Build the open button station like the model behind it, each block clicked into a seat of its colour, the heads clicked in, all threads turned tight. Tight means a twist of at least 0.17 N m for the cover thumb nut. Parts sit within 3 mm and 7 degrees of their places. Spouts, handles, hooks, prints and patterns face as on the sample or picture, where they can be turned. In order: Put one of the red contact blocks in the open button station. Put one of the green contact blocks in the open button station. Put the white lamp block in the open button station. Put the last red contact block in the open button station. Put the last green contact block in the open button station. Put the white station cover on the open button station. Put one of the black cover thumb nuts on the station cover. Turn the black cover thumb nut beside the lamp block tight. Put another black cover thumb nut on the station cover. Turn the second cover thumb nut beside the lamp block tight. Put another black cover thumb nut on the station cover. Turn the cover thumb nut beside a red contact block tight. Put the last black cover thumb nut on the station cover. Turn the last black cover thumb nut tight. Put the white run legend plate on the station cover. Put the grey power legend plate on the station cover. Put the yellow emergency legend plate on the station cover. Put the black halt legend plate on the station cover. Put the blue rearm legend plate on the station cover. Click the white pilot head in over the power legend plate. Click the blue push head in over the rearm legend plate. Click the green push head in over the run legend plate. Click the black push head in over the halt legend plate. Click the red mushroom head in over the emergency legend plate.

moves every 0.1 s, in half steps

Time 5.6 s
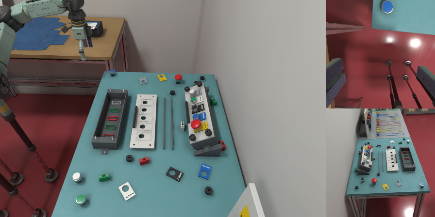C544 R405641494500600500508500400120e318605504

R500500500500500500460
R503500494500500500460
R510502481500498500460
R526504457500498500460
R540504434500496500460e546482496
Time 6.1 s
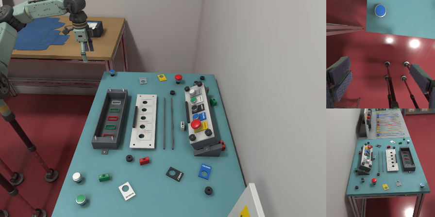C544 R408641488500600500509500400097e321604504

R552506413500494500460e566488496
R558508400500494500460e586506500
R564508393500494500460
R562508397500494500460
R562508393500494498465e590478471
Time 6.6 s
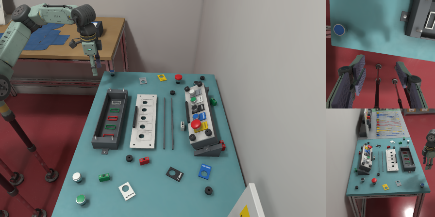C544 R424643461499600501515501401052e343602501

R564508393498494498500e591484467
R562506395498494498500e601510468
R562508395498492498500
R562508395500492500500
R562506393500494500500
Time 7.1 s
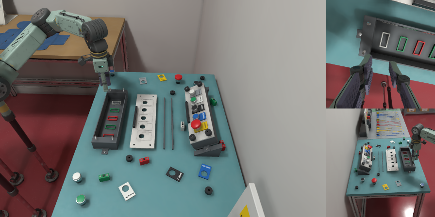C544 R441645433499600501522501402030e370601490

R562508393500494498500
R564508397500494498500e590516431
R564508395500494498500e585520425
R562508395498494498500e576512418
R564506395500494498500e569506407
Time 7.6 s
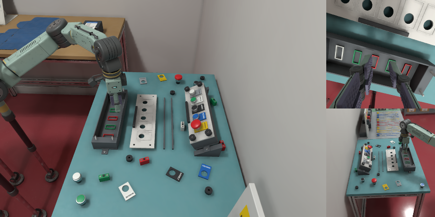C544 R458647404499600500527500404030e394603469

R564508395500494498500e563506401
R564508395500492498500e556510396
R564508395500492498500e549514389
R564508395500494498500e542514377
R564508395500494498500e533518368
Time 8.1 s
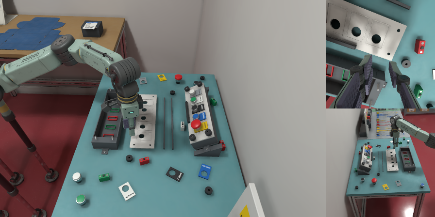C544 R474649375499600501533501406030e409606439

R561508402500494496500e525520365
R558510412500494496500e511522362
R545512431
R528514457500498498500
R516512482
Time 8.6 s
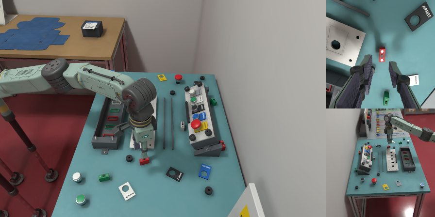C544 R485653357499600500537501407030e412612405

hold
hold
hold
hold
hold
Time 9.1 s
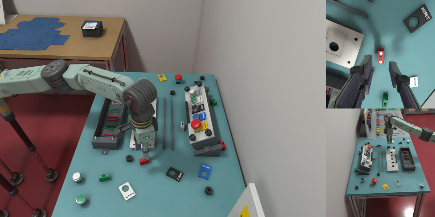C544 R486653357500600500537500407030e412613404

R500518500500502500500
R502538500500506500500
R502554500
R500556500
R498542500
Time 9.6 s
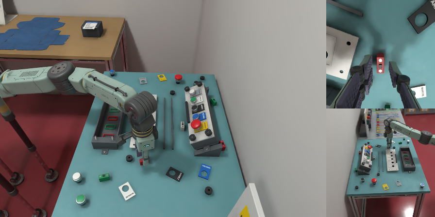C544 R486664357500600501534501406030e414617408

R500526500
hold
hold
hold
hold
R500500500500500500477
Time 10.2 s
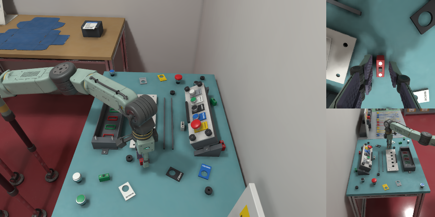C544 R486666357500600500534500406030e414619410

hold
hold
hold
hold
hold
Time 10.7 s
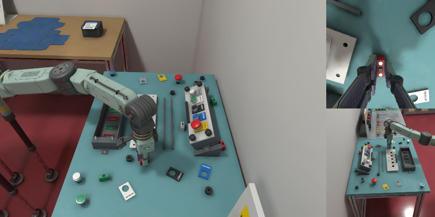C544 R486666357500600500534500406013e414619410

hold
hold
R500498502
R498486502
R491470507500502500500e495478513
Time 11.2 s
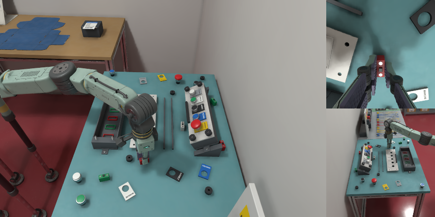C544 R485664357500600500534500406013e414618410

R468452523500508500500e493462555
R446442541498516500500e491456595
R425436556498520502500e481452614
R412440563500524502500
R402450570500526502500
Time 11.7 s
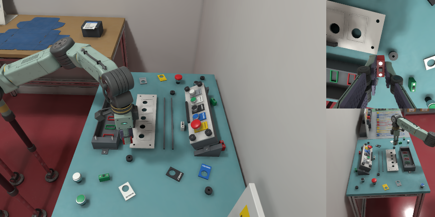C544 R468649370502600500518500402013e410607434

R403468574500526504500
R408498569500526504500e462490602
R421524556500522504500e464502588
R444532540500516502500
R470528521500508502500
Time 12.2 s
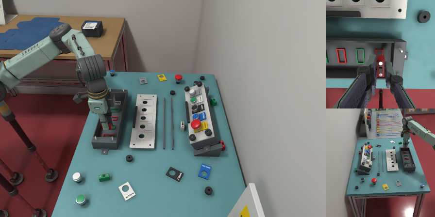C544 R448651384501600500500500400013e401604459

R489518507500504502500
hold
R500500500
hold
R500504500
R502520500
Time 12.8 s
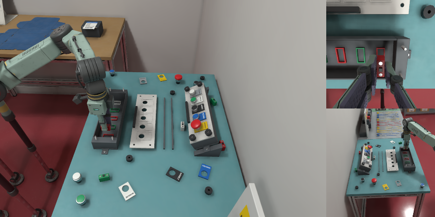C544 R447653385500600500498500400013e400606461

R502538500
R502544500
R500540500
R500528500
R500518500e500504502
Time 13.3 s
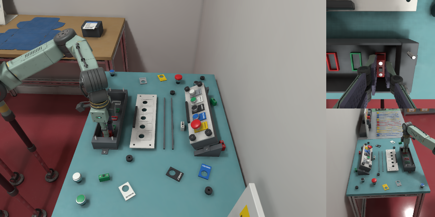C544 R448663385500600500499500400013e402611462

R500512500e498496500
R500508500e500500500
R500504500
hold
hold
R500510500
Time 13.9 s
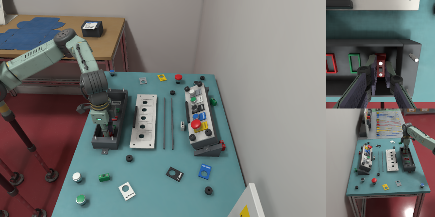C544 R448664385500600500498500400013e402611462

R500518500
R500524500
R500530500
R500530500
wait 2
R500520500
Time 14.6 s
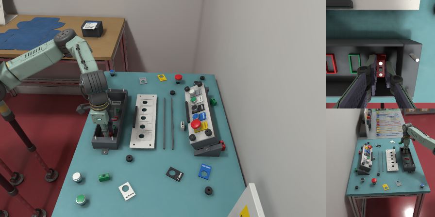C544 R448665385501600500499500400013e402611462

R500512500
R500504500
R500500500
R500498500
hold
hold
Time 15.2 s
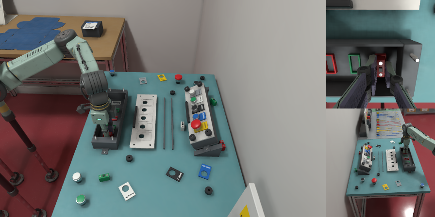C544 R448665385500600500498500400013e402612462

R500498500500500500510
R500500500500500500509
hold
hold
hold
hold
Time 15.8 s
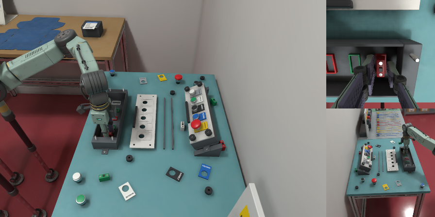C544 R448665385500600500498500400022e402612462

R500488500
R500472500e495480494
R500446500e493468491
R499426494500498500508e494466484
R503424470500494500500e504464461
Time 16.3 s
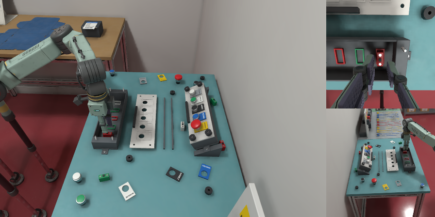C544 R448652384500600500500500400025e401606461

R506442441500490500500e516470438
R511476410500486500500e528484419
R512506392500482500500e533496406
R513522386500480500500e532504400
R513522388500480500500e526510399
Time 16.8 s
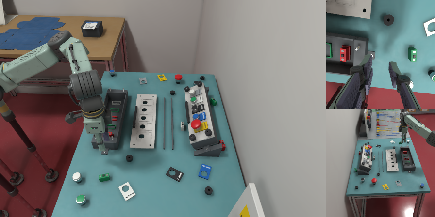C544 R451649358499600500515500401030e407602439

R512520398500484498500e521512406
R509520411500486498500e514512416
R508516437498488498500
R506510461
R504504481
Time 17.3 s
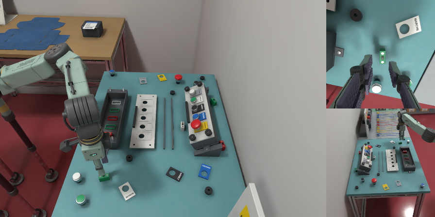C544 R453652341500600500524500403030e411605420

R501502494500498500500
hold
hold
R500520500
R500542498
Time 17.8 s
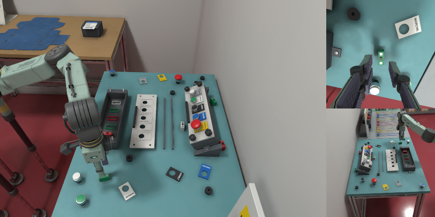C544 R453655340500600500525500403030e411606419

R500556498
R500556500e507518507
R500544500
R500524500
R500512500
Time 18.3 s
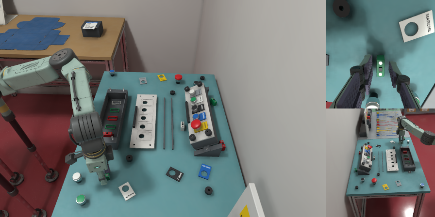C544 R453666340500600500525500403030e413611421

hold
hold
hold
R500500500500502500477
hold
hold
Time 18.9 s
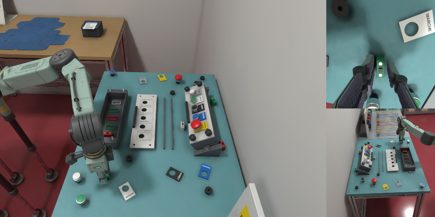C544 R453666340500600500524500403020e413611421

hold
hold
hold
hold
hold
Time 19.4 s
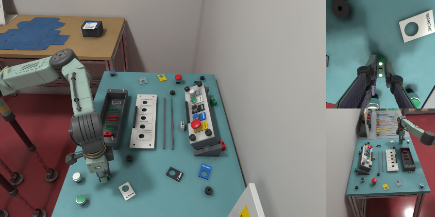C544 R453666340500600500524500403013e413611421

hold
hold
R500492502
R501480506
R498464522500502500500
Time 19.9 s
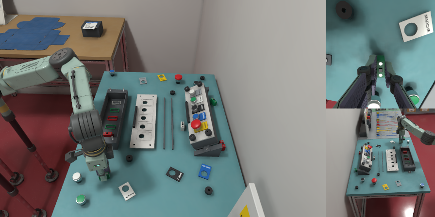C544 R453664341500600500524500403013e412611421

R495450549500506500500
R493442573500510500500e482466566
R491440593500512500500e476464581
R490446605500514502500e473472589
R491454613500514502500e469482593
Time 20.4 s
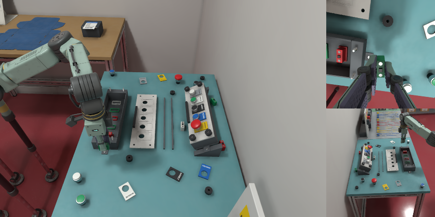C544 R451649364501600499514499401013e408603439

R491472615502516502500e465490594
R489496616502516502500e463502594
R489514614502514502500e463512592
R492524603500512502500e466520582
R493526577500510502500e472520561
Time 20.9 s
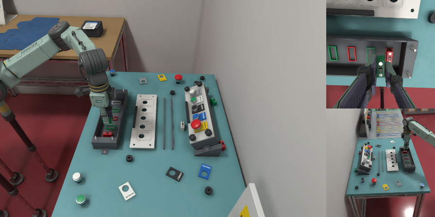C544 R448650393500600500501500400013e398604464

R495526549500508500500
R498520524
hold
R500502500
hold
hold
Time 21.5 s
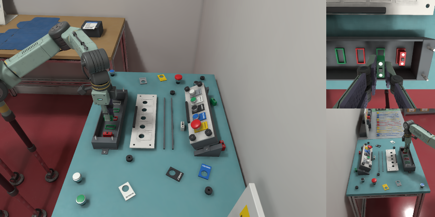C544 R448653397500600500499500400013e395607470

R500520500
R500540500
R500546500
R500538500
R500528500e502506502
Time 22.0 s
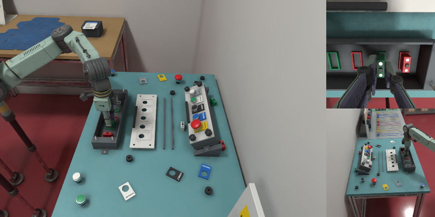C544 R448662397500600500499500400013e396611471

R500518500
R500512500
R500510500
hold
hold
R500510500
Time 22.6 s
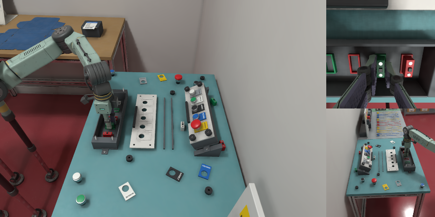C544 R448665397500600500499500400013e396612471

R500518500
R500524500
R500530500
R500532500
hold
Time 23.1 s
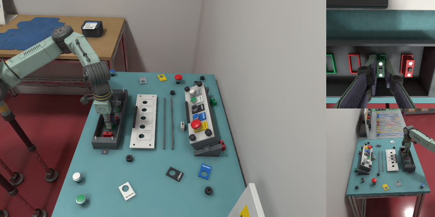C544 R448665397502600500499500400013e396612472

hold
R500520500
R500510500500500502500
R500502500
R500496500
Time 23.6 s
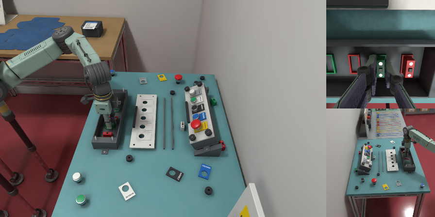C544 R448665397501600500499500400013e396612471

hold
hold
R500496500500500502510
R500498500500500502509
hold
hold
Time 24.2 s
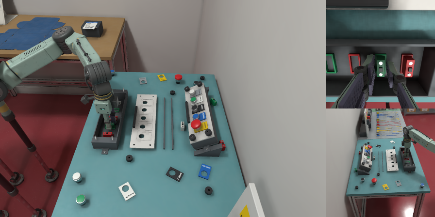C544 R448664397500600500499500400022e396612471

hold
hold
hold
R500488500
R500470500
R500442500e493468491
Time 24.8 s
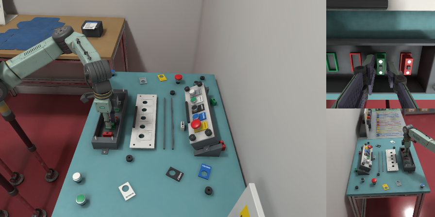C544 R448662397500600500499500400022e396611471

R500422504500496500504e489456489
R501422526500476500500
R501438554500450500500
R502468580500428500500e453472537
R501494594502416500500e448482545
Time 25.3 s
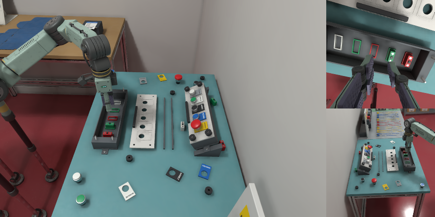C544 R448645407500600500531499405026e389601474

R502506598502412500500e457510550
R504506598500412500500
R504506598500412500500
R501506596500412500500
R501506590500418502500
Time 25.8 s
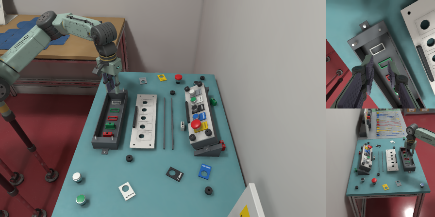C544 R449647434500600500591499459026e376602486

R501506576500430502500e472510525
R501504554502450500500e484514520
R501502532502470500500
R500500516500484500500
R500500504500496500500
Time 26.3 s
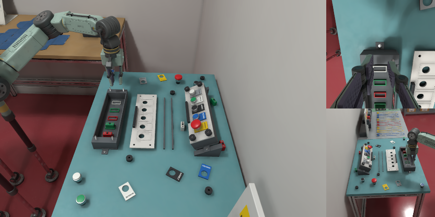C544 R449647447500600500600500499026e372604491

hold
R500500498
hold
B504497500
B511491500
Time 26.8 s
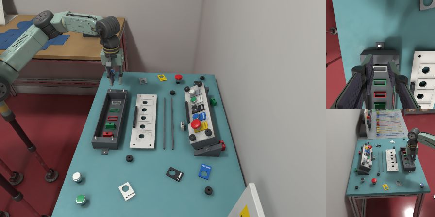C544 R449647447500600500600500499026e372604490

B520483500
B528477500
B534471500
B539467500
B544464500
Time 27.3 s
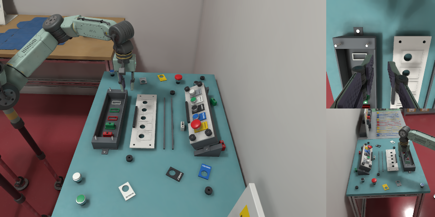C544 R465647435500600500600500499026e388604479

B548461500
B549460500
B550458500
B549459500
B546462500
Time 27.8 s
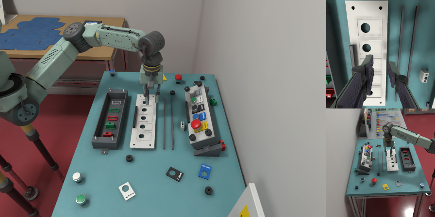C544 R494648416500600500600500498026e416604459

B543465501
B538469500
B532474500
B524480500
B517486500
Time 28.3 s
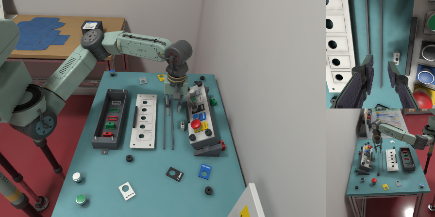C544 R514648402500600500600500499026e437604445

B509492500
hold
hold
hold
hold
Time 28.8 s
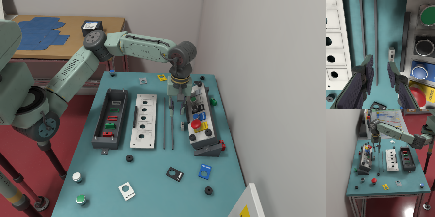C544 R516647400500600500600500499026e439604444

hold
hold
R504502498500500478500
R508506497500500458500
R504512500500500458500
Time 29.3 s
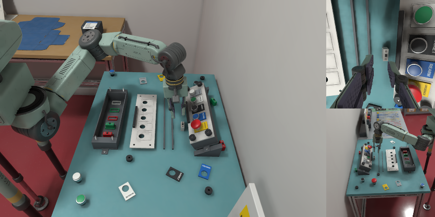C544 R517648400519598500598481499026e433605448

R504516498499500470500
R504512498498500484500
R500504500499500494500
hold
R500500500
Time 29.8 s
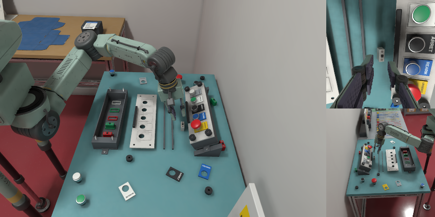C544 R517650399529596500596471499026e427608452

R502500500500502500518
R500500500500512502500e500500500
R500500500503526506500
R502502500507550509500
R502504498511572511500e526520495
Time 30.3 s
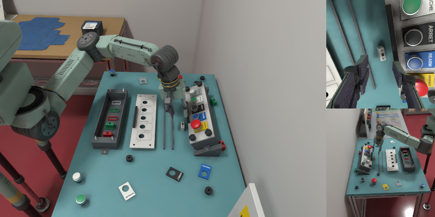C544 R518651399524597496593476472044e429609451

R502504500515590511500
R502504502519596508500e529516491
R502506500521598506500
R502506500522598502500e523512492
R502506500520594498500
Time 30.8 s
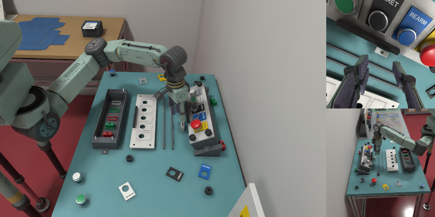C544 R518652400515599497536492407044e436614450

R502506500518584496500e508510499
R502506502514562497500
R502504502508538497500
R502502500504518498500
hold
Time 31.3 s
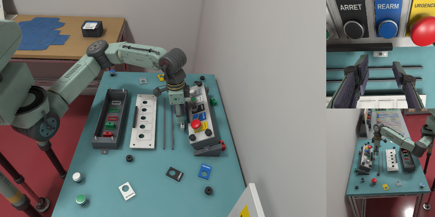C544 R519653400517599499496500400044e437617450

R500500500
R498500500500500500500
R500504500
R502520500
R506540499
R508552499e502522504
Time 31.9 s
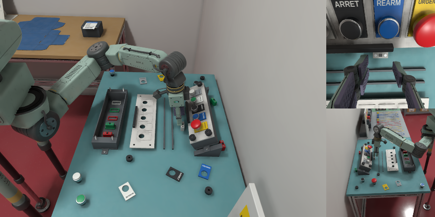C544 R519657400516599499496500400044e437619450

R510554499500498500500e500520504
R506542501
R504524500
R502510500
hold
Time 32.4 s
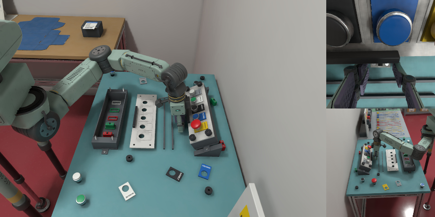C544 R521666399516599500497500400044e438623451

hold
hold
R500500500500500500479
hold
hold
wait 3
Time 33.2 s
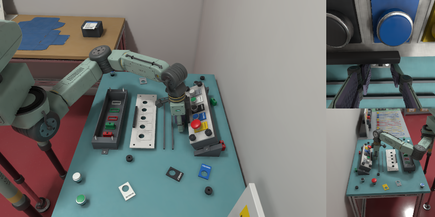C544 R521667400516599500497500400034e438623451

hold
hold
hold
hold
hold
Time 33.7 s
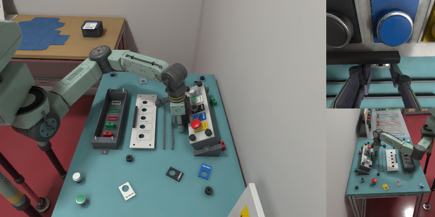C544 R521667400516599500497500400033e438623451

hold
hold
hold
R498486500
R496470500
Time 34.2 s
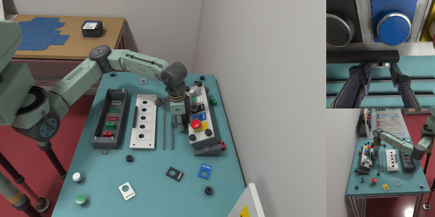C544 R521665400516599500497500400033e438623451

R492454501
R490444501
R494446501e495468494
R492456501500498500500
R473456511500484500500
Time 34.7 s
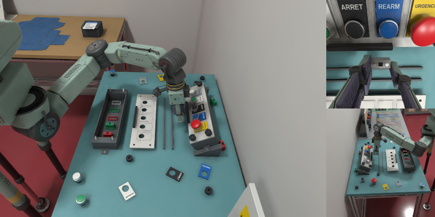C544 R518652400517599500499500400033e437616450

R446454525500464500500
R418472540500446500500e424470526
R394496551500432502500e401476532
R385508554498426502500e390486531
R383510554498424502500e386486523
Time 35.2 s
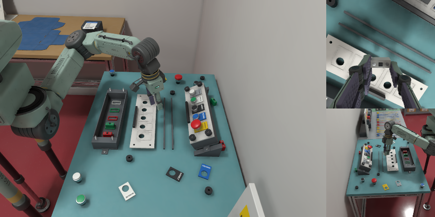C544 R493648412515598509552499415033e415610456

R381510554498422502500e383484514
R381510554500422502500e380486506
R381510556500422504500e377488498
R383510554498424502500e378492488
R390510549498428502500e382496481
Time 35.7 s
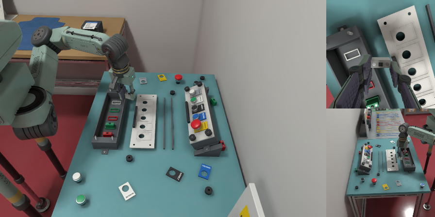C544 R462650426506599515595499469033e382607457

R402512544500436502500e397500476
R429516531500454502500e428502479
R460516518500474502500
R483512510500488502500
hold
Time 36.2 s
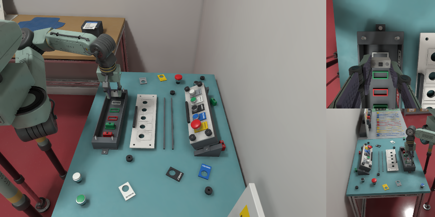C544 R448653432500599516600500499033e365608453

hold
hold
R500520500
R500540500
R500546500
R500538498
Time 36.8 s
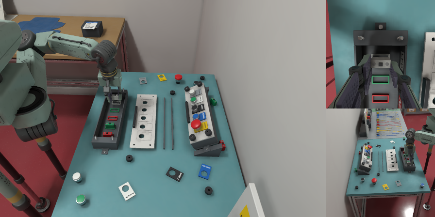C544 R448660432500599517600500499033e365611454

R500526498
R500516500
R500512500
R500510500
hold
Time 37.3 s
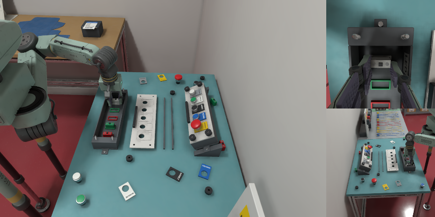C544 R448665432500599517600500499033e365613455

hold
R500510500
R500516500
R500524500
R500530500
hold
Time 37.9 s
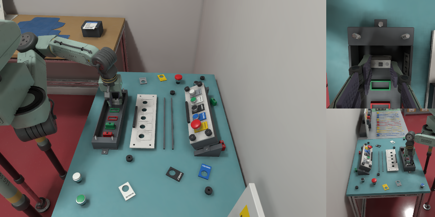C544 R448665432501598518600500499033e365613455

hold
R500520500
R500510500e496502498
R500504500e496500498
R500500500e498500500
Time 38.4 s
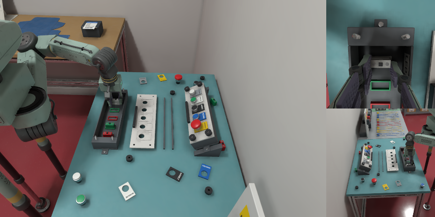C544 R448665432500598518600500499033e365613455

R500498500
hold
hold
R500498500498502500510
R500498500498502500508
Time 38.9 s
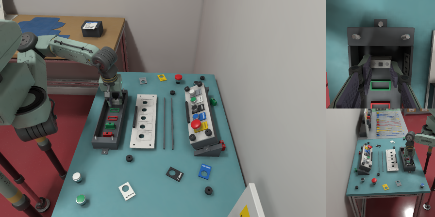C544 R448665432500599517600500499035e364613455

R500500500
hold
hold
hold
R500484500
R500464500
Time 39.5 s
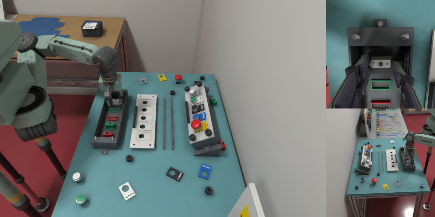C544 R448664432500599516600500498041e364613455

R500434500
R506410497500502500503e511456487
R529406485498510500500
R556420472498520500500
R586452459496530502500
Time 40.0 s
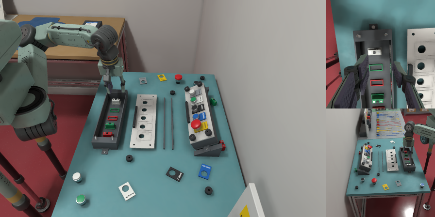C544 R454643429502599515600500491044e372603454

R607478447496538502500e632490517
R619492440496544500500e642500512
R621496440496544500500e635498499
R619496442496544500500e629496487
R619496442496544500500e626500478
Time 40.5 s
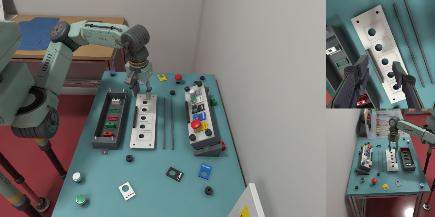C544 R484639414504599510589501455044e407601454

R617494442496544500500e622502470
R619494440496544500500e621506460
R619496440496542500500e616508450
R621496442496544500500e615510440
R619496442498544502500e610510431
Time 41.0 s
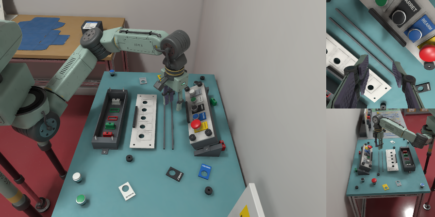C544 R515637399504600504565500424044e439602442

R619496442498544502500e607510419
R619498442498544500500e602514410
R619500442498544500500e596514396
R611508445498540502500e587514385
R607514447500538502500e580512370
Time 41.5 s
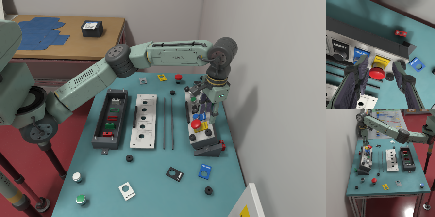C544 R546637383501600500531500405044e466605416

R590538457500532500500
R571564465500526498500
R546570479502518498500
R523554492
R508528499502502498500
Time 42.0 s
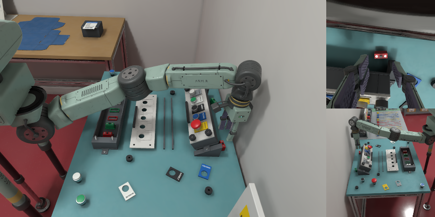C544 R561650375499600500511500401044e477613397

R502512502
R502504500
hold
hold
R502502500500496500500
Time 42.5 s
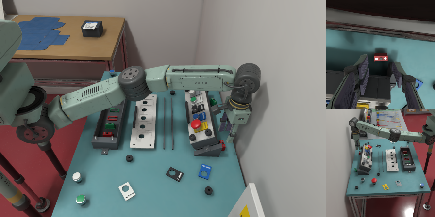C544 R562651376500600500511500401044e477614397

R506506499500494500500
R506520499500494500500
R502540500
R500554500
R500560500
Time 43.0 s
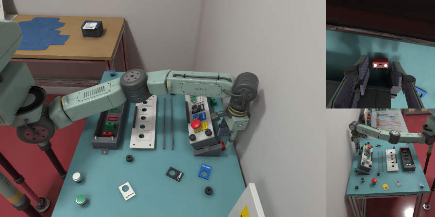C544 R563660375500600500514500401044e478618399

R500546500e498518518
R500530500e499508510
R500512500
R500506500
hold
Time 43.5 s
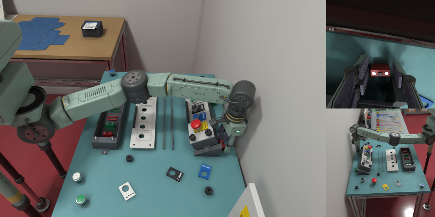C544 R563666375500600500514500401044e478621402

hold
R500500500500500500479
hold
hold
hold
hold
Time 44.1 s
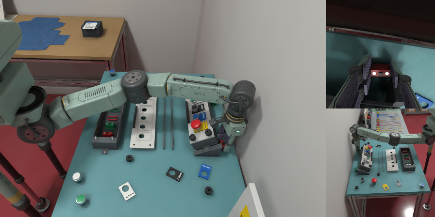C544 R563666375500600500514500401033e478621402

hold
hold
hold
hold
R500490500
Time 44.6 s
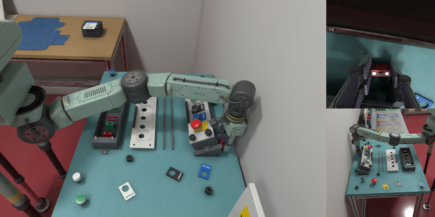C544 R563666375500600500514500401033e478621402

R500476500
R500456500
R500438500
R500440500
R498454500
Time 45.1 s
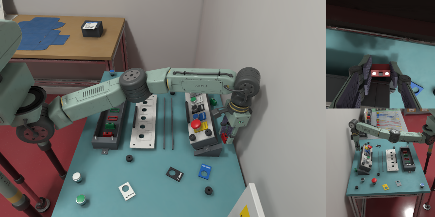C544 R563653375500600500514500401033e478615398

R488450503500504500500
R475430507500512500500e485460510
R447418515500522500500e468452545
R422424524500534500500e454460581
R402452530498542502500e438478609
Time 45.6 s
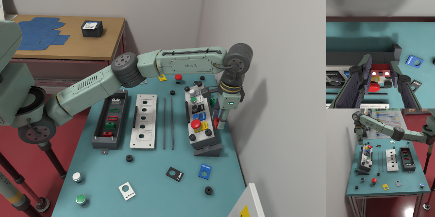C544 R550636379501600501494501400033e471606406

R387480533498548502500e433490617
R381502534500552502500e427504614
R381512534500552504500e424514602
R383518534498552504500e424518590
R381522534498552504500e410504583
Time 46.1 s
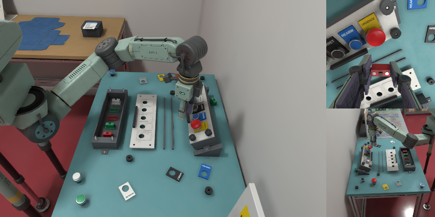C544 R519637388501600500450501413033e451606436

R383522532498550504500e409506573
R379524532500552502500e406512568
R385524533498552502500e399508558
R383524534498552502500e393508553
R379522534498552502500e386508545
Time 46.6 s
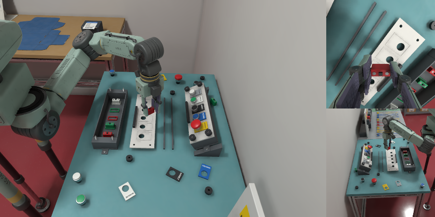C544 R487643397501600500416501446033e425608453

R381524534500552502500e377502536
R383524534500550504500e376504526
R383524532500550502500e369508517
R389524531498548502500e366508507
R398524528498546502500e373512498
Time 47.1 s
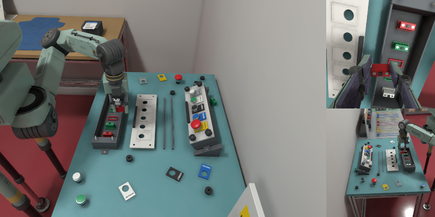C544 R457649406501600500401501488033e390610459

R426522519500534502500e401504490
R455520512500520502500e439504490
R478514506e472506497
Re492506501
R500502500500502500500
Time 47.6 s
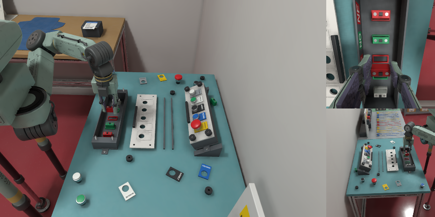C544 R448653408500600500400500501033e375611458

hold
hold
R500514500
R500534500
R500544500e494516505
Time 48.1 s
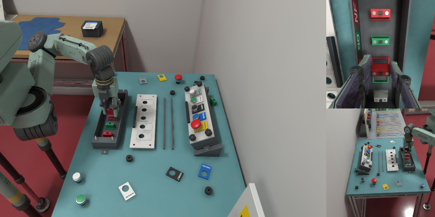C544 R448658408500600500400500502033e376614458

R500542502
R500530502
R500520500
R500512500
R500510500
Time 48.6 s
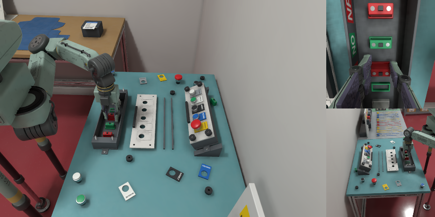C544 R448664408500600500400500502033e375617459

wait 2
R500502500
hold
R500508500
R500514500
R500522500
R500528500
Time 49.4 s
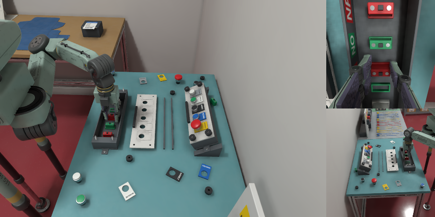C544 R448665408500600501400500502033e375617459

R500532500
hold
hold
R500518500
R500510500e496500498
R500504500
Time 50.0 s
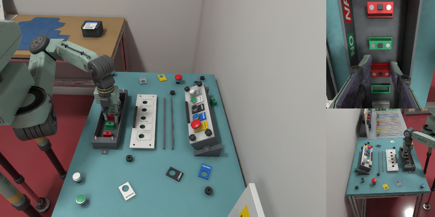C544 R448665408500600501400500502033e375617459

R500500500
R500498500
hold
hold
R500498500498500500510
R500500500498500500508
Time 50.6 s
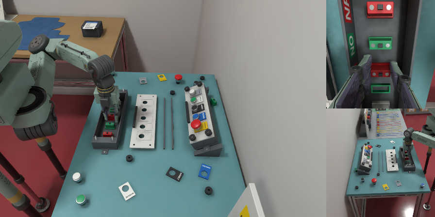C544 R448665408500600500400500502034e375617459

hold
hold
hold
hold
R500486500
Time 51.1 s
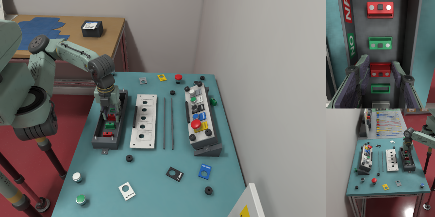C544 R448665408500600500400500502041e375617459

R500468500
R500438500e503468492
R506414497500498500480e511452487
R529412485500494500500e541436484
R557430470500490502500e571430485
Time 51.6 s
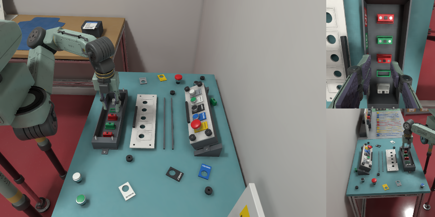C544 R452646406500600500400500499032e378608457

R586458455500486502500e614452493
R603486446500482500500e636476495
R611498441500480498500e648494490
R613500439500478498500
R615500439500478498500e635498467
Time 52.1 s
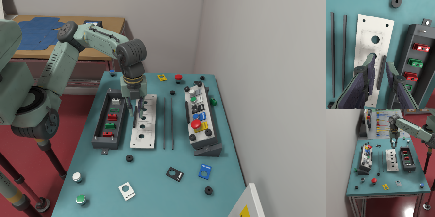C544 R480642391499600500402499482021e412600453

R613498441500480498500e626502457
R603500446500482498500
R592500451500484498500
R567500463500488498500e565506465
R542502478500492498500e546522481
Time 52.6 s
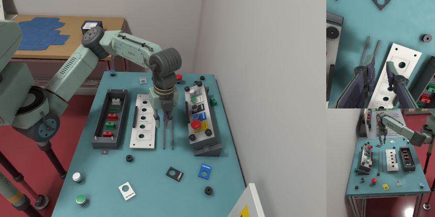C544 R502642378499600500405499469021e439599441

R519502492e525520493
R506502497e506510501
hold
hold
hold
B500503500
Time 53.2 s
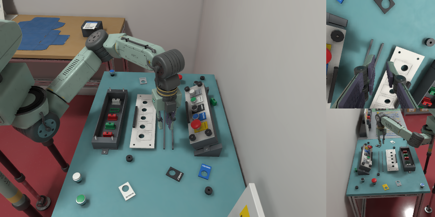C544 R504642378500600500405500468021e442602440

B500507500
B501512500
R500500502 B502517500
B502522500
B502526500
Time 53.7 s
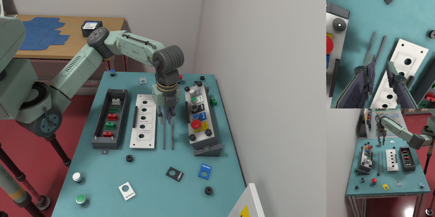C544 R504642385500600500405500468021e442602448

B503529500
B504532500
B504536499
B504539499
B504540500
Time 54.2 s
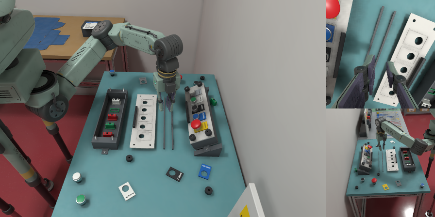C544 R504642403500600500405500468021e443602466

B504541500
B504544500
B504544500
B504543500
B504542499
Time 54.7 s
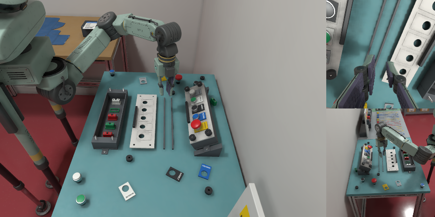C544 R505642426500600500405500468021e443602489

B504542499
B504540500
B504538500
B504534500
B503531500
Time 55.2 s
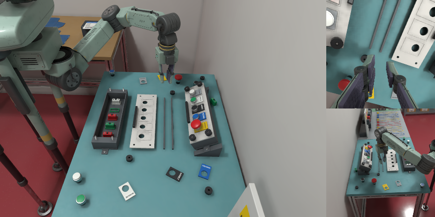C544 R505642447500600500405500468021e443602510

B502528500
B502523500
B502518500
B502514500
B501510500
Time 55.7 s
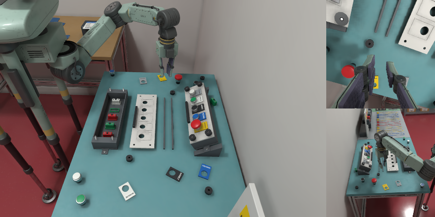C544 R505642459500600500405500468021e444602522

hold
hold
hold
hold
hold
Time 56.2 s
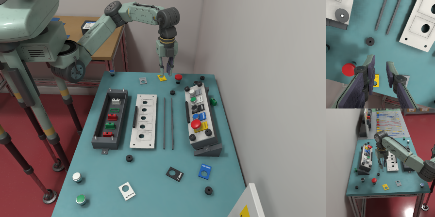C544 R505642460500600500405500468021e444602523

R510488497
R523478490
R552480479
R581488468e561492442
R604492458e573496425
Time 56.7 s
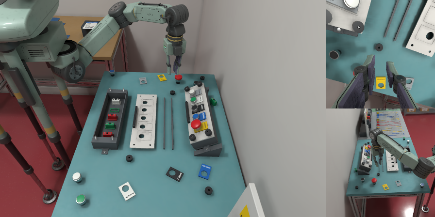C544 R516638456499600500405499468021e452600515

R616494452e580502410
R618496452e579508400
R618500454e574510390
R614506455e567516383
R606514457e560522374
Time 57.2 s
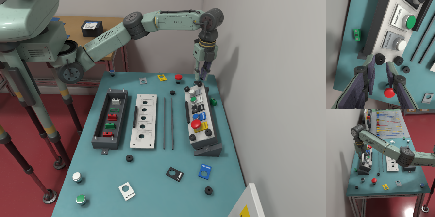C544 R546637444498600499405498468021e472603487

R593536463e545530387
R570562471
R547566483
R525552491
R510528499
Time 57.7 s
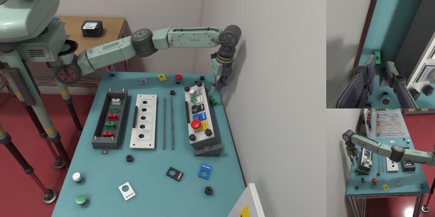C544 R562650437499600500405499468021e481611467

hold
hold
hold
hold
R504506504500492502500
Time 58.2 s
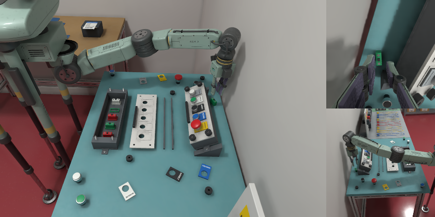C544 R563651437500600500405500467021e481612468

R507514507498488502500
R506528503498492502500
R502540502
R500546500
R500544502
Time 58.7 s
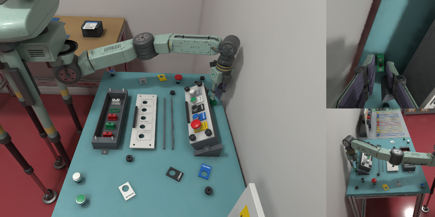C544 R564660438498600499407498463021e482616469

R500536498
R500526498e499506510
R498518500
R500510502
R500506500
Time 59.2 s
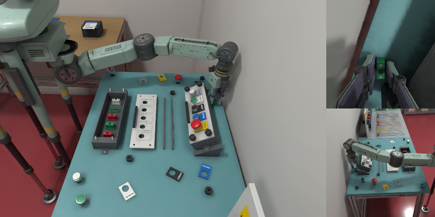C544 R564666438498600499407498463021e482619472

hold
hold
hold
R500500500500498500486
hold
R500500500500500500500
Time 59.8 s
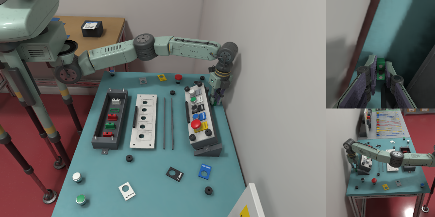C544 R564666438498600499408498462014e482619472

hold
hold
hold
hold
hold
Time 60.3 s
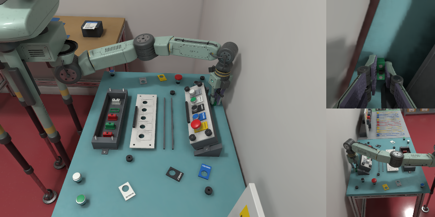C544 R564666438498600499407498462013e482619472

R500492500
R500480500
R500460500
R500442500
R498436500
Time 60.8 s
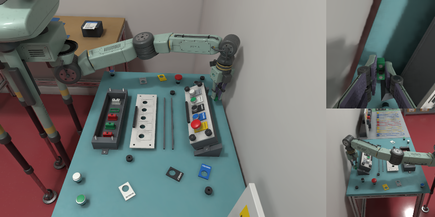C544 R564657438498600499407498462013e482616469

R496448500
R486446497502496500500
R469426495502490500500e483456512
R445416493500484500500e474446543
R417428490498476500500e463450578
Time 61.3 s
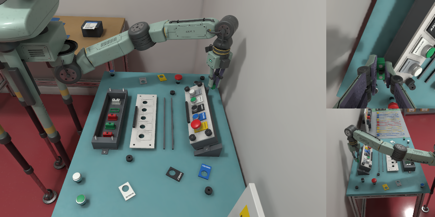C544 R555638437500600500411499454013e478606471

R396458486498470502500e457462595
R384492485500466502500e453474597
R374514482500462502500e451480593
R369522481498462502500e450484583
R369524481498462504500e461506572
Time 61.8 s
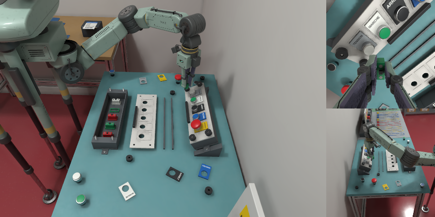C544 R523638432501600500431500428013e465598496

R370524483498462504500
R372524482498462504500e471516553
R372522482498462502500e474516545
R373522480498462502500e471502535
R369522481498462504500e479508528
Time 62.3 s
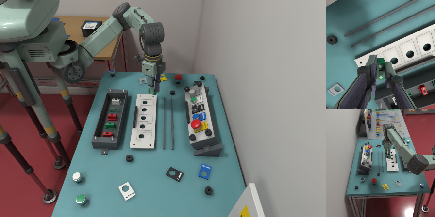C544 R489644428501600500460500408013e456600510

R369520481500462504500e486508521
R369522481500462502500e497516514
R374522482500462502500e497506508
R382524483498464502500e502506500
R406522485498472502500e512510495
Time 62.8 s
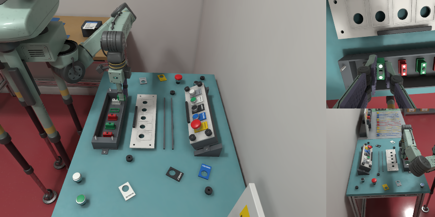C544 R456650424501600500492500400013e454601513

R435522490498482504500e511510493
R465518493498490504500
R487508495
hold
R500500500
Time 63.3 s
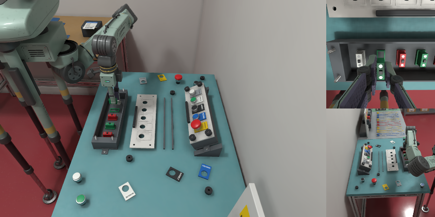C544 R450653422500600500498500400013e455602512

hold
R500510500
R500528498
R500542498500498500500
R500542498
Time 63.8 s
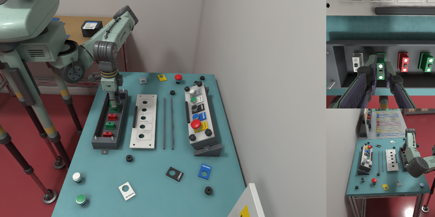C544 R449659422500600500499500400013e456603513

R500534500
R500522500
R500516500
R500512500
R500508500
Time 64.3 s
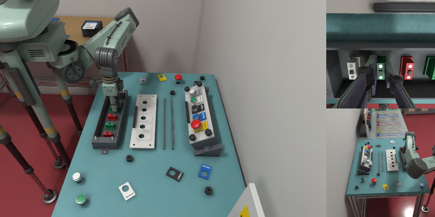C544 R450664422500600499499499400013e457605513

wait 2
R500510500
R500518500
R500524500
R500530500
hold
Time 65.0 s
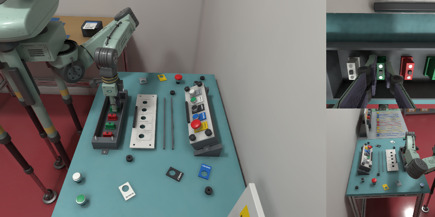C544 R449665422500600499499499400013e457606513

R500530500
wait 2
R500520500
R500510500
R500504500
R500500500
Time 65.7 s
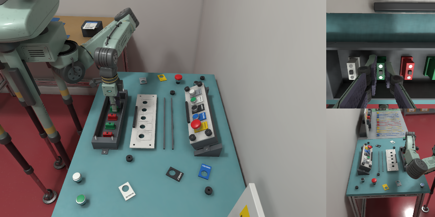C544 R449665422500600499499499400013e457606513

R500498500
hold
hold
R500498500502500500510
R500500500502500500509
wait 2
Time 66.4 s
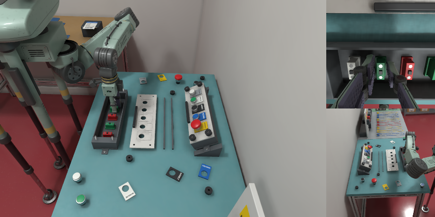C544 R449665422500600500499500400022e457605512

hold
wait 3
R500486500
R500468500
R500440500500502500500
R504420498500508500506e491476495
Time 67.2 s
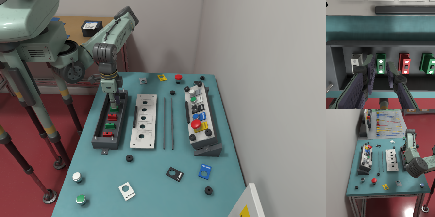C544 R449658422500600500499500400022e456603512

R519432490500534500500e513496485
R532460483500562502500e537524472
R542488478500578502500
R542502476500582500500e549546463
R542506476500582498500e529520471
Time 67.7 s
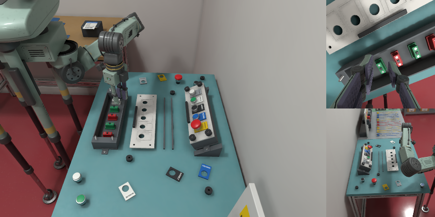C544 R458648418499600500448499415028e465609505

R544506476500586498500e514498479
R542506476500584498500e514500479
R544506476500584498500e514502479
R540506478500578498500e512500481
R534504483500568500500e516512480
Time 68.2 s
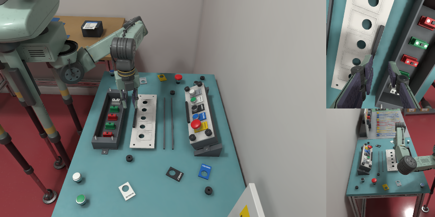C544 R469649412500600500403500475028e469610499

R525502486500550500500e517516484
R515502492500530498500e503500494
R508500495500514498500e498492500
Re498494500
R500500500500500500500
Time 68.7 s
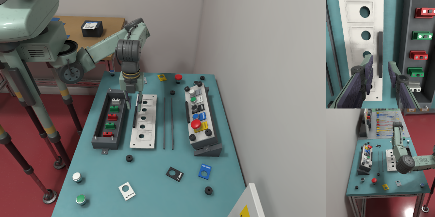C544 R473650409500600500400500501028e471611497

hold
R498504500
R498522500
R500540502
R500552502
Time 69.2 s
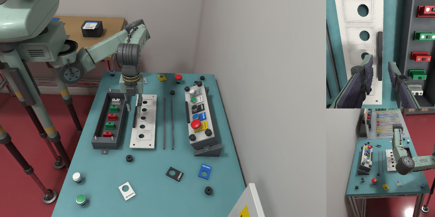C544 R473654410500600500400500501028e471613498

R500554500e503522508
R500544500
R500526500
R500510500
hold
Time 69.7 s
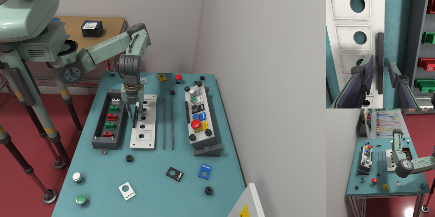C544 R473664410500600500400500501028e472617499

R500500500
hold
R500500500500500500472
hold
hold
hold
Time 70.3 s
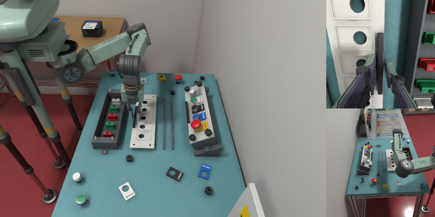C544 R473664410500600500400500501012e472617499

hold
hold
hold
hold
R500498500
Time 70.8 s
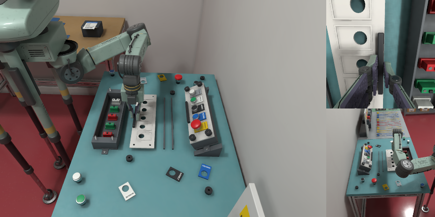C544 R473664410500600500400500501010e472617499

R496486500
R490468501
R468442501
R444426500e487452495
R416430500e485448493
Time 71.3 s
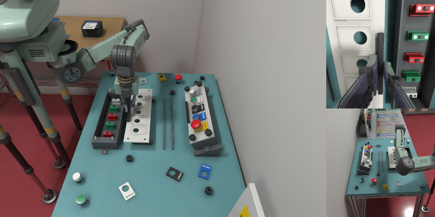C544 R466653410500600500400500501009e470611498

R398450502e487454491
R390476501e491462489
R396498500e495470486
R422510500e499482490
R456514500e501492492
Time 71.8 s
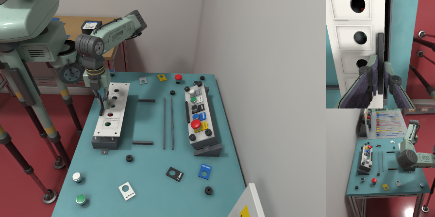C544 R440647410500600500400500501009e468602495

R480510500e502498498
hold
hold
R500498500
R500500500
R500504500
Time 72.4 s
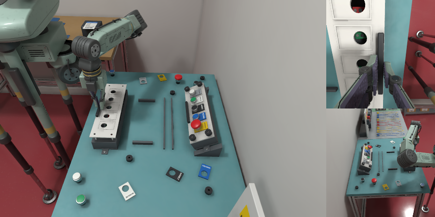C544 R438649410500600500400500501009e468601494

R500510500
R500510500
R500508500
R500508500
R500510500500500498500
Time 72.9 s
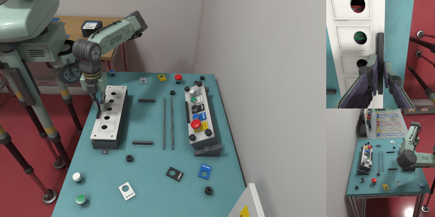C544 R438652410500600500400500501009e469603494

hold
hold
hold
R500506500
R500514500
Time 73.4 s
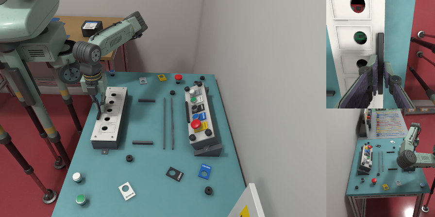C544 R438654410500600500400500501009e469603494

R500514500
R500510500
R500506500
hold
hold
R500502500500500500510
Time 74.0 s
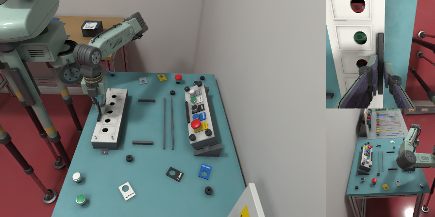C544 R438656410500600500400500501009e469604494

hold
hold
hold
hold
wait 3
R500486500
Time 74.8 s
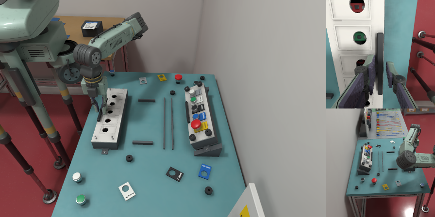C544 R438656410500600500400500501020e469604494

R502466502
R507436505500498500500e487480509
R519420512500492500522e480476518
R556444535500480500500e472500547
R590480559500466502500e467528574
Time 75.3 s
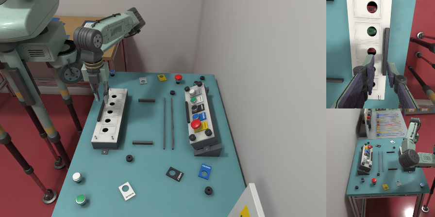C544 R443641413501600500400501494026e465601499

R610504572500458502500e462540582
R610510572500458500500e461536570
R610512572502458498500e454518563
R608512572502458498500e445490552
R608512572502458498500e454490539
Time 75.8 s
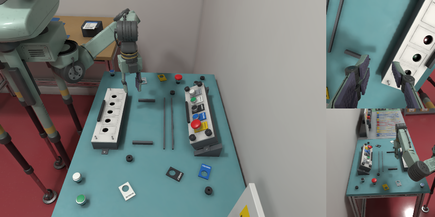C544 R472643432499600499410499457042e454607517

R610510574502458498500e469500527
R610512572502460498500e484508518
R612512573502458498500e491508511
R610512572500458498500e498506504
R609510570500458498500e506504497
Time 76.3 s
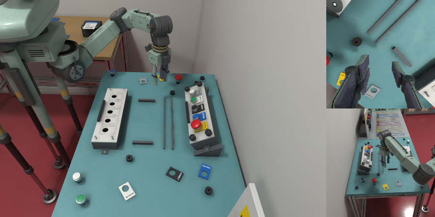C544 R501646451499600499432499427042e449609522

R610510572502458498500e513504491
R612512573502458498500e521504484
R612512573502458498500e528504477
R609512570502458498500e533504471
R609512570502458498500e538504462
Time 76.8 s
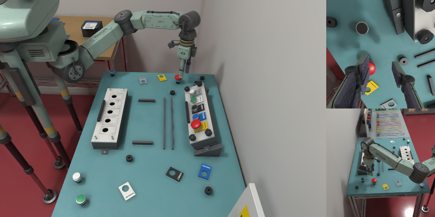C544 R530649470499600499464498407042e456610516

R612512571502458498500e545506451
R603512566504462496500
R590514557504466496500
R566516542502474498500
R541516524502484498500
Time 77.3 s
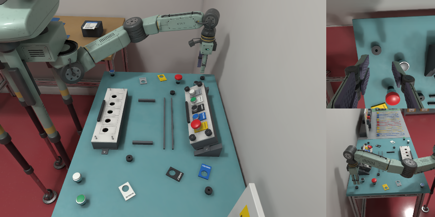C544 R554652486499600499496498400042e469613502

R519510512
R506504503
hold
hold
R500520500
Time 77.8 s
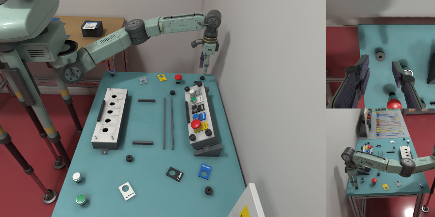C544 R556653487500600500499500400042e470614501

R500540500
R500556500e494520519
R500556498
R500542500
R500524500
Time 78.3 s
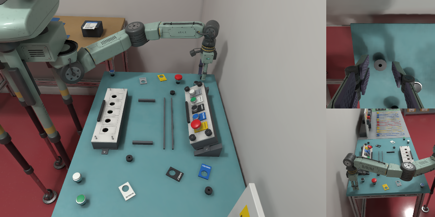C544 R556665487500600500499500400042e469619504

R500512500
hold
hold
hold
R500500500500500500474
hold
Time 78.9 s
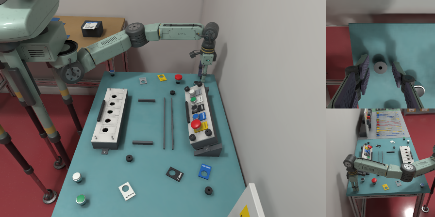C544 R556667487500600500499500400040e469620505

hold
hold
hold
hold
hold
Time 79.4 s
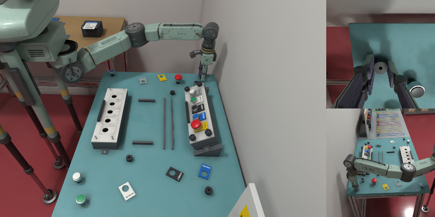C544 R556667488500600500499500400023e469620505

hold
R498492498500498500504
R494478497500496500500
R475460490500490500500
R448446479500480500500
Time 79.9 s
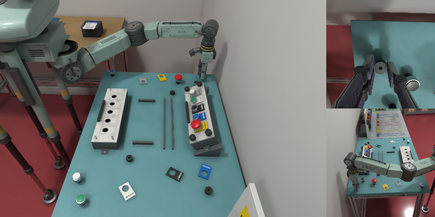C544 R554663486500600500502500400022e467618506

R420442468500468500500e449460549
R397448458500460502500e435456555
R387462453498454502500e433462553
R380476449498452502500e432470549
R378484450498452504500e436470540
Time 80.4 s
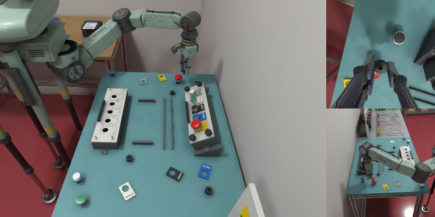C544 R528651476502600501538500407022e451608520

R378490448498452504500e437470534
R378492448498450502500e436468528
R380494449498450502500e446482525
R378492450496450502500e456496524
R380492449496452502500e460492518
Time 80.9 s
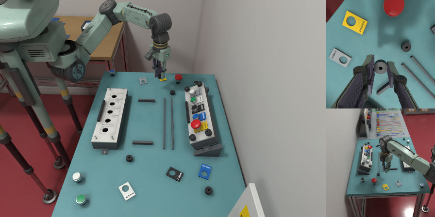C544 R496649462502600500574499433022e435602528

R378492448498452504500e469498515
R380492447498452504500e475494509
R385494451498452502500e484500506
R391494454498454502500e482488502
R410494463498464502500e480478496
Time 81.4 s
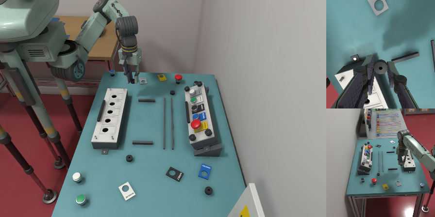C544 R465647449501600500596499471022e428599531

R439496474498476502500
R466498485498486502500
R487500493
hold
hold
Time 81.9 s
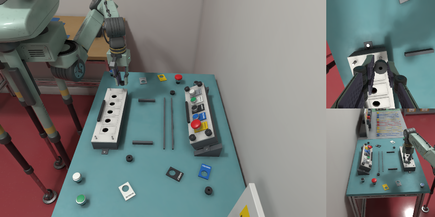C544 R456646445500600500598500482022e425596530

hold
R500512500
R500524500
R500524500
R500520500
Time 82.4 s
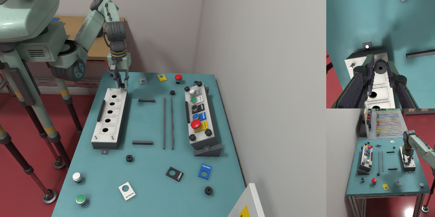C544 R456651445500600500598500482022e425597530

R500516500
R500512500
hold
R500502500
hold
hold
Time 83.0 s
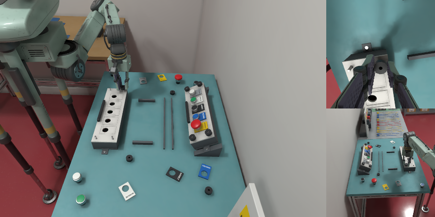C544 R456653445500600500598500482022e426598531

R500504500
R500508500500508500500
R500506500500548500500
R500502500500590500500
R500502500500612500500
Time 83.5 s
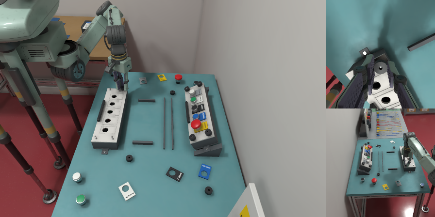C544 R456654446500600500581500442022e431605532

R500502500500616500500e542556500
R500502500500616500500e518524498
R500502500500618500500e504506500
R500502500500618500500e506506497
R500502500500616500500e508506495
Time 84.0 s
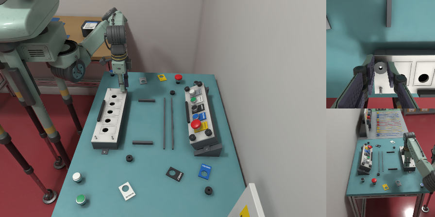C544 R456654445500600500487500401022e437613532

R500502500500618500500e504502498
R500502500500618500500e500500500
R500502500500618500500e500498498
R500502500500616500500e500500500
R500502500500618500500e502502500
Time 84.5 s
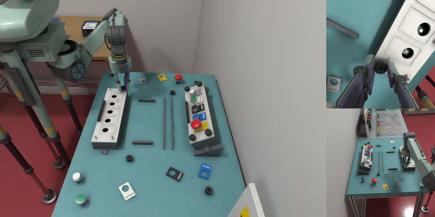C544 R456654445500600500407500464022e438613531

R500502500500618498500e500502500
R500502500500618500500e500500500
R500502500500618500500e496496500
R500502500500618500500e494496505
R500502500500618500500e496496502
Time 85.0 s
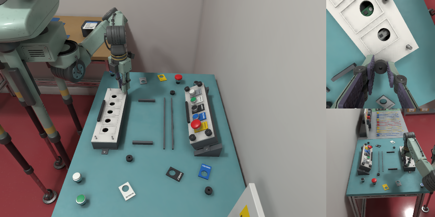C544 R456654445500600500425500566022e437613531

R500502500500616500500e498500502
R500502500500616500500e500502502
R500502500500618500500e500504504
R500502500500618500500e500502502
R500502500500616500500e498502502
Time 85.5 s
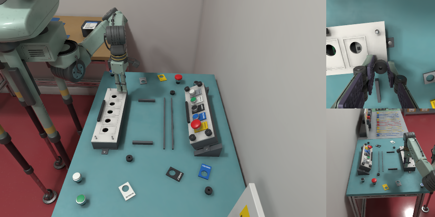C544 R456654445500600500522500598022e438613531

R500502500500618500500e496498502
R500502500500618500500e514524501
R500502500500610500500e534550497
R500502500500572500500
hold
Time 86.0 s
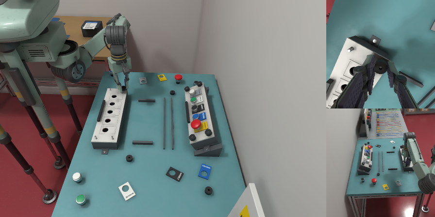C544 R456654446500600500588499548022e442619531

hold
hold
R502502500500482502510
R502502500500460500500e480474506
R500502500500424500500
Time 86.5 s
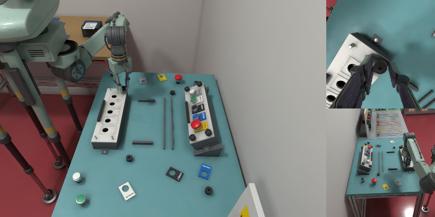C544 R456654445500600500577500564032e441617531

R498500500500396500500e448430505
R500498500500382500500e440420502
R500498500500382500500e452440501
R500500500498382500500e482482500
R500500500500382498500e500504502
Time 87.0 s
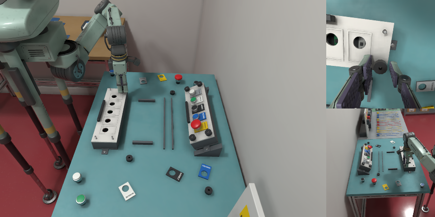C544 R456654446500600500479500598033e430603531

R500500500500380500500e500502500
R500500500500380500500e496496500
R500500500500380500500e496494498
R500500500500378500500e502502500
R500500500500378500500e504504500
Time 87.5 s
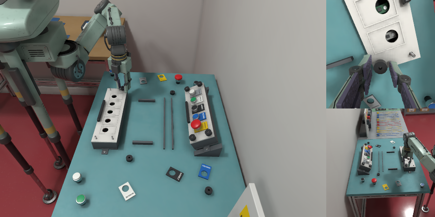C544 R456654446500600500403500524033e429602531

R500500500500380500500e500500500
R500500498500380500500e498496500
R500500498500382500500e500498500
R500500500500378500500e502502500
R500500500500378500500e504506502
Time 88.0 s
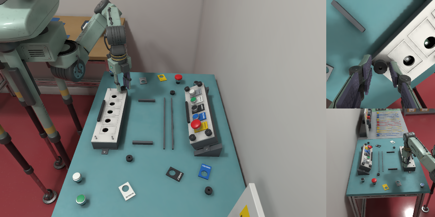C544 R456654445500600500435500424033e429602531

R500500500500378500500e504504500
R500500500500380500500e502502500
R500500500500380500500e498498500
R502500500500380500500e504504500
R502500500500382500500e504506502
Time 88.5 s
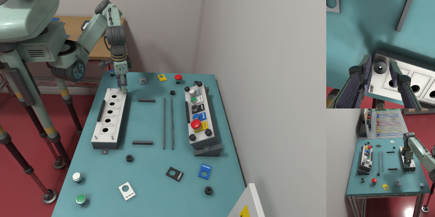C544 R456654445500600500540500408033e430603531

R500500500500380500500e500500500
R500500500500380500500e492488499
R500500500500382500500e474466497
R500500500500398500500e480476498
R498500500500420500483
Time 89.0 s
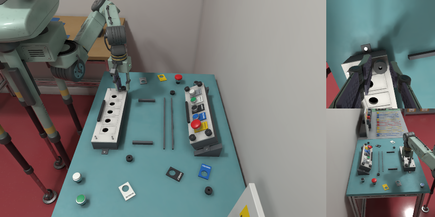C544 R456654445500600500599500486033e427598530

R500500500498454500500
R500500502500494500500
R500500500500548500500
R500502500500594500500
R500500500500614500500
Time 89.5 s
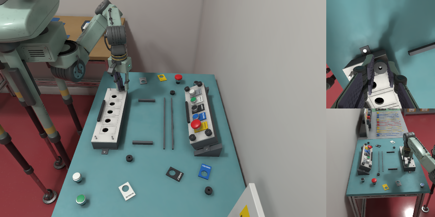C544 R456654445500600500589500455023e430603531

R500500500500618500500e555572503
R500502500500622500504e534546499
R500502500500622500500e512518501
R500502500500620500500e502502500
R500502500500620500500e498498500
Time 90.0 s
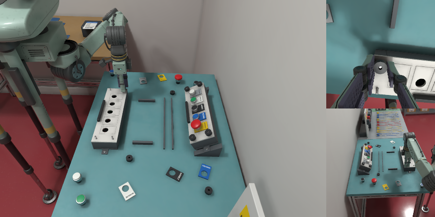C544 R456654445500600500499500400022e438613531

R500502500500620500500e498498500
R500502500500622500500e498500500
R500502500500622500500e500502500
R500500500500620500500e502504500
R500502500500620500500e502502500
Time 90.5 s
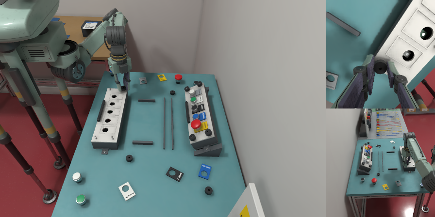C544 R456654445500600500410500457022e438614531

R500502500500620500500e502502500
R500502502500620500500e500502500
R500502502500622500500e496498500
R500502500500620500500e494492501
R500500500500622500500e494492501
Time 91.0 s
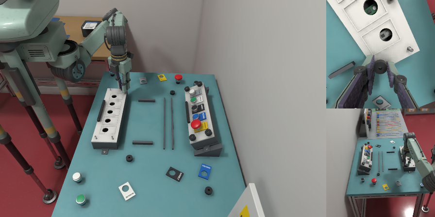C544 R456654445500600500421500561022e438613532

R500500500500622500500e496494500
R500502500500620500500e500500500
R500502500500620500500e500502502
R500502500500620500500e502504500
R500502500500622500500e502504500
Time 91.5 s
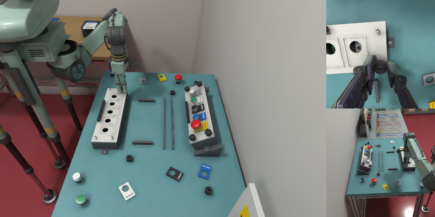C544 R456654446500600500520500598022e437613532

R500500500500622500500e504506500
R500500500500620500500e524534498
R500500500500614500500e541558492
R500500500500572500500
R500500500500526500500
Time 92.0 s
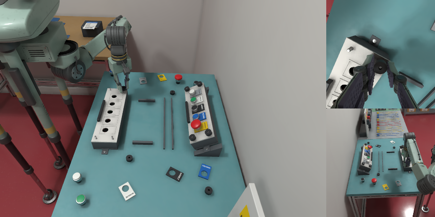C544 R456654446500600500588500548022e443621530

hold
hold
R500500500500482500510
R500500500500460500500e480472506
R500500500500426500500e463450510
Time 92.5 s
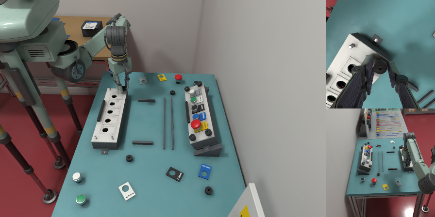C544 R456654446500600500576500565030e442619531

R500500500500396500500e449432509
R500500500500384500500e442424506
R500500500500380500500
R500500500500378500500e466458501
R498500500498380500500e486490501
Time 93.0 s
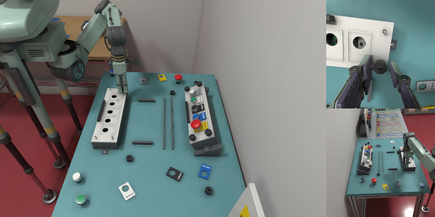C544 R456654445500600500479500598032e430602531

R500500500500380500500e496500502
R500500500500380500500e500502500
R500500500500380500500e504506502
R500500500500378500500e504506502
R500500500500380500500e502502500
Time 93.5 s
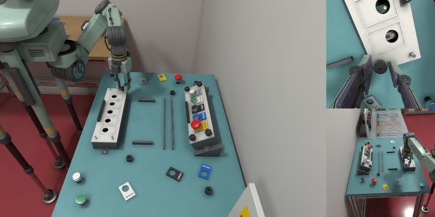C544 R456654446500600500403500524032e430603532

R500500500500380500500e500498496
R500500500500380500500e498496498
R500500500500382500500e504504500
R500500498500380500500e506504499
R500500498500378500500e502500498
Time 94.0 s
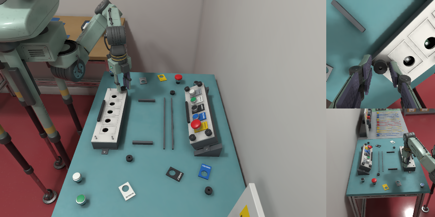C544 R456654445500600500435500424032e430603531

R500500500500380500500e496494498
R500500500500378500500e496494498
R500500500500378500500e502502500
R502500500500378500500e504506502
R502500500500382500500e504504502
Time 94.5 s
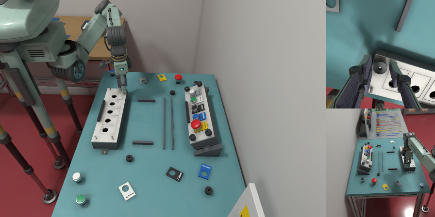C544 R456654445500600500540500408032e430603531

R500500500500380500500e502502502
R500500500500378500500e500502502
R500500502500382500500e484480498
R500500502500400500500
R500500500500418500483
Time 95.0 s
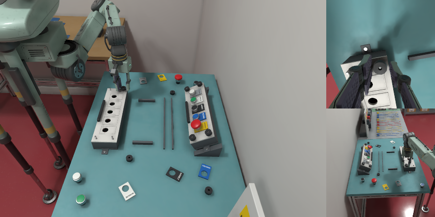C544 R456654446500600500599500486032e426598530

R500500498498456500500
R500500500498494500500
R500500500500548500500
R500500500500592500500
R500500500500616500500
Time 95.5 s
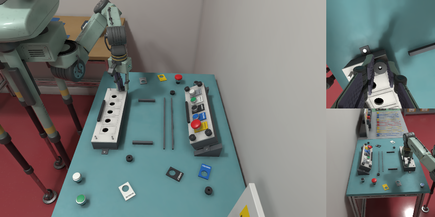C544 R456654445500600500589500455023e429602531

R500500500500620500500
R500500500500620500504e538552500
R500500500500620500500e512518501
R500500500500620500500e502502500
R500500500500622500500e502504502
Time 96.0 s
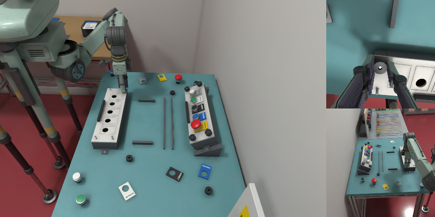C544 R456654445500600500499500400022e438613531

R500500500500618500500e502502500
R500500500500622500500e500502502
R500500502500622500500e498502502
R500500502500620500500e498502502
R500500502500620500500e498500502
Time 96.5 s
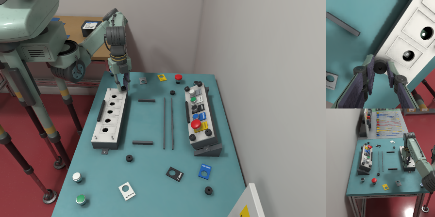C544 R456654445500600500410500457022e438614531

R500500502500620500500e498500502
R500500500500620500500e498500502
R500500500500622500500e500504502
R500500500500620500500e502504500
R502500500500620500500e502504500
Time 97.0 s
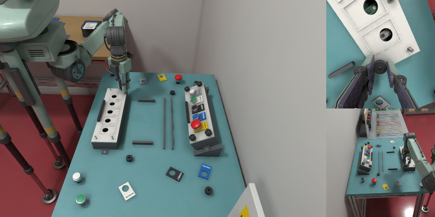C544 R456654446500600500421500561022e438614532

R502500500500622500500e496494500
R502500500500620500500e494492501
R500500500500620500500e496494500
R500500500500622500500e498498500
R500500500500622500500e500498498
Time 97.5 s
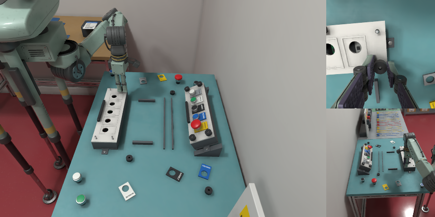C544 R456655446500600500520500598022e437613532

R500500500500620500500e508510497
R500500500500620500500e514516497
R500500500500614500500e527536493
R500500500500572500500
hold
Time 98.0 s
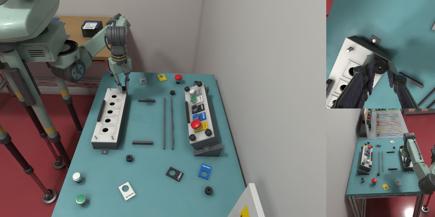C544 R456655446500600500588500548022e442619531

R500500500500504500500
hold
R500500500500496500510
R500500500500482500500e490484501
R500500500500462500500
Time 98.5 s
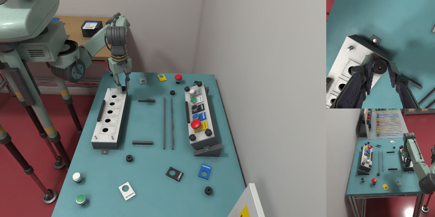C544 R456655446500600500583500555031e441619531

R498500500500428500500e464452506
R498500500500396500500e448428503
R500498500500384500500e442420500
R500500500500380500500e460448498
R500500500500380500500e484482500
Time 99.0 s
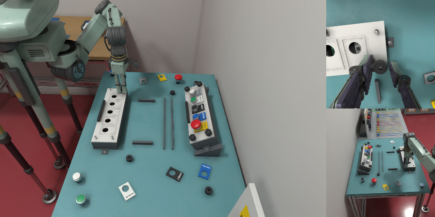C544 R456655445500600500501500600032e430603531

R500500500500380500500e496498500
R500498500500378500500e504506502
R500500500500380500500e504506502
R500500500500378500500e500502502
R500500500500378500500e496496500
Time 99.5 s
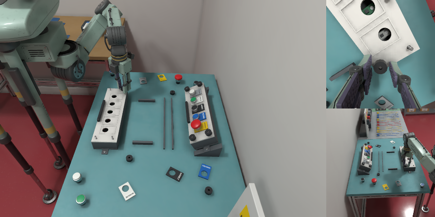C544 R456655446500600500411500546032e430603531

R500500500500378500500e496494498
R500500500500378500500e496494498
R500500500500378500500e502502500
R500500498500380500500e506504499
R500500498500380500500e504502500
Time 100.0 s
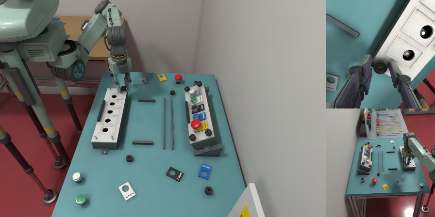C544 R456655445500600500420500440032e430603531

R500500500500380500500e500500500
R500500500500380500500e500500500
R500500500500380500500e500500500
R500500500500380500500e504506500
R502500500500382500500e504506502
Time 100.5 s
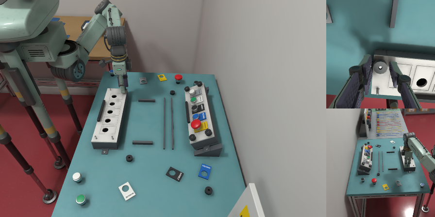C544 R456655445500600500519500402032e430603531

R502500500500382500500e502502500
R500500500500380500500e498496500
R500500500500380500500e492488499
R500500500500382500500e486482499
R500500500500396500500e484480498
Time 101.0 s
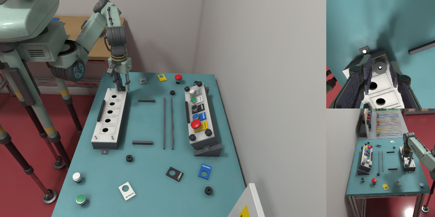C544 R456655445500600500596500471032e429601531

R500500502500418500484
R500500502500456500500
R500500500498494500500
R500500500498548500500
R500500500500594500500
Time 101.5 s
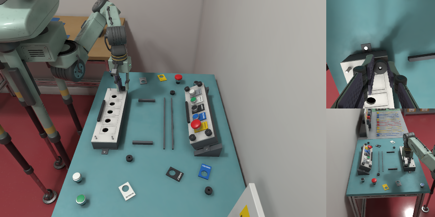C544 R456654446500600500597500475023e427600531

R500500498500614500500
R500500498500620500493e552566501
R500500500500620500500e530538497
R500500500500620500500e510514499
R498500500500618500500e500502500
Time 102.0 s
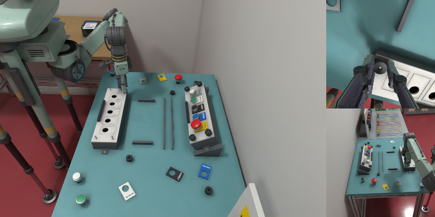C544 R456655445500600500522500402022e438613532

R498500500500620500500e498498500
R498500500500622500500e498496500
R498500500500622500500e498496500
R498500500500620500500e498500502
R500500502500620500500e500504500
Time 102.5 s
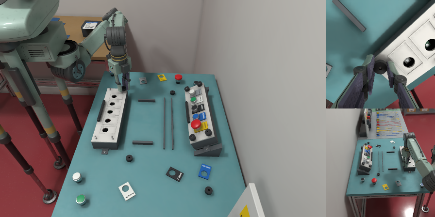C544 R456655445500600500422500438022e437613532

R500500502500622500500e502506502
R500500502500620500500e500504502
R500500502500622500500e498500500
R500500502500618500500e498500500
R500500502500620500500e498498500
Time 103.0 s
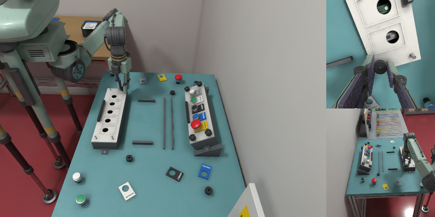C544 R456655445500600500409500542022e438614532

R500500502500620500500e498498500
R500500502500622500500e500502500
R502500500500622500500e502502500
R502500500500620500500e502502500
R502500500500620500500e502502500
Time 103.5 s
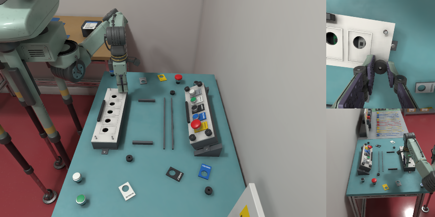C544 R456655446500600500498500600022e438614532

R502500500500620500500e502502500
R502500500500622500500e498498502
R502500500500620500500e516522498
R500500500500610500500e535550492
R500500500500570500500
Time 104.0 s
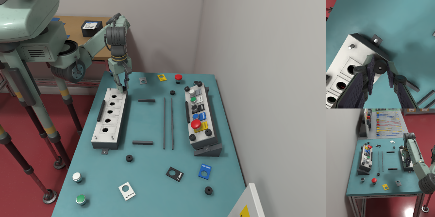C544 R456655446500600500585500552022e441619531

R500500500500528500500
hold
hold
R500500500500482500510
R500500500500460500500e480472506
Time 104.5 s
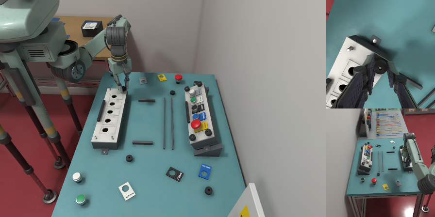C544 R456655446500600500583500556024e443621531

R500500500500426500500e463448508
R500500500500398500500e448430507
R500498500500382500500e440420504
R498498500498380500500
R500500500500380500500e476472500
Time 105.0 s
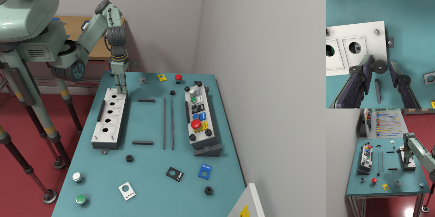C544 R456655446500600500501500600032e430603531

R500500500500380500500e498500500
R500500500500378500500e500502500
R498500500500380500500e496496500
R500500500500378500500e498496500
R502500500500378500500e500500500
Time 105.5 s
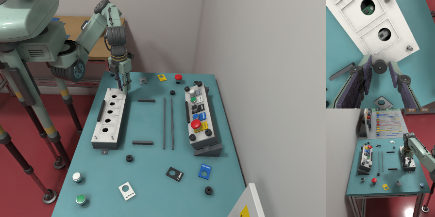C544 R456655446500600500411500545032e429602531

R500500498500378500500e502500500
R500500498500378500500e506506499
R500500500500378500500e506506499
R500500500500380500500e502502500
R500500500500380500500e498496498
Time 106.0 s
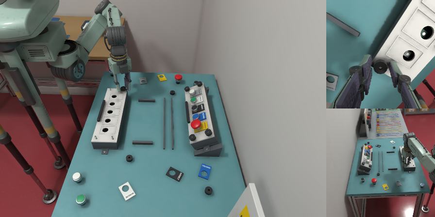C544 R456655445500600500420500440032e430603531

R500500500500382500500e496494498
R500500500500378500500e504504500
R500500500500380500500e506506499
R502500500500378500500e500500500
R502500500500384500500e500500500
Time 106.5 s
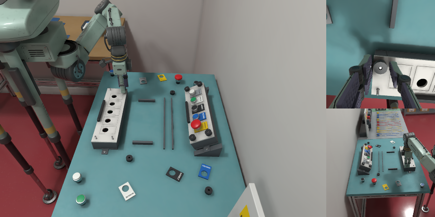C544 R456655445500600500519500402032e430603531

R500500500500396500500e506508501
R500500500500420500480
R500500500500454500500e492490499
R500500500500492500500
R500500500498544500500
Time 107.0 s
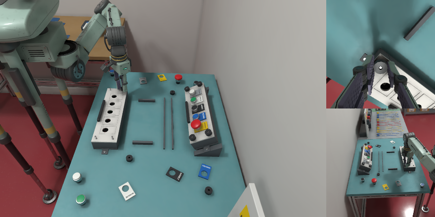C544 R456655445500600500558500418023e429602531

R500500500500588500500
R500500498500608500500e548560499
R500500498500614500500e530538499
R500500500500614500500e508510499
R500500500500614500500e496496500
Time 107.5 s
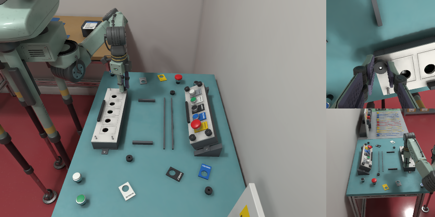C544 R456655445500600500463500407022e438613532

R498500500500614500500e496496500
R498500500500614500500e504506500
R498500500500612500500e502504500
R498500500500614500500e500500500
R498500500500612500500e498498500
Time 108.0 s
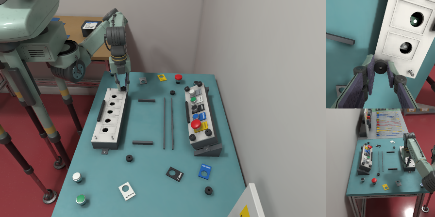C544 R456655445500600500401500486022e438614532

R500500500500614500500e494494503
R500500500500614500500e496496500
R500500502500616500500e496496500
R500500502500616500500e502504500
R500500502500618500500e506508499
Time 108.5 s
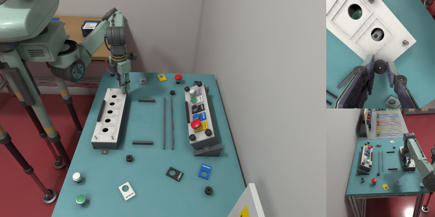C544 R456655446500600500438500579023e437613532

R502500500500616500500e504504500
R500500500500614500500e498498500
R498500500500618500500e498500502
R498500500500608500500e500500500
R498500500500572500500e498498500
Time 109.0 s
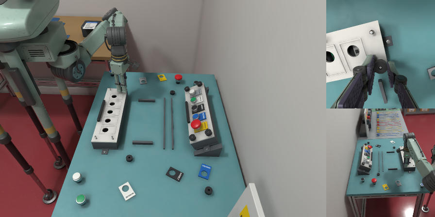C544 R456655446500600500531500595022e437613532

R500500500500530500500
hold
R500500500
R500500500500502500510
hold
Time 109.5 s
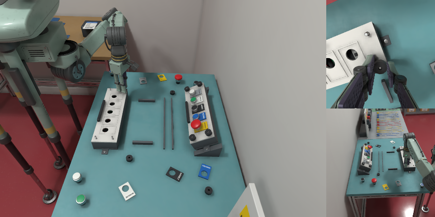C544 R456655446500600500536500593024e437613532

hold
hold
hold
hold
R500486500
R502468502500498500510
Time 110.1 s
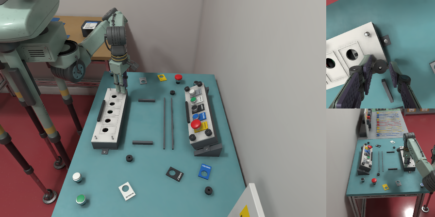C544 R456654446500600500537500593032e437613531

R509442509500490500500e486470497
R522430520500476500500e474462501
R549454545500446500500e457470510
R575490569500420500500e444482520
R586510582500408500500e443482516
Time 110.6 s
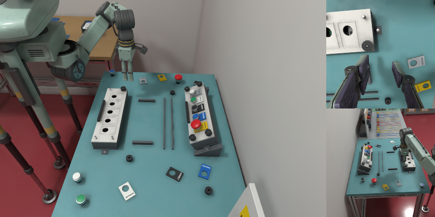C544 R466642455500600500500500600042e429606533

R586514582500406500500e455480508
R586514582502404498500e466476501
R586514582502404498500e480476496
R588514582502404498500e495484494
R588514582502406498500e516508498
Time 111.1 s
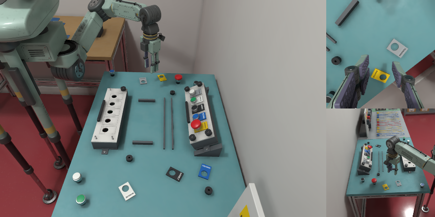C544 R489646476499600499424500565042e421601534

R589516584502404498500e524510496
R586516580502406500500e523498490
R582516576502410498500e531502489
R571516567502424498500e536522494
R553520551502444498500
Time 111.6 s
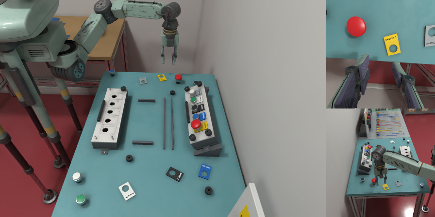C544 R511649497499600499401499488042e429604532

R531518527502466498500
R513512511
R504504504
R502502500500500500500
hold
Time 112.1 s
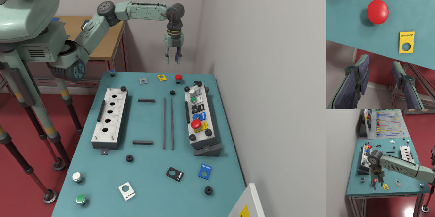C544 R515652501500600500404500473042e432605532

R500500500
hold
B500496500
B499489500
B498482500
B497475500
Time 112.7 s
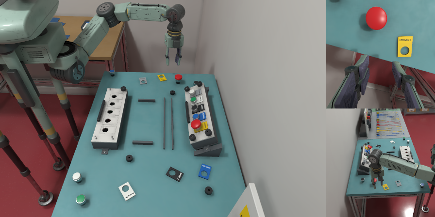C544 R515652497500600500404500473042e432605528

B497469500
B497465499
B497463499
B497460500
B496460500
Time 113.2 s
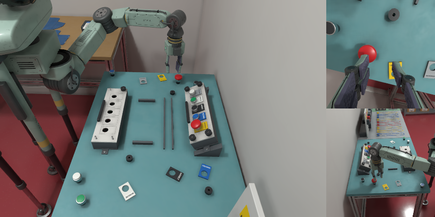C544 R515652478500600500404500473042e431605509

B496461500
B497464499
B497467500
B497473500
B498479500
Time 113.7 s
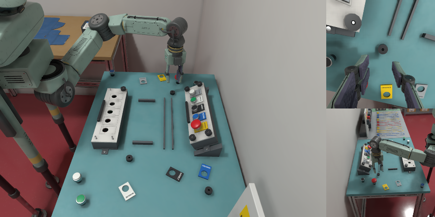C544 R515652458500600500404500473042e431605490

B499486500
B500493500
hold
hold
hold
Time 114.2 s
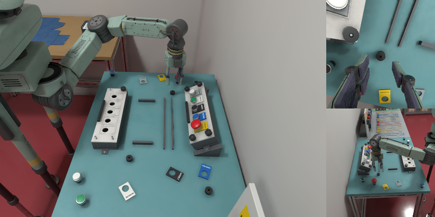C544 R515652455500600500404500473042e431605486

hold
hold
R500526500
R498552502
R498562502e497526512
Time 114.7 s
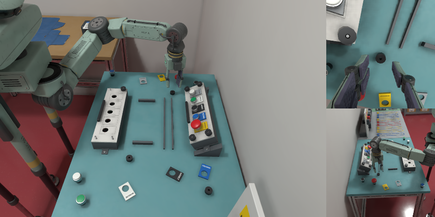C544 R515657455500600500404500473042e431608487

R498558500e497524510
R500542500e499516506
R500528500
hold
hold
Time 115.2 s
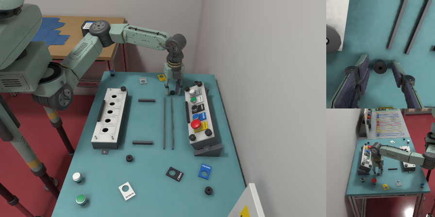C544 R515667455500600500404500473042e431612489

R500500500
hold
R500500500500500500474
hold
hold
hold
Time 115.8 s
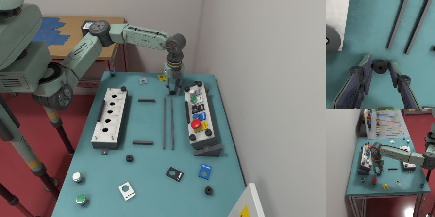C544 R515667455500600500404500473028e431612489

hold
hold
hold
hold
R500498500
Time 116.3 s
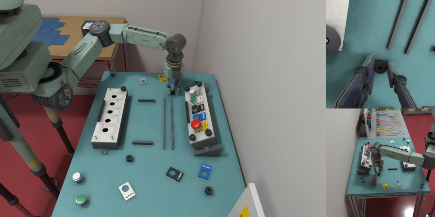C544 R515667455500600500404500473022e431612489

R498486500500496500500
R492472499500488500500
R472464497500464500500
R453466495500438500500e456464504
R439472492500418500500e449478511
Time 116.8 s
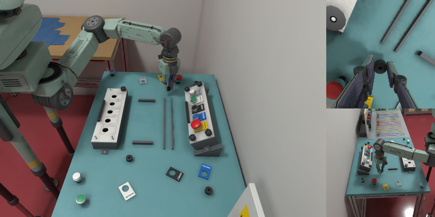C544 R507659454501600500418501442022e426607489

R433476491500408502500e447486513
R433480493498408502500e449500515
R433480493498406502500e445494511
R431480491498406502500e442488508
R431478491500408502500e444492507
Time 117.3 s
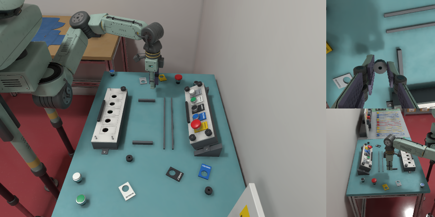C544 R489654452500600500490500400022e410604492

R433478491500408502500
R431480493498404502500e440492504
R431478493498404500500e442500504
R431480493498404500500e442502502
R431480491498404502500e439494496
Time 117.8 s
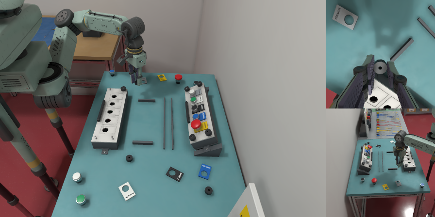C544 R471648450501600500571499429022e394603493

R431482491500406502500e441494494
R431490491500408502500e443508498
R431496491498406502500e435502492
R431498491498404502500e433504491
R433498493500408500500e428498483
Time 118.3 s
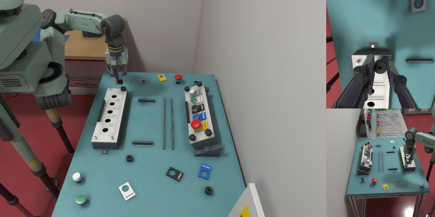C544 R452646447500600500600500507022e377602491

R437498492500414500500e432500481
R443498494498420502500e438502482
R461500496498442502500e458502486
R476500496498464502500e477508494
R488500497500484500500e492510501
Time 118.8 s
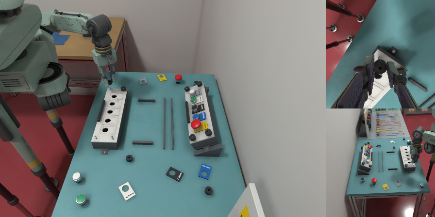C544 R441646446500600499581500559022e363603487

R496500500500496500500
hold
hold
R502514498
R502526498
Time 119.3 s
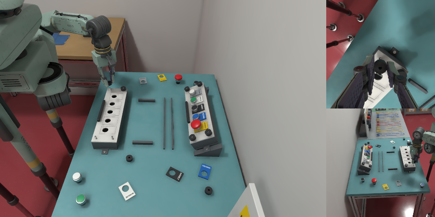C544 R441648446500600500581500559022e363604488

R500526498
R500518500
R500514500
R500512500
R500508500
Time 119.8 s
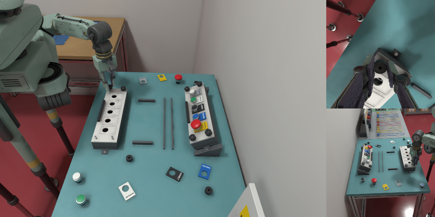C544 R441652446500600500581500559022e363606489

hold
hold
hold
R500504500
R500508500500508500500
R500506500500548500500e509520511
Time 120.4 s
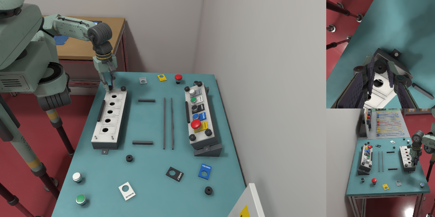C544 R441653446500600500584500554022e363607489

R500502500500592500500e518528516
R500502500500616500500e522536520
R500502500500618500500e511516509
R500502500500620500500e504504502
R500502500500618500500e502504502
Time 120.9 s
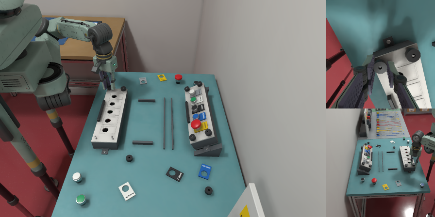C544 R441653446500600500588500453022e366612492

R500502500500618500500e504506504
R500502500500616500500e502506504
R500502500500620500500e500502502
R500502500500618500500e496496498
R500502500500618500500e496500500
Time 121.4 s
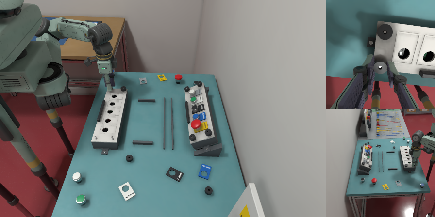C544 R441653445500600500500500400022e367613492

R500502500500620500500e498504502
R500502500498618500500e498502500
R500502500498616500500e494498499
R500502500500620500500e496498498
R500502500500620500500e498500500
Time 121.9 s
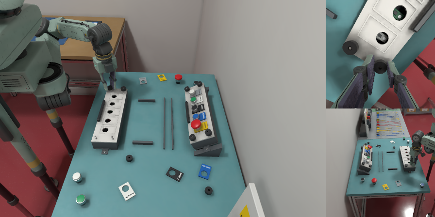C544 R441654445500600500411500454022e366613492

R500502500500620500500e500504502
R500502500500620500500e496500500
R500502502498618500500e496500498
R500502502498618500500e498506502
R500502500500618500500e503510506
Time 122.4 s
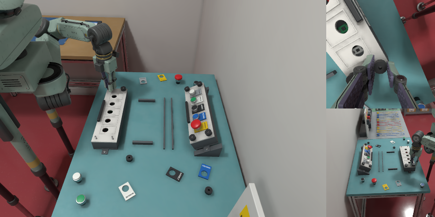C544 R441654446500600500419500559022e366613492

R500502500500618498500e502508502
R500502500500616500500e498500500
R500502500500620500500e498500500
R500502500498618500500e517528512
R500502500500610500500e537558527
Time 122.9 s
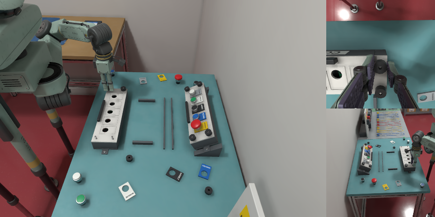C544 R441654446500600500513500599022e368616494

R500502500500572500500
R500502500498528500500
hold
hold
R500502500500482500510e489484493
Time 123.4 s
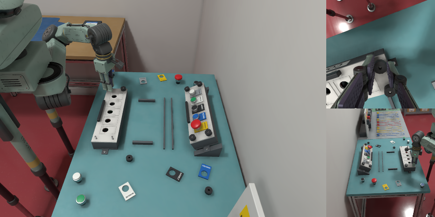C544 R441654446500600500533500594022e372622496

R500502500500460500500
R500500500500426500500e468450477
R500500500500396500500e456428464
R500500498500382500500e453418454
R500498498498380500500e469446467
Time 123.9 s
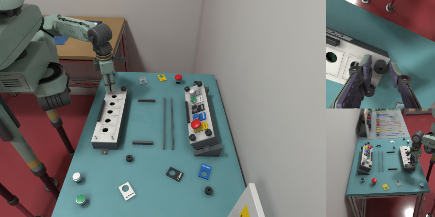C544 R441654446500600501452499588032e363607489

R500498500498380500500e486480485
R500500502500380500500e493494495
R500500500500380500500e500504502
R500500498500380500500e500502502
R500500500500378500500e502506504
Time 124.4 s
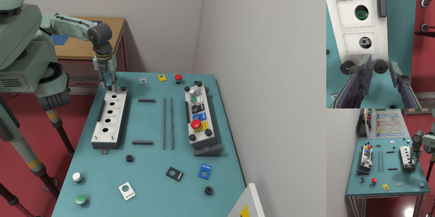C544 R441654446500600499400500497032e361604487

R500500500500380500500e502502500
R500500500500378500500e500496496
R500500500500378502500e504500502
R500500500500380502500e504500502
R502502500500380500500e500494496
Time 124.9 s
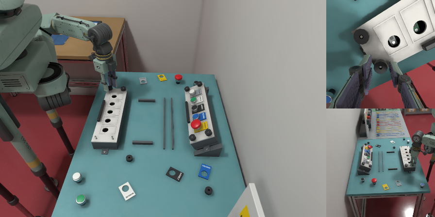C544 R441654446500600500459500409032e361604487

R500500500500380500500e500500500
R500500498500380500500e502502502
R500500500500380500500e504506504
R500500500500382500500e502502500
R500500500500378500500e500496496
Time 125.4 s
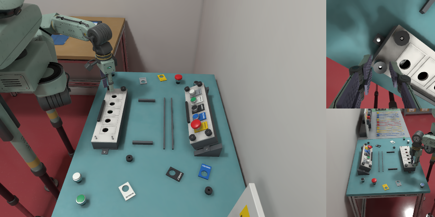C544 R441654446500600500563500422032e361604487

R500500500500380500500e502500500
R500500500500378500500e502504502
R500500502500380500500e500498498
R500500502500378500500e500498498
R500500500500382500500e502500500
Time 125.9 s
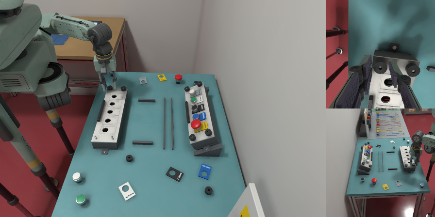C544 R441654446500600500597500523032e361604487

R500500500500398500500e502502502
R500500500500420500484e500498498
R500500500500454500500
R500500500500494500500
R500500500500548500500
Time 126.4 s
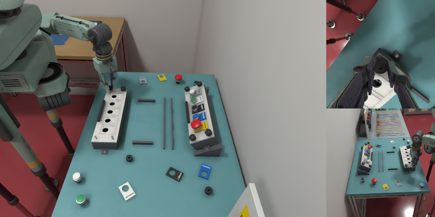C544 R441654446500600500579500561023e361604487

R500500500500594500500
R502500500500616500500e529552531
R502500500500620500500e511518511
R502500500500620500500e502504504
R502500500498622500500e502504502
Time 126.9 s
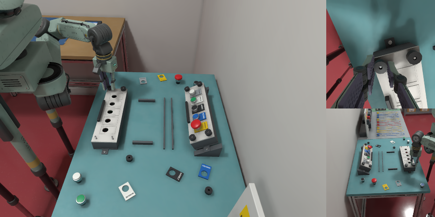C544 R441654446500600500592500461022e366613492

R500500500498620500500e496498498
R500500500500622500500e496496498
R500500500500622498500e500500498
R500500500500622500500e504506504
R500500498500620500500e500498500
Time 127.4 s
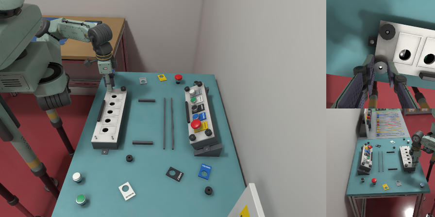C544 R441654446500600500505500400022e367613493

R500500500500620498500e496498496
R500500500500622500500e500502502
R500500500500622500500e504508504
R500500500498618500500e498502500
R500500500500622500500e498498498
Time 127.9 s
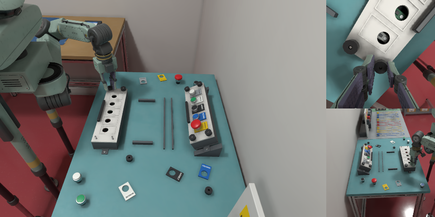C544 R441654446500600500413500451022e367614493

R500500500500620500500e498498500
R500500500500620500500e498500500
R500500500500622500500e496496498
R500500500500620500500e498498498
R500500500500620500500e498502502
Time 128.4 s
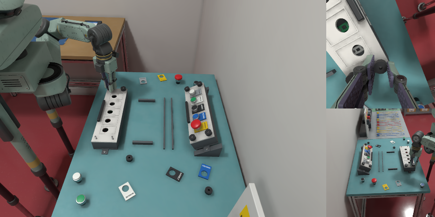C544 R441654446500600500418500557022e366613492

R500500500500620500500e502504502
R500500500500620500500e498496498
R500500500500622500500e509518509
R500500500500618500500e531552525
R500500502498612500500e549570527
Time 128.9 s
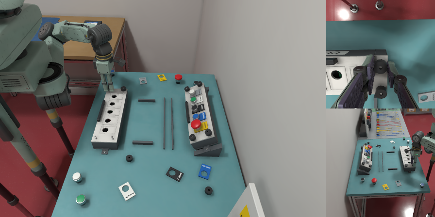C544 R441654446500600500513500599022e369618495

R500500502500570500500
R500500502500526500500
hold
hold
R500500500500482500510
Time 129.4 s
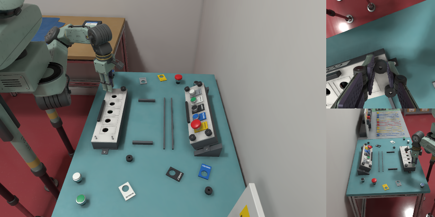C544 R441654446500600500533500594022e374625497

R500500500500458500500e481472490
R500500500500426500500e464448479
R500500500500396500500e451426467
R498500500500380500500e448418457
R500498500500378500500e453420454
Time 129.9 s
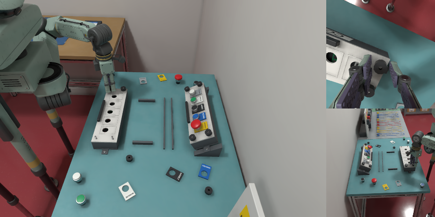C544 R441654446500600500452500588033e364610491

R500498500500380500500e473452471
R500500500500382500500e491486491
R500502500500380498500e498506502
R500500500500378500500e500506504
R500500500500380500500e500502500
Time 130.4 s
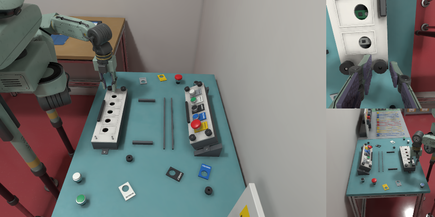C544 R441654446500600500400500496033e361604487

R500500500500380500500e500500500
R500500498500380500500e502502502
R500500498500380500500e502500502
R502500500500378500500e500498500
R502500500500380500500e502502502
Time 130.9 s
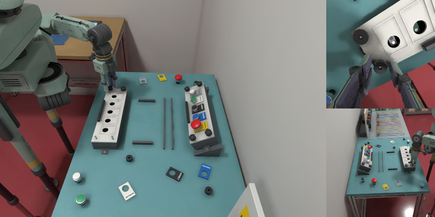C544 R441654446500600500460500409033e361604487

R500500500500378500500e502502500
R500500500500382500500e500498498
R500500500500380500500e502502502
R500500500500378500500e502502502
R500500500500378500500e502506504
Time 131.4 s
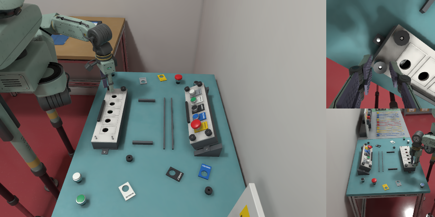C544 R441654446500600500563500422033e361604487

R500500500500378500500e502502502
R502500502500378500500e500496498
R500500502500380500500e500502500
R500500500500380500500e500504502
R500500500500382500500e496496498
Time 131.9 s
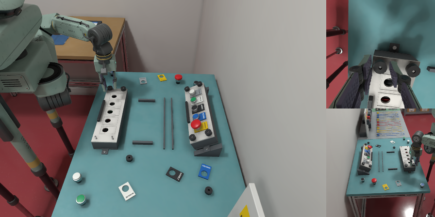C544 R441654446500600500598500522033e362605487

R500500500500400500500e496496498
R500500500500418500483e498500500
R500500500500456500500
R500500500500492500500
R500500500500546500500
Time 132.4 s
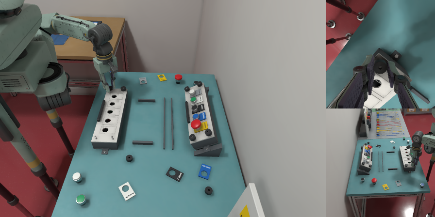C544 R441654446500600500579500561023e361604487

R500500500500594500500e525550532
R500500500500616500500e527552529
R500500500500620500500e518530516
R500500500500620500504e505510506
R500500500500618500500e498500500
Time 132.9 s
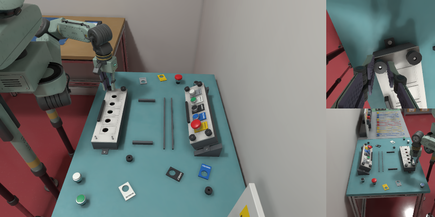C544 R441654446500600500592500461022e366613492

R500500500500622500500e498500500
R500500500500622500500e500502502
R500500500500620500500e498496498
R500500500500622500500e496498498
R500500500500618500500e500502500
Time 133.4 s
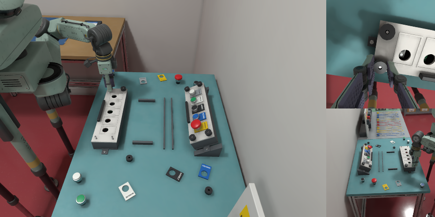C544 R441654445500600500505500400022e366613492

R500500500500622500500e502508504
R500500500500620500500e498498500
R500500500500622500500e498496498
R500500500500618500500e502504502
R500500500500618500500e504508504
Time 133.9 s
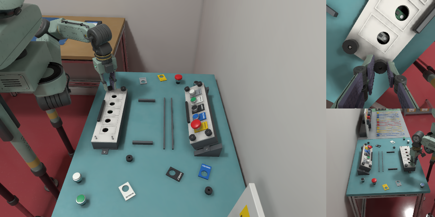C544 R441654446500600500413500451022e366614493

R500500500500622500500e500500500
R500500500500620500500e498498498
R500500500500620500500e500498498
R500500500500622500500e502502500
R500500500500620500500e502500500
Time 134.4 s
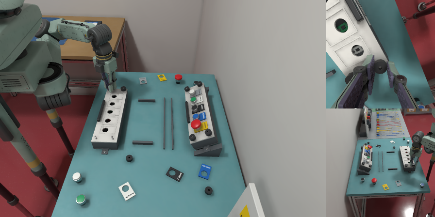C544 R441654446500600500417500556022e366614493

R500500500500618500500e500494496
R502500500500622500500e500494498
R500500500500622500500e508508503
R500500500500620500500e515522511
R500500500500612500500e526542520
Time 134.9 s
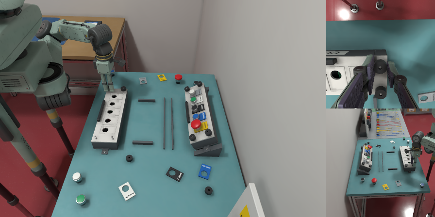C544 R441654446500600500513500599022e367616494

R500500500500572500500
hold
hold
hold
R500500500500482500510
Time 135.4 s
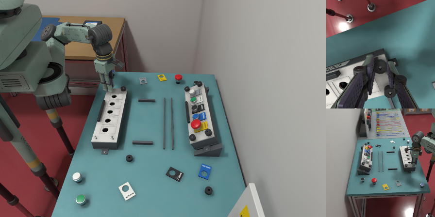C544 R441654446500600500533500594022e371621496

R500500500500460500500e481468486
R500500500500426500500e465444473
R500500500500396500500e456426462
R498498500500382500500
R498498500500380500500e473452471
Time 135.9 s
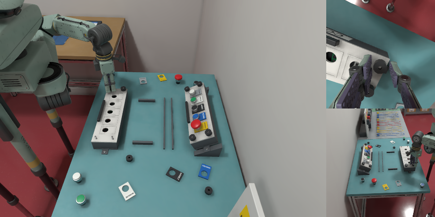C544 R441654446500600500452500588032e362606488

R500500498500382500500e489480487
R500500498500382500500e498498498
R500500500500378500500e500504502
R500500500500380500500e500504502
R500500500500380500500e502506504
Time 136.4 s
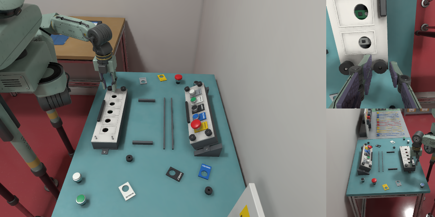C544 R441654446500600500400500496032e361604487

R502500500500380500500e502502502
R502500500500382500500e500498500
R500500498500380500500e502502502
R500500498500378500500e502502502
R500500500500380500500e500498498
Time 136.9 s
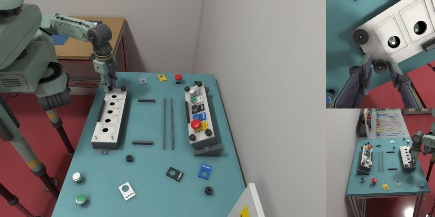C544 R441654445500600500459500409032e361605487

R500500500500382500500e502504502
R500500500500380500500e502502502
R502500500500380500500e500494498
R500500500500380500500e502500500
R500500500500380500500e500502502
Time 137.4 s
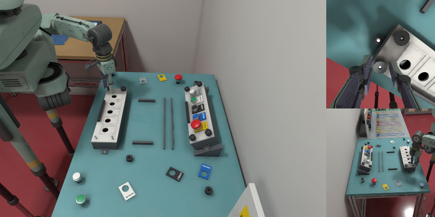C544 R441654445500600500563500422032e361604487

R500500502498380500500e498498496
R500500502500378500500e500500500
R500500500500380500500e502504502
R500500500500378500500e500496498
R500500500500382500500e500498498
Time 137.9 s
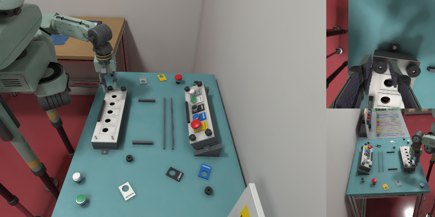C544 R441654446500600500597500523032e361604487

R500500500500400500500e500498498
R500500500500420500484e495494494
R500500500500452500500
R500500500500494500500
R500500500500548500500
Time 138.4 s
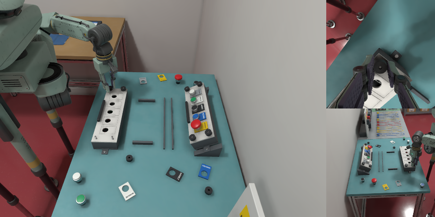C544 R441654446500600500580500560023e361603486

R500500500500594500500
R500500500498614500500e529556533
R500500500498622500500e516530517
R500500500500620500500e507512507
R500500500500620500500e504506504
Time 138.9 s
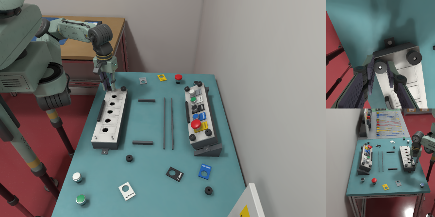C544 R441654446500600500592500460022e366614493

R500500500500620500500e498494498
R500500500500618500500e496494498
R500500500500620498500e500504500
R500500500500622498500e502508502
R500500500500618500500e498502502
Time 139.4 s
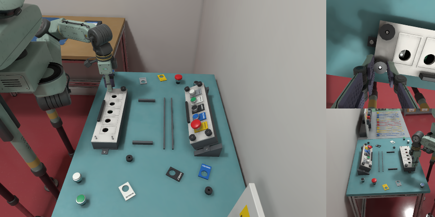C544 R441654445500600500506500400022e367614493

R500500500500620500500e496498500
R500500500500622500500e496500500
R500500502500622500500e498502500
R500500502500622500500e498504502
R500500502498620500500e496498498
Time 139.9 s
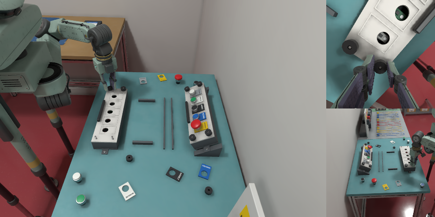C544 R441654446500600500413500452022e366614493

R500500500498622500500e496496498
R500500500500618500500e500500500
R500500500500620500500e502504502
R500500500500620500500e498496498
R502500500500622500500e498496500
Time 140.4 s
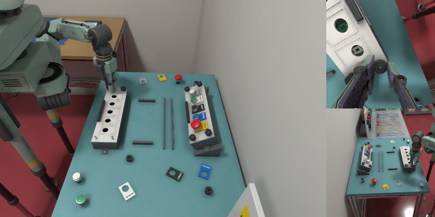C544 R441654446500600500418500557022e366614492

R502500500500620500500e502504504
R502500500500620500500e504506504
R502500500498622500500e505510506
R500500500498620500500e522536516
R500500500500614500500e539560526
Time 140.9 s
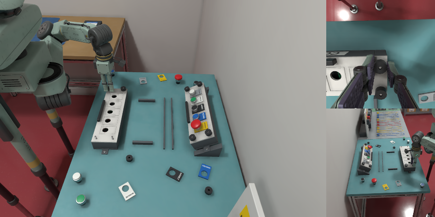C544 R441655446500600500514500599022e369617494

R500500500500570500500
R500500500498526500500
hold
hold
R500500500500482500510
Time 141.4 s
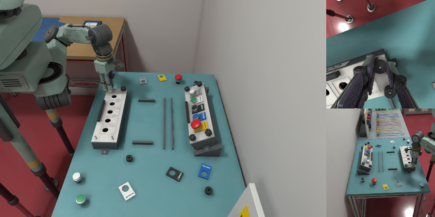C544 R441655446500600500533500594022e373623497

R500500500500460500500e481470488
R500500500500426500500e464450479
R500500500500398500500e454428466
R500498500500384500500e452420459
R498498498500382500500
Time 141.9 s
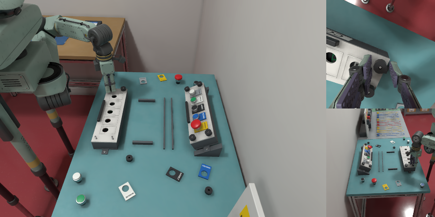C544 R441654446499600500454499589032e364608490

R500500500500384498500e480472480
R500500500500380498500e493496495
R500500500500380500500e498500500
R500500498500382500500e502502502
R500500498500382500500e500504502
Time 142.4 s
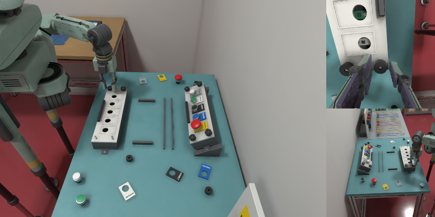C544 R441654446500600500400500499032e361604487

R500500500500382500500e498500500
R500500500500382500500e498496498
R500500500500380500500e500498500
R500500500500384500500e502502502
R502500500500382500500e502504504
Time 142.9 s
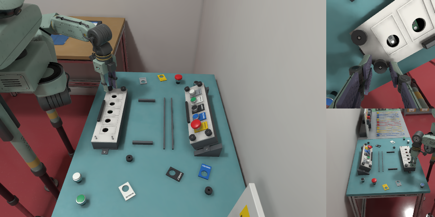C544 R441654446500600500455500411032e361604487

R502500500500380500500e502500500
R500500500500380500500e502504502
R500500500500382500500e502504504
R500500500500384500500e500498500
R500500500500382500500e498494496
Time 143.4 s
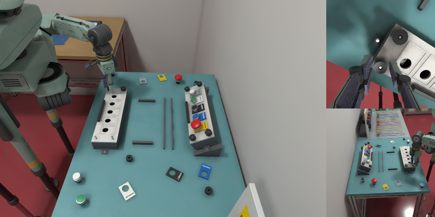C544 R441654446500600500558500419032e361604487

R500500500500384500500e500504502
R500500500500398500500e500500500
R502500500500420500480e498494498
R500500500500454500500
R500500500500494500500
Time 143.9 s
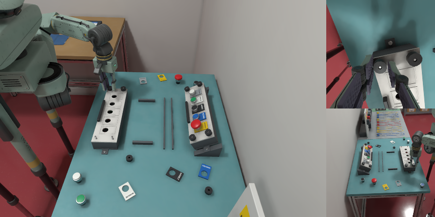C544 R441654446500600500597500475024e361603487

R500500500500544500500
R500500500498586500500
R500500500498606500500e529556531
R500500500500610500500e511522513
R500500500500614498500e502510504
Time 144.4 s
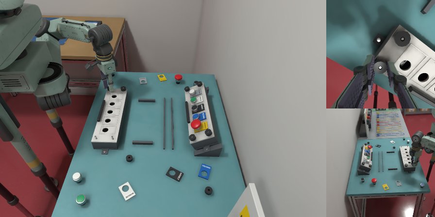C544 R441654445500600500547500412022e366613492

R500500500500612498500e498504500
R500500500500612500500e500502502
R500500500500612500500e500500500
R500500500500612500500e496500500
R500500500500610500500e498500500
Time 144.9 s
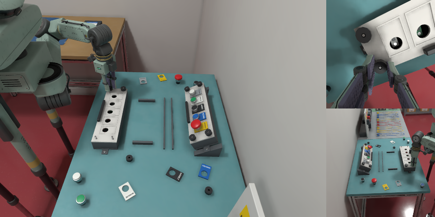C544 R441655445500600500449500414022e366613493

R500500500500610500500e496500500
R500500502498612500500e500506502
R500500502498612500500e500506502
R500500500500610500500e496496498
R500500500500612500500e498496498
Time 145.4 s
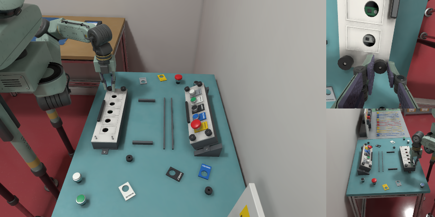C544 R441655446500600500400500499023e366614492

R500500500500614500500e500500500
R500500500500614500500e500500500
R500500498500614500500e500500502
R500500498500616500500e500498500
R498500498498610500500e507512505
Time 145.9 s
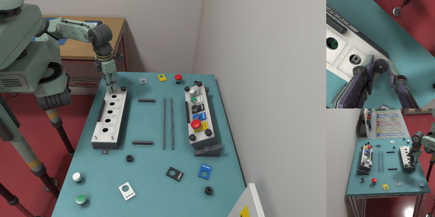C544 R441655446500600500446500584023e366613492

R498500500500572500500
R502500500500530500500
hold
hold
R500500500500502500510
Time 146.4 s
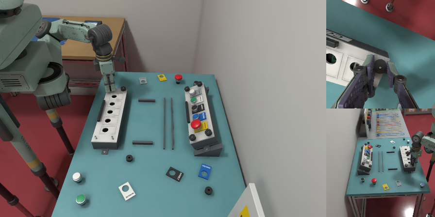C544 R441655446500600500465500594022e367615493

hold
hold
hold
hold
hold
R500486500
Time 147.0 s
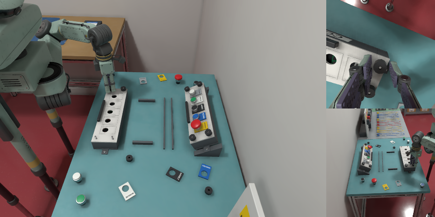C544 R441654446500600500466500594032e367615493

R502468498500500500510e501478494
R509442489500496500500e513456491
R522428476500490500500e531436487
R547454447500480500500e569430491
R570488419498468500500e623452504
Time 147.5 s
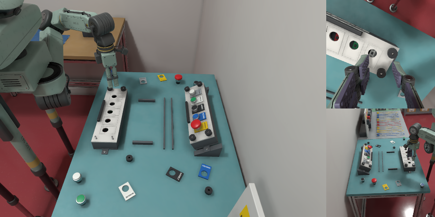C544 R448641438500600500456500590042e375603491

R583506405498462500500e664482510
R583510403500462500500e675496501
R583510401500462500500e671496483
R585510401500462500500e661496466
R585510403500462498500e650502453
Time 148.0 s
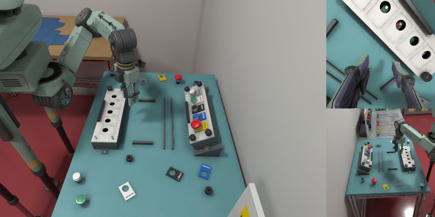C544 R470644412499600500428499569042e419599488

R583510405500462498500e633504445
R583510403498462498500e628510433
R583510403498462498500e615510426
R583510403500462498500e609518421
R583510403500462498500
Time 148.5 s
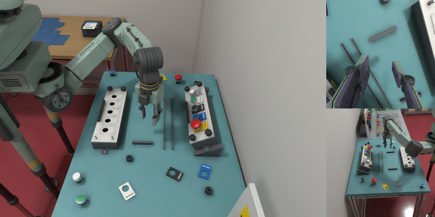C544 R492646386499600500409499540042e452601469

R585512403500462498500e583506407
R585510403500462496500e579518404
R585512401500462498500e570518399
R583512405500462498500e554506396
R583510403500462498500e545502389
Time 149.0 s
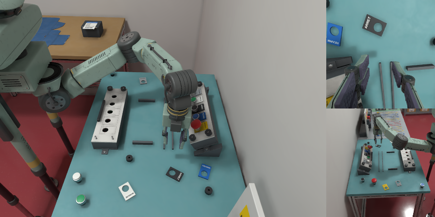C544 R514648361499600500400499507042e471603442

R585510401500462498500e539506384
R585512405500462496500e532510378
R585512405500462496500e524516371
R580514410500464496500e515522368
R569514421500470498500e504524373
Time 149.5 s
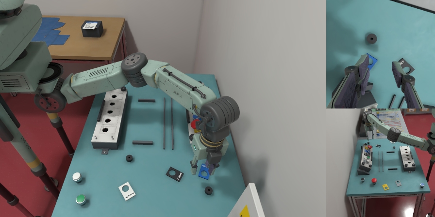C544 R535650336499600500403499474042e479607408

R551516443500478498500
R529518467500486496500
R515514488
hold
hold
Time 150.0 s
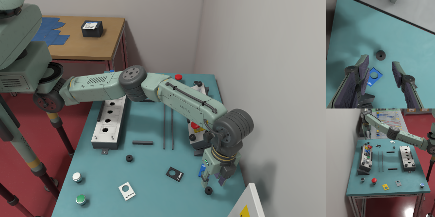C544 R540653330500600500406500466042e479610394

R500500500
R500504500
R500520498
R500540496
R502556498
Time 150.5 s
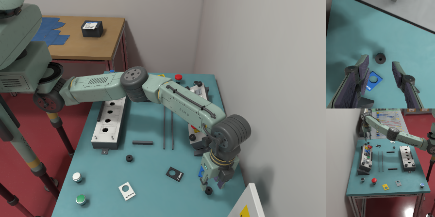C544 R540659329500600500406500466042e480612395

R500558500
R500544500
R500524500
R500510500
Re500494498
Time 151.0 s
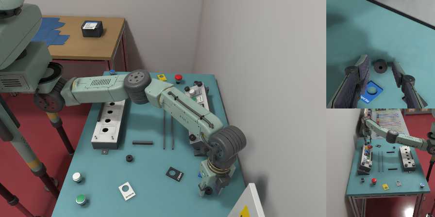C544 R540667330500600500406500466042e481617397

hold
hold
R500500500500500500474
hold
hold
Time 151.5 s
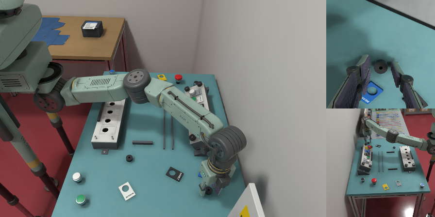C544 R540667329500600500406500466035e481616397

hold
hold
hold
hold
hold
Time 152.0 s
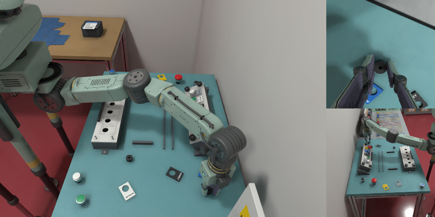C544 R540667329500600500406500466022e481616397

R500496500
R498486500500498500500
R492474503500494500500
R471464515500478500500
R447462529500458500500
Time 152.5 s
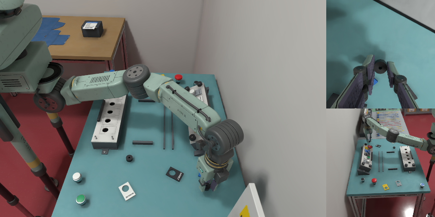C544 R536661332501600500411501455022e481613400

R426470539500442502500e490458585
R416480544500434502500e485456588
R408486547500430502500e483470590
R410484547500430504500e486490584
R408484549500428504500e488504580
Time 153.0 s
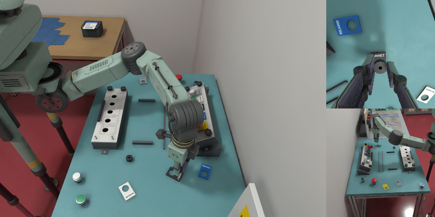C544 R514656344501600500453500412022e477605424

R410484547500430502500e481494572
R408486547500430502500e479494568
R410484547500430504500e478496564
R408484547500430504500e480504560
R410484547500430502500e475502557
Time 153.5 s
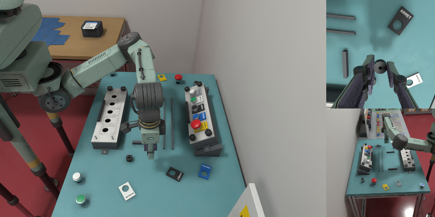C544 R489651356501600500515500401022e472604442

R410484547500430502500e469492555
R410484547500430502500e471496551
R410484547500430504500e465488550
R412486547500430504500e455476549
R418488542500436502500e464488542
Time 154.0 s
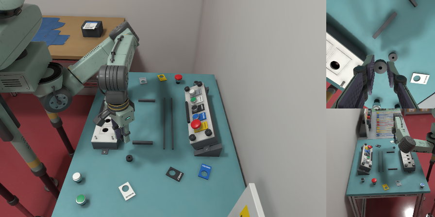C544 R466647369501600500572499430022e462600457

R427490535500444502500e471496535
R448494527500458502500e476496526
R468494517500472502500e479490516
R485496508
R496500502500496502500
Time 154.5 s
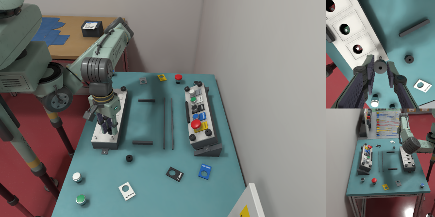C544 R456646374500600500588500452022e456598464

hold
R500500498
R500502498
R500512498
R500524500
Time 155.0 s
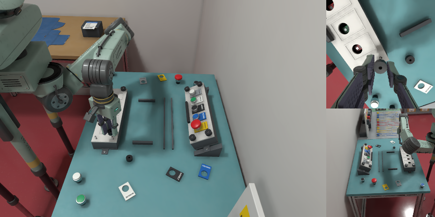C544 R456648374500600500588500452022e456599463

R500526500
R500520500
R498514500
R500512500
hold
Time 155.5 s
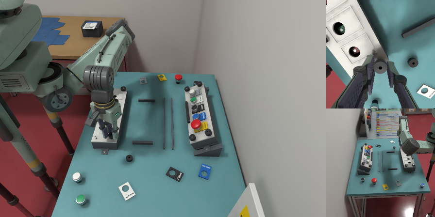C544 R456652374500600500588500452022e457600464

hold
hold
R500504500
R500508500500508500500
R500508500500548500500
R500504500500592500500
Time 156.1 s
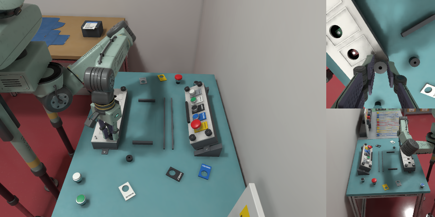C544 R456653374500600500581500441022e459603464

R500502498500616500500
R500502498500620500500e527542489
R500502500498618500500e500506502
R500502500498620500500e498504504
R500502500500618500500e504506498
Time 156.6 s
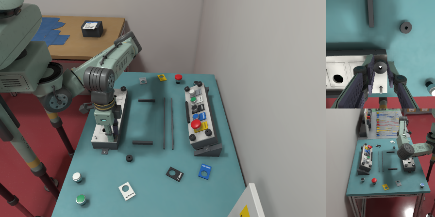C544 R455654374500600500485500401022e464612462

R500502500500616500500e502502498
R500502500500618500500e496496502
R500502500500620500500e498498502
R500502500500618500500e498498502
R500502500500618500500e504506500
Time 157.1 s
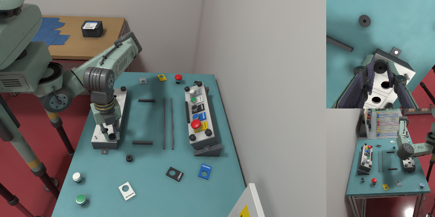C544 R455654374500600500406500466022e464612462

R500502500500618500500e502504500
R500502500500616500500e498498502
R500502500500618500500e500502502
R500502500500618500500e500502502
R500502500500618500500e502504500
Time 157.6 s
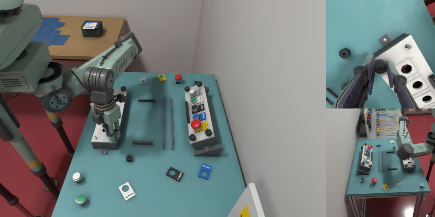C544 R455654374500600500427500568022e464612462

R500502500500616500500e500502500
R500502500500618500500e498498502
R500502500500620500500e502504498
R500502500500618500500e502504500
R502502500500618500500e500502500
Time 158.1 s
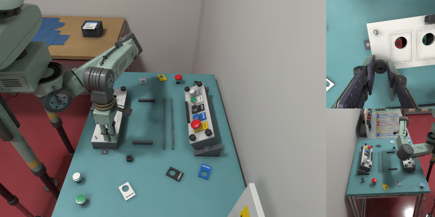C544 R455654374500600500525500597022e465613462

R500502498500620500500e500498498
R500502498500616500500e504506498
R500502498500618500500e508510495
R500502498500612500500e517530490
R500502498500568500500
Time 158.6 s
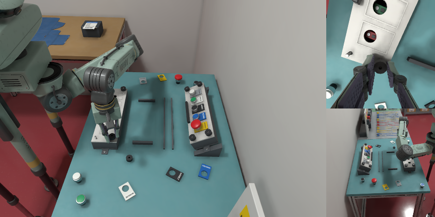C544 R456654374500600500597500525022e466616461

R500502500500528500500
hold
hold
R500502498500482500510
R500502498500460500500e487474507
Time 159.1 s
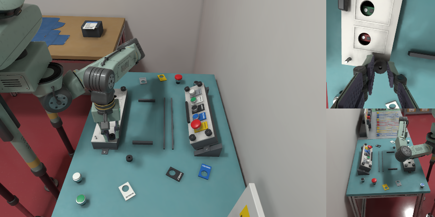C544 R456654374500600500598500518024e467618460

R500500500500426500500
R500498502500396500500e462436520
R500500500500382500500e454424519
R500500500500382500500e469452509
R500500500500382500500e490488503
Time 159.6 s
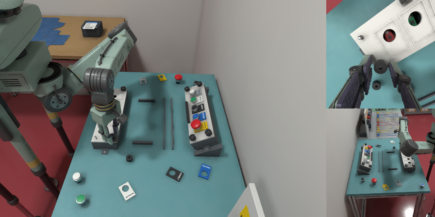C544 R455654374500600500547500588032e458603464

R500500500500378500500e502506502
R500500500500378500500e502506502
R500500500500378500500e496494502
R500500500500380500500e494492503
R498500500500382500500e500500500
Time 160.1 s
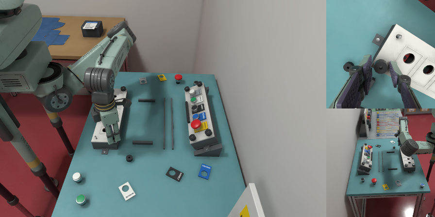C544 R455654374500600500442500581032e458602464

R498500500500378500500e504506500
R500500500500380500500e504506498
R500500500500378500500e504506498
R500500500500378500500e502502498
R500500498500380500500e498494500
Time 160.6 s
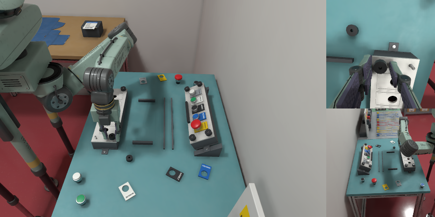C544 R455654374500600500401500483032e459604464

R500500498500380500500e496492500
R502500500500380500500e500500500
R502500500500382502500e504506500
R500500500500380502500e504504500
R500500500500380500500e500500500
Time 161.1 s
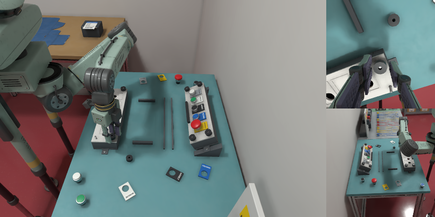C544 R455654374499600500472500404032e459603464

R500500500500382500500e496496500
R500500500500378500500e496496500
R500500500500378500500e500500500
R500500500500382500500e490486503
R502500502500400500500e478470504
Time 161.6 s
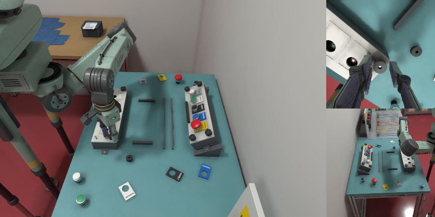C544 R456654374500600500572500431032e457601464

R500500502500418500484e490488501
R500500500500454500500
R500500498500492500500
R500500500500548500500
R500500500500594500500
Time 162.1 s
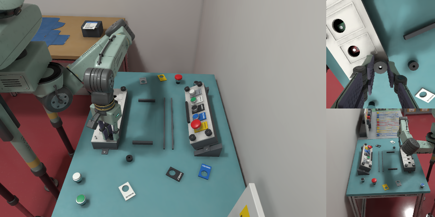C544 R455654374500600500587500450023e458602464

R500500500500616500500
R500500500500618500500e531550489
R500500500500620500500e510516495
R500500500500620500500e502504500
R500500500500620500500e502504500
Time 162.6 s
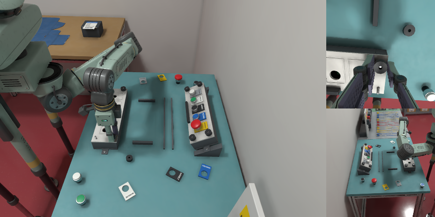C544 R455654374500600500496500400022e464612462

R500500500500620500500e502502500
R500500500500620500500e500500500
R500500500500620500500e498496500
R500500500500622500500e496494502
R500500498500622500500e502502500
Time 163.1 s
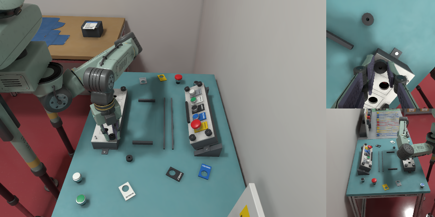C544 R455654374500600500409500458022e464612462

R500500498500622500500e504506500
R500500498500620500500e498496502
R500500500500618500500e500500500
R500500500500620500500e502506500
R500500500500622500500e500502500
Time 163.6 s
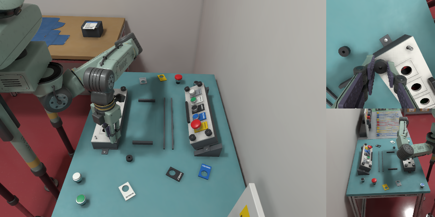C544 R455654374500600500423500564022e465613462

R500500498500620500500e498496502
R500500500500620500500e500500500
R500500500500622500500e498498500
R500500500500620500500e498496500
R500500500500620500500e502504500
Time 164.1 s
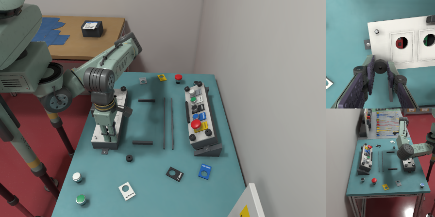C544 R456654374500600500523500597022e464613462

R500500500500620500500e502504500
R500500500500620500500e498496500
R500500500500622500500e509516493
R500500500500614500500e525544484
R500500500500574500500
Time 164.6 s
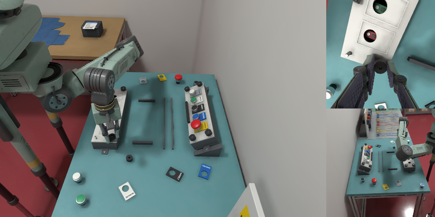C544 R456654374500600500597500525022e467617460

hold
R500500500500504500500
hold
R500500500500496500510
R500500500500482500500
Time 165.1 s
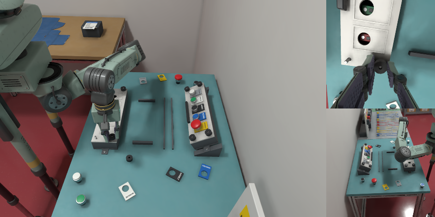C544 R456654374500600500599500514024e468619460

R500500500500462500500e487476509
R500500500500428500500e474452517
R500498500500396500500e462434520
R500498502500384500500e456428518
R500500502500380500500e465448511
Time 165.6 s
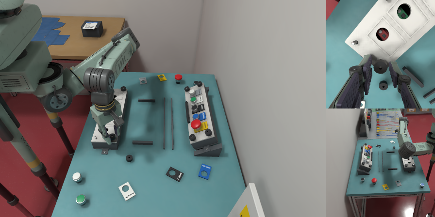C544 R456654374500600500565500576032e461606463

R500500500500378500500e484478506
R500500498498380500500e496498502
R500500500500378500500e496496502
R498500500500380500500e498496500
R498500500500380500500e502502500
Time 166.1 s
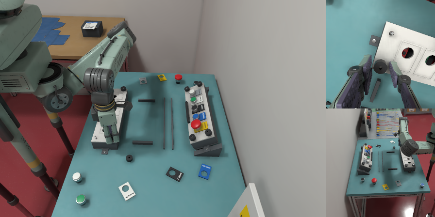C544 R455654374500600500461500592032e458603464

R500500500500380500500e504504500
R500500500500380500500e502504500
R500500500500378500500e500502500
R500500500500380500500e498496500
R500500498500378500500e498494500
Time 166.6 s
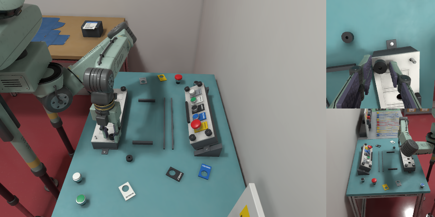C544 R455654374500600500400500505032e458603464

R500500498500382500500e502500500
R500500500500382502500e502504500
R502500500500380500500e502502500
R500500500500380500500e502502500
R500500500500380500500e502502500
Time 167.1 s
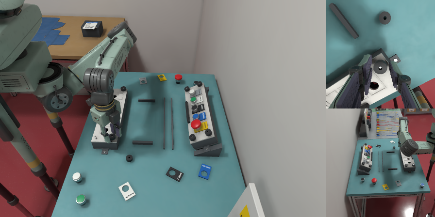C544 R455654374500600500451500413032e458603464

R500500500500380500500e500500500
R502500500500380500500e498498500
R502500500500378500500e500500500
R500500500500382500500e500500500
R500500500500382500500e494492503
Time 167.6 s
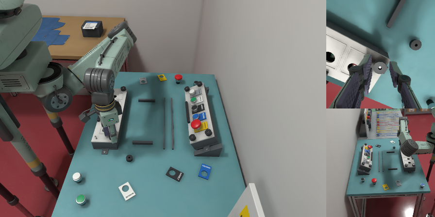C544 R456654374500600500557500418032e458603463

R500500500500398500500
R500500500500420500484
R500500500500456500500
R500500500500494500500
R500500500498548500500
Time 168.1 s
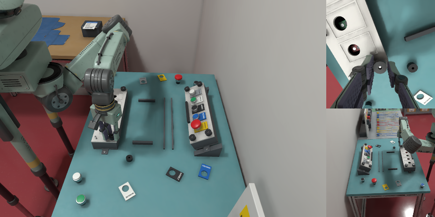C544 R456654374500600500592500461023e454597464

R500500500498594500500
R500500500500614500500
R500500500500622500500
R500500500500622500500e527544489
R500500500500618500500e504504498
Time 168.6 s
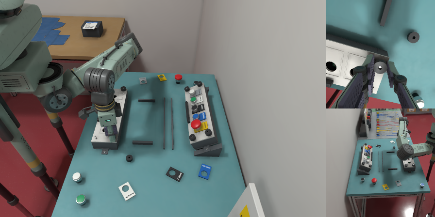C544 R455654374500600500517500402022e465613462

R500500500500618500500e500498498
R500500500500620500500e500500500
R500500500500620500500e502504500
R500500500500618500500e500500502
R500500500500622500500e498496502
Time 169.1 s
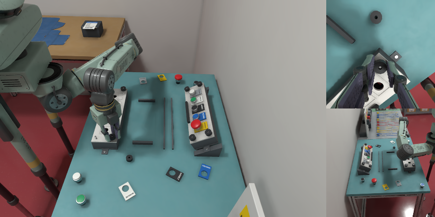C544 R455654374500600500420500440022e465613461

R500500500498620500500e494494505
R502500500498622500500e500504502
R502500500500622500500e504506498
R502500500500620500500e500500500
R502500500500620500500e498498502
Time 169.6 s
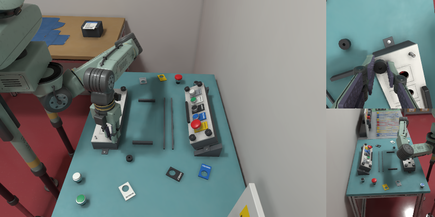C544 R455654374500600500411500545022e464613462

R500500500498620500500e498502502
R500500500498620500500e498500498
R500500498500622500500e502502500
R500500498500622500500e502502500
R500500498500622500500e498496504
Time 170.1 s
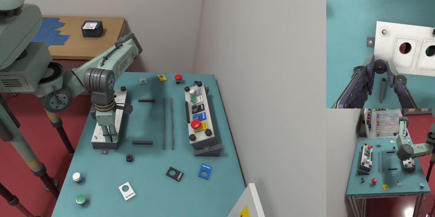C544 R455654374500600500502500600022e465613462

R500500498500618500500e504504498
R500500498500622500500e504506500
R500500498500620500500e502502500
R500500498500620500500e513522493
R500500498500614500500
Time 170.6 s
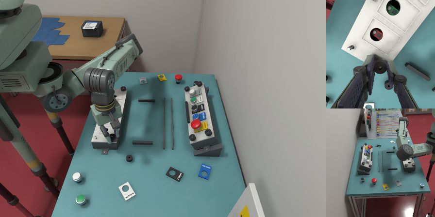C544 R456654374500600500590500544022e466615461

R500500500500572500500
hold
R500500500500504500500
Re496494504
hold
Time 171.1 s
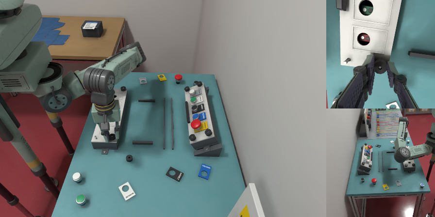C544 R456654374500600500599500513022e469621459

hold
R500500500500482500510
R500500500500460500500
R500500500500426500500e476456518
R500498500500396500500e464436522
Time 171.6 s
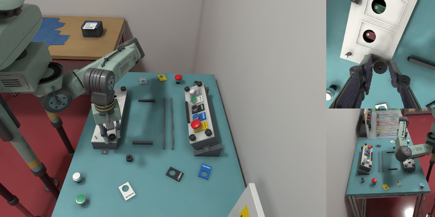C544 R456655374500600500591500542033e466616461

R500498500500382500500e456426520
R498500500498382500500
R500500500498378500500e473462511
R498500500500380500500e492488503
R500500500500378500500e500502500
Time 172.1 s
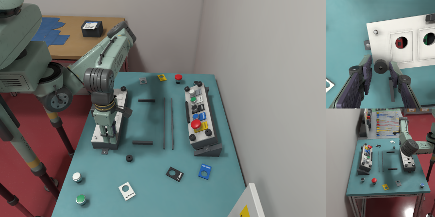C544 R455654374500600500504500600032e458603464

R500500500500380500500e502504500
R500500500500380500500e504504500
R500500500500378500500e502502500
R500500500500380500500e502502500
R500500500500378500500e500500500
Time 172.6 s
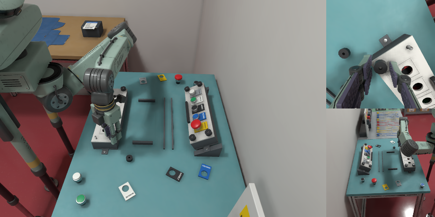C544 R455654374500600500412500548032e458603464

R500500500500378500500e500498500
R500500500500380500500e500500500
R500500500500378500500e502502500
R500500498500378500500e502502500
R500500498500378500500e502502500
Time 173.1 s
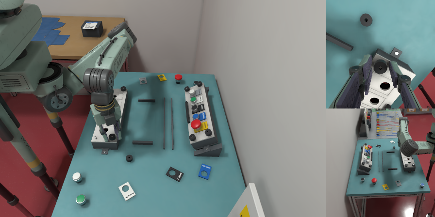C544 R455654374500600500418500443032e458603464

R500500500500380500500e500500500
R500500500500380500500e498498502
R502500500500380500500e500500502
R502500500500378500500e502504502
R500500500500380500500e502502502
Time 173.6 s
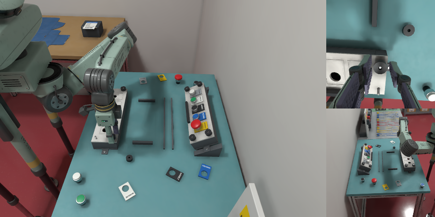C544 R456654374500600500516500401032e459603463

R500500500500380500500e496496502
R500500500500384500500e482476504
R500500500500398500500e486482503
R500498500500418500484
R500500500498454500500e492492503
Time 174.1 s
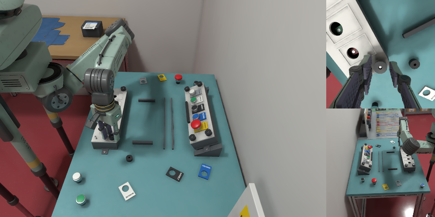C544 R456654374500600500590500457032e456599464

R500500500500494500500
R500500500500548500500
R500500500500594500500
R500500498498616500500
R500500498500620500493e533552491
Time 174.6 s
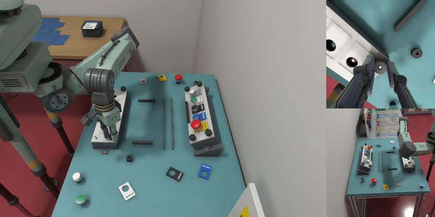C544 R456654374500600500558500419022e462610462

R500500500500620500500e517528492
R500500500500620500500e506510497
R500500500500620500500e498496500
R500500500500622500500e498498502
R500500500500620500500e500500500
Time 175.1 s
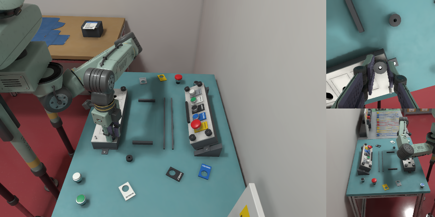C544 R455654374500600500454500411022e464613462

R500500500500622500500e504508500
R500500500500622500500e502504500
R500500500500620500500e496494504
R500500500500618500500e494490505
R500500500500620500500e502504500
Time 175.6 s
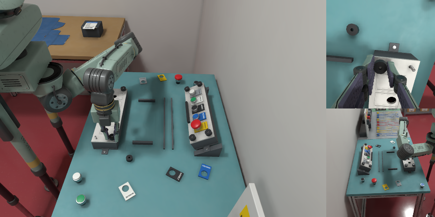C544 R455654374500600500400500502022e464612462

R500500500500620500500e504508500
R502500500500622500500e500502502
R502500500500622500500e498498502
R502500500500620500500e498498502
R502500500500622500500e498498502
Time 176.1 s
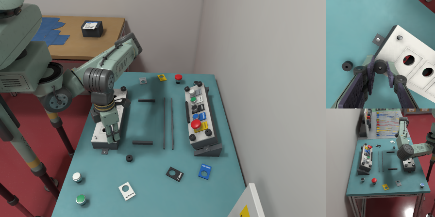C544 R455654374500600500457500590022e464613462

R502500500500622500500e502504500
R502500500500620500500e502502498
R502500498500620500500e498496500
R502500498500620500500e500498498
R502500498500620500500e508512495
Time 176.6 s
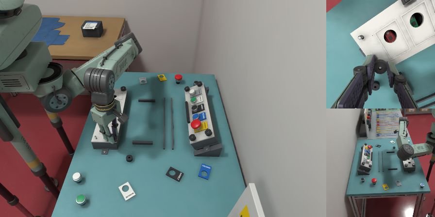C544 R456655374500600500563500578022e464613462

R500500498500620500500e523538486
R500500498500612500500
R500500498500572500500e523540484
R500500498500526500500
hold
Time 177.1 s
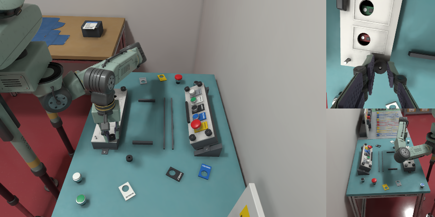C544 R456655374500600500599500514022e469622459

hold
R500500500500482500510
R500500500500460500500
R500500500500426500500e477458516
R500500500500398500500e464436522
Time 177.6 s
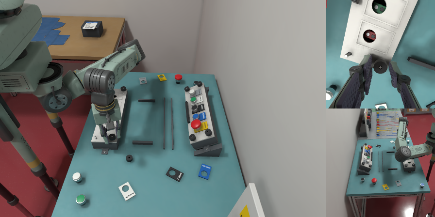C544 R456655374500600500591500542032e467617460

R500498500500384500500
R500498500500380500500e456430518
R500500500500382500500e471456511
R498500500500380500500e486480505
R498500500498380500500e496498502
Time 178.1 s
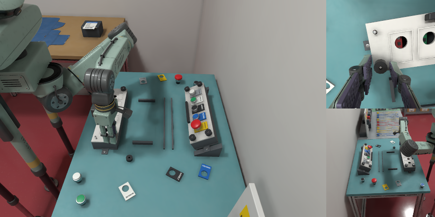C544 R455654374500600500505500600032e459603464

R500500500500380500500e500502502
R500500500500378500500e502504500
R500500500500378500500e500500500
R500500500500378500500e500500500
R500500500500382500500e502502498
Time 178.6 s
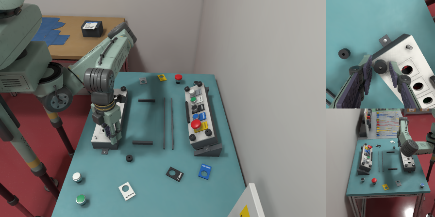C544 R455654374500600500413500550032e458603464

R500500500500380500500e502502498
R500500500500380500500e502502498
R500500498500382500500e498494498
R500500498500380500500e498494498
R500500500500380502500e502502500
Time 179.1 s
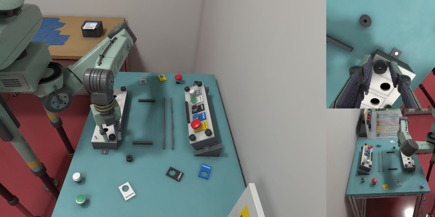C544 R455654374500600500417500444032e458603464

R500500500500382502500e504506500
R502500500500380500500e504506500
R500500500500384500500e496496500
R500500500500400500500e496494500
R500500500500420500480e498498500
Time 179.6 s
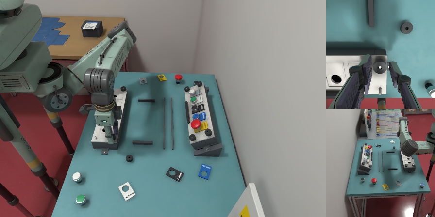C544 R455654374500600500507500400032e458603464

R500500500500454500500
R500500500500494500500
R500500500500544500500
R500500500500586500500
R500500500500606500500e535556489
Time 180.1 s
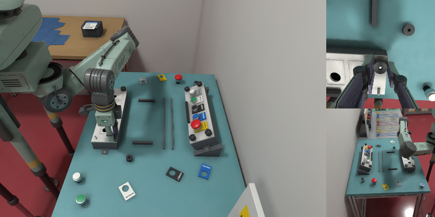C544 R455655374500600500495500400023e462609463

R500500500500612500500e519532492
R500500500500612500500e504506498
R500500500500612500500e498496502
R500500500500612500500e500500500
R500500500500614500500e502504500
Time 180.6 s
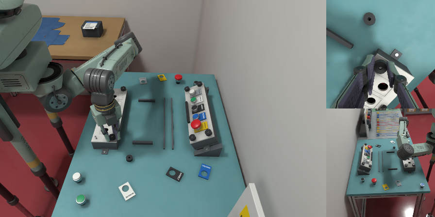C544 R455655374500600500411500454022e464612462

R500500500500612500500e498498502
R500500500500610500500e498496500
R500500500500612500500e500502502
R500500500500614500500e502504500
R500500500500614500500e498498502
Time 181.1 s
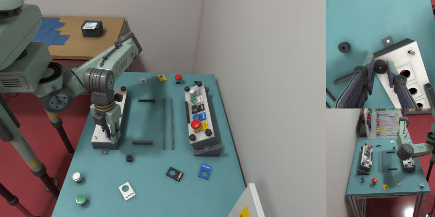C544 R455655374500600500415500552022e464613462

R500500500500614500500e498496500
R502500500500614500500e500500500
R502500500500616500500e502504500
R502500498498614500500e500502500
R500500500498616500500e504512500
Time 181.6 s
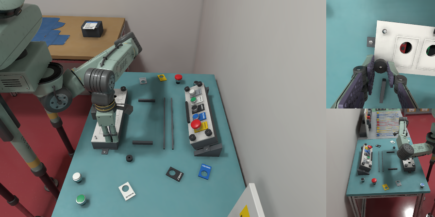C544 R456655374500600500501500600022e464612462

R498498500500618500500e508514497
R498498500500610500500e500500500
R498500500500572500500e496492500
R500500500500530500500
hold
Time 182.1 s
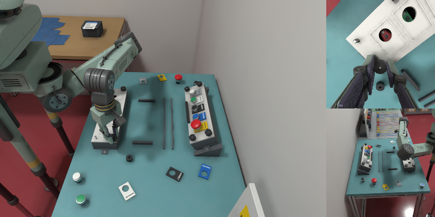C544 R456655374500600500567500575022e464612462

hold
R500498498500502500510
hold
R500500500
hold
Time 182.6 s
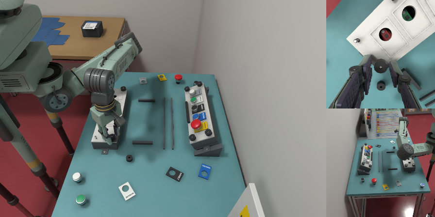C544 R456654374500600500568500574032e464613462

hold
hold
R500484500
R500466500500496500510
R506450495500478500500e485458495
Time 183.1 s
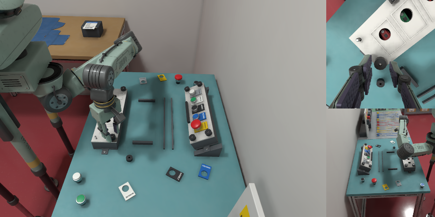C544 R456650374500600500565500576034e464611461

R511446491500454500500e477442494
R517466484500430500500e471436495
R520494482500412500500e483458492
R524506482500402500500e507492485
R524508482500400500500e516506482
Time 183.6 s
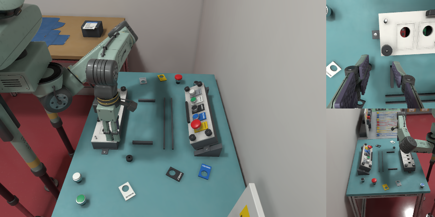C544 R461645370500600500498500600042e460600459

R524508480500400500500e516504482
R522506480500400498500e512500483
R522506482500400498500e510498483
R522506482500402500500e512502483
R522508482500402500500e518512482
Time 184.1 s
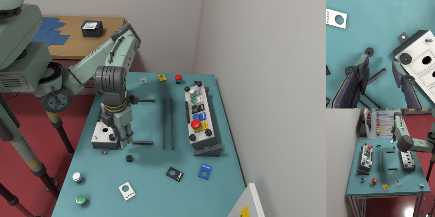C544 R467646365500600500419500559042e464600454

R524508480500398500500e514506483
R524508480500400500500e512502483
R522506480500400500500e512504483
R522506482500400498500e510502483
R524506482500398498500e512506483
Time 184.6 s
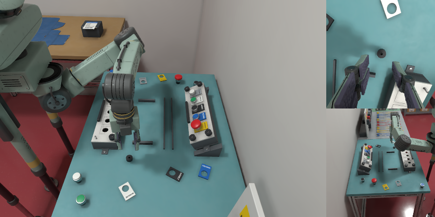C544 R473648359500600500404500471042e468602449

R522506480500400500500e512504481
R522508482500400500500e512508481
R522508482500402500500e508500483
R524506482500402500500e510504483
R522506482500408500500e506496483
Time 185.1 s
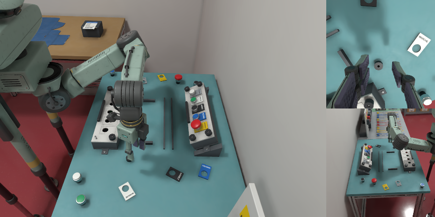C544 R479650354499600500465500406042e471603444

R519510484500416498500e511510485
R513512489500438498500e511514489
R509514491500462500500
R504510496500482500500
hold
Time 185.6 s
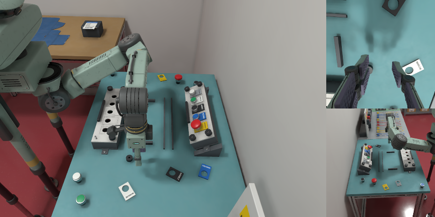C544 R482653352500600500505500400042e473604441

hold
hold
B497503500
B489510500
B481518500
B477522500
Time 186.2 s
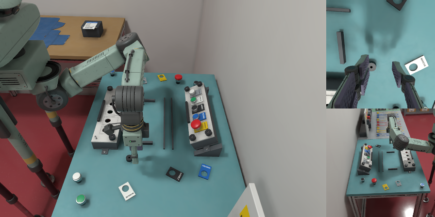C544 R478653355500600500505500400042e468604444

B481518500
R502502500 B490509500
hold
hold
hold
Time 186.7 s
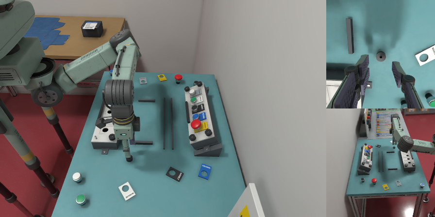C544 R472653360500600500504500400042e463604449

hold
hold
hold
R498522500
R498542498
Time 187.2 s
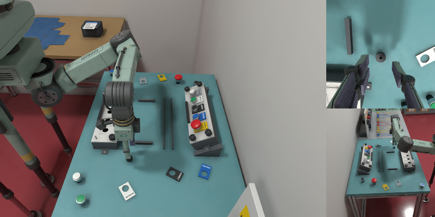C544 R472656360500600500504500400042e463605449

R498556498
R498556500
R500544500
R500526500
R500510500
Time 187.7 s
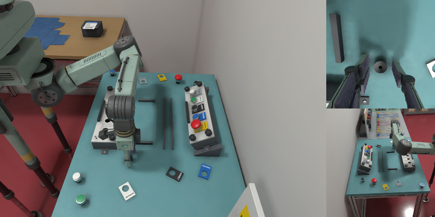C544 R472667359500600500504500400042e465611449

hold
hold
R500500500
R500500500500500500474
hold
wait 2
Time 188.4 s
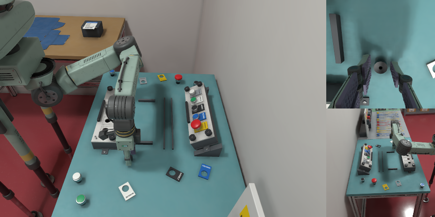C544 R472667359500600500504500400032e465611449

hold
hold
hold
hold
R500498500
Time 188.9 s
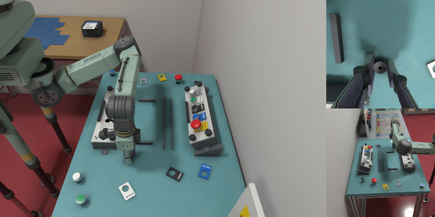C544 R472667359500600500504500400022e465611449

R498488500500498500500e494484501
R494472503500496500500e490476503
R483446508500486500500
R469424515500474500500
R446420523500460500500e482476518
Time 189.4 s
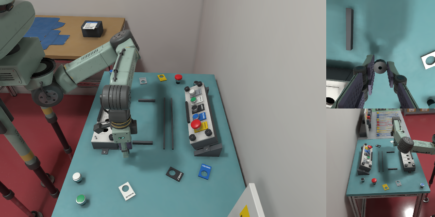C544 R468656361500600500515500401022e462604451

R431432531500446500500e476476526
R419458538500436502500e473480533
R414482541502430502500e475486535
R419496536502436502500
R431500531500444502500
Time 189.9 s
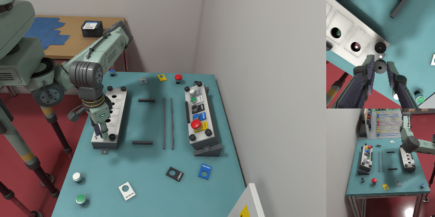C544 R448646370501600500565499424022e455598459

R446500523500458502500e474482525
R467500515500474504500e493502513
R486502505
hold
R500500500500500500500
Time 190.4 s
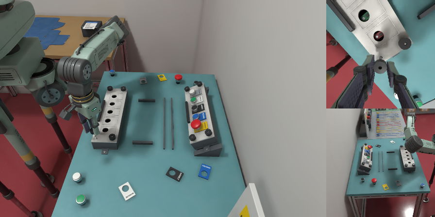C544 R440646374499600500580501440022e451597463

R500500500
R500502500
R500512500
R500524498
R500526498
R500520500
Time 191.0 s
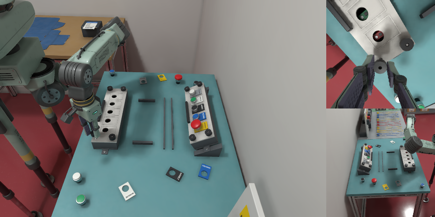C544 R440650374500600500580501440022e452598463

R500514502
R500512500
hold
R500502500
hold
hold
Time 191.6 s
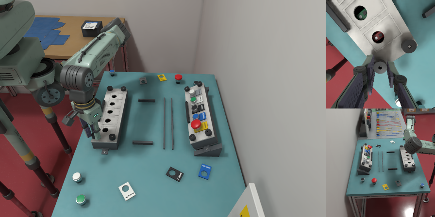C544 R440653374500600500580500440022e452599463

R500504500
R500508500500508500500
R500506500500548500500
R500502500500590500500
R498502500500610500500
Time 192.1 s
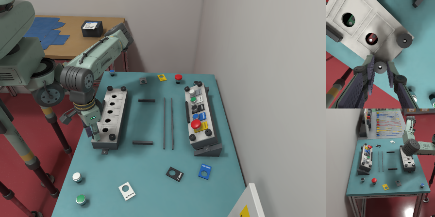C544 R440654374500600500556500417022e457605462

R498502500500618500500e531552485
R498502500500618502500e517530490
R498502500500618500500e506512495
R500502500500620500500e500502500
R500502500500620500500e498498502
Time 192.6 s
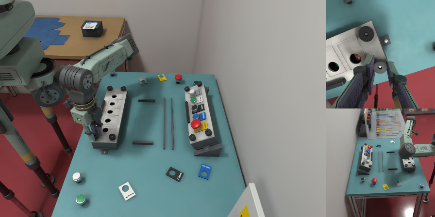C544 R440654374500600500453500412022e461613459

R500502500500618500500e498498502
R500502500500618500500e498498502
R500502500500616500500e500502500
R500502500500616500500e500500500
R500502500500616500500e496494502
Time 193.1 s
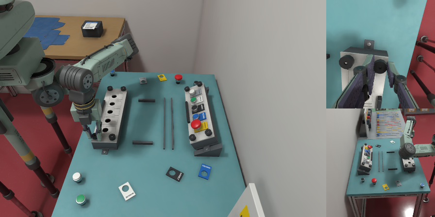C544 R440654374500600500400500501022e461613460

R500502500500616500500e500502500
R500502500500616500500e502506498
R500502500500620500500e502504500
R500502500500618500500e500500500
R500502500500618500500e496494502
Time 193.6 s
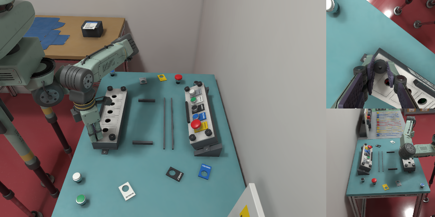C544 R440654374500600500453500588022e461613460

R500502500500618500500e502504498
R500502500500618500500e502504498
R500502498500618500500e500498498
R500502498500618500500e500498500
R500502498500618500500e500498500
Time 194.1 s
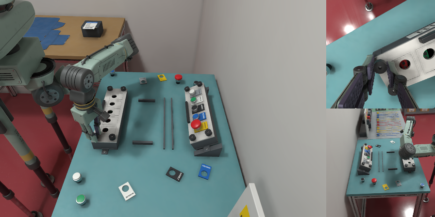C544 R440654374500600500556500583022e461613460

R500502498500618500500e504506496
R500502498500618500500e519534484
R500502498500608500500
R500502498500568500500
R500502500500524500500
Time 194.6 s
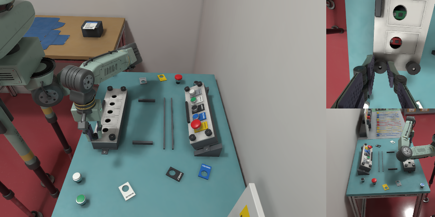C544 R440654374500600500600500503022e465621456

hold
hold
R498502500500482500510e493484507
R498502500500458500500
R500500500500424500500e476452520
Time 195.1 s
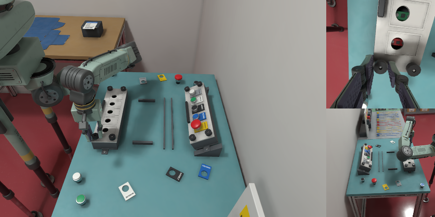C544 R440654374500600500599500515030e464619457

R500500500500396500500
R500500500500382500500e458426526
R500500500500382500500
R500498500500380500500e471454513
R500498500500382500500e492488505
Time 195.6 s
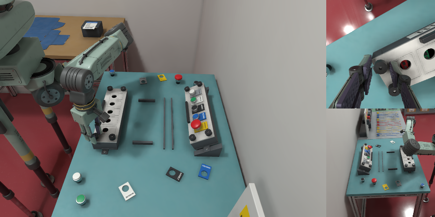C544 R440654374500600500537500593032e455603462

R500500500500380500500e502504502
R500500500500378500500e504508500
R498500500500380500500e502504500
R500500500500378500500e496494502
R500500500500378500500e496492500
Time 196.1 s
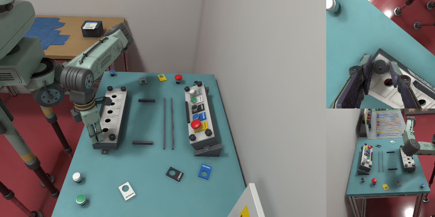C544 R440654374500600500433500574032e455603463

R500500500500380500500e500500500
R500502500500378500500e504506498
R500502500500378500500e504506498
R500500500500380500500e502504498
R500498498500382500500e502502498
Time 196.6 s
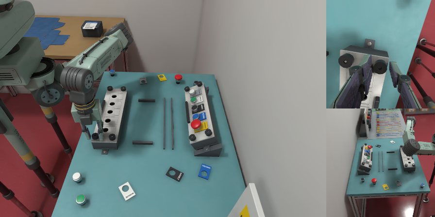C544 R440654374500600500404500473032e455603463

R500500498500380500500e498494498
R500500500500378500500e496494500
R500500500500378500500e500500500
R500500500500378500500e502504500
R502500500500380500500e502504500
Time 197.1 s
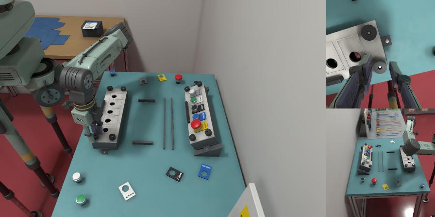C544 R440654374500600500482500402032e455603462

R500500500500380500500e502502500
R500500500500378500500e498494502
R500500500500382500500e482474506
R500500500500398500500e486482505
R500500500500420500484
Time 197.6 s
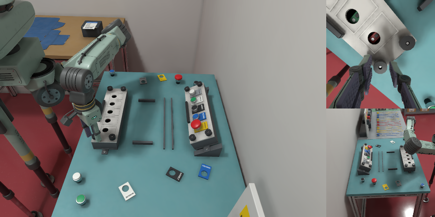C544 R440654374500600500576500435032e453600463

R502500500500454500500
R500500502500494500500
R500500500498548500500
R500500500500594500500
R498500498500616500500
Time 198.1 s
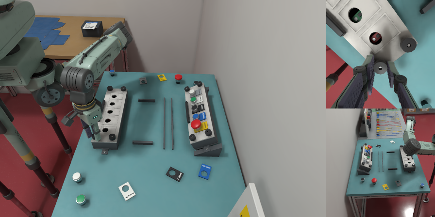C544 R440654374500600500567500426023e456604462

R498500498500622500500e542568478
R498500498500620502500e523538488
R498500500500622502500e506510497
R498500500500622502500e498496502
R498500500500622500500e500500498
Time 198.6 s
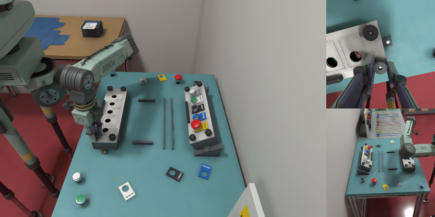C544 R440654374500600500464500407022e461612460

R498500500500622500500e500502500
R498500500500622500500e498498500
R498500500500622500500e500500500
R500500500500620500500e500500500
R500500500500620500500e498496500
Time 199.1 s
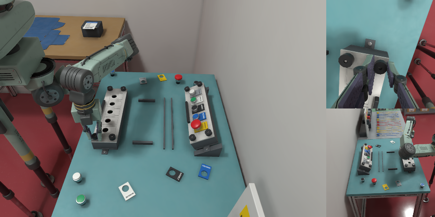C544 R440654374500600500400500493022e461613460

R500500500500618500500e502504498
R500500500500620500500e504508498
R500500500500622500500e500500500
R500500500500622500500e496492502
R500500500500622500500e498496500
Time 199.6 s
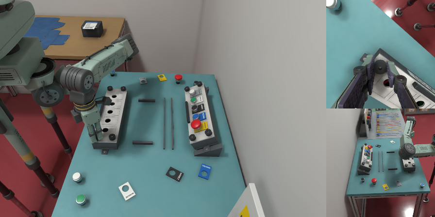C544 R440654374500600500449500586022e461613460

R500500500500620500500e500500500
R500500500500622500500e500500500
R500500500500622500500e502502498
R500500500500618500500e502502498
R500500498500620500500e498494500
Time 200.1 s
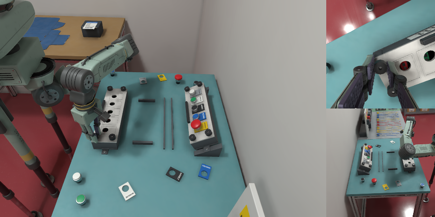C544 R440654374500600500554500584022e461613460

R500500498500622500500e502502498
R500500498500624500500e507512493
R500500498500614500500e517530486
R500500498500572500500
R500500498500526500500
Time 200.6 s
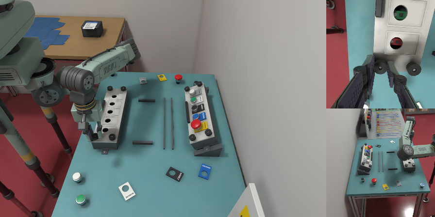C544 R440654374500600500600500503022e463617458

hold
hold
R500500498498480500510
R500500500498458500500e485476512
R500500500500424500500
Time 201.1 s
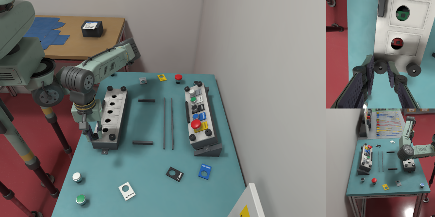C544 R440654374500600500599500515026e462616459

R500500500500396500500e464434522
R500500500500380500500e454422523
R500498502500382500500e469452515
R500498502500380500500e490488505
R500500500500380500500e504506498
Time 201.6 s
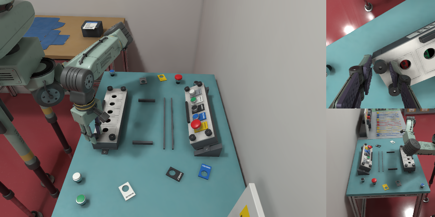C544 R440654374500600500538500593032e455603463

R498502500500378500500e504506500
R498500498500378500500e502502500
R500500500500378500500e496494500
R500500500500378500500e496494500
R500500500500378500500e500500500
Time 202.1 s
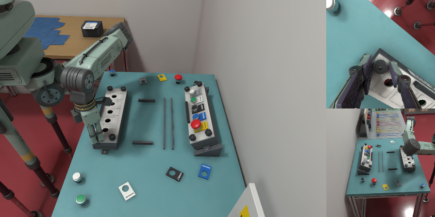C544 R440654374500600500433500574032e455603463

R500500500500380500500e502504498
R500500500500380500500e502504498
R500500500500382500500e502502498
R500500498500378500500e502500498
R500500498500380500500e500498498
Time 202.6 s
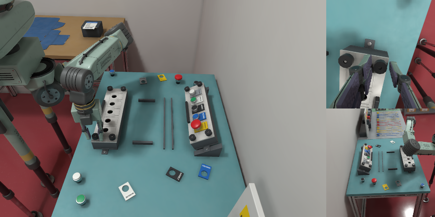C544 R440654374500600500404500472032e455603463

R500500500500382500500e498498500
R500500500500378500500e500500500
R500500500500380500500e502502500
R502500500500380500500e502502500
R502500500500378500500e500500500
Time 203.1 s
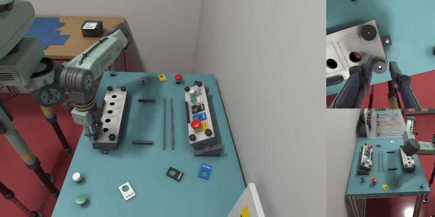C544 R440654374500600500481500402032e455603462

R500500500500380500500e500500500
R500500500500378500500e500500500
R500500500500380500500e486480505
R500500500500396500500
R500500500500420500484e478470506
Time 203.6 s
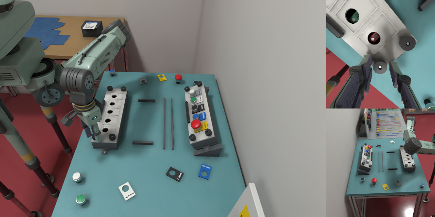C544 R440654374500600500577500436032e452598463

R500500500500456500500
R500500500500494500500
R500498500500548500500
R500498500498594500500
R500500500498614502500
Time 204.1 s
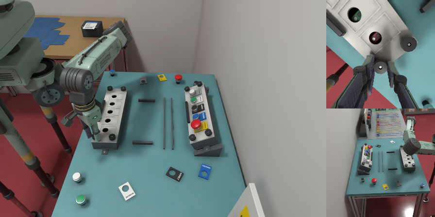C544 R440654374500600500566500425023e455604462

R500500500500618500500e540566480
R500500500500620500500e525542486
R500500500500622500500e507512493
R500500498500620500500e498494500
R500500498500622500500e496490502
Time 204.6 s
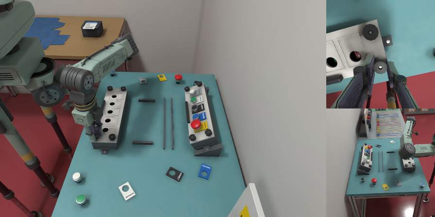C544 R440654374500600500463500407022e461613460

R500500498500622500500e502502500
R500500498500622500500e504506498
R500500498500622500500e500500500
R500500498500620500500e500498500
R500500498500620500500e500498500
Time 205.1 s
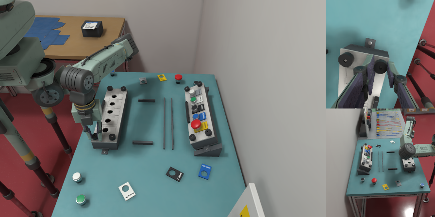C544 R440654374500600500400500491022e461613460

R500500498500622500500e500498500
R500500498500620500500e502502500
R498500498500620500500e502502502
R498500500500620500500e498496502
R498500500500620500500e502504498
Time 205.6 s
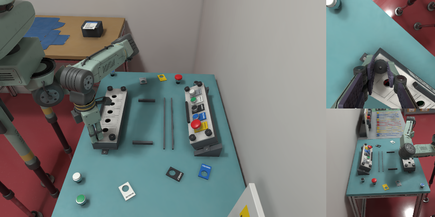C544 R440654374500600500448500585022e461613460

R498500500500622502500e502506500
R498500500500620502500e498498500
R498500500500620500500e496492502
R498500500500620500500e500498500
R498500500500620500500e500500500
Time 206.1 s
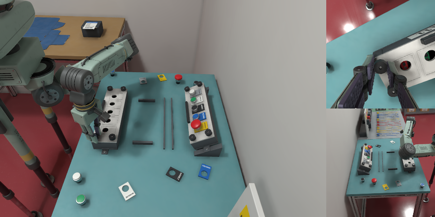C544 R440655374500600500554500584022e461613460

R500500500500622502500e504508496
R500500500500620500500e517534484
R500500500500610500500
R500500500500568500500
R500500500500526500500
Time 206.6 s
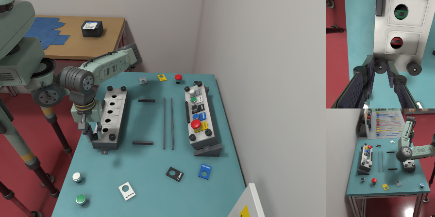C544 R440655374500600500600500504022e465622456

hold
hold
R500500500500482500510e493482507
R500500502500460500500
R500498502500426500500e476452520
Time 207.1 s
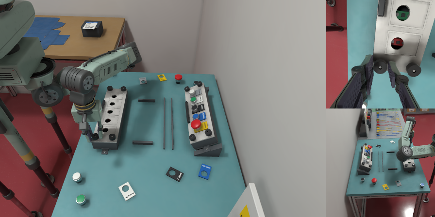C544 R440655374500600500599500515030e464619457

R500500500500396500500
R500500500500382500500e460428524
R498500500500378500500
R500498500500378500500e471454515
R500500500498378500500e491488507
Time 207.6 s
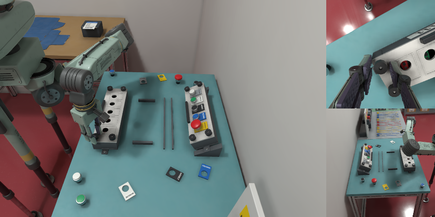C544 R440654374500600501536499593032e455603462

R500500500498382500500e496498504
R498500500500380500500e498496502
R500500500500382500500e498498500
R500500500500380500500e500500500
R500500500500380500500e504504498
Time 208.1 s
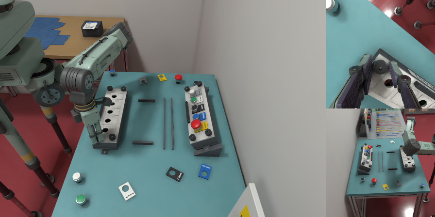C544 R440655374500600500434500575032e455603463

R500500500500378500500e506506497
R500500500500378500500e506508497
R500500500500380500500e498496500
R500500498500378500500e494490503
R500500498500380500500e498496500
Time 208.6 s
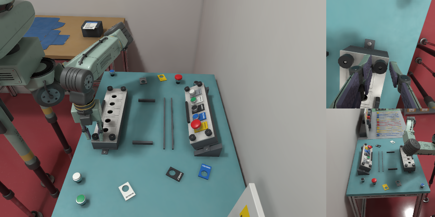C544 R440654374500600500404500473032e455602463

R500500500500380500500e502504500
R500500500500380500500e506508499
R500500500500380500500e506508499
R500500500500380500500e498496502
R502500500500380500500e494492503
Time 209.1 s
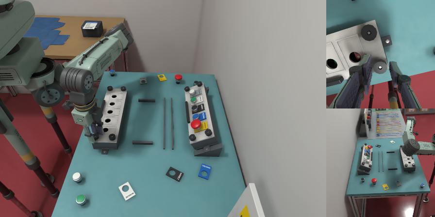C544 R440654374500600500481500402032e455603462

R502500500500380500500e498498502
R500500500500378500500e502504500
R500500500500382500500
R500500500500398500500e484478506
R500498500500422500484e494492503
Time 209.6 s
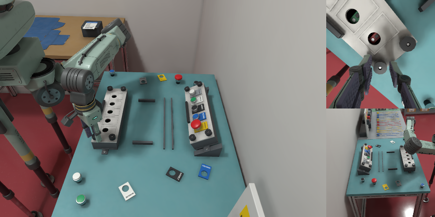C544 R440654374500600500577500436032e453599463

R500500500500456500500
R500500500500494500500
R498500500500548500500
R498500500498594500500
R498500500498616500500
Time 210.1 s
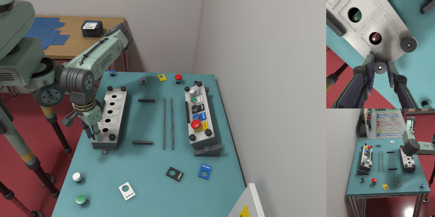C544 R440654374500600500567500426023e456605462

R498500500500622500500e534558481
R498500500500622500500e513522491
R498500500500622500500e506510495
R498500500500622500500e502504498
R498500500500622500500e498496500
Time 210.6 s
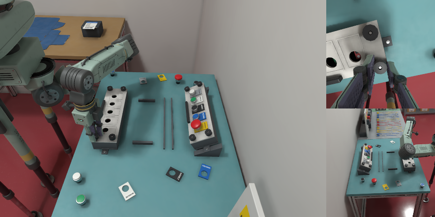C544 R440655374500600500464500407022e461613460

R500500500500624500500e494490503
R500500500500622500500e500500498
R500500500500622500500e502504498
R500500500500622500500e502502498
R500500500500620500500e500500498
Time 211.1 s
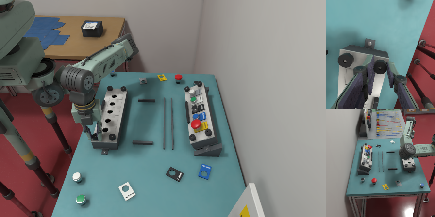C544 R440655374500600500400500492022e461613460

R500500500500622500500e498496500
R500500500500620500500e504506498
R500500500500620500500e504506498
R500500500500620500500e500498500
R500500500500620500500e496492502
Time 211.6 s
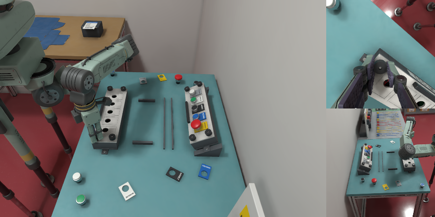C544 R440655374500600500449500586022e461613460

R500500500500620500500e500500500
R500500500500622500500e500500500
R500500498500622500500e500498500
R500500498500618500500e500498500
R500500498500620500500e500498500
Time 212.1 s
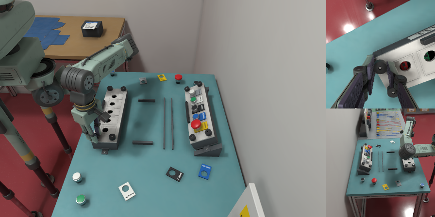C544 R440655374500600500553500585022e461613460

R500500498500622500500e506508495
R500500498500620500500e508514495
R500500498500612500500e515528488
R500500498500570500500
hold
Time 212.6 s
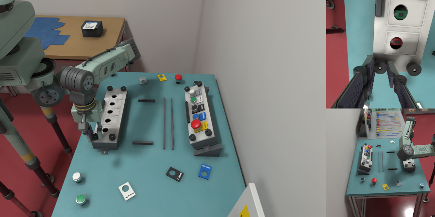C544 R440655374500600500600500503022e463617458

hold
hold
R498500500500482500510
R498500500500460500500
R498500500500426500500e477456516
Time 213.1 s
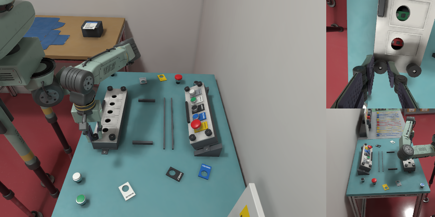C544 R440655374500600500599500515026e463616458

R500498500500396500500e464434524
R500498502498382500500e454428525
R500500500498382500500e471458515
R500500500500382500500e492488505
R500500500500380500500e502504500
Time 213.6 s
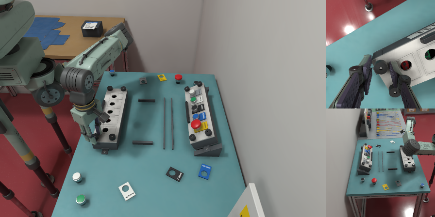C544 R440655374500600500538500593032e455603463

R500500500500380500500e496494502
R500500500500378500500e494492503
R500500500500380500500e500500500
R500500500500380500500e504506498
R500500500500380500500e506508497
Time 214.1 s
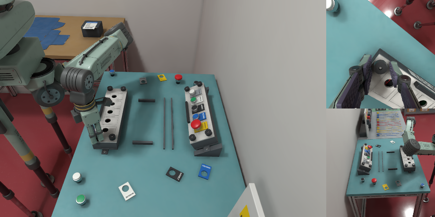C544 R440655374500600500434500575032e455603463

R500500500500380500500e504506498
R500500500500382500500e496494500
R500500500500378500500e494490501
R500500500500378500500e500498498
R500500498500378500500e504504500
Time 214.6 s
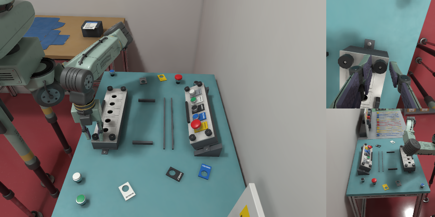C544 R440655374500600500404500474032e455603463

R500500498500380500500e506508497
R500500500500380500500e504506498
R500500500500380500500e496494502
R500500500500384500500e494490503
R500500500500400500500e500500500
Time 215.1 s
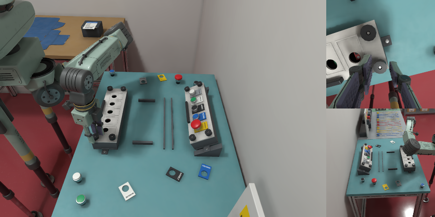C544 R440655374500600500479500402032e455602462

R502500500500420500480e502504500
R502500500500456500500
R500500500500494500500
R498500500500544500500
R498500500500586500500
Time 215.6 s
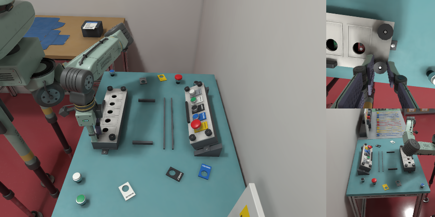C544 R440655374500600500504500400023e456605462

R498500500500610502500e537562484
R500500500500614502500e521536490
R500500500500614500500e504508500
R500500500500614500500e498498502
R500500500500614500500e500502502
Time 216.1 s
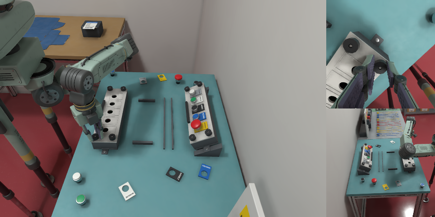C544 R440655374500600500416500446022e461612460

R500500500500612500500e502504500
R500500500500612500500e500500504
R500500500500612500500e498496504
R500500500500612500500e500502502
R500500500500612500500e502504500
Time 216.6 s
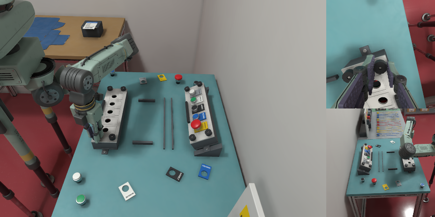C544 R440655374500600500410500544022e461613460

R500500500500614500500e500500502
R500500500500612502500e498496502
R500500500500616502500e500502500
R500500500500616500500e502506498
R498500498500616500500e500498500
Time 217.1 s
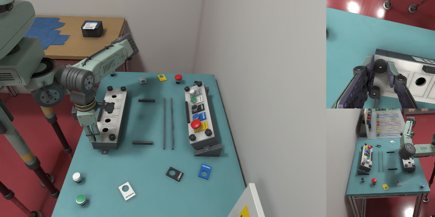C544 R440655374500600500492500600022e461613460

R498500500500616500500e500498500
R498500500500616500500e502504502
R498500500500612500500e502504500
R500500500500572500500
hold
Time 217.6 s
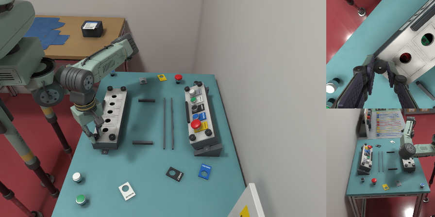C544 R440655374500600500574500568022e461613460

hold
hold
R498500500500502500510
hold
hold
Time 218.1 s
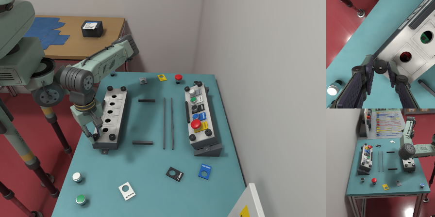C544 R440655374500600500575500566029e461614460

hold
hold
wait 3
R500486500e496488500
R502468498500500500518e494478497
R507444489e497470486
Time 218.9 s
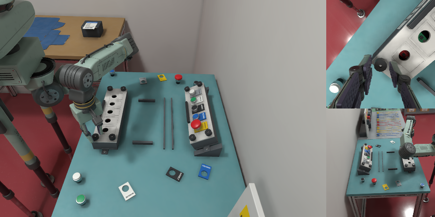C544 R440651374500600500576500566032e461611459

R518434476500502500500e501466472
R539462448e515476448
R560502420500504502500e529494427
R571524405500504500500e534504416
R575530400500504498500e532508414
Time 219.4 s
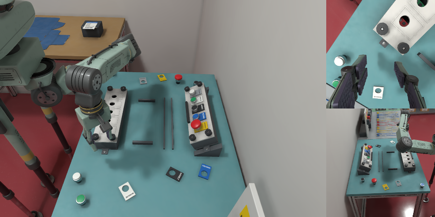C544 R452645358499600501577500564050e465607444

R571530403498504498500e526510415
R571530405498504498500e522514415
R568528413498504498500e516514422
R559528424498504498500e511514431
R541526444
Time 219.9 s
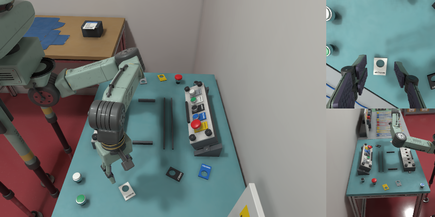C544 R469652335499600501579500561050e471610423

R525524465500502498500
R511514487
R504506496
R502500500498500498500
R500500500
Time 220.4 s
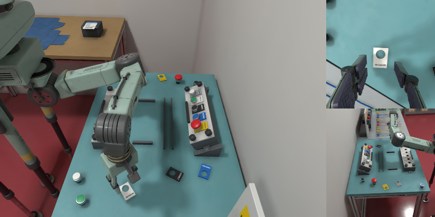C544 R473655330500600500580500560050e471612419

R500504500
R500520500500506500500
R500536500500510500500
R500548500e506522501
R500552500e505520506
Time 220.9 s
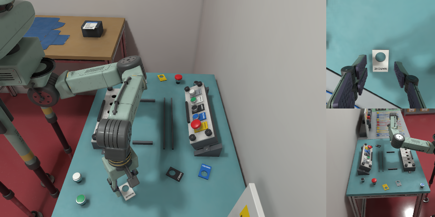C544 R473662330500600500583500556050e472616419

R500542500
R500528500
R500514500
R500508500
hold
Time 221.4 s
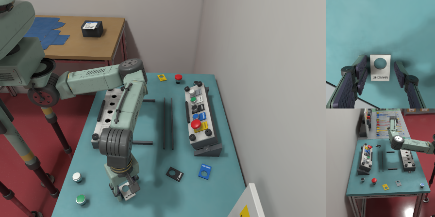C544 R473669330500600500583500556050e473619420

hold
R500502500500500500490
R500502500500500500490
R500502500500500500490
R500502500500500500486
hold
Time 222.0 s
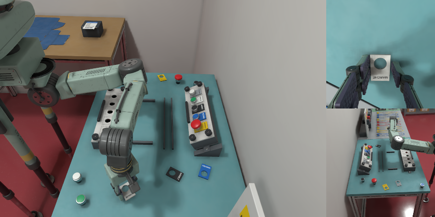C544 R473669330500600500582500557037e473619420

hold
hold
hold
R500494500
R498478502
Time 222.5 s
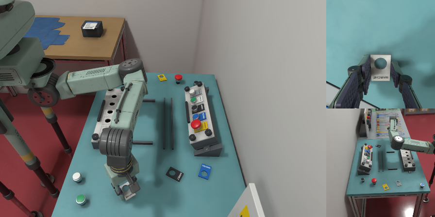C544 R473668330500600500582500557035e473619420

R492460523500494500500
R485446556500484500500e489466551
R478444587500474500500e482462582
R472444607500468500500e474466601
R469452618500464502500e467476610
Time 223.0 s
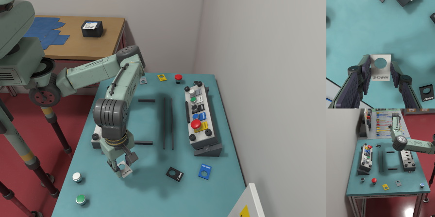C544 R468655347501600499572500569035e469611436

R468456622502462502500e457476613
R468466622502462502500e449484614
R466480628502462502500e439496619
R465494630502462504500e429506619
R465500630502460504500e419514618
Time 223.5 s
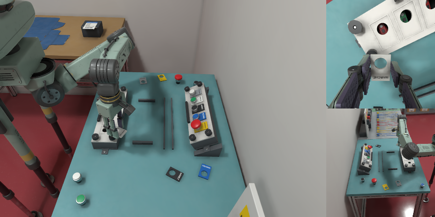C544 R459648380501600499544500590035e454609468

R466502628502460502500e401510616
R467502630502460502500e372496613
R466502624502464502500e369502597
R469500614500466502500e363504582
R475502595500470502500e373494559
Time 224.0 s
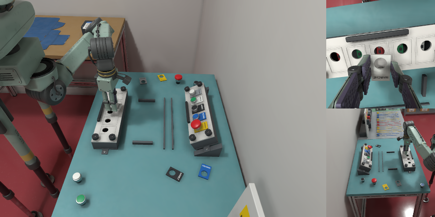C544 R451649413500600499511501599035e422611496

R482500564502480500500e415496532
R490500537502488500500e455504516
Re484504506
hold
hold
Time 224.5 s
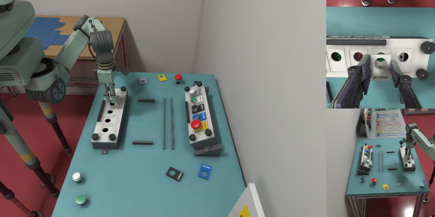C544 R448649422500600500501500600035e410611501

hold
R500518502
R500534502
R502534502
R502522500
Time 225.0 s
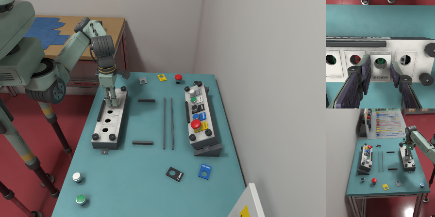C544 R448654422500600500501500600035e410614501

R500514500
R500508500e496498500
R500504500
hold
hold
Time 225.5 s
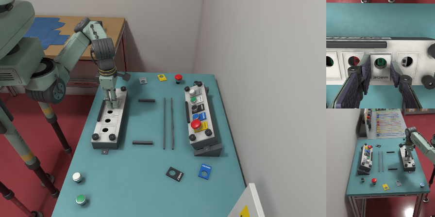C544 R448656422500600500501500600035e410615502

R500502500500502500510
R500502500500502500505
R500502500500500500500
hold
hold
hold
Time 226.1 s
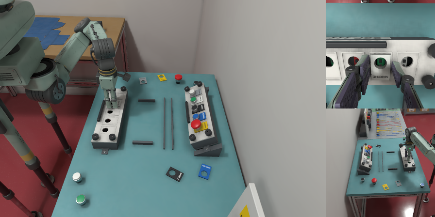C544 R448656422500600500501500600040e410615502

R500486500
R500468504500496500510
R513454527500478500500
R527452554500454500500e452472505
R542472584500428500500e430474507
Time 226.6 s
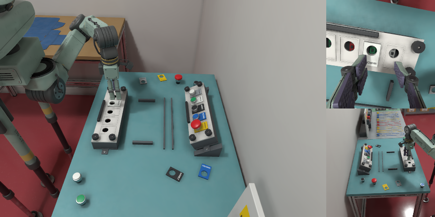C544 R452647430500600500478500598050e405611502

R553498605500410500500e424482507
R556514615500402500500e434488504
R558516619502400500500e448486501
R556518615502402500500e465482495
R555518613502404500500e477482494
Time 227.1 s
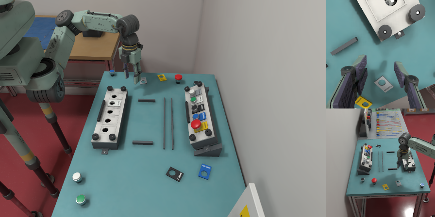C544 R467650461499600499410499543050e390607503

R553520609502408498500e489486495
R548520598502418498500e500488496
R537522571502440498500e506494497
R522520538502466500500
R510512517502484500500
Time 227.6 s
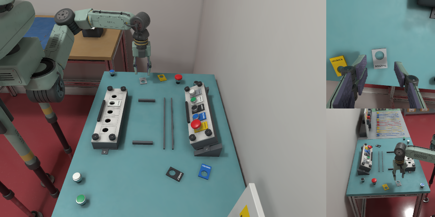C544 R477655480499600499401499489050e390605502

hold
R500500500502500498500
hold
R502504500
R500518500500492500500
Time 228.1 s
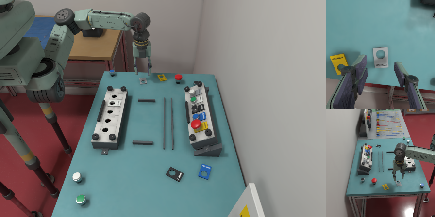C544 R477656480500600500401500488050e390605502

R500536500500486500500
R500550502500488500500e499516506
R500554500e499518506
R500542500e499516506
R500526500e500510504
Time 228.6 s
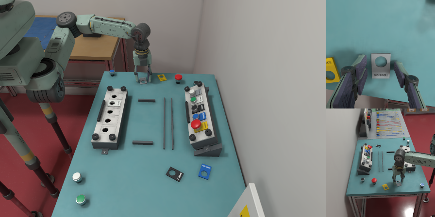C544 R477667480500600500402500481050e389609504

R500516500
R500508500
hold
R500502500
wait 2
R500502500500500500490
R500502500500500500490
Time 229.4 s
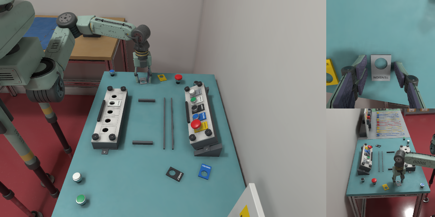C544 R477669480500600500402500481048e390610504

R500502500500500500490
R500502500500500500485
hold
hold
hold
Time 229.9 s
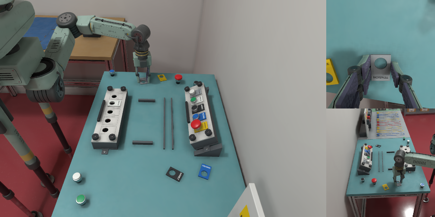C544 R477669480500600500402500481035e390610504

hold
R500494498500502500500
R498480498
R490460483500518500500
R476446460500546500500e489484495
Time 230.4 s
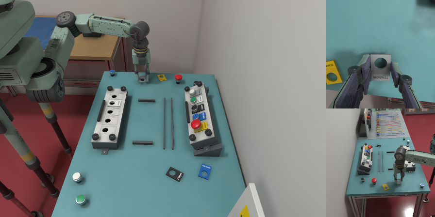C544 R475663477500600500400500491035e389609504

R462440437500570500500e485486495
R452444424500586500500e490498499
R447450415500596502500e498506502
R445458411498598502500e508512503
R447470413498598502500e519520506
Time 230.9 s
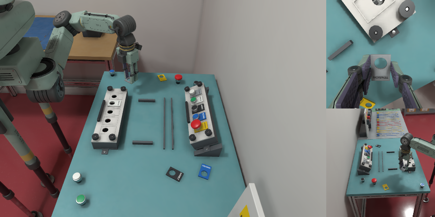C544 R462649456501600500426500567035e387608503

R447484413498598502500e519512504
R450496417500594502500e516496498
R450502421500588502500e524502500
R460504436498572502500e532514503
R476504458498548502500e528516503
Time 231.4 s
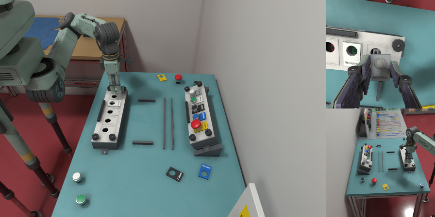C544 R450649437500600501493499600035e393610504

R488502475498528502500e519512504
hold
R498500498
R500502500
hold
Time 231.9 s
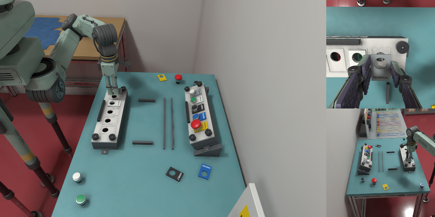C544 R449649435500600500501500600035e395611504

hold
R500516500
R500532500
R500534500
R500524500e496510504
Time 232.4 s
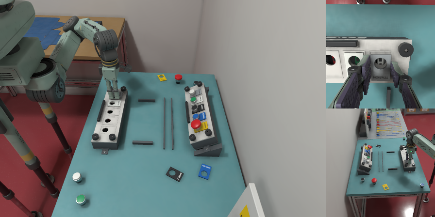C544 R449655435500600500501500600035e396614505

R500514500e494504503
R500508500e496502502
R500504500
hold
hold
R500504500500500500510
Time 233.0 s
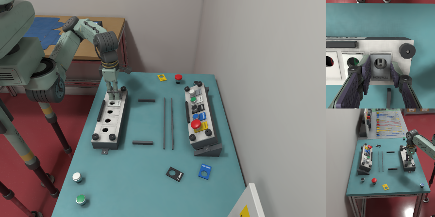C544 R449656435500600500501500600035e395615505

R500502500500500500505
hold
hold
hold
hold
R500486500
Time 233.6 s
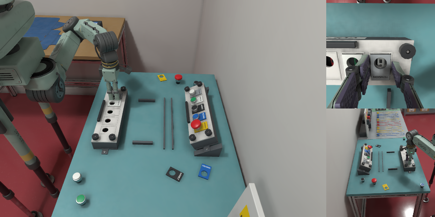C544 R449656435500600500501500600040e395615505

R502466502500498500510
R513442513500488500500e495466490
R529432529500470500500e487454487
R554458557500440500500e481460488
R578498581500416500500e483470490
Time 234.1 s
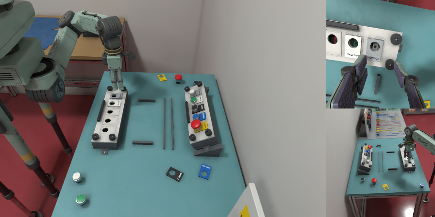C544 R455644441500600500478500597050e393607503

R592518595500404500500e491472489
R592520597502402500500e505470487
R590520596502402500500e519476488
R592520597502400498500e538506498
R592522595502402498500
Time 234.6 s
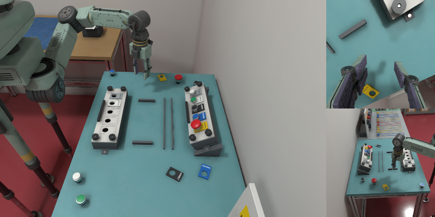C544 R479648466499600499410500544050e397603500

R592524593502404498500
R587522590504408498500
R578522581502416498500e553496485
R556522559502438500500
R531520533502466498500
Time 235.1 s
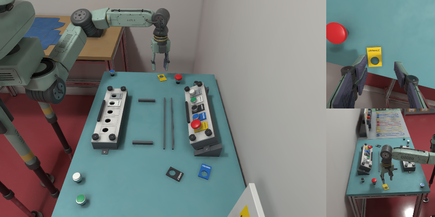C544 R499654488499600499405499469050e411604497

R515514515502484498500
hold
hold
hold
R500518502502506500500
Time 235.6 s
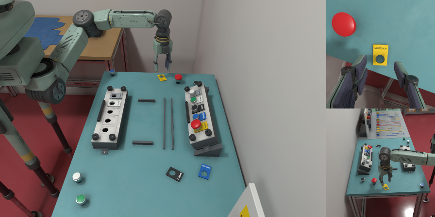C544 R501655489500600500407500463050e412605497

R500538502502510500500
R500552502500508500500
R500554500e499520508
R500542500
R500526500
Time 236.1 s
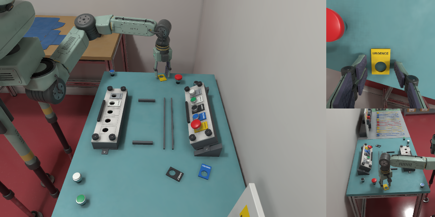C544 R501667490500600500405500468050e412610499

R500514500
R500508500
hold
hold
R500502500500500500480
hold
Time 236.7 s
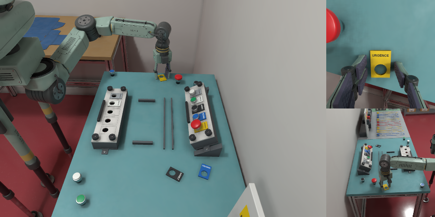C544 R501669490500600500405500468050e412611500

hold
hold
hold
hold
hold
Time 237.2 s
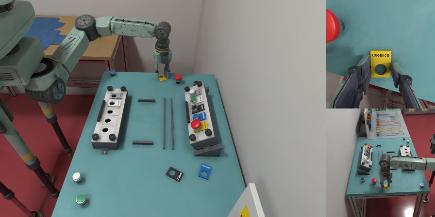C544 R501669490500600500405500467035e412611500

hold
R500494500
R500480500
R492464483500494500500
R478454456500486500500
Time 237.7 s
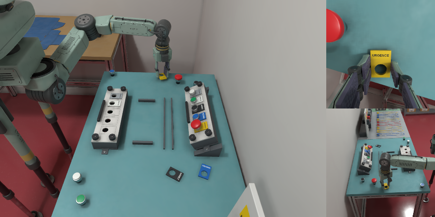C544 R501665488500600500406500466035e411609500

R463458425500476500500e478482500
R450468402500468500500e476486502
R445480391498462502500e482498504
R443482387498462502500e490498501
R443484387498462502500e498494498
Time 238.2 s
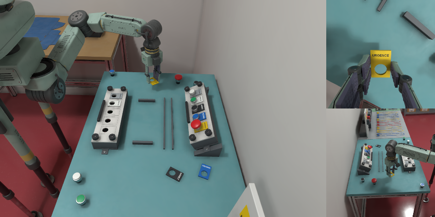C544 R488657463501600501420501441035e406606500

R443482389498462502500e508498497
R445484389498462500500
R442484385498462502500e525494491
R443484387498462502500e533486485
R442486385498462502500e545494484
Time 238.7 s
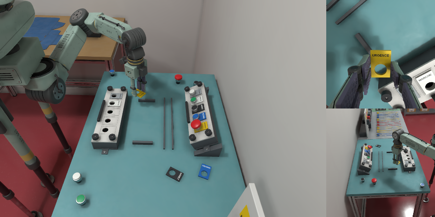C544 R473652434501600501445501417035e410602497

R442488385498462500500e554492477
R445490387498462500500e566496471
R445492387498462502500e579498462
R445492387498462502500e590502451
R445492389498464500500e591498441
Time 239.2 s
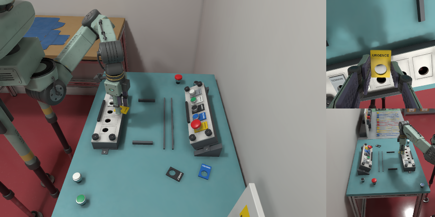C544 R458650404500600501477501403035e428601488

R448494397498466500500e592504435
R458496416498472500500e579506440
R473500446498482502500e550506457
R485500467498490502500e530506477
Re515508490
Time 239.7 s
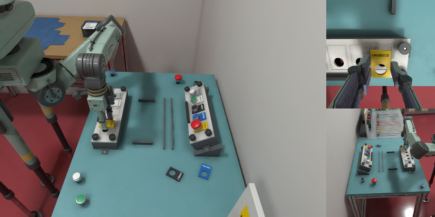C544 R448649385500600501499501400035e445601474

hold
hold
R500518500
R500534500
R500532500
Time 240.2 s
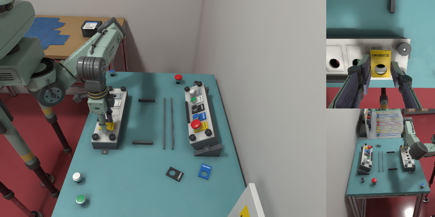C544 R448652385500600500499500400035e446603474

R500522500
R500514500
R500508500
R500504500
hold
hold
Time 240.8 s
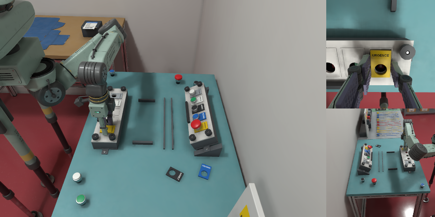C544 R448656385500600500499500400035e447604475

R500502500500498500510
R500502500500498500505
R500502500500500500500
hold
hold
hold
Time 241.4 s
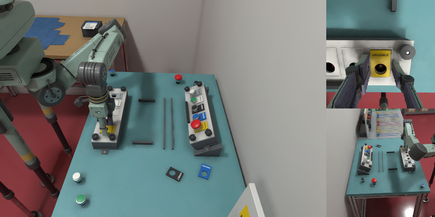C544 R448656385500600500499500400040e447604475

R500484500
R504466500500500500510
R515444490500504500500
R534434479500508500500
R566462459500516500500e530486455
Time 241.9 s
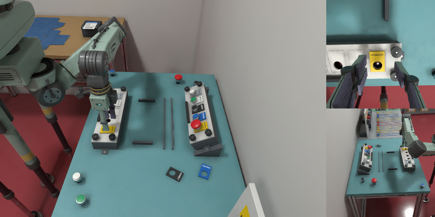C544 R453644382500600500495500400050e448601471

R595496442500522500500
R612516433500526500500
R612522433500526500500
R612522433500526498500e549522425
R612522433500526496500e543520421
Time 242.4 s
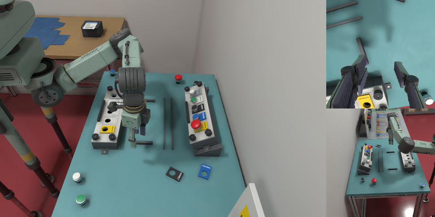C544 R482648364499600501472500404050e461605452

R612520433498528496500e540522418
R610522435498526498500e536524414
R606522435500524498500e529524411
R593524443500522496500e522522417
R566522459500516496500e512514443
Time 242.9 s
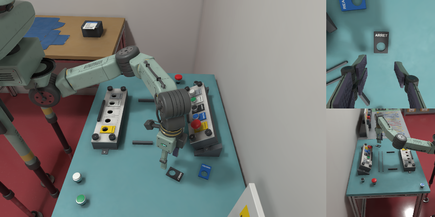C544 R508653348499600500452500412050e470611429

R542520476500510496500e509514465
R519512490e503508490
R506506497
hold
hold
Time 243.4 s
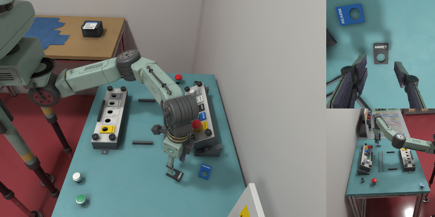C544 R512655346500600500449500414050e471613424

R502520498500498500500
R502538498500496500500
R500552498
R500552500
R500542500
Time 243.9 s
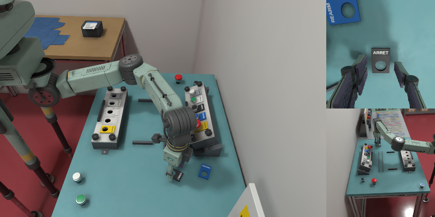C544 R512666346500600500451501413050e473618426

R500526500e501508506
R500514500e500500502
R500506500
R500504500
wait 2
R500502500500500500480
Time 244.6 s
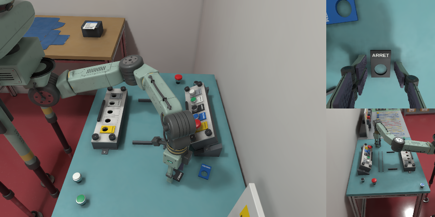C544 R512669346500600500451500413050e473619426

hold
hold
hold
hold
hold
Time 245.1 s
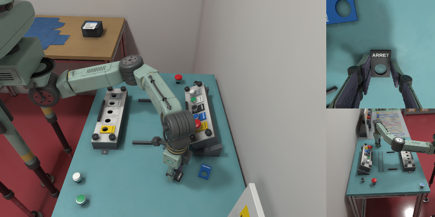C544 R512669346500600500451500413035e473619426

hold
hold
R500496502
R498482502
R483466516500496500500
R462456540500490500500
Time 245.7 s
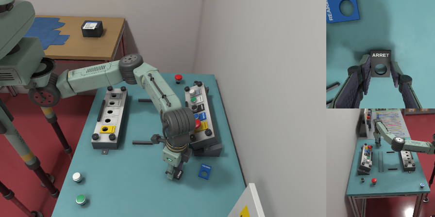C544 R511665347500600500452500412035e472617428

R440460562500486500500e480474578
R423470576500484502500e471472593
R414476585500480502500e464478600
R410478589500480502500e458484601
R412480587500480504500e451484595
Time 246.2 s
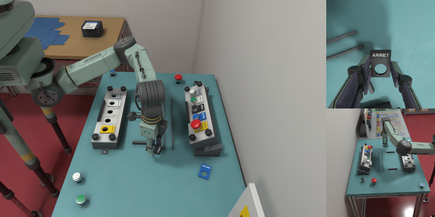C544 R491657367502600499466500406035e464611452

R410478589500480504500e445484594
R412478587500480504500e440486586
R412480587502480502500
R412482587502480502500
R412484587500480502500
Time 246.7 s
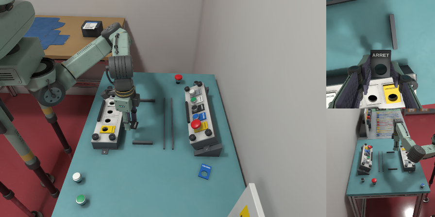C544 R468652390501600500484500401035e447608477

R414488585500480504500
R421490578500482504500e414508569
R436492565500486504500
R454494545502490502500
R476496522
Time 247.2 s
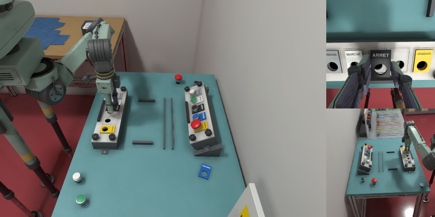C544 R449649409501600500498500400035e427611493

R491498509500498502500
R498500502
hold
hold
R500518500
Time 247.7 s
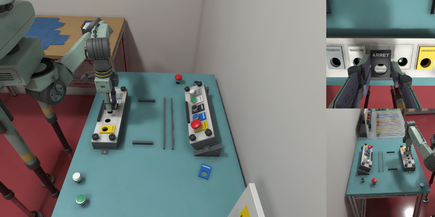C544 R448649410500600500499500400035e426611494

R500534500
R500532500
R500522500
R500514500
R500508500
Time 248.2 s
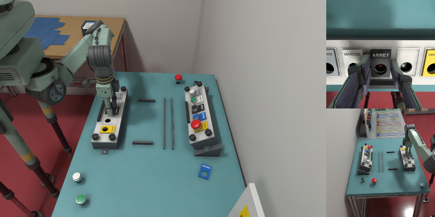C544 R448656410500600500499500400035e426615495

R500504500
hold
hold
R500504500500500500510
R500502500500500500505
hold
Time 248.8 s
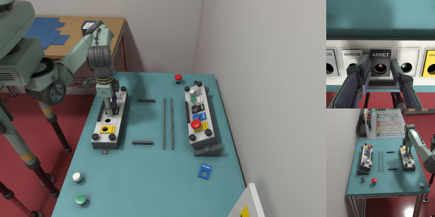C544 R448656410500600500499500400040e426615495

hold
hold
hold
R500488500
R504474498500498500510
R523458486500492500500
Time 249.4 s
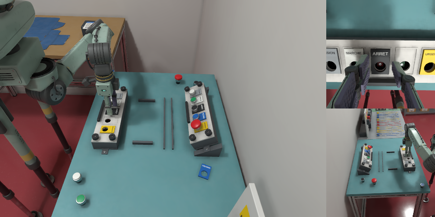C544 R449652409500600500501500400045e426613495

R543456472500484500500
R570472451500474500500
R588496439500468500500e554452440
R602506432500464500500e561456430
R602508432500462498500e573488428
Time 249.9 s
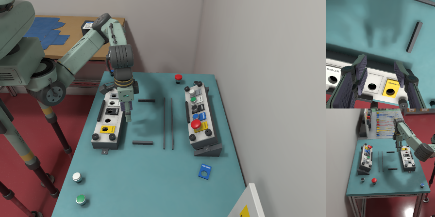C544 R470648395499600501527501404050e439601480

R600508432500462498500e579512428
R602510432498462498500e569508425
R604510432498464496500
R600508432500464496500
R600508432500462498500
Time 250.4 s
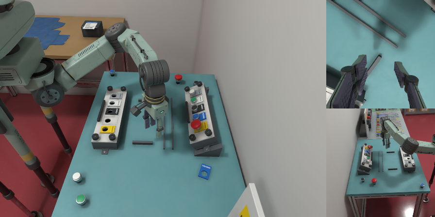C544 R497650377499600500558501418050e457602459

R602508432500462498500e545500405
R600510434500464498500e541504404
R600508432500464496500e538512398
R602510432500462496500e533518388
R600510432500462498500
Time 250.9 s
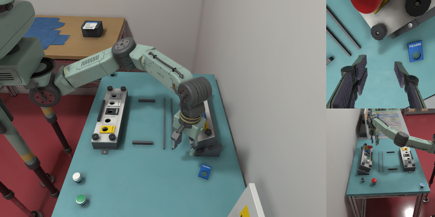C544 R524652359499600500582501443050e468604431

R594510436500466498500
R583512444500470496500
R559516462500478496500
R534518477500488496500
R515510490500496496500
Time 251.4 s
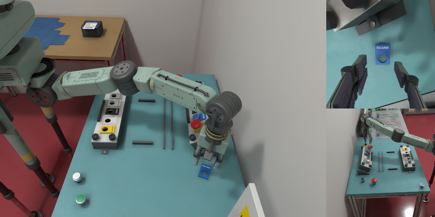C544 R539655348500600500592500460050e470612403

R506504497500498498500
hold
hold
R502520498
R502538498500498500500
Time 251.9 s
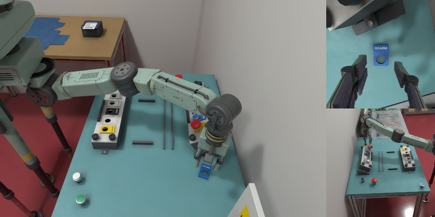C544 R540658347500600500592500461050e470613402

R502552498
R500552498e508516515
R498544500
R500526500
R502514500
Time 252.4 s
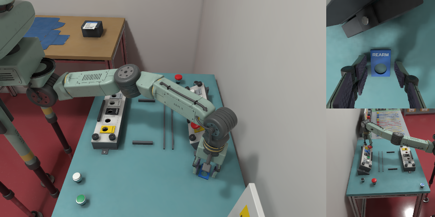C544 R540668347500600500592500462050e472617406

R500508500
hold
hold
R500502500500500500480
hold
hold
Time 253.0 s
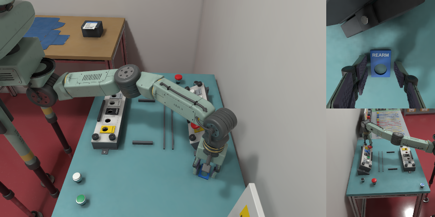C544 R540669347500600500592500462047e472618406

hold
hold
hold
hold
hold
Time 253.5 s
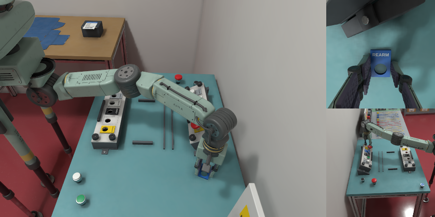C544 R540669347500600500592500462035e472618406

R500500500
R500490500
R492474505500504500500
R466460517500512500500
R437454534500522500500e493456591
R414464549500532500500e487456614
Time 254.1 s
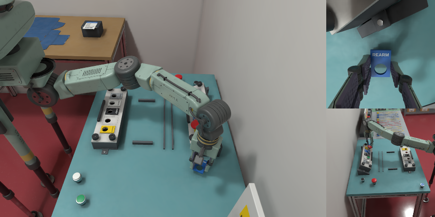C544 R533662351501600500589499454035e471612416

R395476557500540502500e478462623
R389484561500542504500e471472617
R389484561500540504500e468478604
R389484559500540504500e469496597
R387486559500542504500e473518593
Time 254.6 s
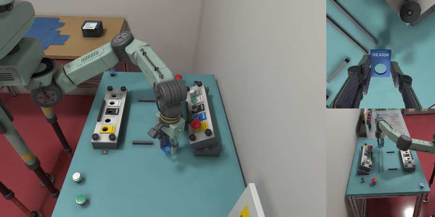C544 R504656366501600500566499425035e464605447

R389486561502542504500
R389484561502542502500
R387484561500542502500
R387484561500542504500e451502573
R391486559502540504500e444492568
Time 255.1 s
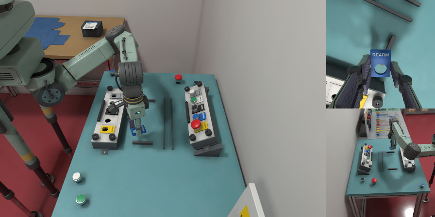C544 R475652383501600499533499406035e453607469

R391486559502540502500e446502564
R397486556500538502500e454518559
R409488551500534504500e461522550
R435492535502524504500
R460494522502516502500
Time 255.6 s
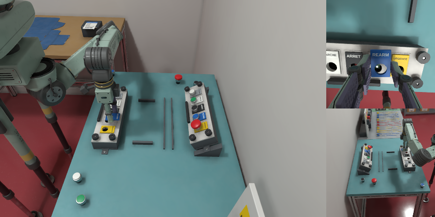C544 R451649396501600500503500400035e441610483

R481496510500508502500
hold
hold
hold
R500518500
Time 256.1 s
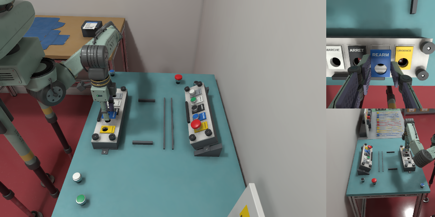C544 R448649397500600500499500400035e440611484

R500534500
R500532500
R500522500
R500514500
R500508500
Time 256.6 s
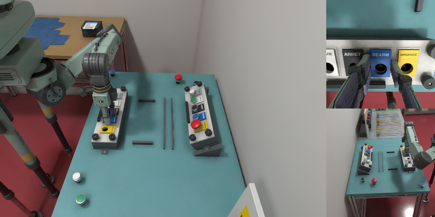C544 R448656397500600500499500400035e441614485

R500504500
hold
hold
R500504500500500500510
R500502500500500500505
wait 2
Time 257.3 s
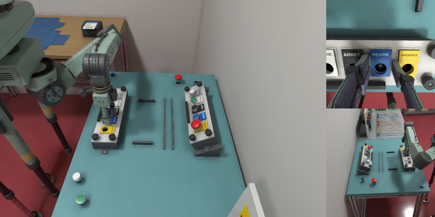C544 R448656397500600500499500400040e441614485

hold
hold
R500488498
R497474494500500500506
R491462471
R482460439
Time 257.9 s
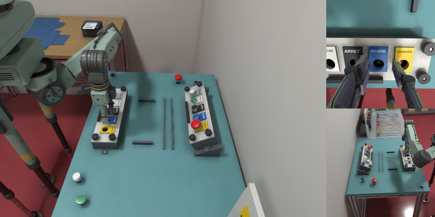C544 R447651395500600500500500400046e442611482

R475476410
R471494392
R466502383e571470381
R466502383e581506367
R466502383e567506365
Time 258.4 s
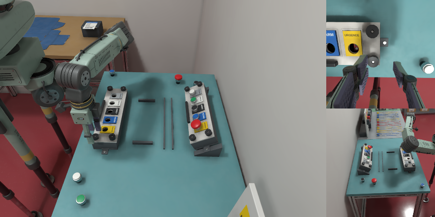C544 R439648367500600501499501400046e459601454

R466502381e554510358
R467504389e536506372
R473508404e518500394
R481510432e514510422
R490512461e517530450
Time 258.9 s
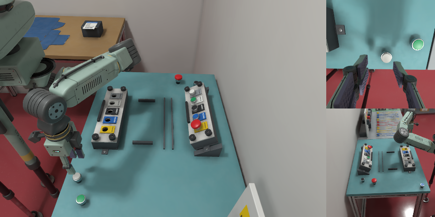C544 R431649341500600501499501400046e467601422

R498510482e512526477
Re504512496
R500500500
hold
R500504500
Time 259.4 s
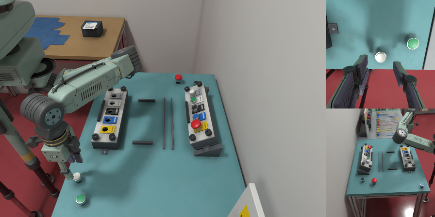C544 R431651338500600500499500400046e469605419

R500520500
R498540502
R498554502
R500554500
R500542500
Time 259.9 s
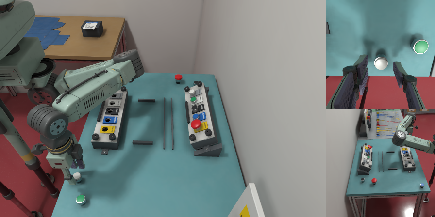C544 R431661339500600500499500400046e470609419

R500526500
hold
R500502500
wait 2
R500500500500500500472
hold
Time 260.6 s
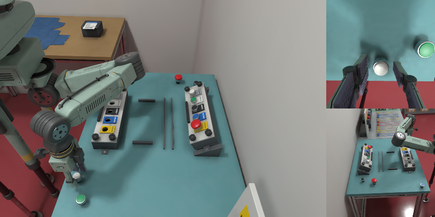C544 R431664338500600500499500400046e471611419

hold
hold
hold
hold
hold
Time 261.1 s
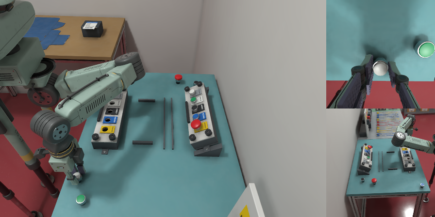C544 R431664338500600500499500400027e471611419

hold
hold
hold
R500494502
R500480504
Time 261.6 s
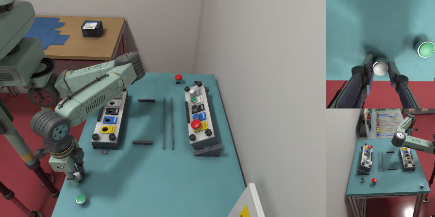C544 R431664339500600500499500400026e471611419

R504464520
R508452545
R511444573
R515442593e483492596
R516446605e478500607
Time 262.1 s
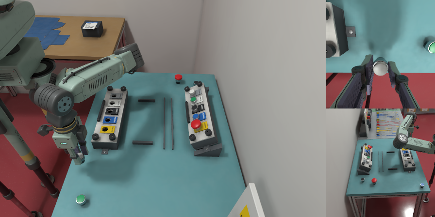C544 R433651353500600499499499400026e468608435

R519452611e473508609
R519466615e452498625
R520484617e433494635
R520496621e413498641
R520500621e399504637
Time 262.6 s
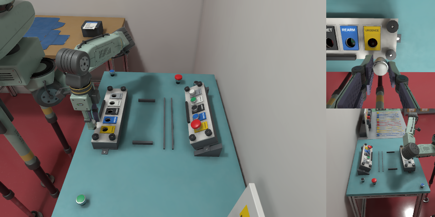C544 R439644383500600499499499400026e454609469

R518502621e376498627
R518502619e362498614
R520502621e349496599
R520500619e341488576
R519500615e349492557
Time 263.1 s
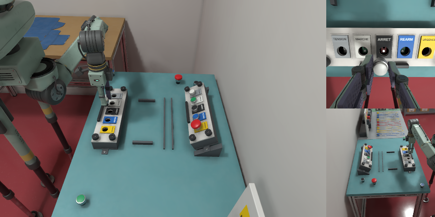C544 R444644415500600499499499400026e416609498

R516500605e375498534
R514502585502502500500e405498519
R510502557e430488507
R507500529e460482498
hold
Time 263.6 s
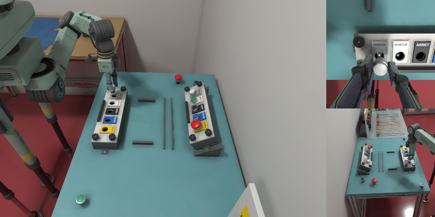C544 R447644434500600500498500400026e393608503

hold
hold
R502522500
R504540502
R502538502
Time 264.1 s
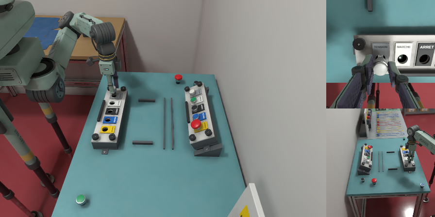C544 R447649435500600500498500400026e393610503

R502524500
R500516498
R502514500
hold
R502508500
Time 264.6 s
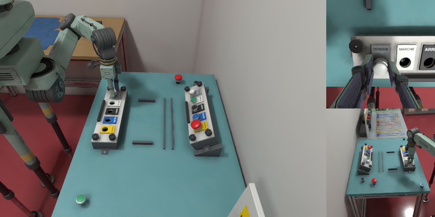C544 R447652435500600500498500400026e393611504

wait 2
R502502500
R502494500
R502478500
R502468500
R500468500e497480494
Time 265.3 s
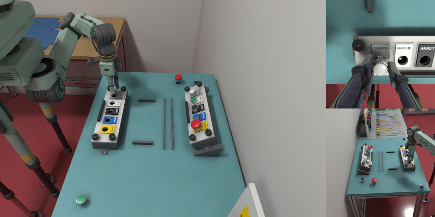C544 R448647435500600500498500400026e393610503

R500480500
R500490500
R500498500
hold
hold
R500518500
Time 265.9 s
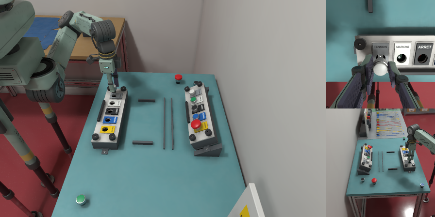C544 R448646435500600500499500400026e393608503

R500534500
R500532500
R500520500
R500514500
R500514500
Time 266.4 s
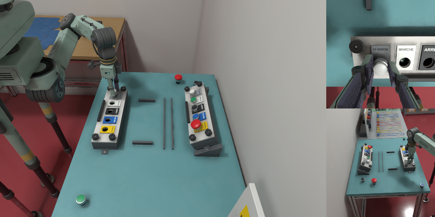C544 R447652435500600500498500400026e393611504

hold
hold
hold
R504502500
R504492500
R502478500
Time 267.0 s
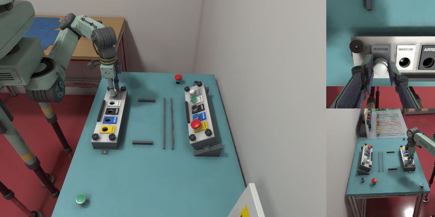C544 R447651435500600500499500400026e393611504

R500468500
R500470500
R500480500
R500490502
R500496500e496494498
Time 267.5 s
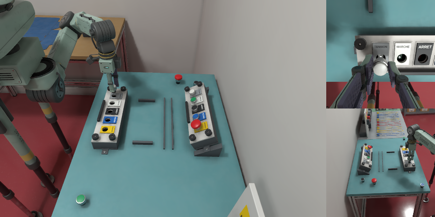C544 R447645435500600500498500400026e393609503

Re496494498
hold
R500502500
R498514500
R496524500
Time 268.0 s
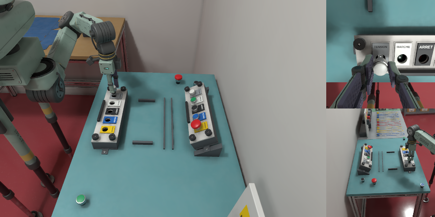C544 R447647435500600500498500400026e393608503

R498524500
R500520500
R500516500
R500512500
R500506500
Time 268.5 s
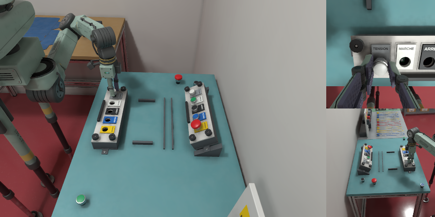C544 R447652435500600500499500400026e393611504

hold
hold
R500516500
R500528500
R500536500
R500536500
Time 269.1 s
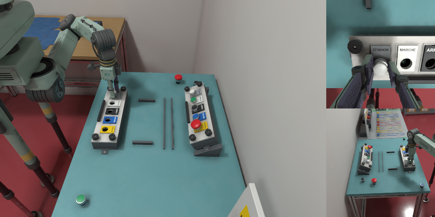C544 R447654435501600500499500400026e393613504

R500538500
hold
hold
R500520500e496500500
R500510500
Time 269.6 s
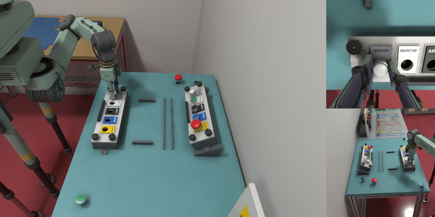C544 R447655435501600500499500400026e392613505

R500504500
R500500500
R500498500
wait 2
R500498500500500500510
R500500500
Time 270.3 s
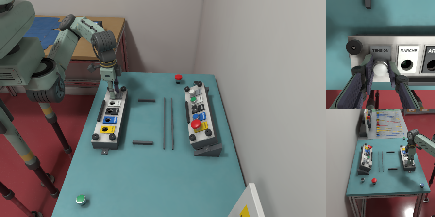C544 R447655435500600500499500400027e392612504

hold
hold
hold
hold
R500484500
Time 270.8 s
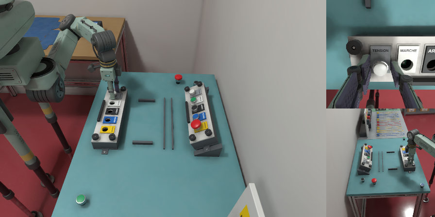C544 R447655435500600500499500400037e392612504

R500464502
R499434506
R494416521500500500509
R486444562e431484497
R476490605e375494494
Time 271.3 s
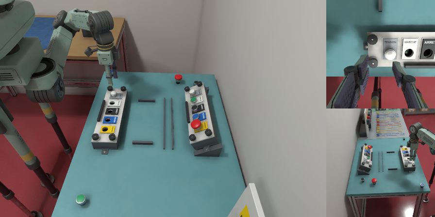C544 R445640444501600500499500400046e386608503

R470516628e356500486
R471522630e367502477
R470524628e393508474
R471524630e409504471
R472524619e434512478
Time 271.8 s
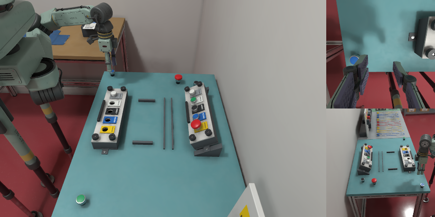C544 R437646478500600499499499400046e354609498

R474524605e450508481
R483524576e466490479
R491520547e481488486
R496514522
R499506506
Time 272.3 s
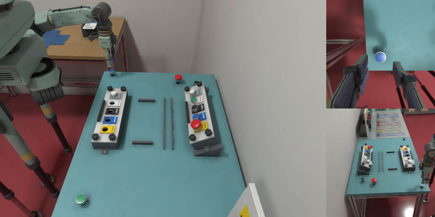C544 R434651493500600500499500400046e346610494

hold
hold
R500520500
R500542502
R500554502
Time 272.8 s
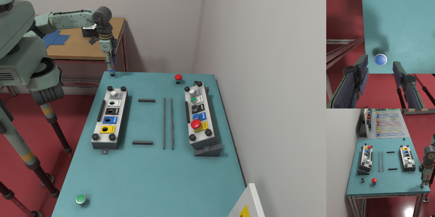C544 R434656493500600500499500400046e345612495

R500554500e496522504
R500542498e498516502
R500524500e498508500
R500512500
hold
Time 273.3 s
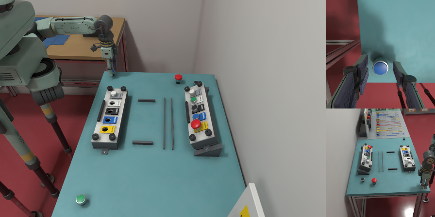C544 R434664493500600500499500400046e344616496

hold
hold
R500500500500500500472
hold
hold
hold
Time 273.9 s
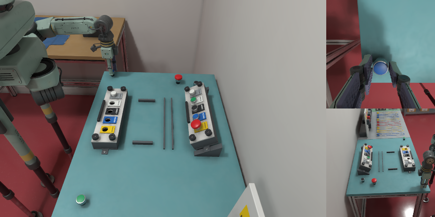C544 R434664493500600500499500400028e344616496

hold
hold
hold
hold
hold
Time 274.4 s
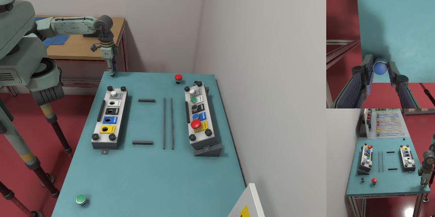C544 R434664493500600500499500400026e344616496

hold
R500492498
R501476494
R503462472
R508454437e518464496
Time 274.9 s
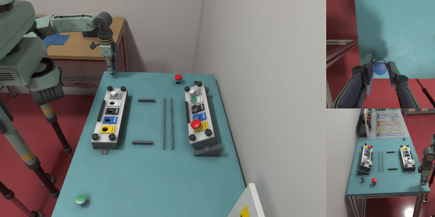C544 R434659488500600500499500400026e345614496

R513448406e526452495
R517450386e536444494
R518454380e555464509
R518454376e572474517
R516460376e589486523
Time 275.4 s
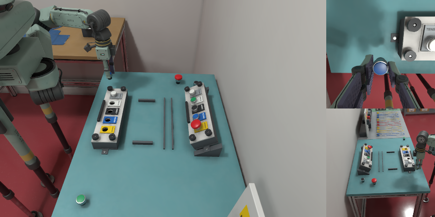C544 R439645458500600501499501400026e357603496

R517470370e613490525
R517484370e633492519
R519494367e652496513
R519500369e662496496
R517506368e666488474
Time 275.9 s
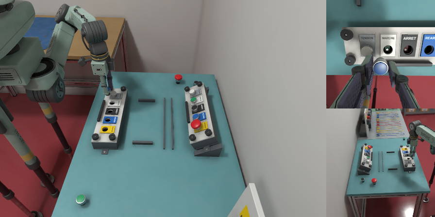C544 R443642423500600501499501400026e393599499

R518508372e667494459
R516508378e667506445
R514508400e633510445
R509506433e586508455
R504502463e548508475
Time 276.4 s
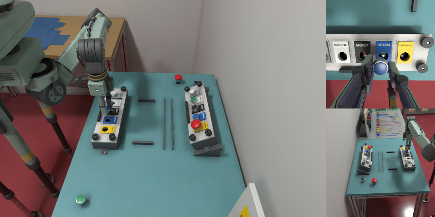C544 R446644398500600501499501400026e429598486

R502502484498500500500e521506490
Re506504497
hold
hold
R500516502
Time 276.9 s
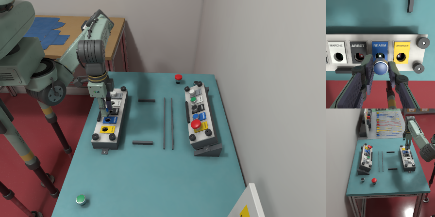C544 R447645397500600500499500400026e432599485

R500532502
R500532500
R500520498
R500514500
R500514500
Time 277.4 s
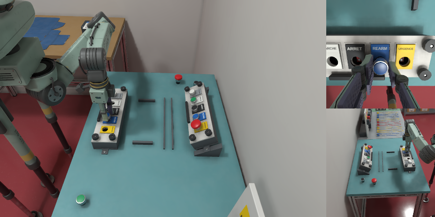C544 R447651397500600500499500400026e432602486

hold
R500502500
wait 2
R500514500
R500528500
R500534500
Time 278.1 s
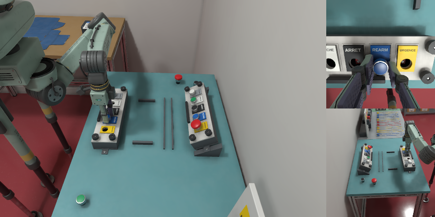C544 R447654397500600500499500400026e433603486

R500534500
R500530500
hold
hold
R500520500
R500510500
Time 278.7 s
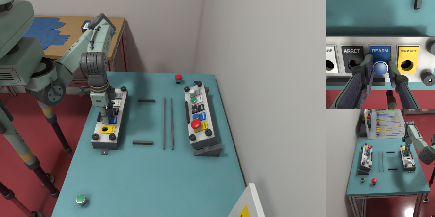C544 R447655397501600500499500400026e433603486

R500504500
R500500500
R500498500
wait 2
R500498500500500500510
R500500500
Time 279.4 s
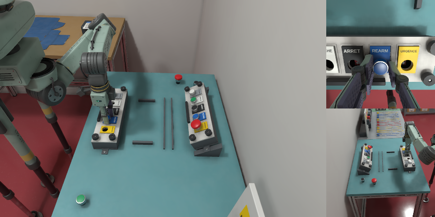C544 R447655397500600500499500400029e433604486

hold
hold
hold
hold
R500488500
R500470498
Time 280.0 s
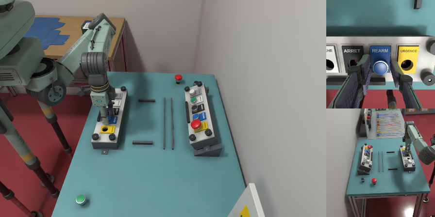C544 R447654397500600500499500400036e433603486

R499444494e495472488
R498428482500500500509e506466477
R495448444e553480445
R491484404e600500410
R490504382e615510384
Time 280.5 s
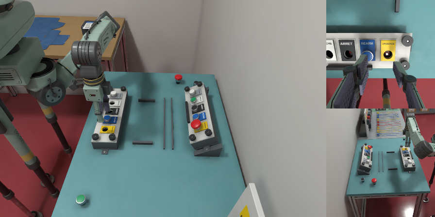C544 R446642386500600500499500400045e443598475

R488512379e600506376
R488514381e586512371
R488514381e562500373
R490514378e552510370
R490514378498500500500e541514369
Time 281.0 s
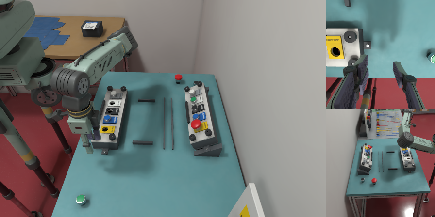C544 R443645355500600501499501400046e463599441

R488516379
R488514383
R489514391e513522386
R493516408e511534403
R496518434e504522435
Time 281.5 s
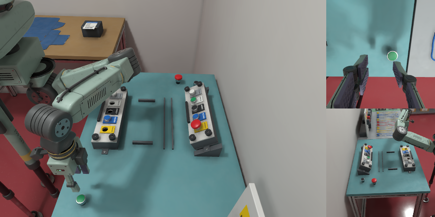C544 R440648325500600501499501400046e468604409

R498516462e499508466
R500510484
R502506496
hold
hold
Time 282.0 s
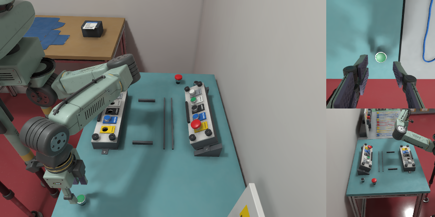C544 R439651320500600500499500400046e468605405

R498520500
R498540498
R500556498
R500556500
R500542500
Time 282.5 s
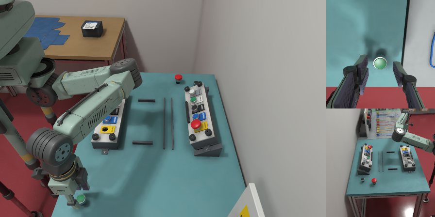C544 R439661320500600500499500400046e470610404

R500524502
R500510500
R500504500
hold
hold
R500500500500500500473
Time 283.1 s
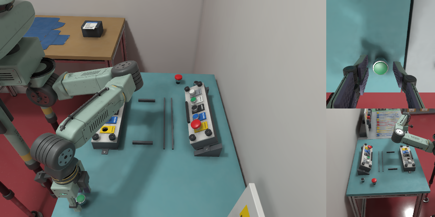C544 R439664320500600500499500400046e470612405

hold
hold
hold
hold
hold
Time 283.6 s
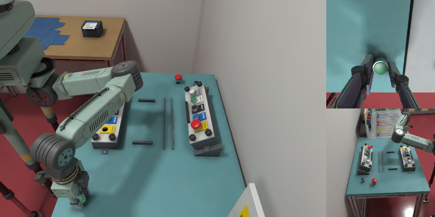C544 R439664320500600500499500400027e470612405

hold
hold
hold
hold
R500498502
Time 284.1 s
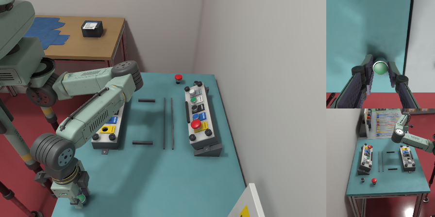C544 R439664320500600500499500400026e470612405

R500486504e496486504
R501472512
R502460540
R505456572
R508456598
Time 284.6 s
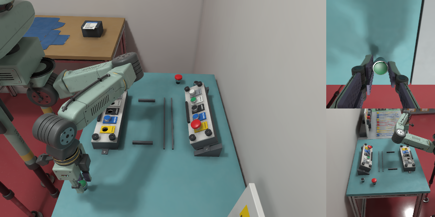C544 R440655331500600499499499400026e470608413

R509458612e492490607
R510460618e487494614
R508460618e483504612
R508464620e477512611
R510470620e460500621
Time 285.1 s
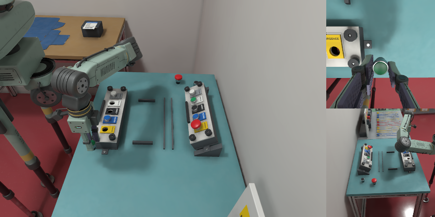C544 R442645362500600499499499400026e466608444

R510482622e444496626
R508490626e429500632
R508496626e409500634
R510498624e392498625
R510500626e375500619
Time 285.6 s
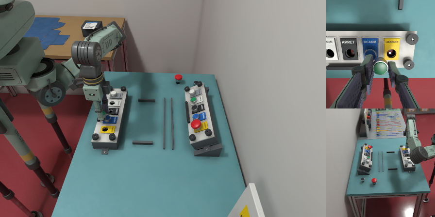C544 R445643395500600499499499400026e445609478

R508502626e358498606
R507504616e358494584
R506504602e373498561
R505504574e407498537
R505504548e444500520
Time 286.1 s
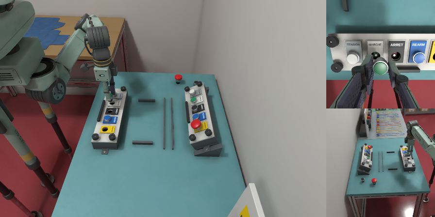C544 R447644420500600499499499400026e412609499

R504500522e477498506
hold
R500500500
hold
R500502500
R500516500
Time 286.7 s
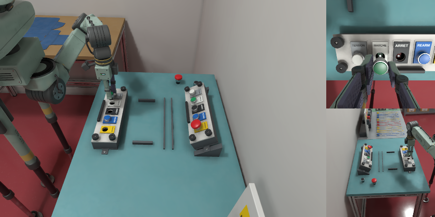C544 R447644422500600500499500400026e409609500

R500532502
R500532502
R500522500
R500516500
R500512500
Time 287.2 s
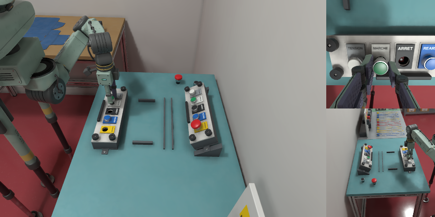C544 R447651422500600500499500400026e409613501

R500508500
hold
hold
R500514500
R500528500
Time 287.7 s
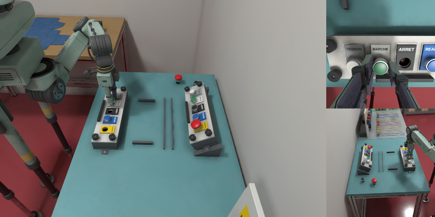C544 R447653422500600500499500400026e409613502

R500534500
R500536500
R500530500
hold
hold
R500520500
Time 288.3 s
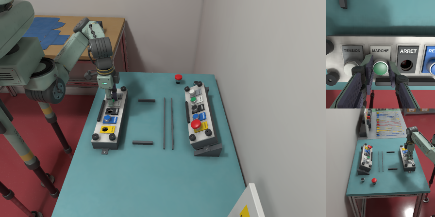C544 R447655422501600500499500400026e409615502

R500510500
R500504500
R500500500
R500498500
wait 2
R500498500500500500510
R500500500
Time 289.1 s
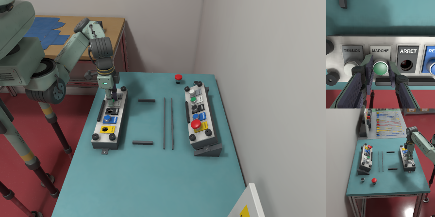C544 R447655422500600500499500400027e409615502

hold
hold
hold
hold
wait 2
R500486500
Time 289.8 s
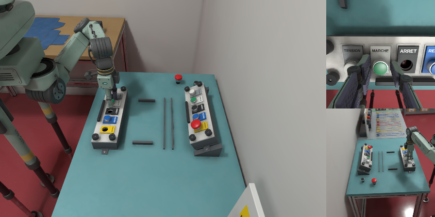C544 R447655422500600500499500400037e409615502

R500466500
R506438501e499466490
R519422508500500500509e503460486
R555444527e495458486
R591482545e499474490
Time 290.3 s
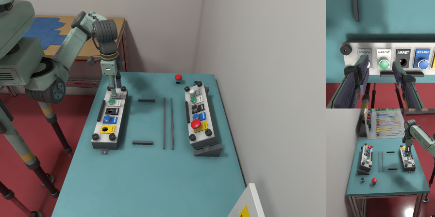C544 R455640426500600500499500400046e409607499

R612504557e519498492
R614510559e535514492
R614512559e543518492
R614512557e547516487
R614512557e551512483
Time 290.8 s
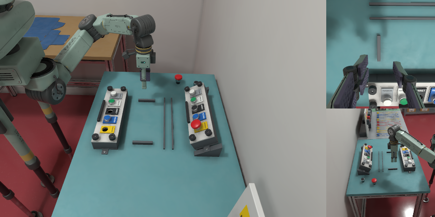C544 R485642441499600499499499400046e418609497

R614514557e552510479
R616514559502500498500e558510474
R614514557e559510470
R616512557e565508463
R614512557e570506455
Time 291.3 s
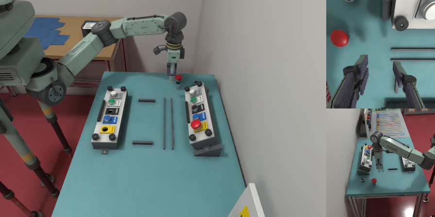C544 R515645456499600499499499400046e434612489

R616514557e571506447
R614514557e576506434
R606514552e573508426
R595514547e576506414
R565518532e556504432
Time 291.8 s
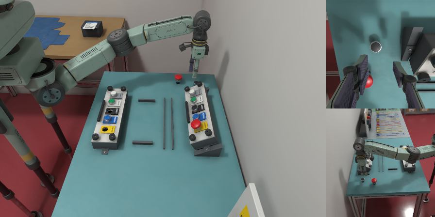C544 R542648469499600499499499400046e454613470

R540518520
R521512512
hold
hold
hold
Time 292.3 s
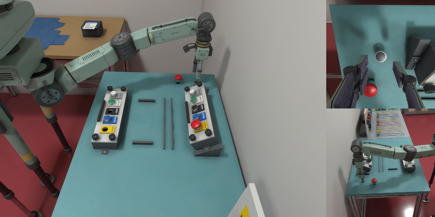C544 R546650471500600500499500400046e459614464

R500520500
R502542498
R502556500
R500556500
R500542500
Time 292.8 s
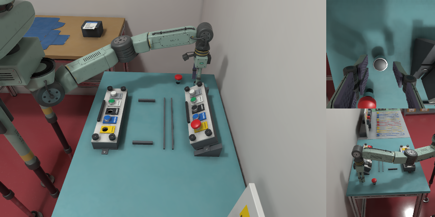C544 R546662471500600500499500400046e458620468

R500524500
R500510500
hold
hold
hold
R500500500500500500472
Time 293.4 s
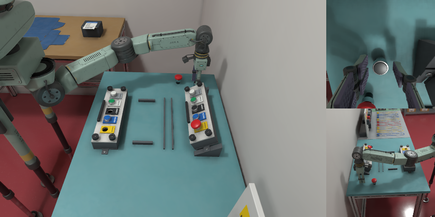C544 R546664471500600500499500400046e457621469

hold
hold
hold
hold
hold
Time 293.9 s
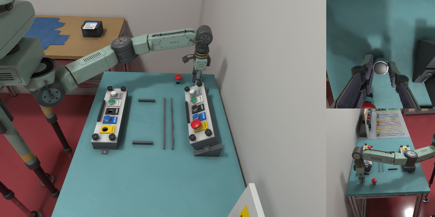C544 R546664471500600500499500400027e457621469

hold
hold
hold
hold
R498494498
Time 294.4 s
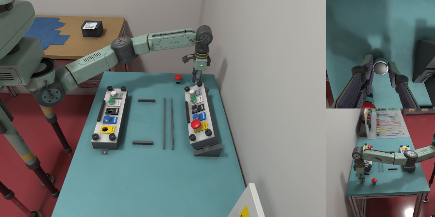C544 R546664471500600500499500400026e457621469

R496480496
R479466488
R453456470e460474542
R427454457e442474560
R410456445e436476561
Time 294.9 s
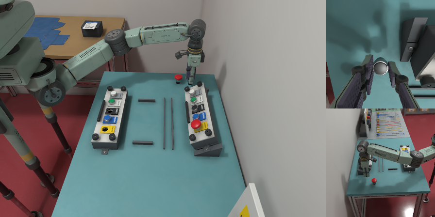C544 R534654464501600501499501400026e450617477

R399466438e433482557
R393476434e435486551
R391484434e442490542
R395488434e439470532
R395490432e440460524
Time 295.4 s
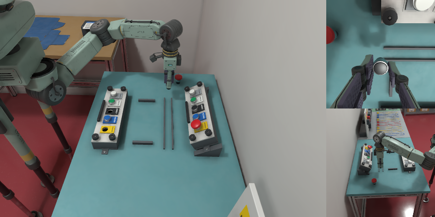C544 R507649447501600501499501400026e432611490

R395490434e448470519
R393492434e452482519
R393492434e459486514
R393490432e467484509
R393490432e479496508
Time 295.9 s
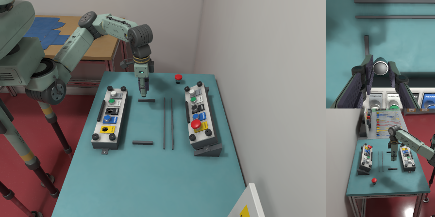C544 R478647429501600501499501400026e420605495

R393490434
R395492434
R399492436
R406492441e491472489
R423492453e493474489
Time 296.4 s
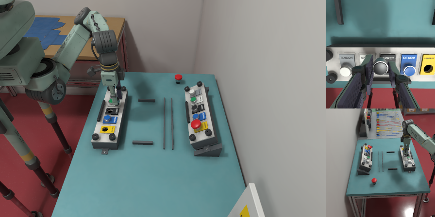C544 R452645413501600501499501400026e416600494

R451496469e497484492
R474498480
R489498491
hold
R500500500
hold
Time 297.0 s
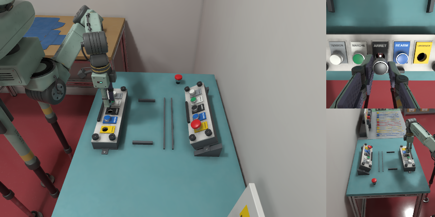C544 R447644410500600500499500400026e415598493

R500510500
R500526500
R500532500
R500524500
R500516500
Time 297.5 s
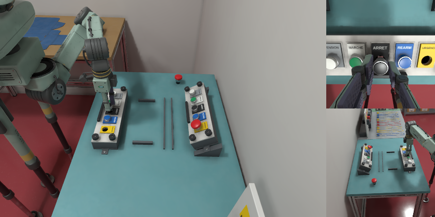C544 R447650410500600500499500400026e416600494

R500514500
R500510500
R500506500
hold
hold
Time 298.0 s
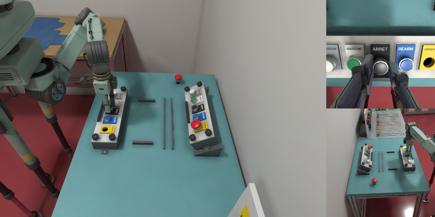C544 R447652410500600500499500400026e416601494

R500514500
R500528500e515524505
R500536500e525542508
R500536500e521538508
R500536500
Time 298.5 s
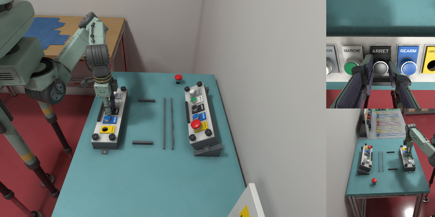C544 R447655410501600500499500400026e419606495

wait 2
R500520500
R500510500
R500504500
R500500500
R500498500
hold
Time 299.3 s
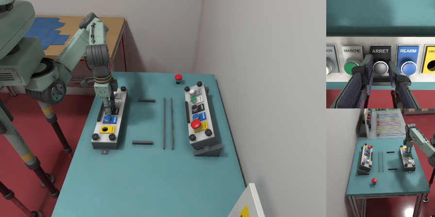C544 R447655410500600500499500400026e420606495

hold
R500498500500500502510
R500500500
hold
hold
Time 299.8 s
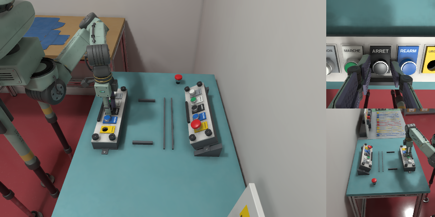C544 R447655410500600500499500400037e420606495

hold
hold
R500484500
R500464500
R507436505
R520420518500500500521
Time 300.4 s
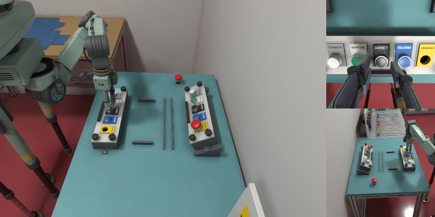C544 R448645411500600500499500400037e419604494

R551444545
R582478574e489526515
R597502589e482524518
R597508589e477502510
R599508591502500498500e488502505
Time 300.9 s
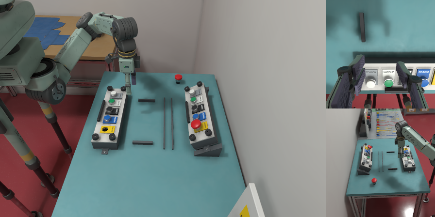C544 R470640430499600499499499400058e416607497

R601508591e506514503
R601510591e508496495
R599510591e509486491
R597508591e523494488
R599510591e537508486
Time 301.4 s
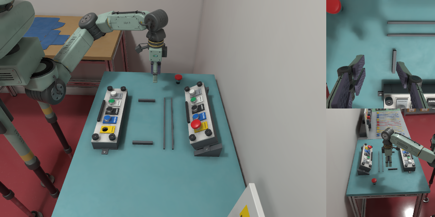C544 R496642454499600499499499400058e419607496

R599510589e546510481
R599508591
R593510585
R582514576
R560516554
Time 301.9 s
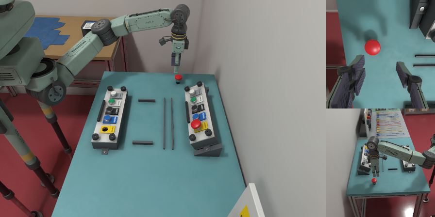C544 R520645475499600499499499400058e434610489

R537516533
R518512516
hold
hold
hold
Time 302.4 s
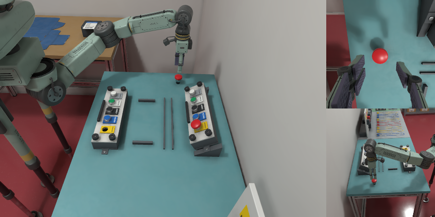C544 R523646478500600500499500400058e437612487

R500520502e494502505
R500542502
R500554502
R502554500
R500542500
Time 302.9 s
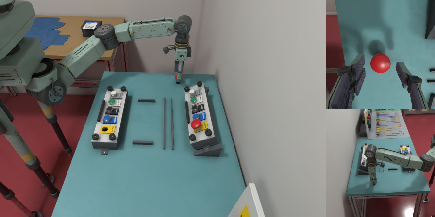C544 R523658479500600500499500400058e436616489

R500526500
R500512500
hold
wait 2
R500498500500500500471
hold
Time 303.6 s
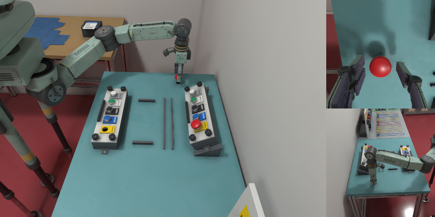C544 R523660479500600500499500400058e436618490

R500500500
hold
hold
hold
hold
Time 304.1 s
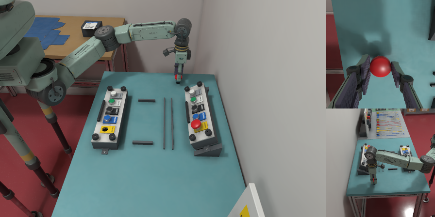C544 R523660479500600500499500400038e436618490

hold
hold
hold
R498492498
R496478496
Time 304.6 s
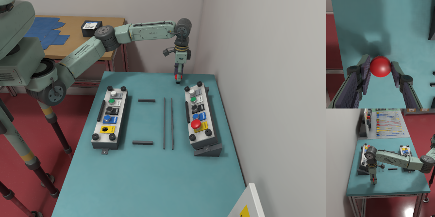C544 R523660478500600500499500400037e436618490

R484466481e488476501
R463462453e475472509
R443466427e465476515
R429474413e462484518
R422480403e463484516
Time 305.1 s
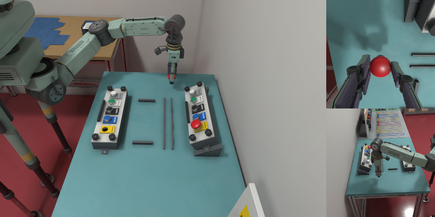C544 R512651464501600501499501400037e428612493

R420482401e473484509
R418482400e478482504
R418482400e482480502
R420482399e488476497
R422482403e495476492
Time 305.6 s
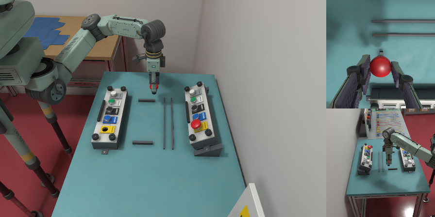C544 R490646438501600501499501400037e422607494

R420482399e501470486
R420482397
R420482399
R420482399e528478473
R420482399e543486468
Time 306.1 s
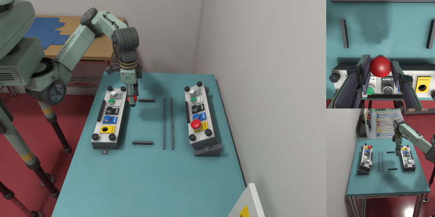C544 R469642412501600501499501400037e425599489

R420482399e556492460
R424488405e562492452
R429494411e565498445
R440500425e559504450
R459504450e546508461
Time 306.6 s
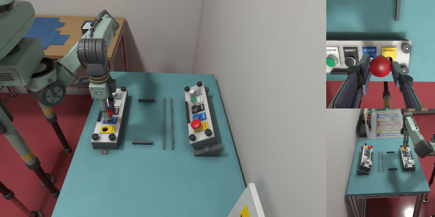C544 R449640388501600501499501400037e440597476

R479504472e532512477
R493502489e517510490
hold
hold
hold
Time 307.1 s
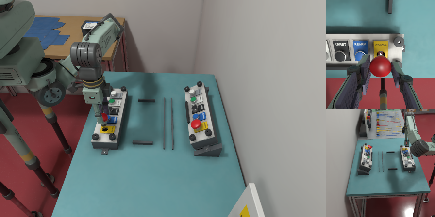C544 R447640385500600500499500400037e444598473

R500516500
R500532500
R500532500
R502520500
R500514500
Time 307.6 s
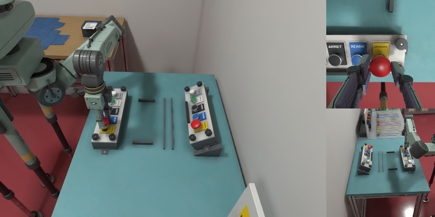C544 R447646385500600500499500400037e445601474

R500512500
R500508500
hold
hold
R500516500
R500528500
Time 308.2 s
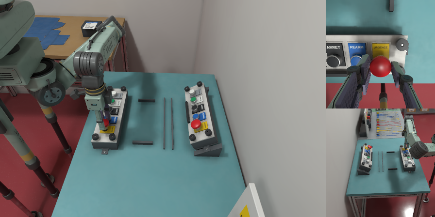C544 R447648385500600500499500400037e445601474

R500536500
R500536500
R500530500
hold
hold
R500520500
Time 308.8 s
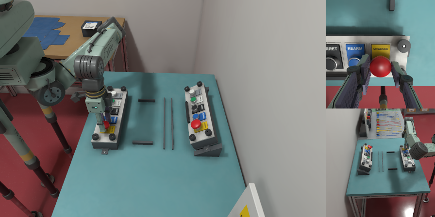C544 R447651385501600500499500400037e446603474

R500512500
R500504500
R500500500
R500498500
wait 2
R500498500500500500510
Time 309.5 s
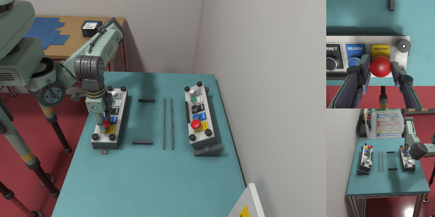C544 R447651385500600500499500400037e446603474

R500500500
hold
hold
hold
hold
R500488500
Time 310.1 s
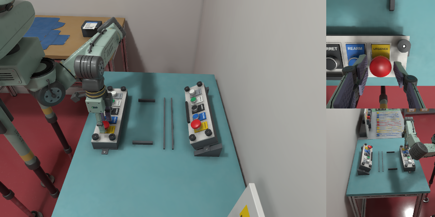C544 R447651385500600500499500400048e446603474

R498474500
R494452499
R486432499500500500532e487468491
R478424500e483462490
R472430501e485466489
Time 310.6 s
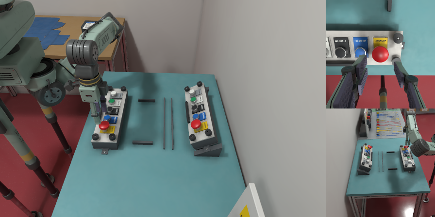C544 R444636385501600500499500400052e443596473

R478446500e489476491
R486466501e493484493
R494486501
hold
hold
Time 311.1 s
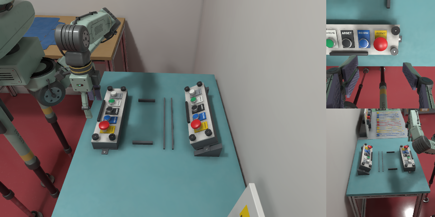C544 R440628385501600500499500400080e442593472

hold
hold
hold
hold
hold
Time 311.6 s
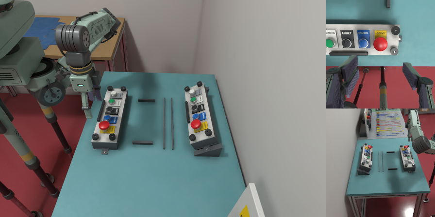C544 R441628385500600500499500400080e442593472

hold
hold
hold
hold
hold
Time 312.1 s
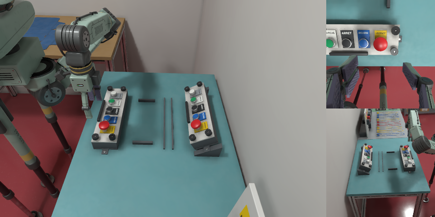C544 R441628385500600500499500400080e442593472

done
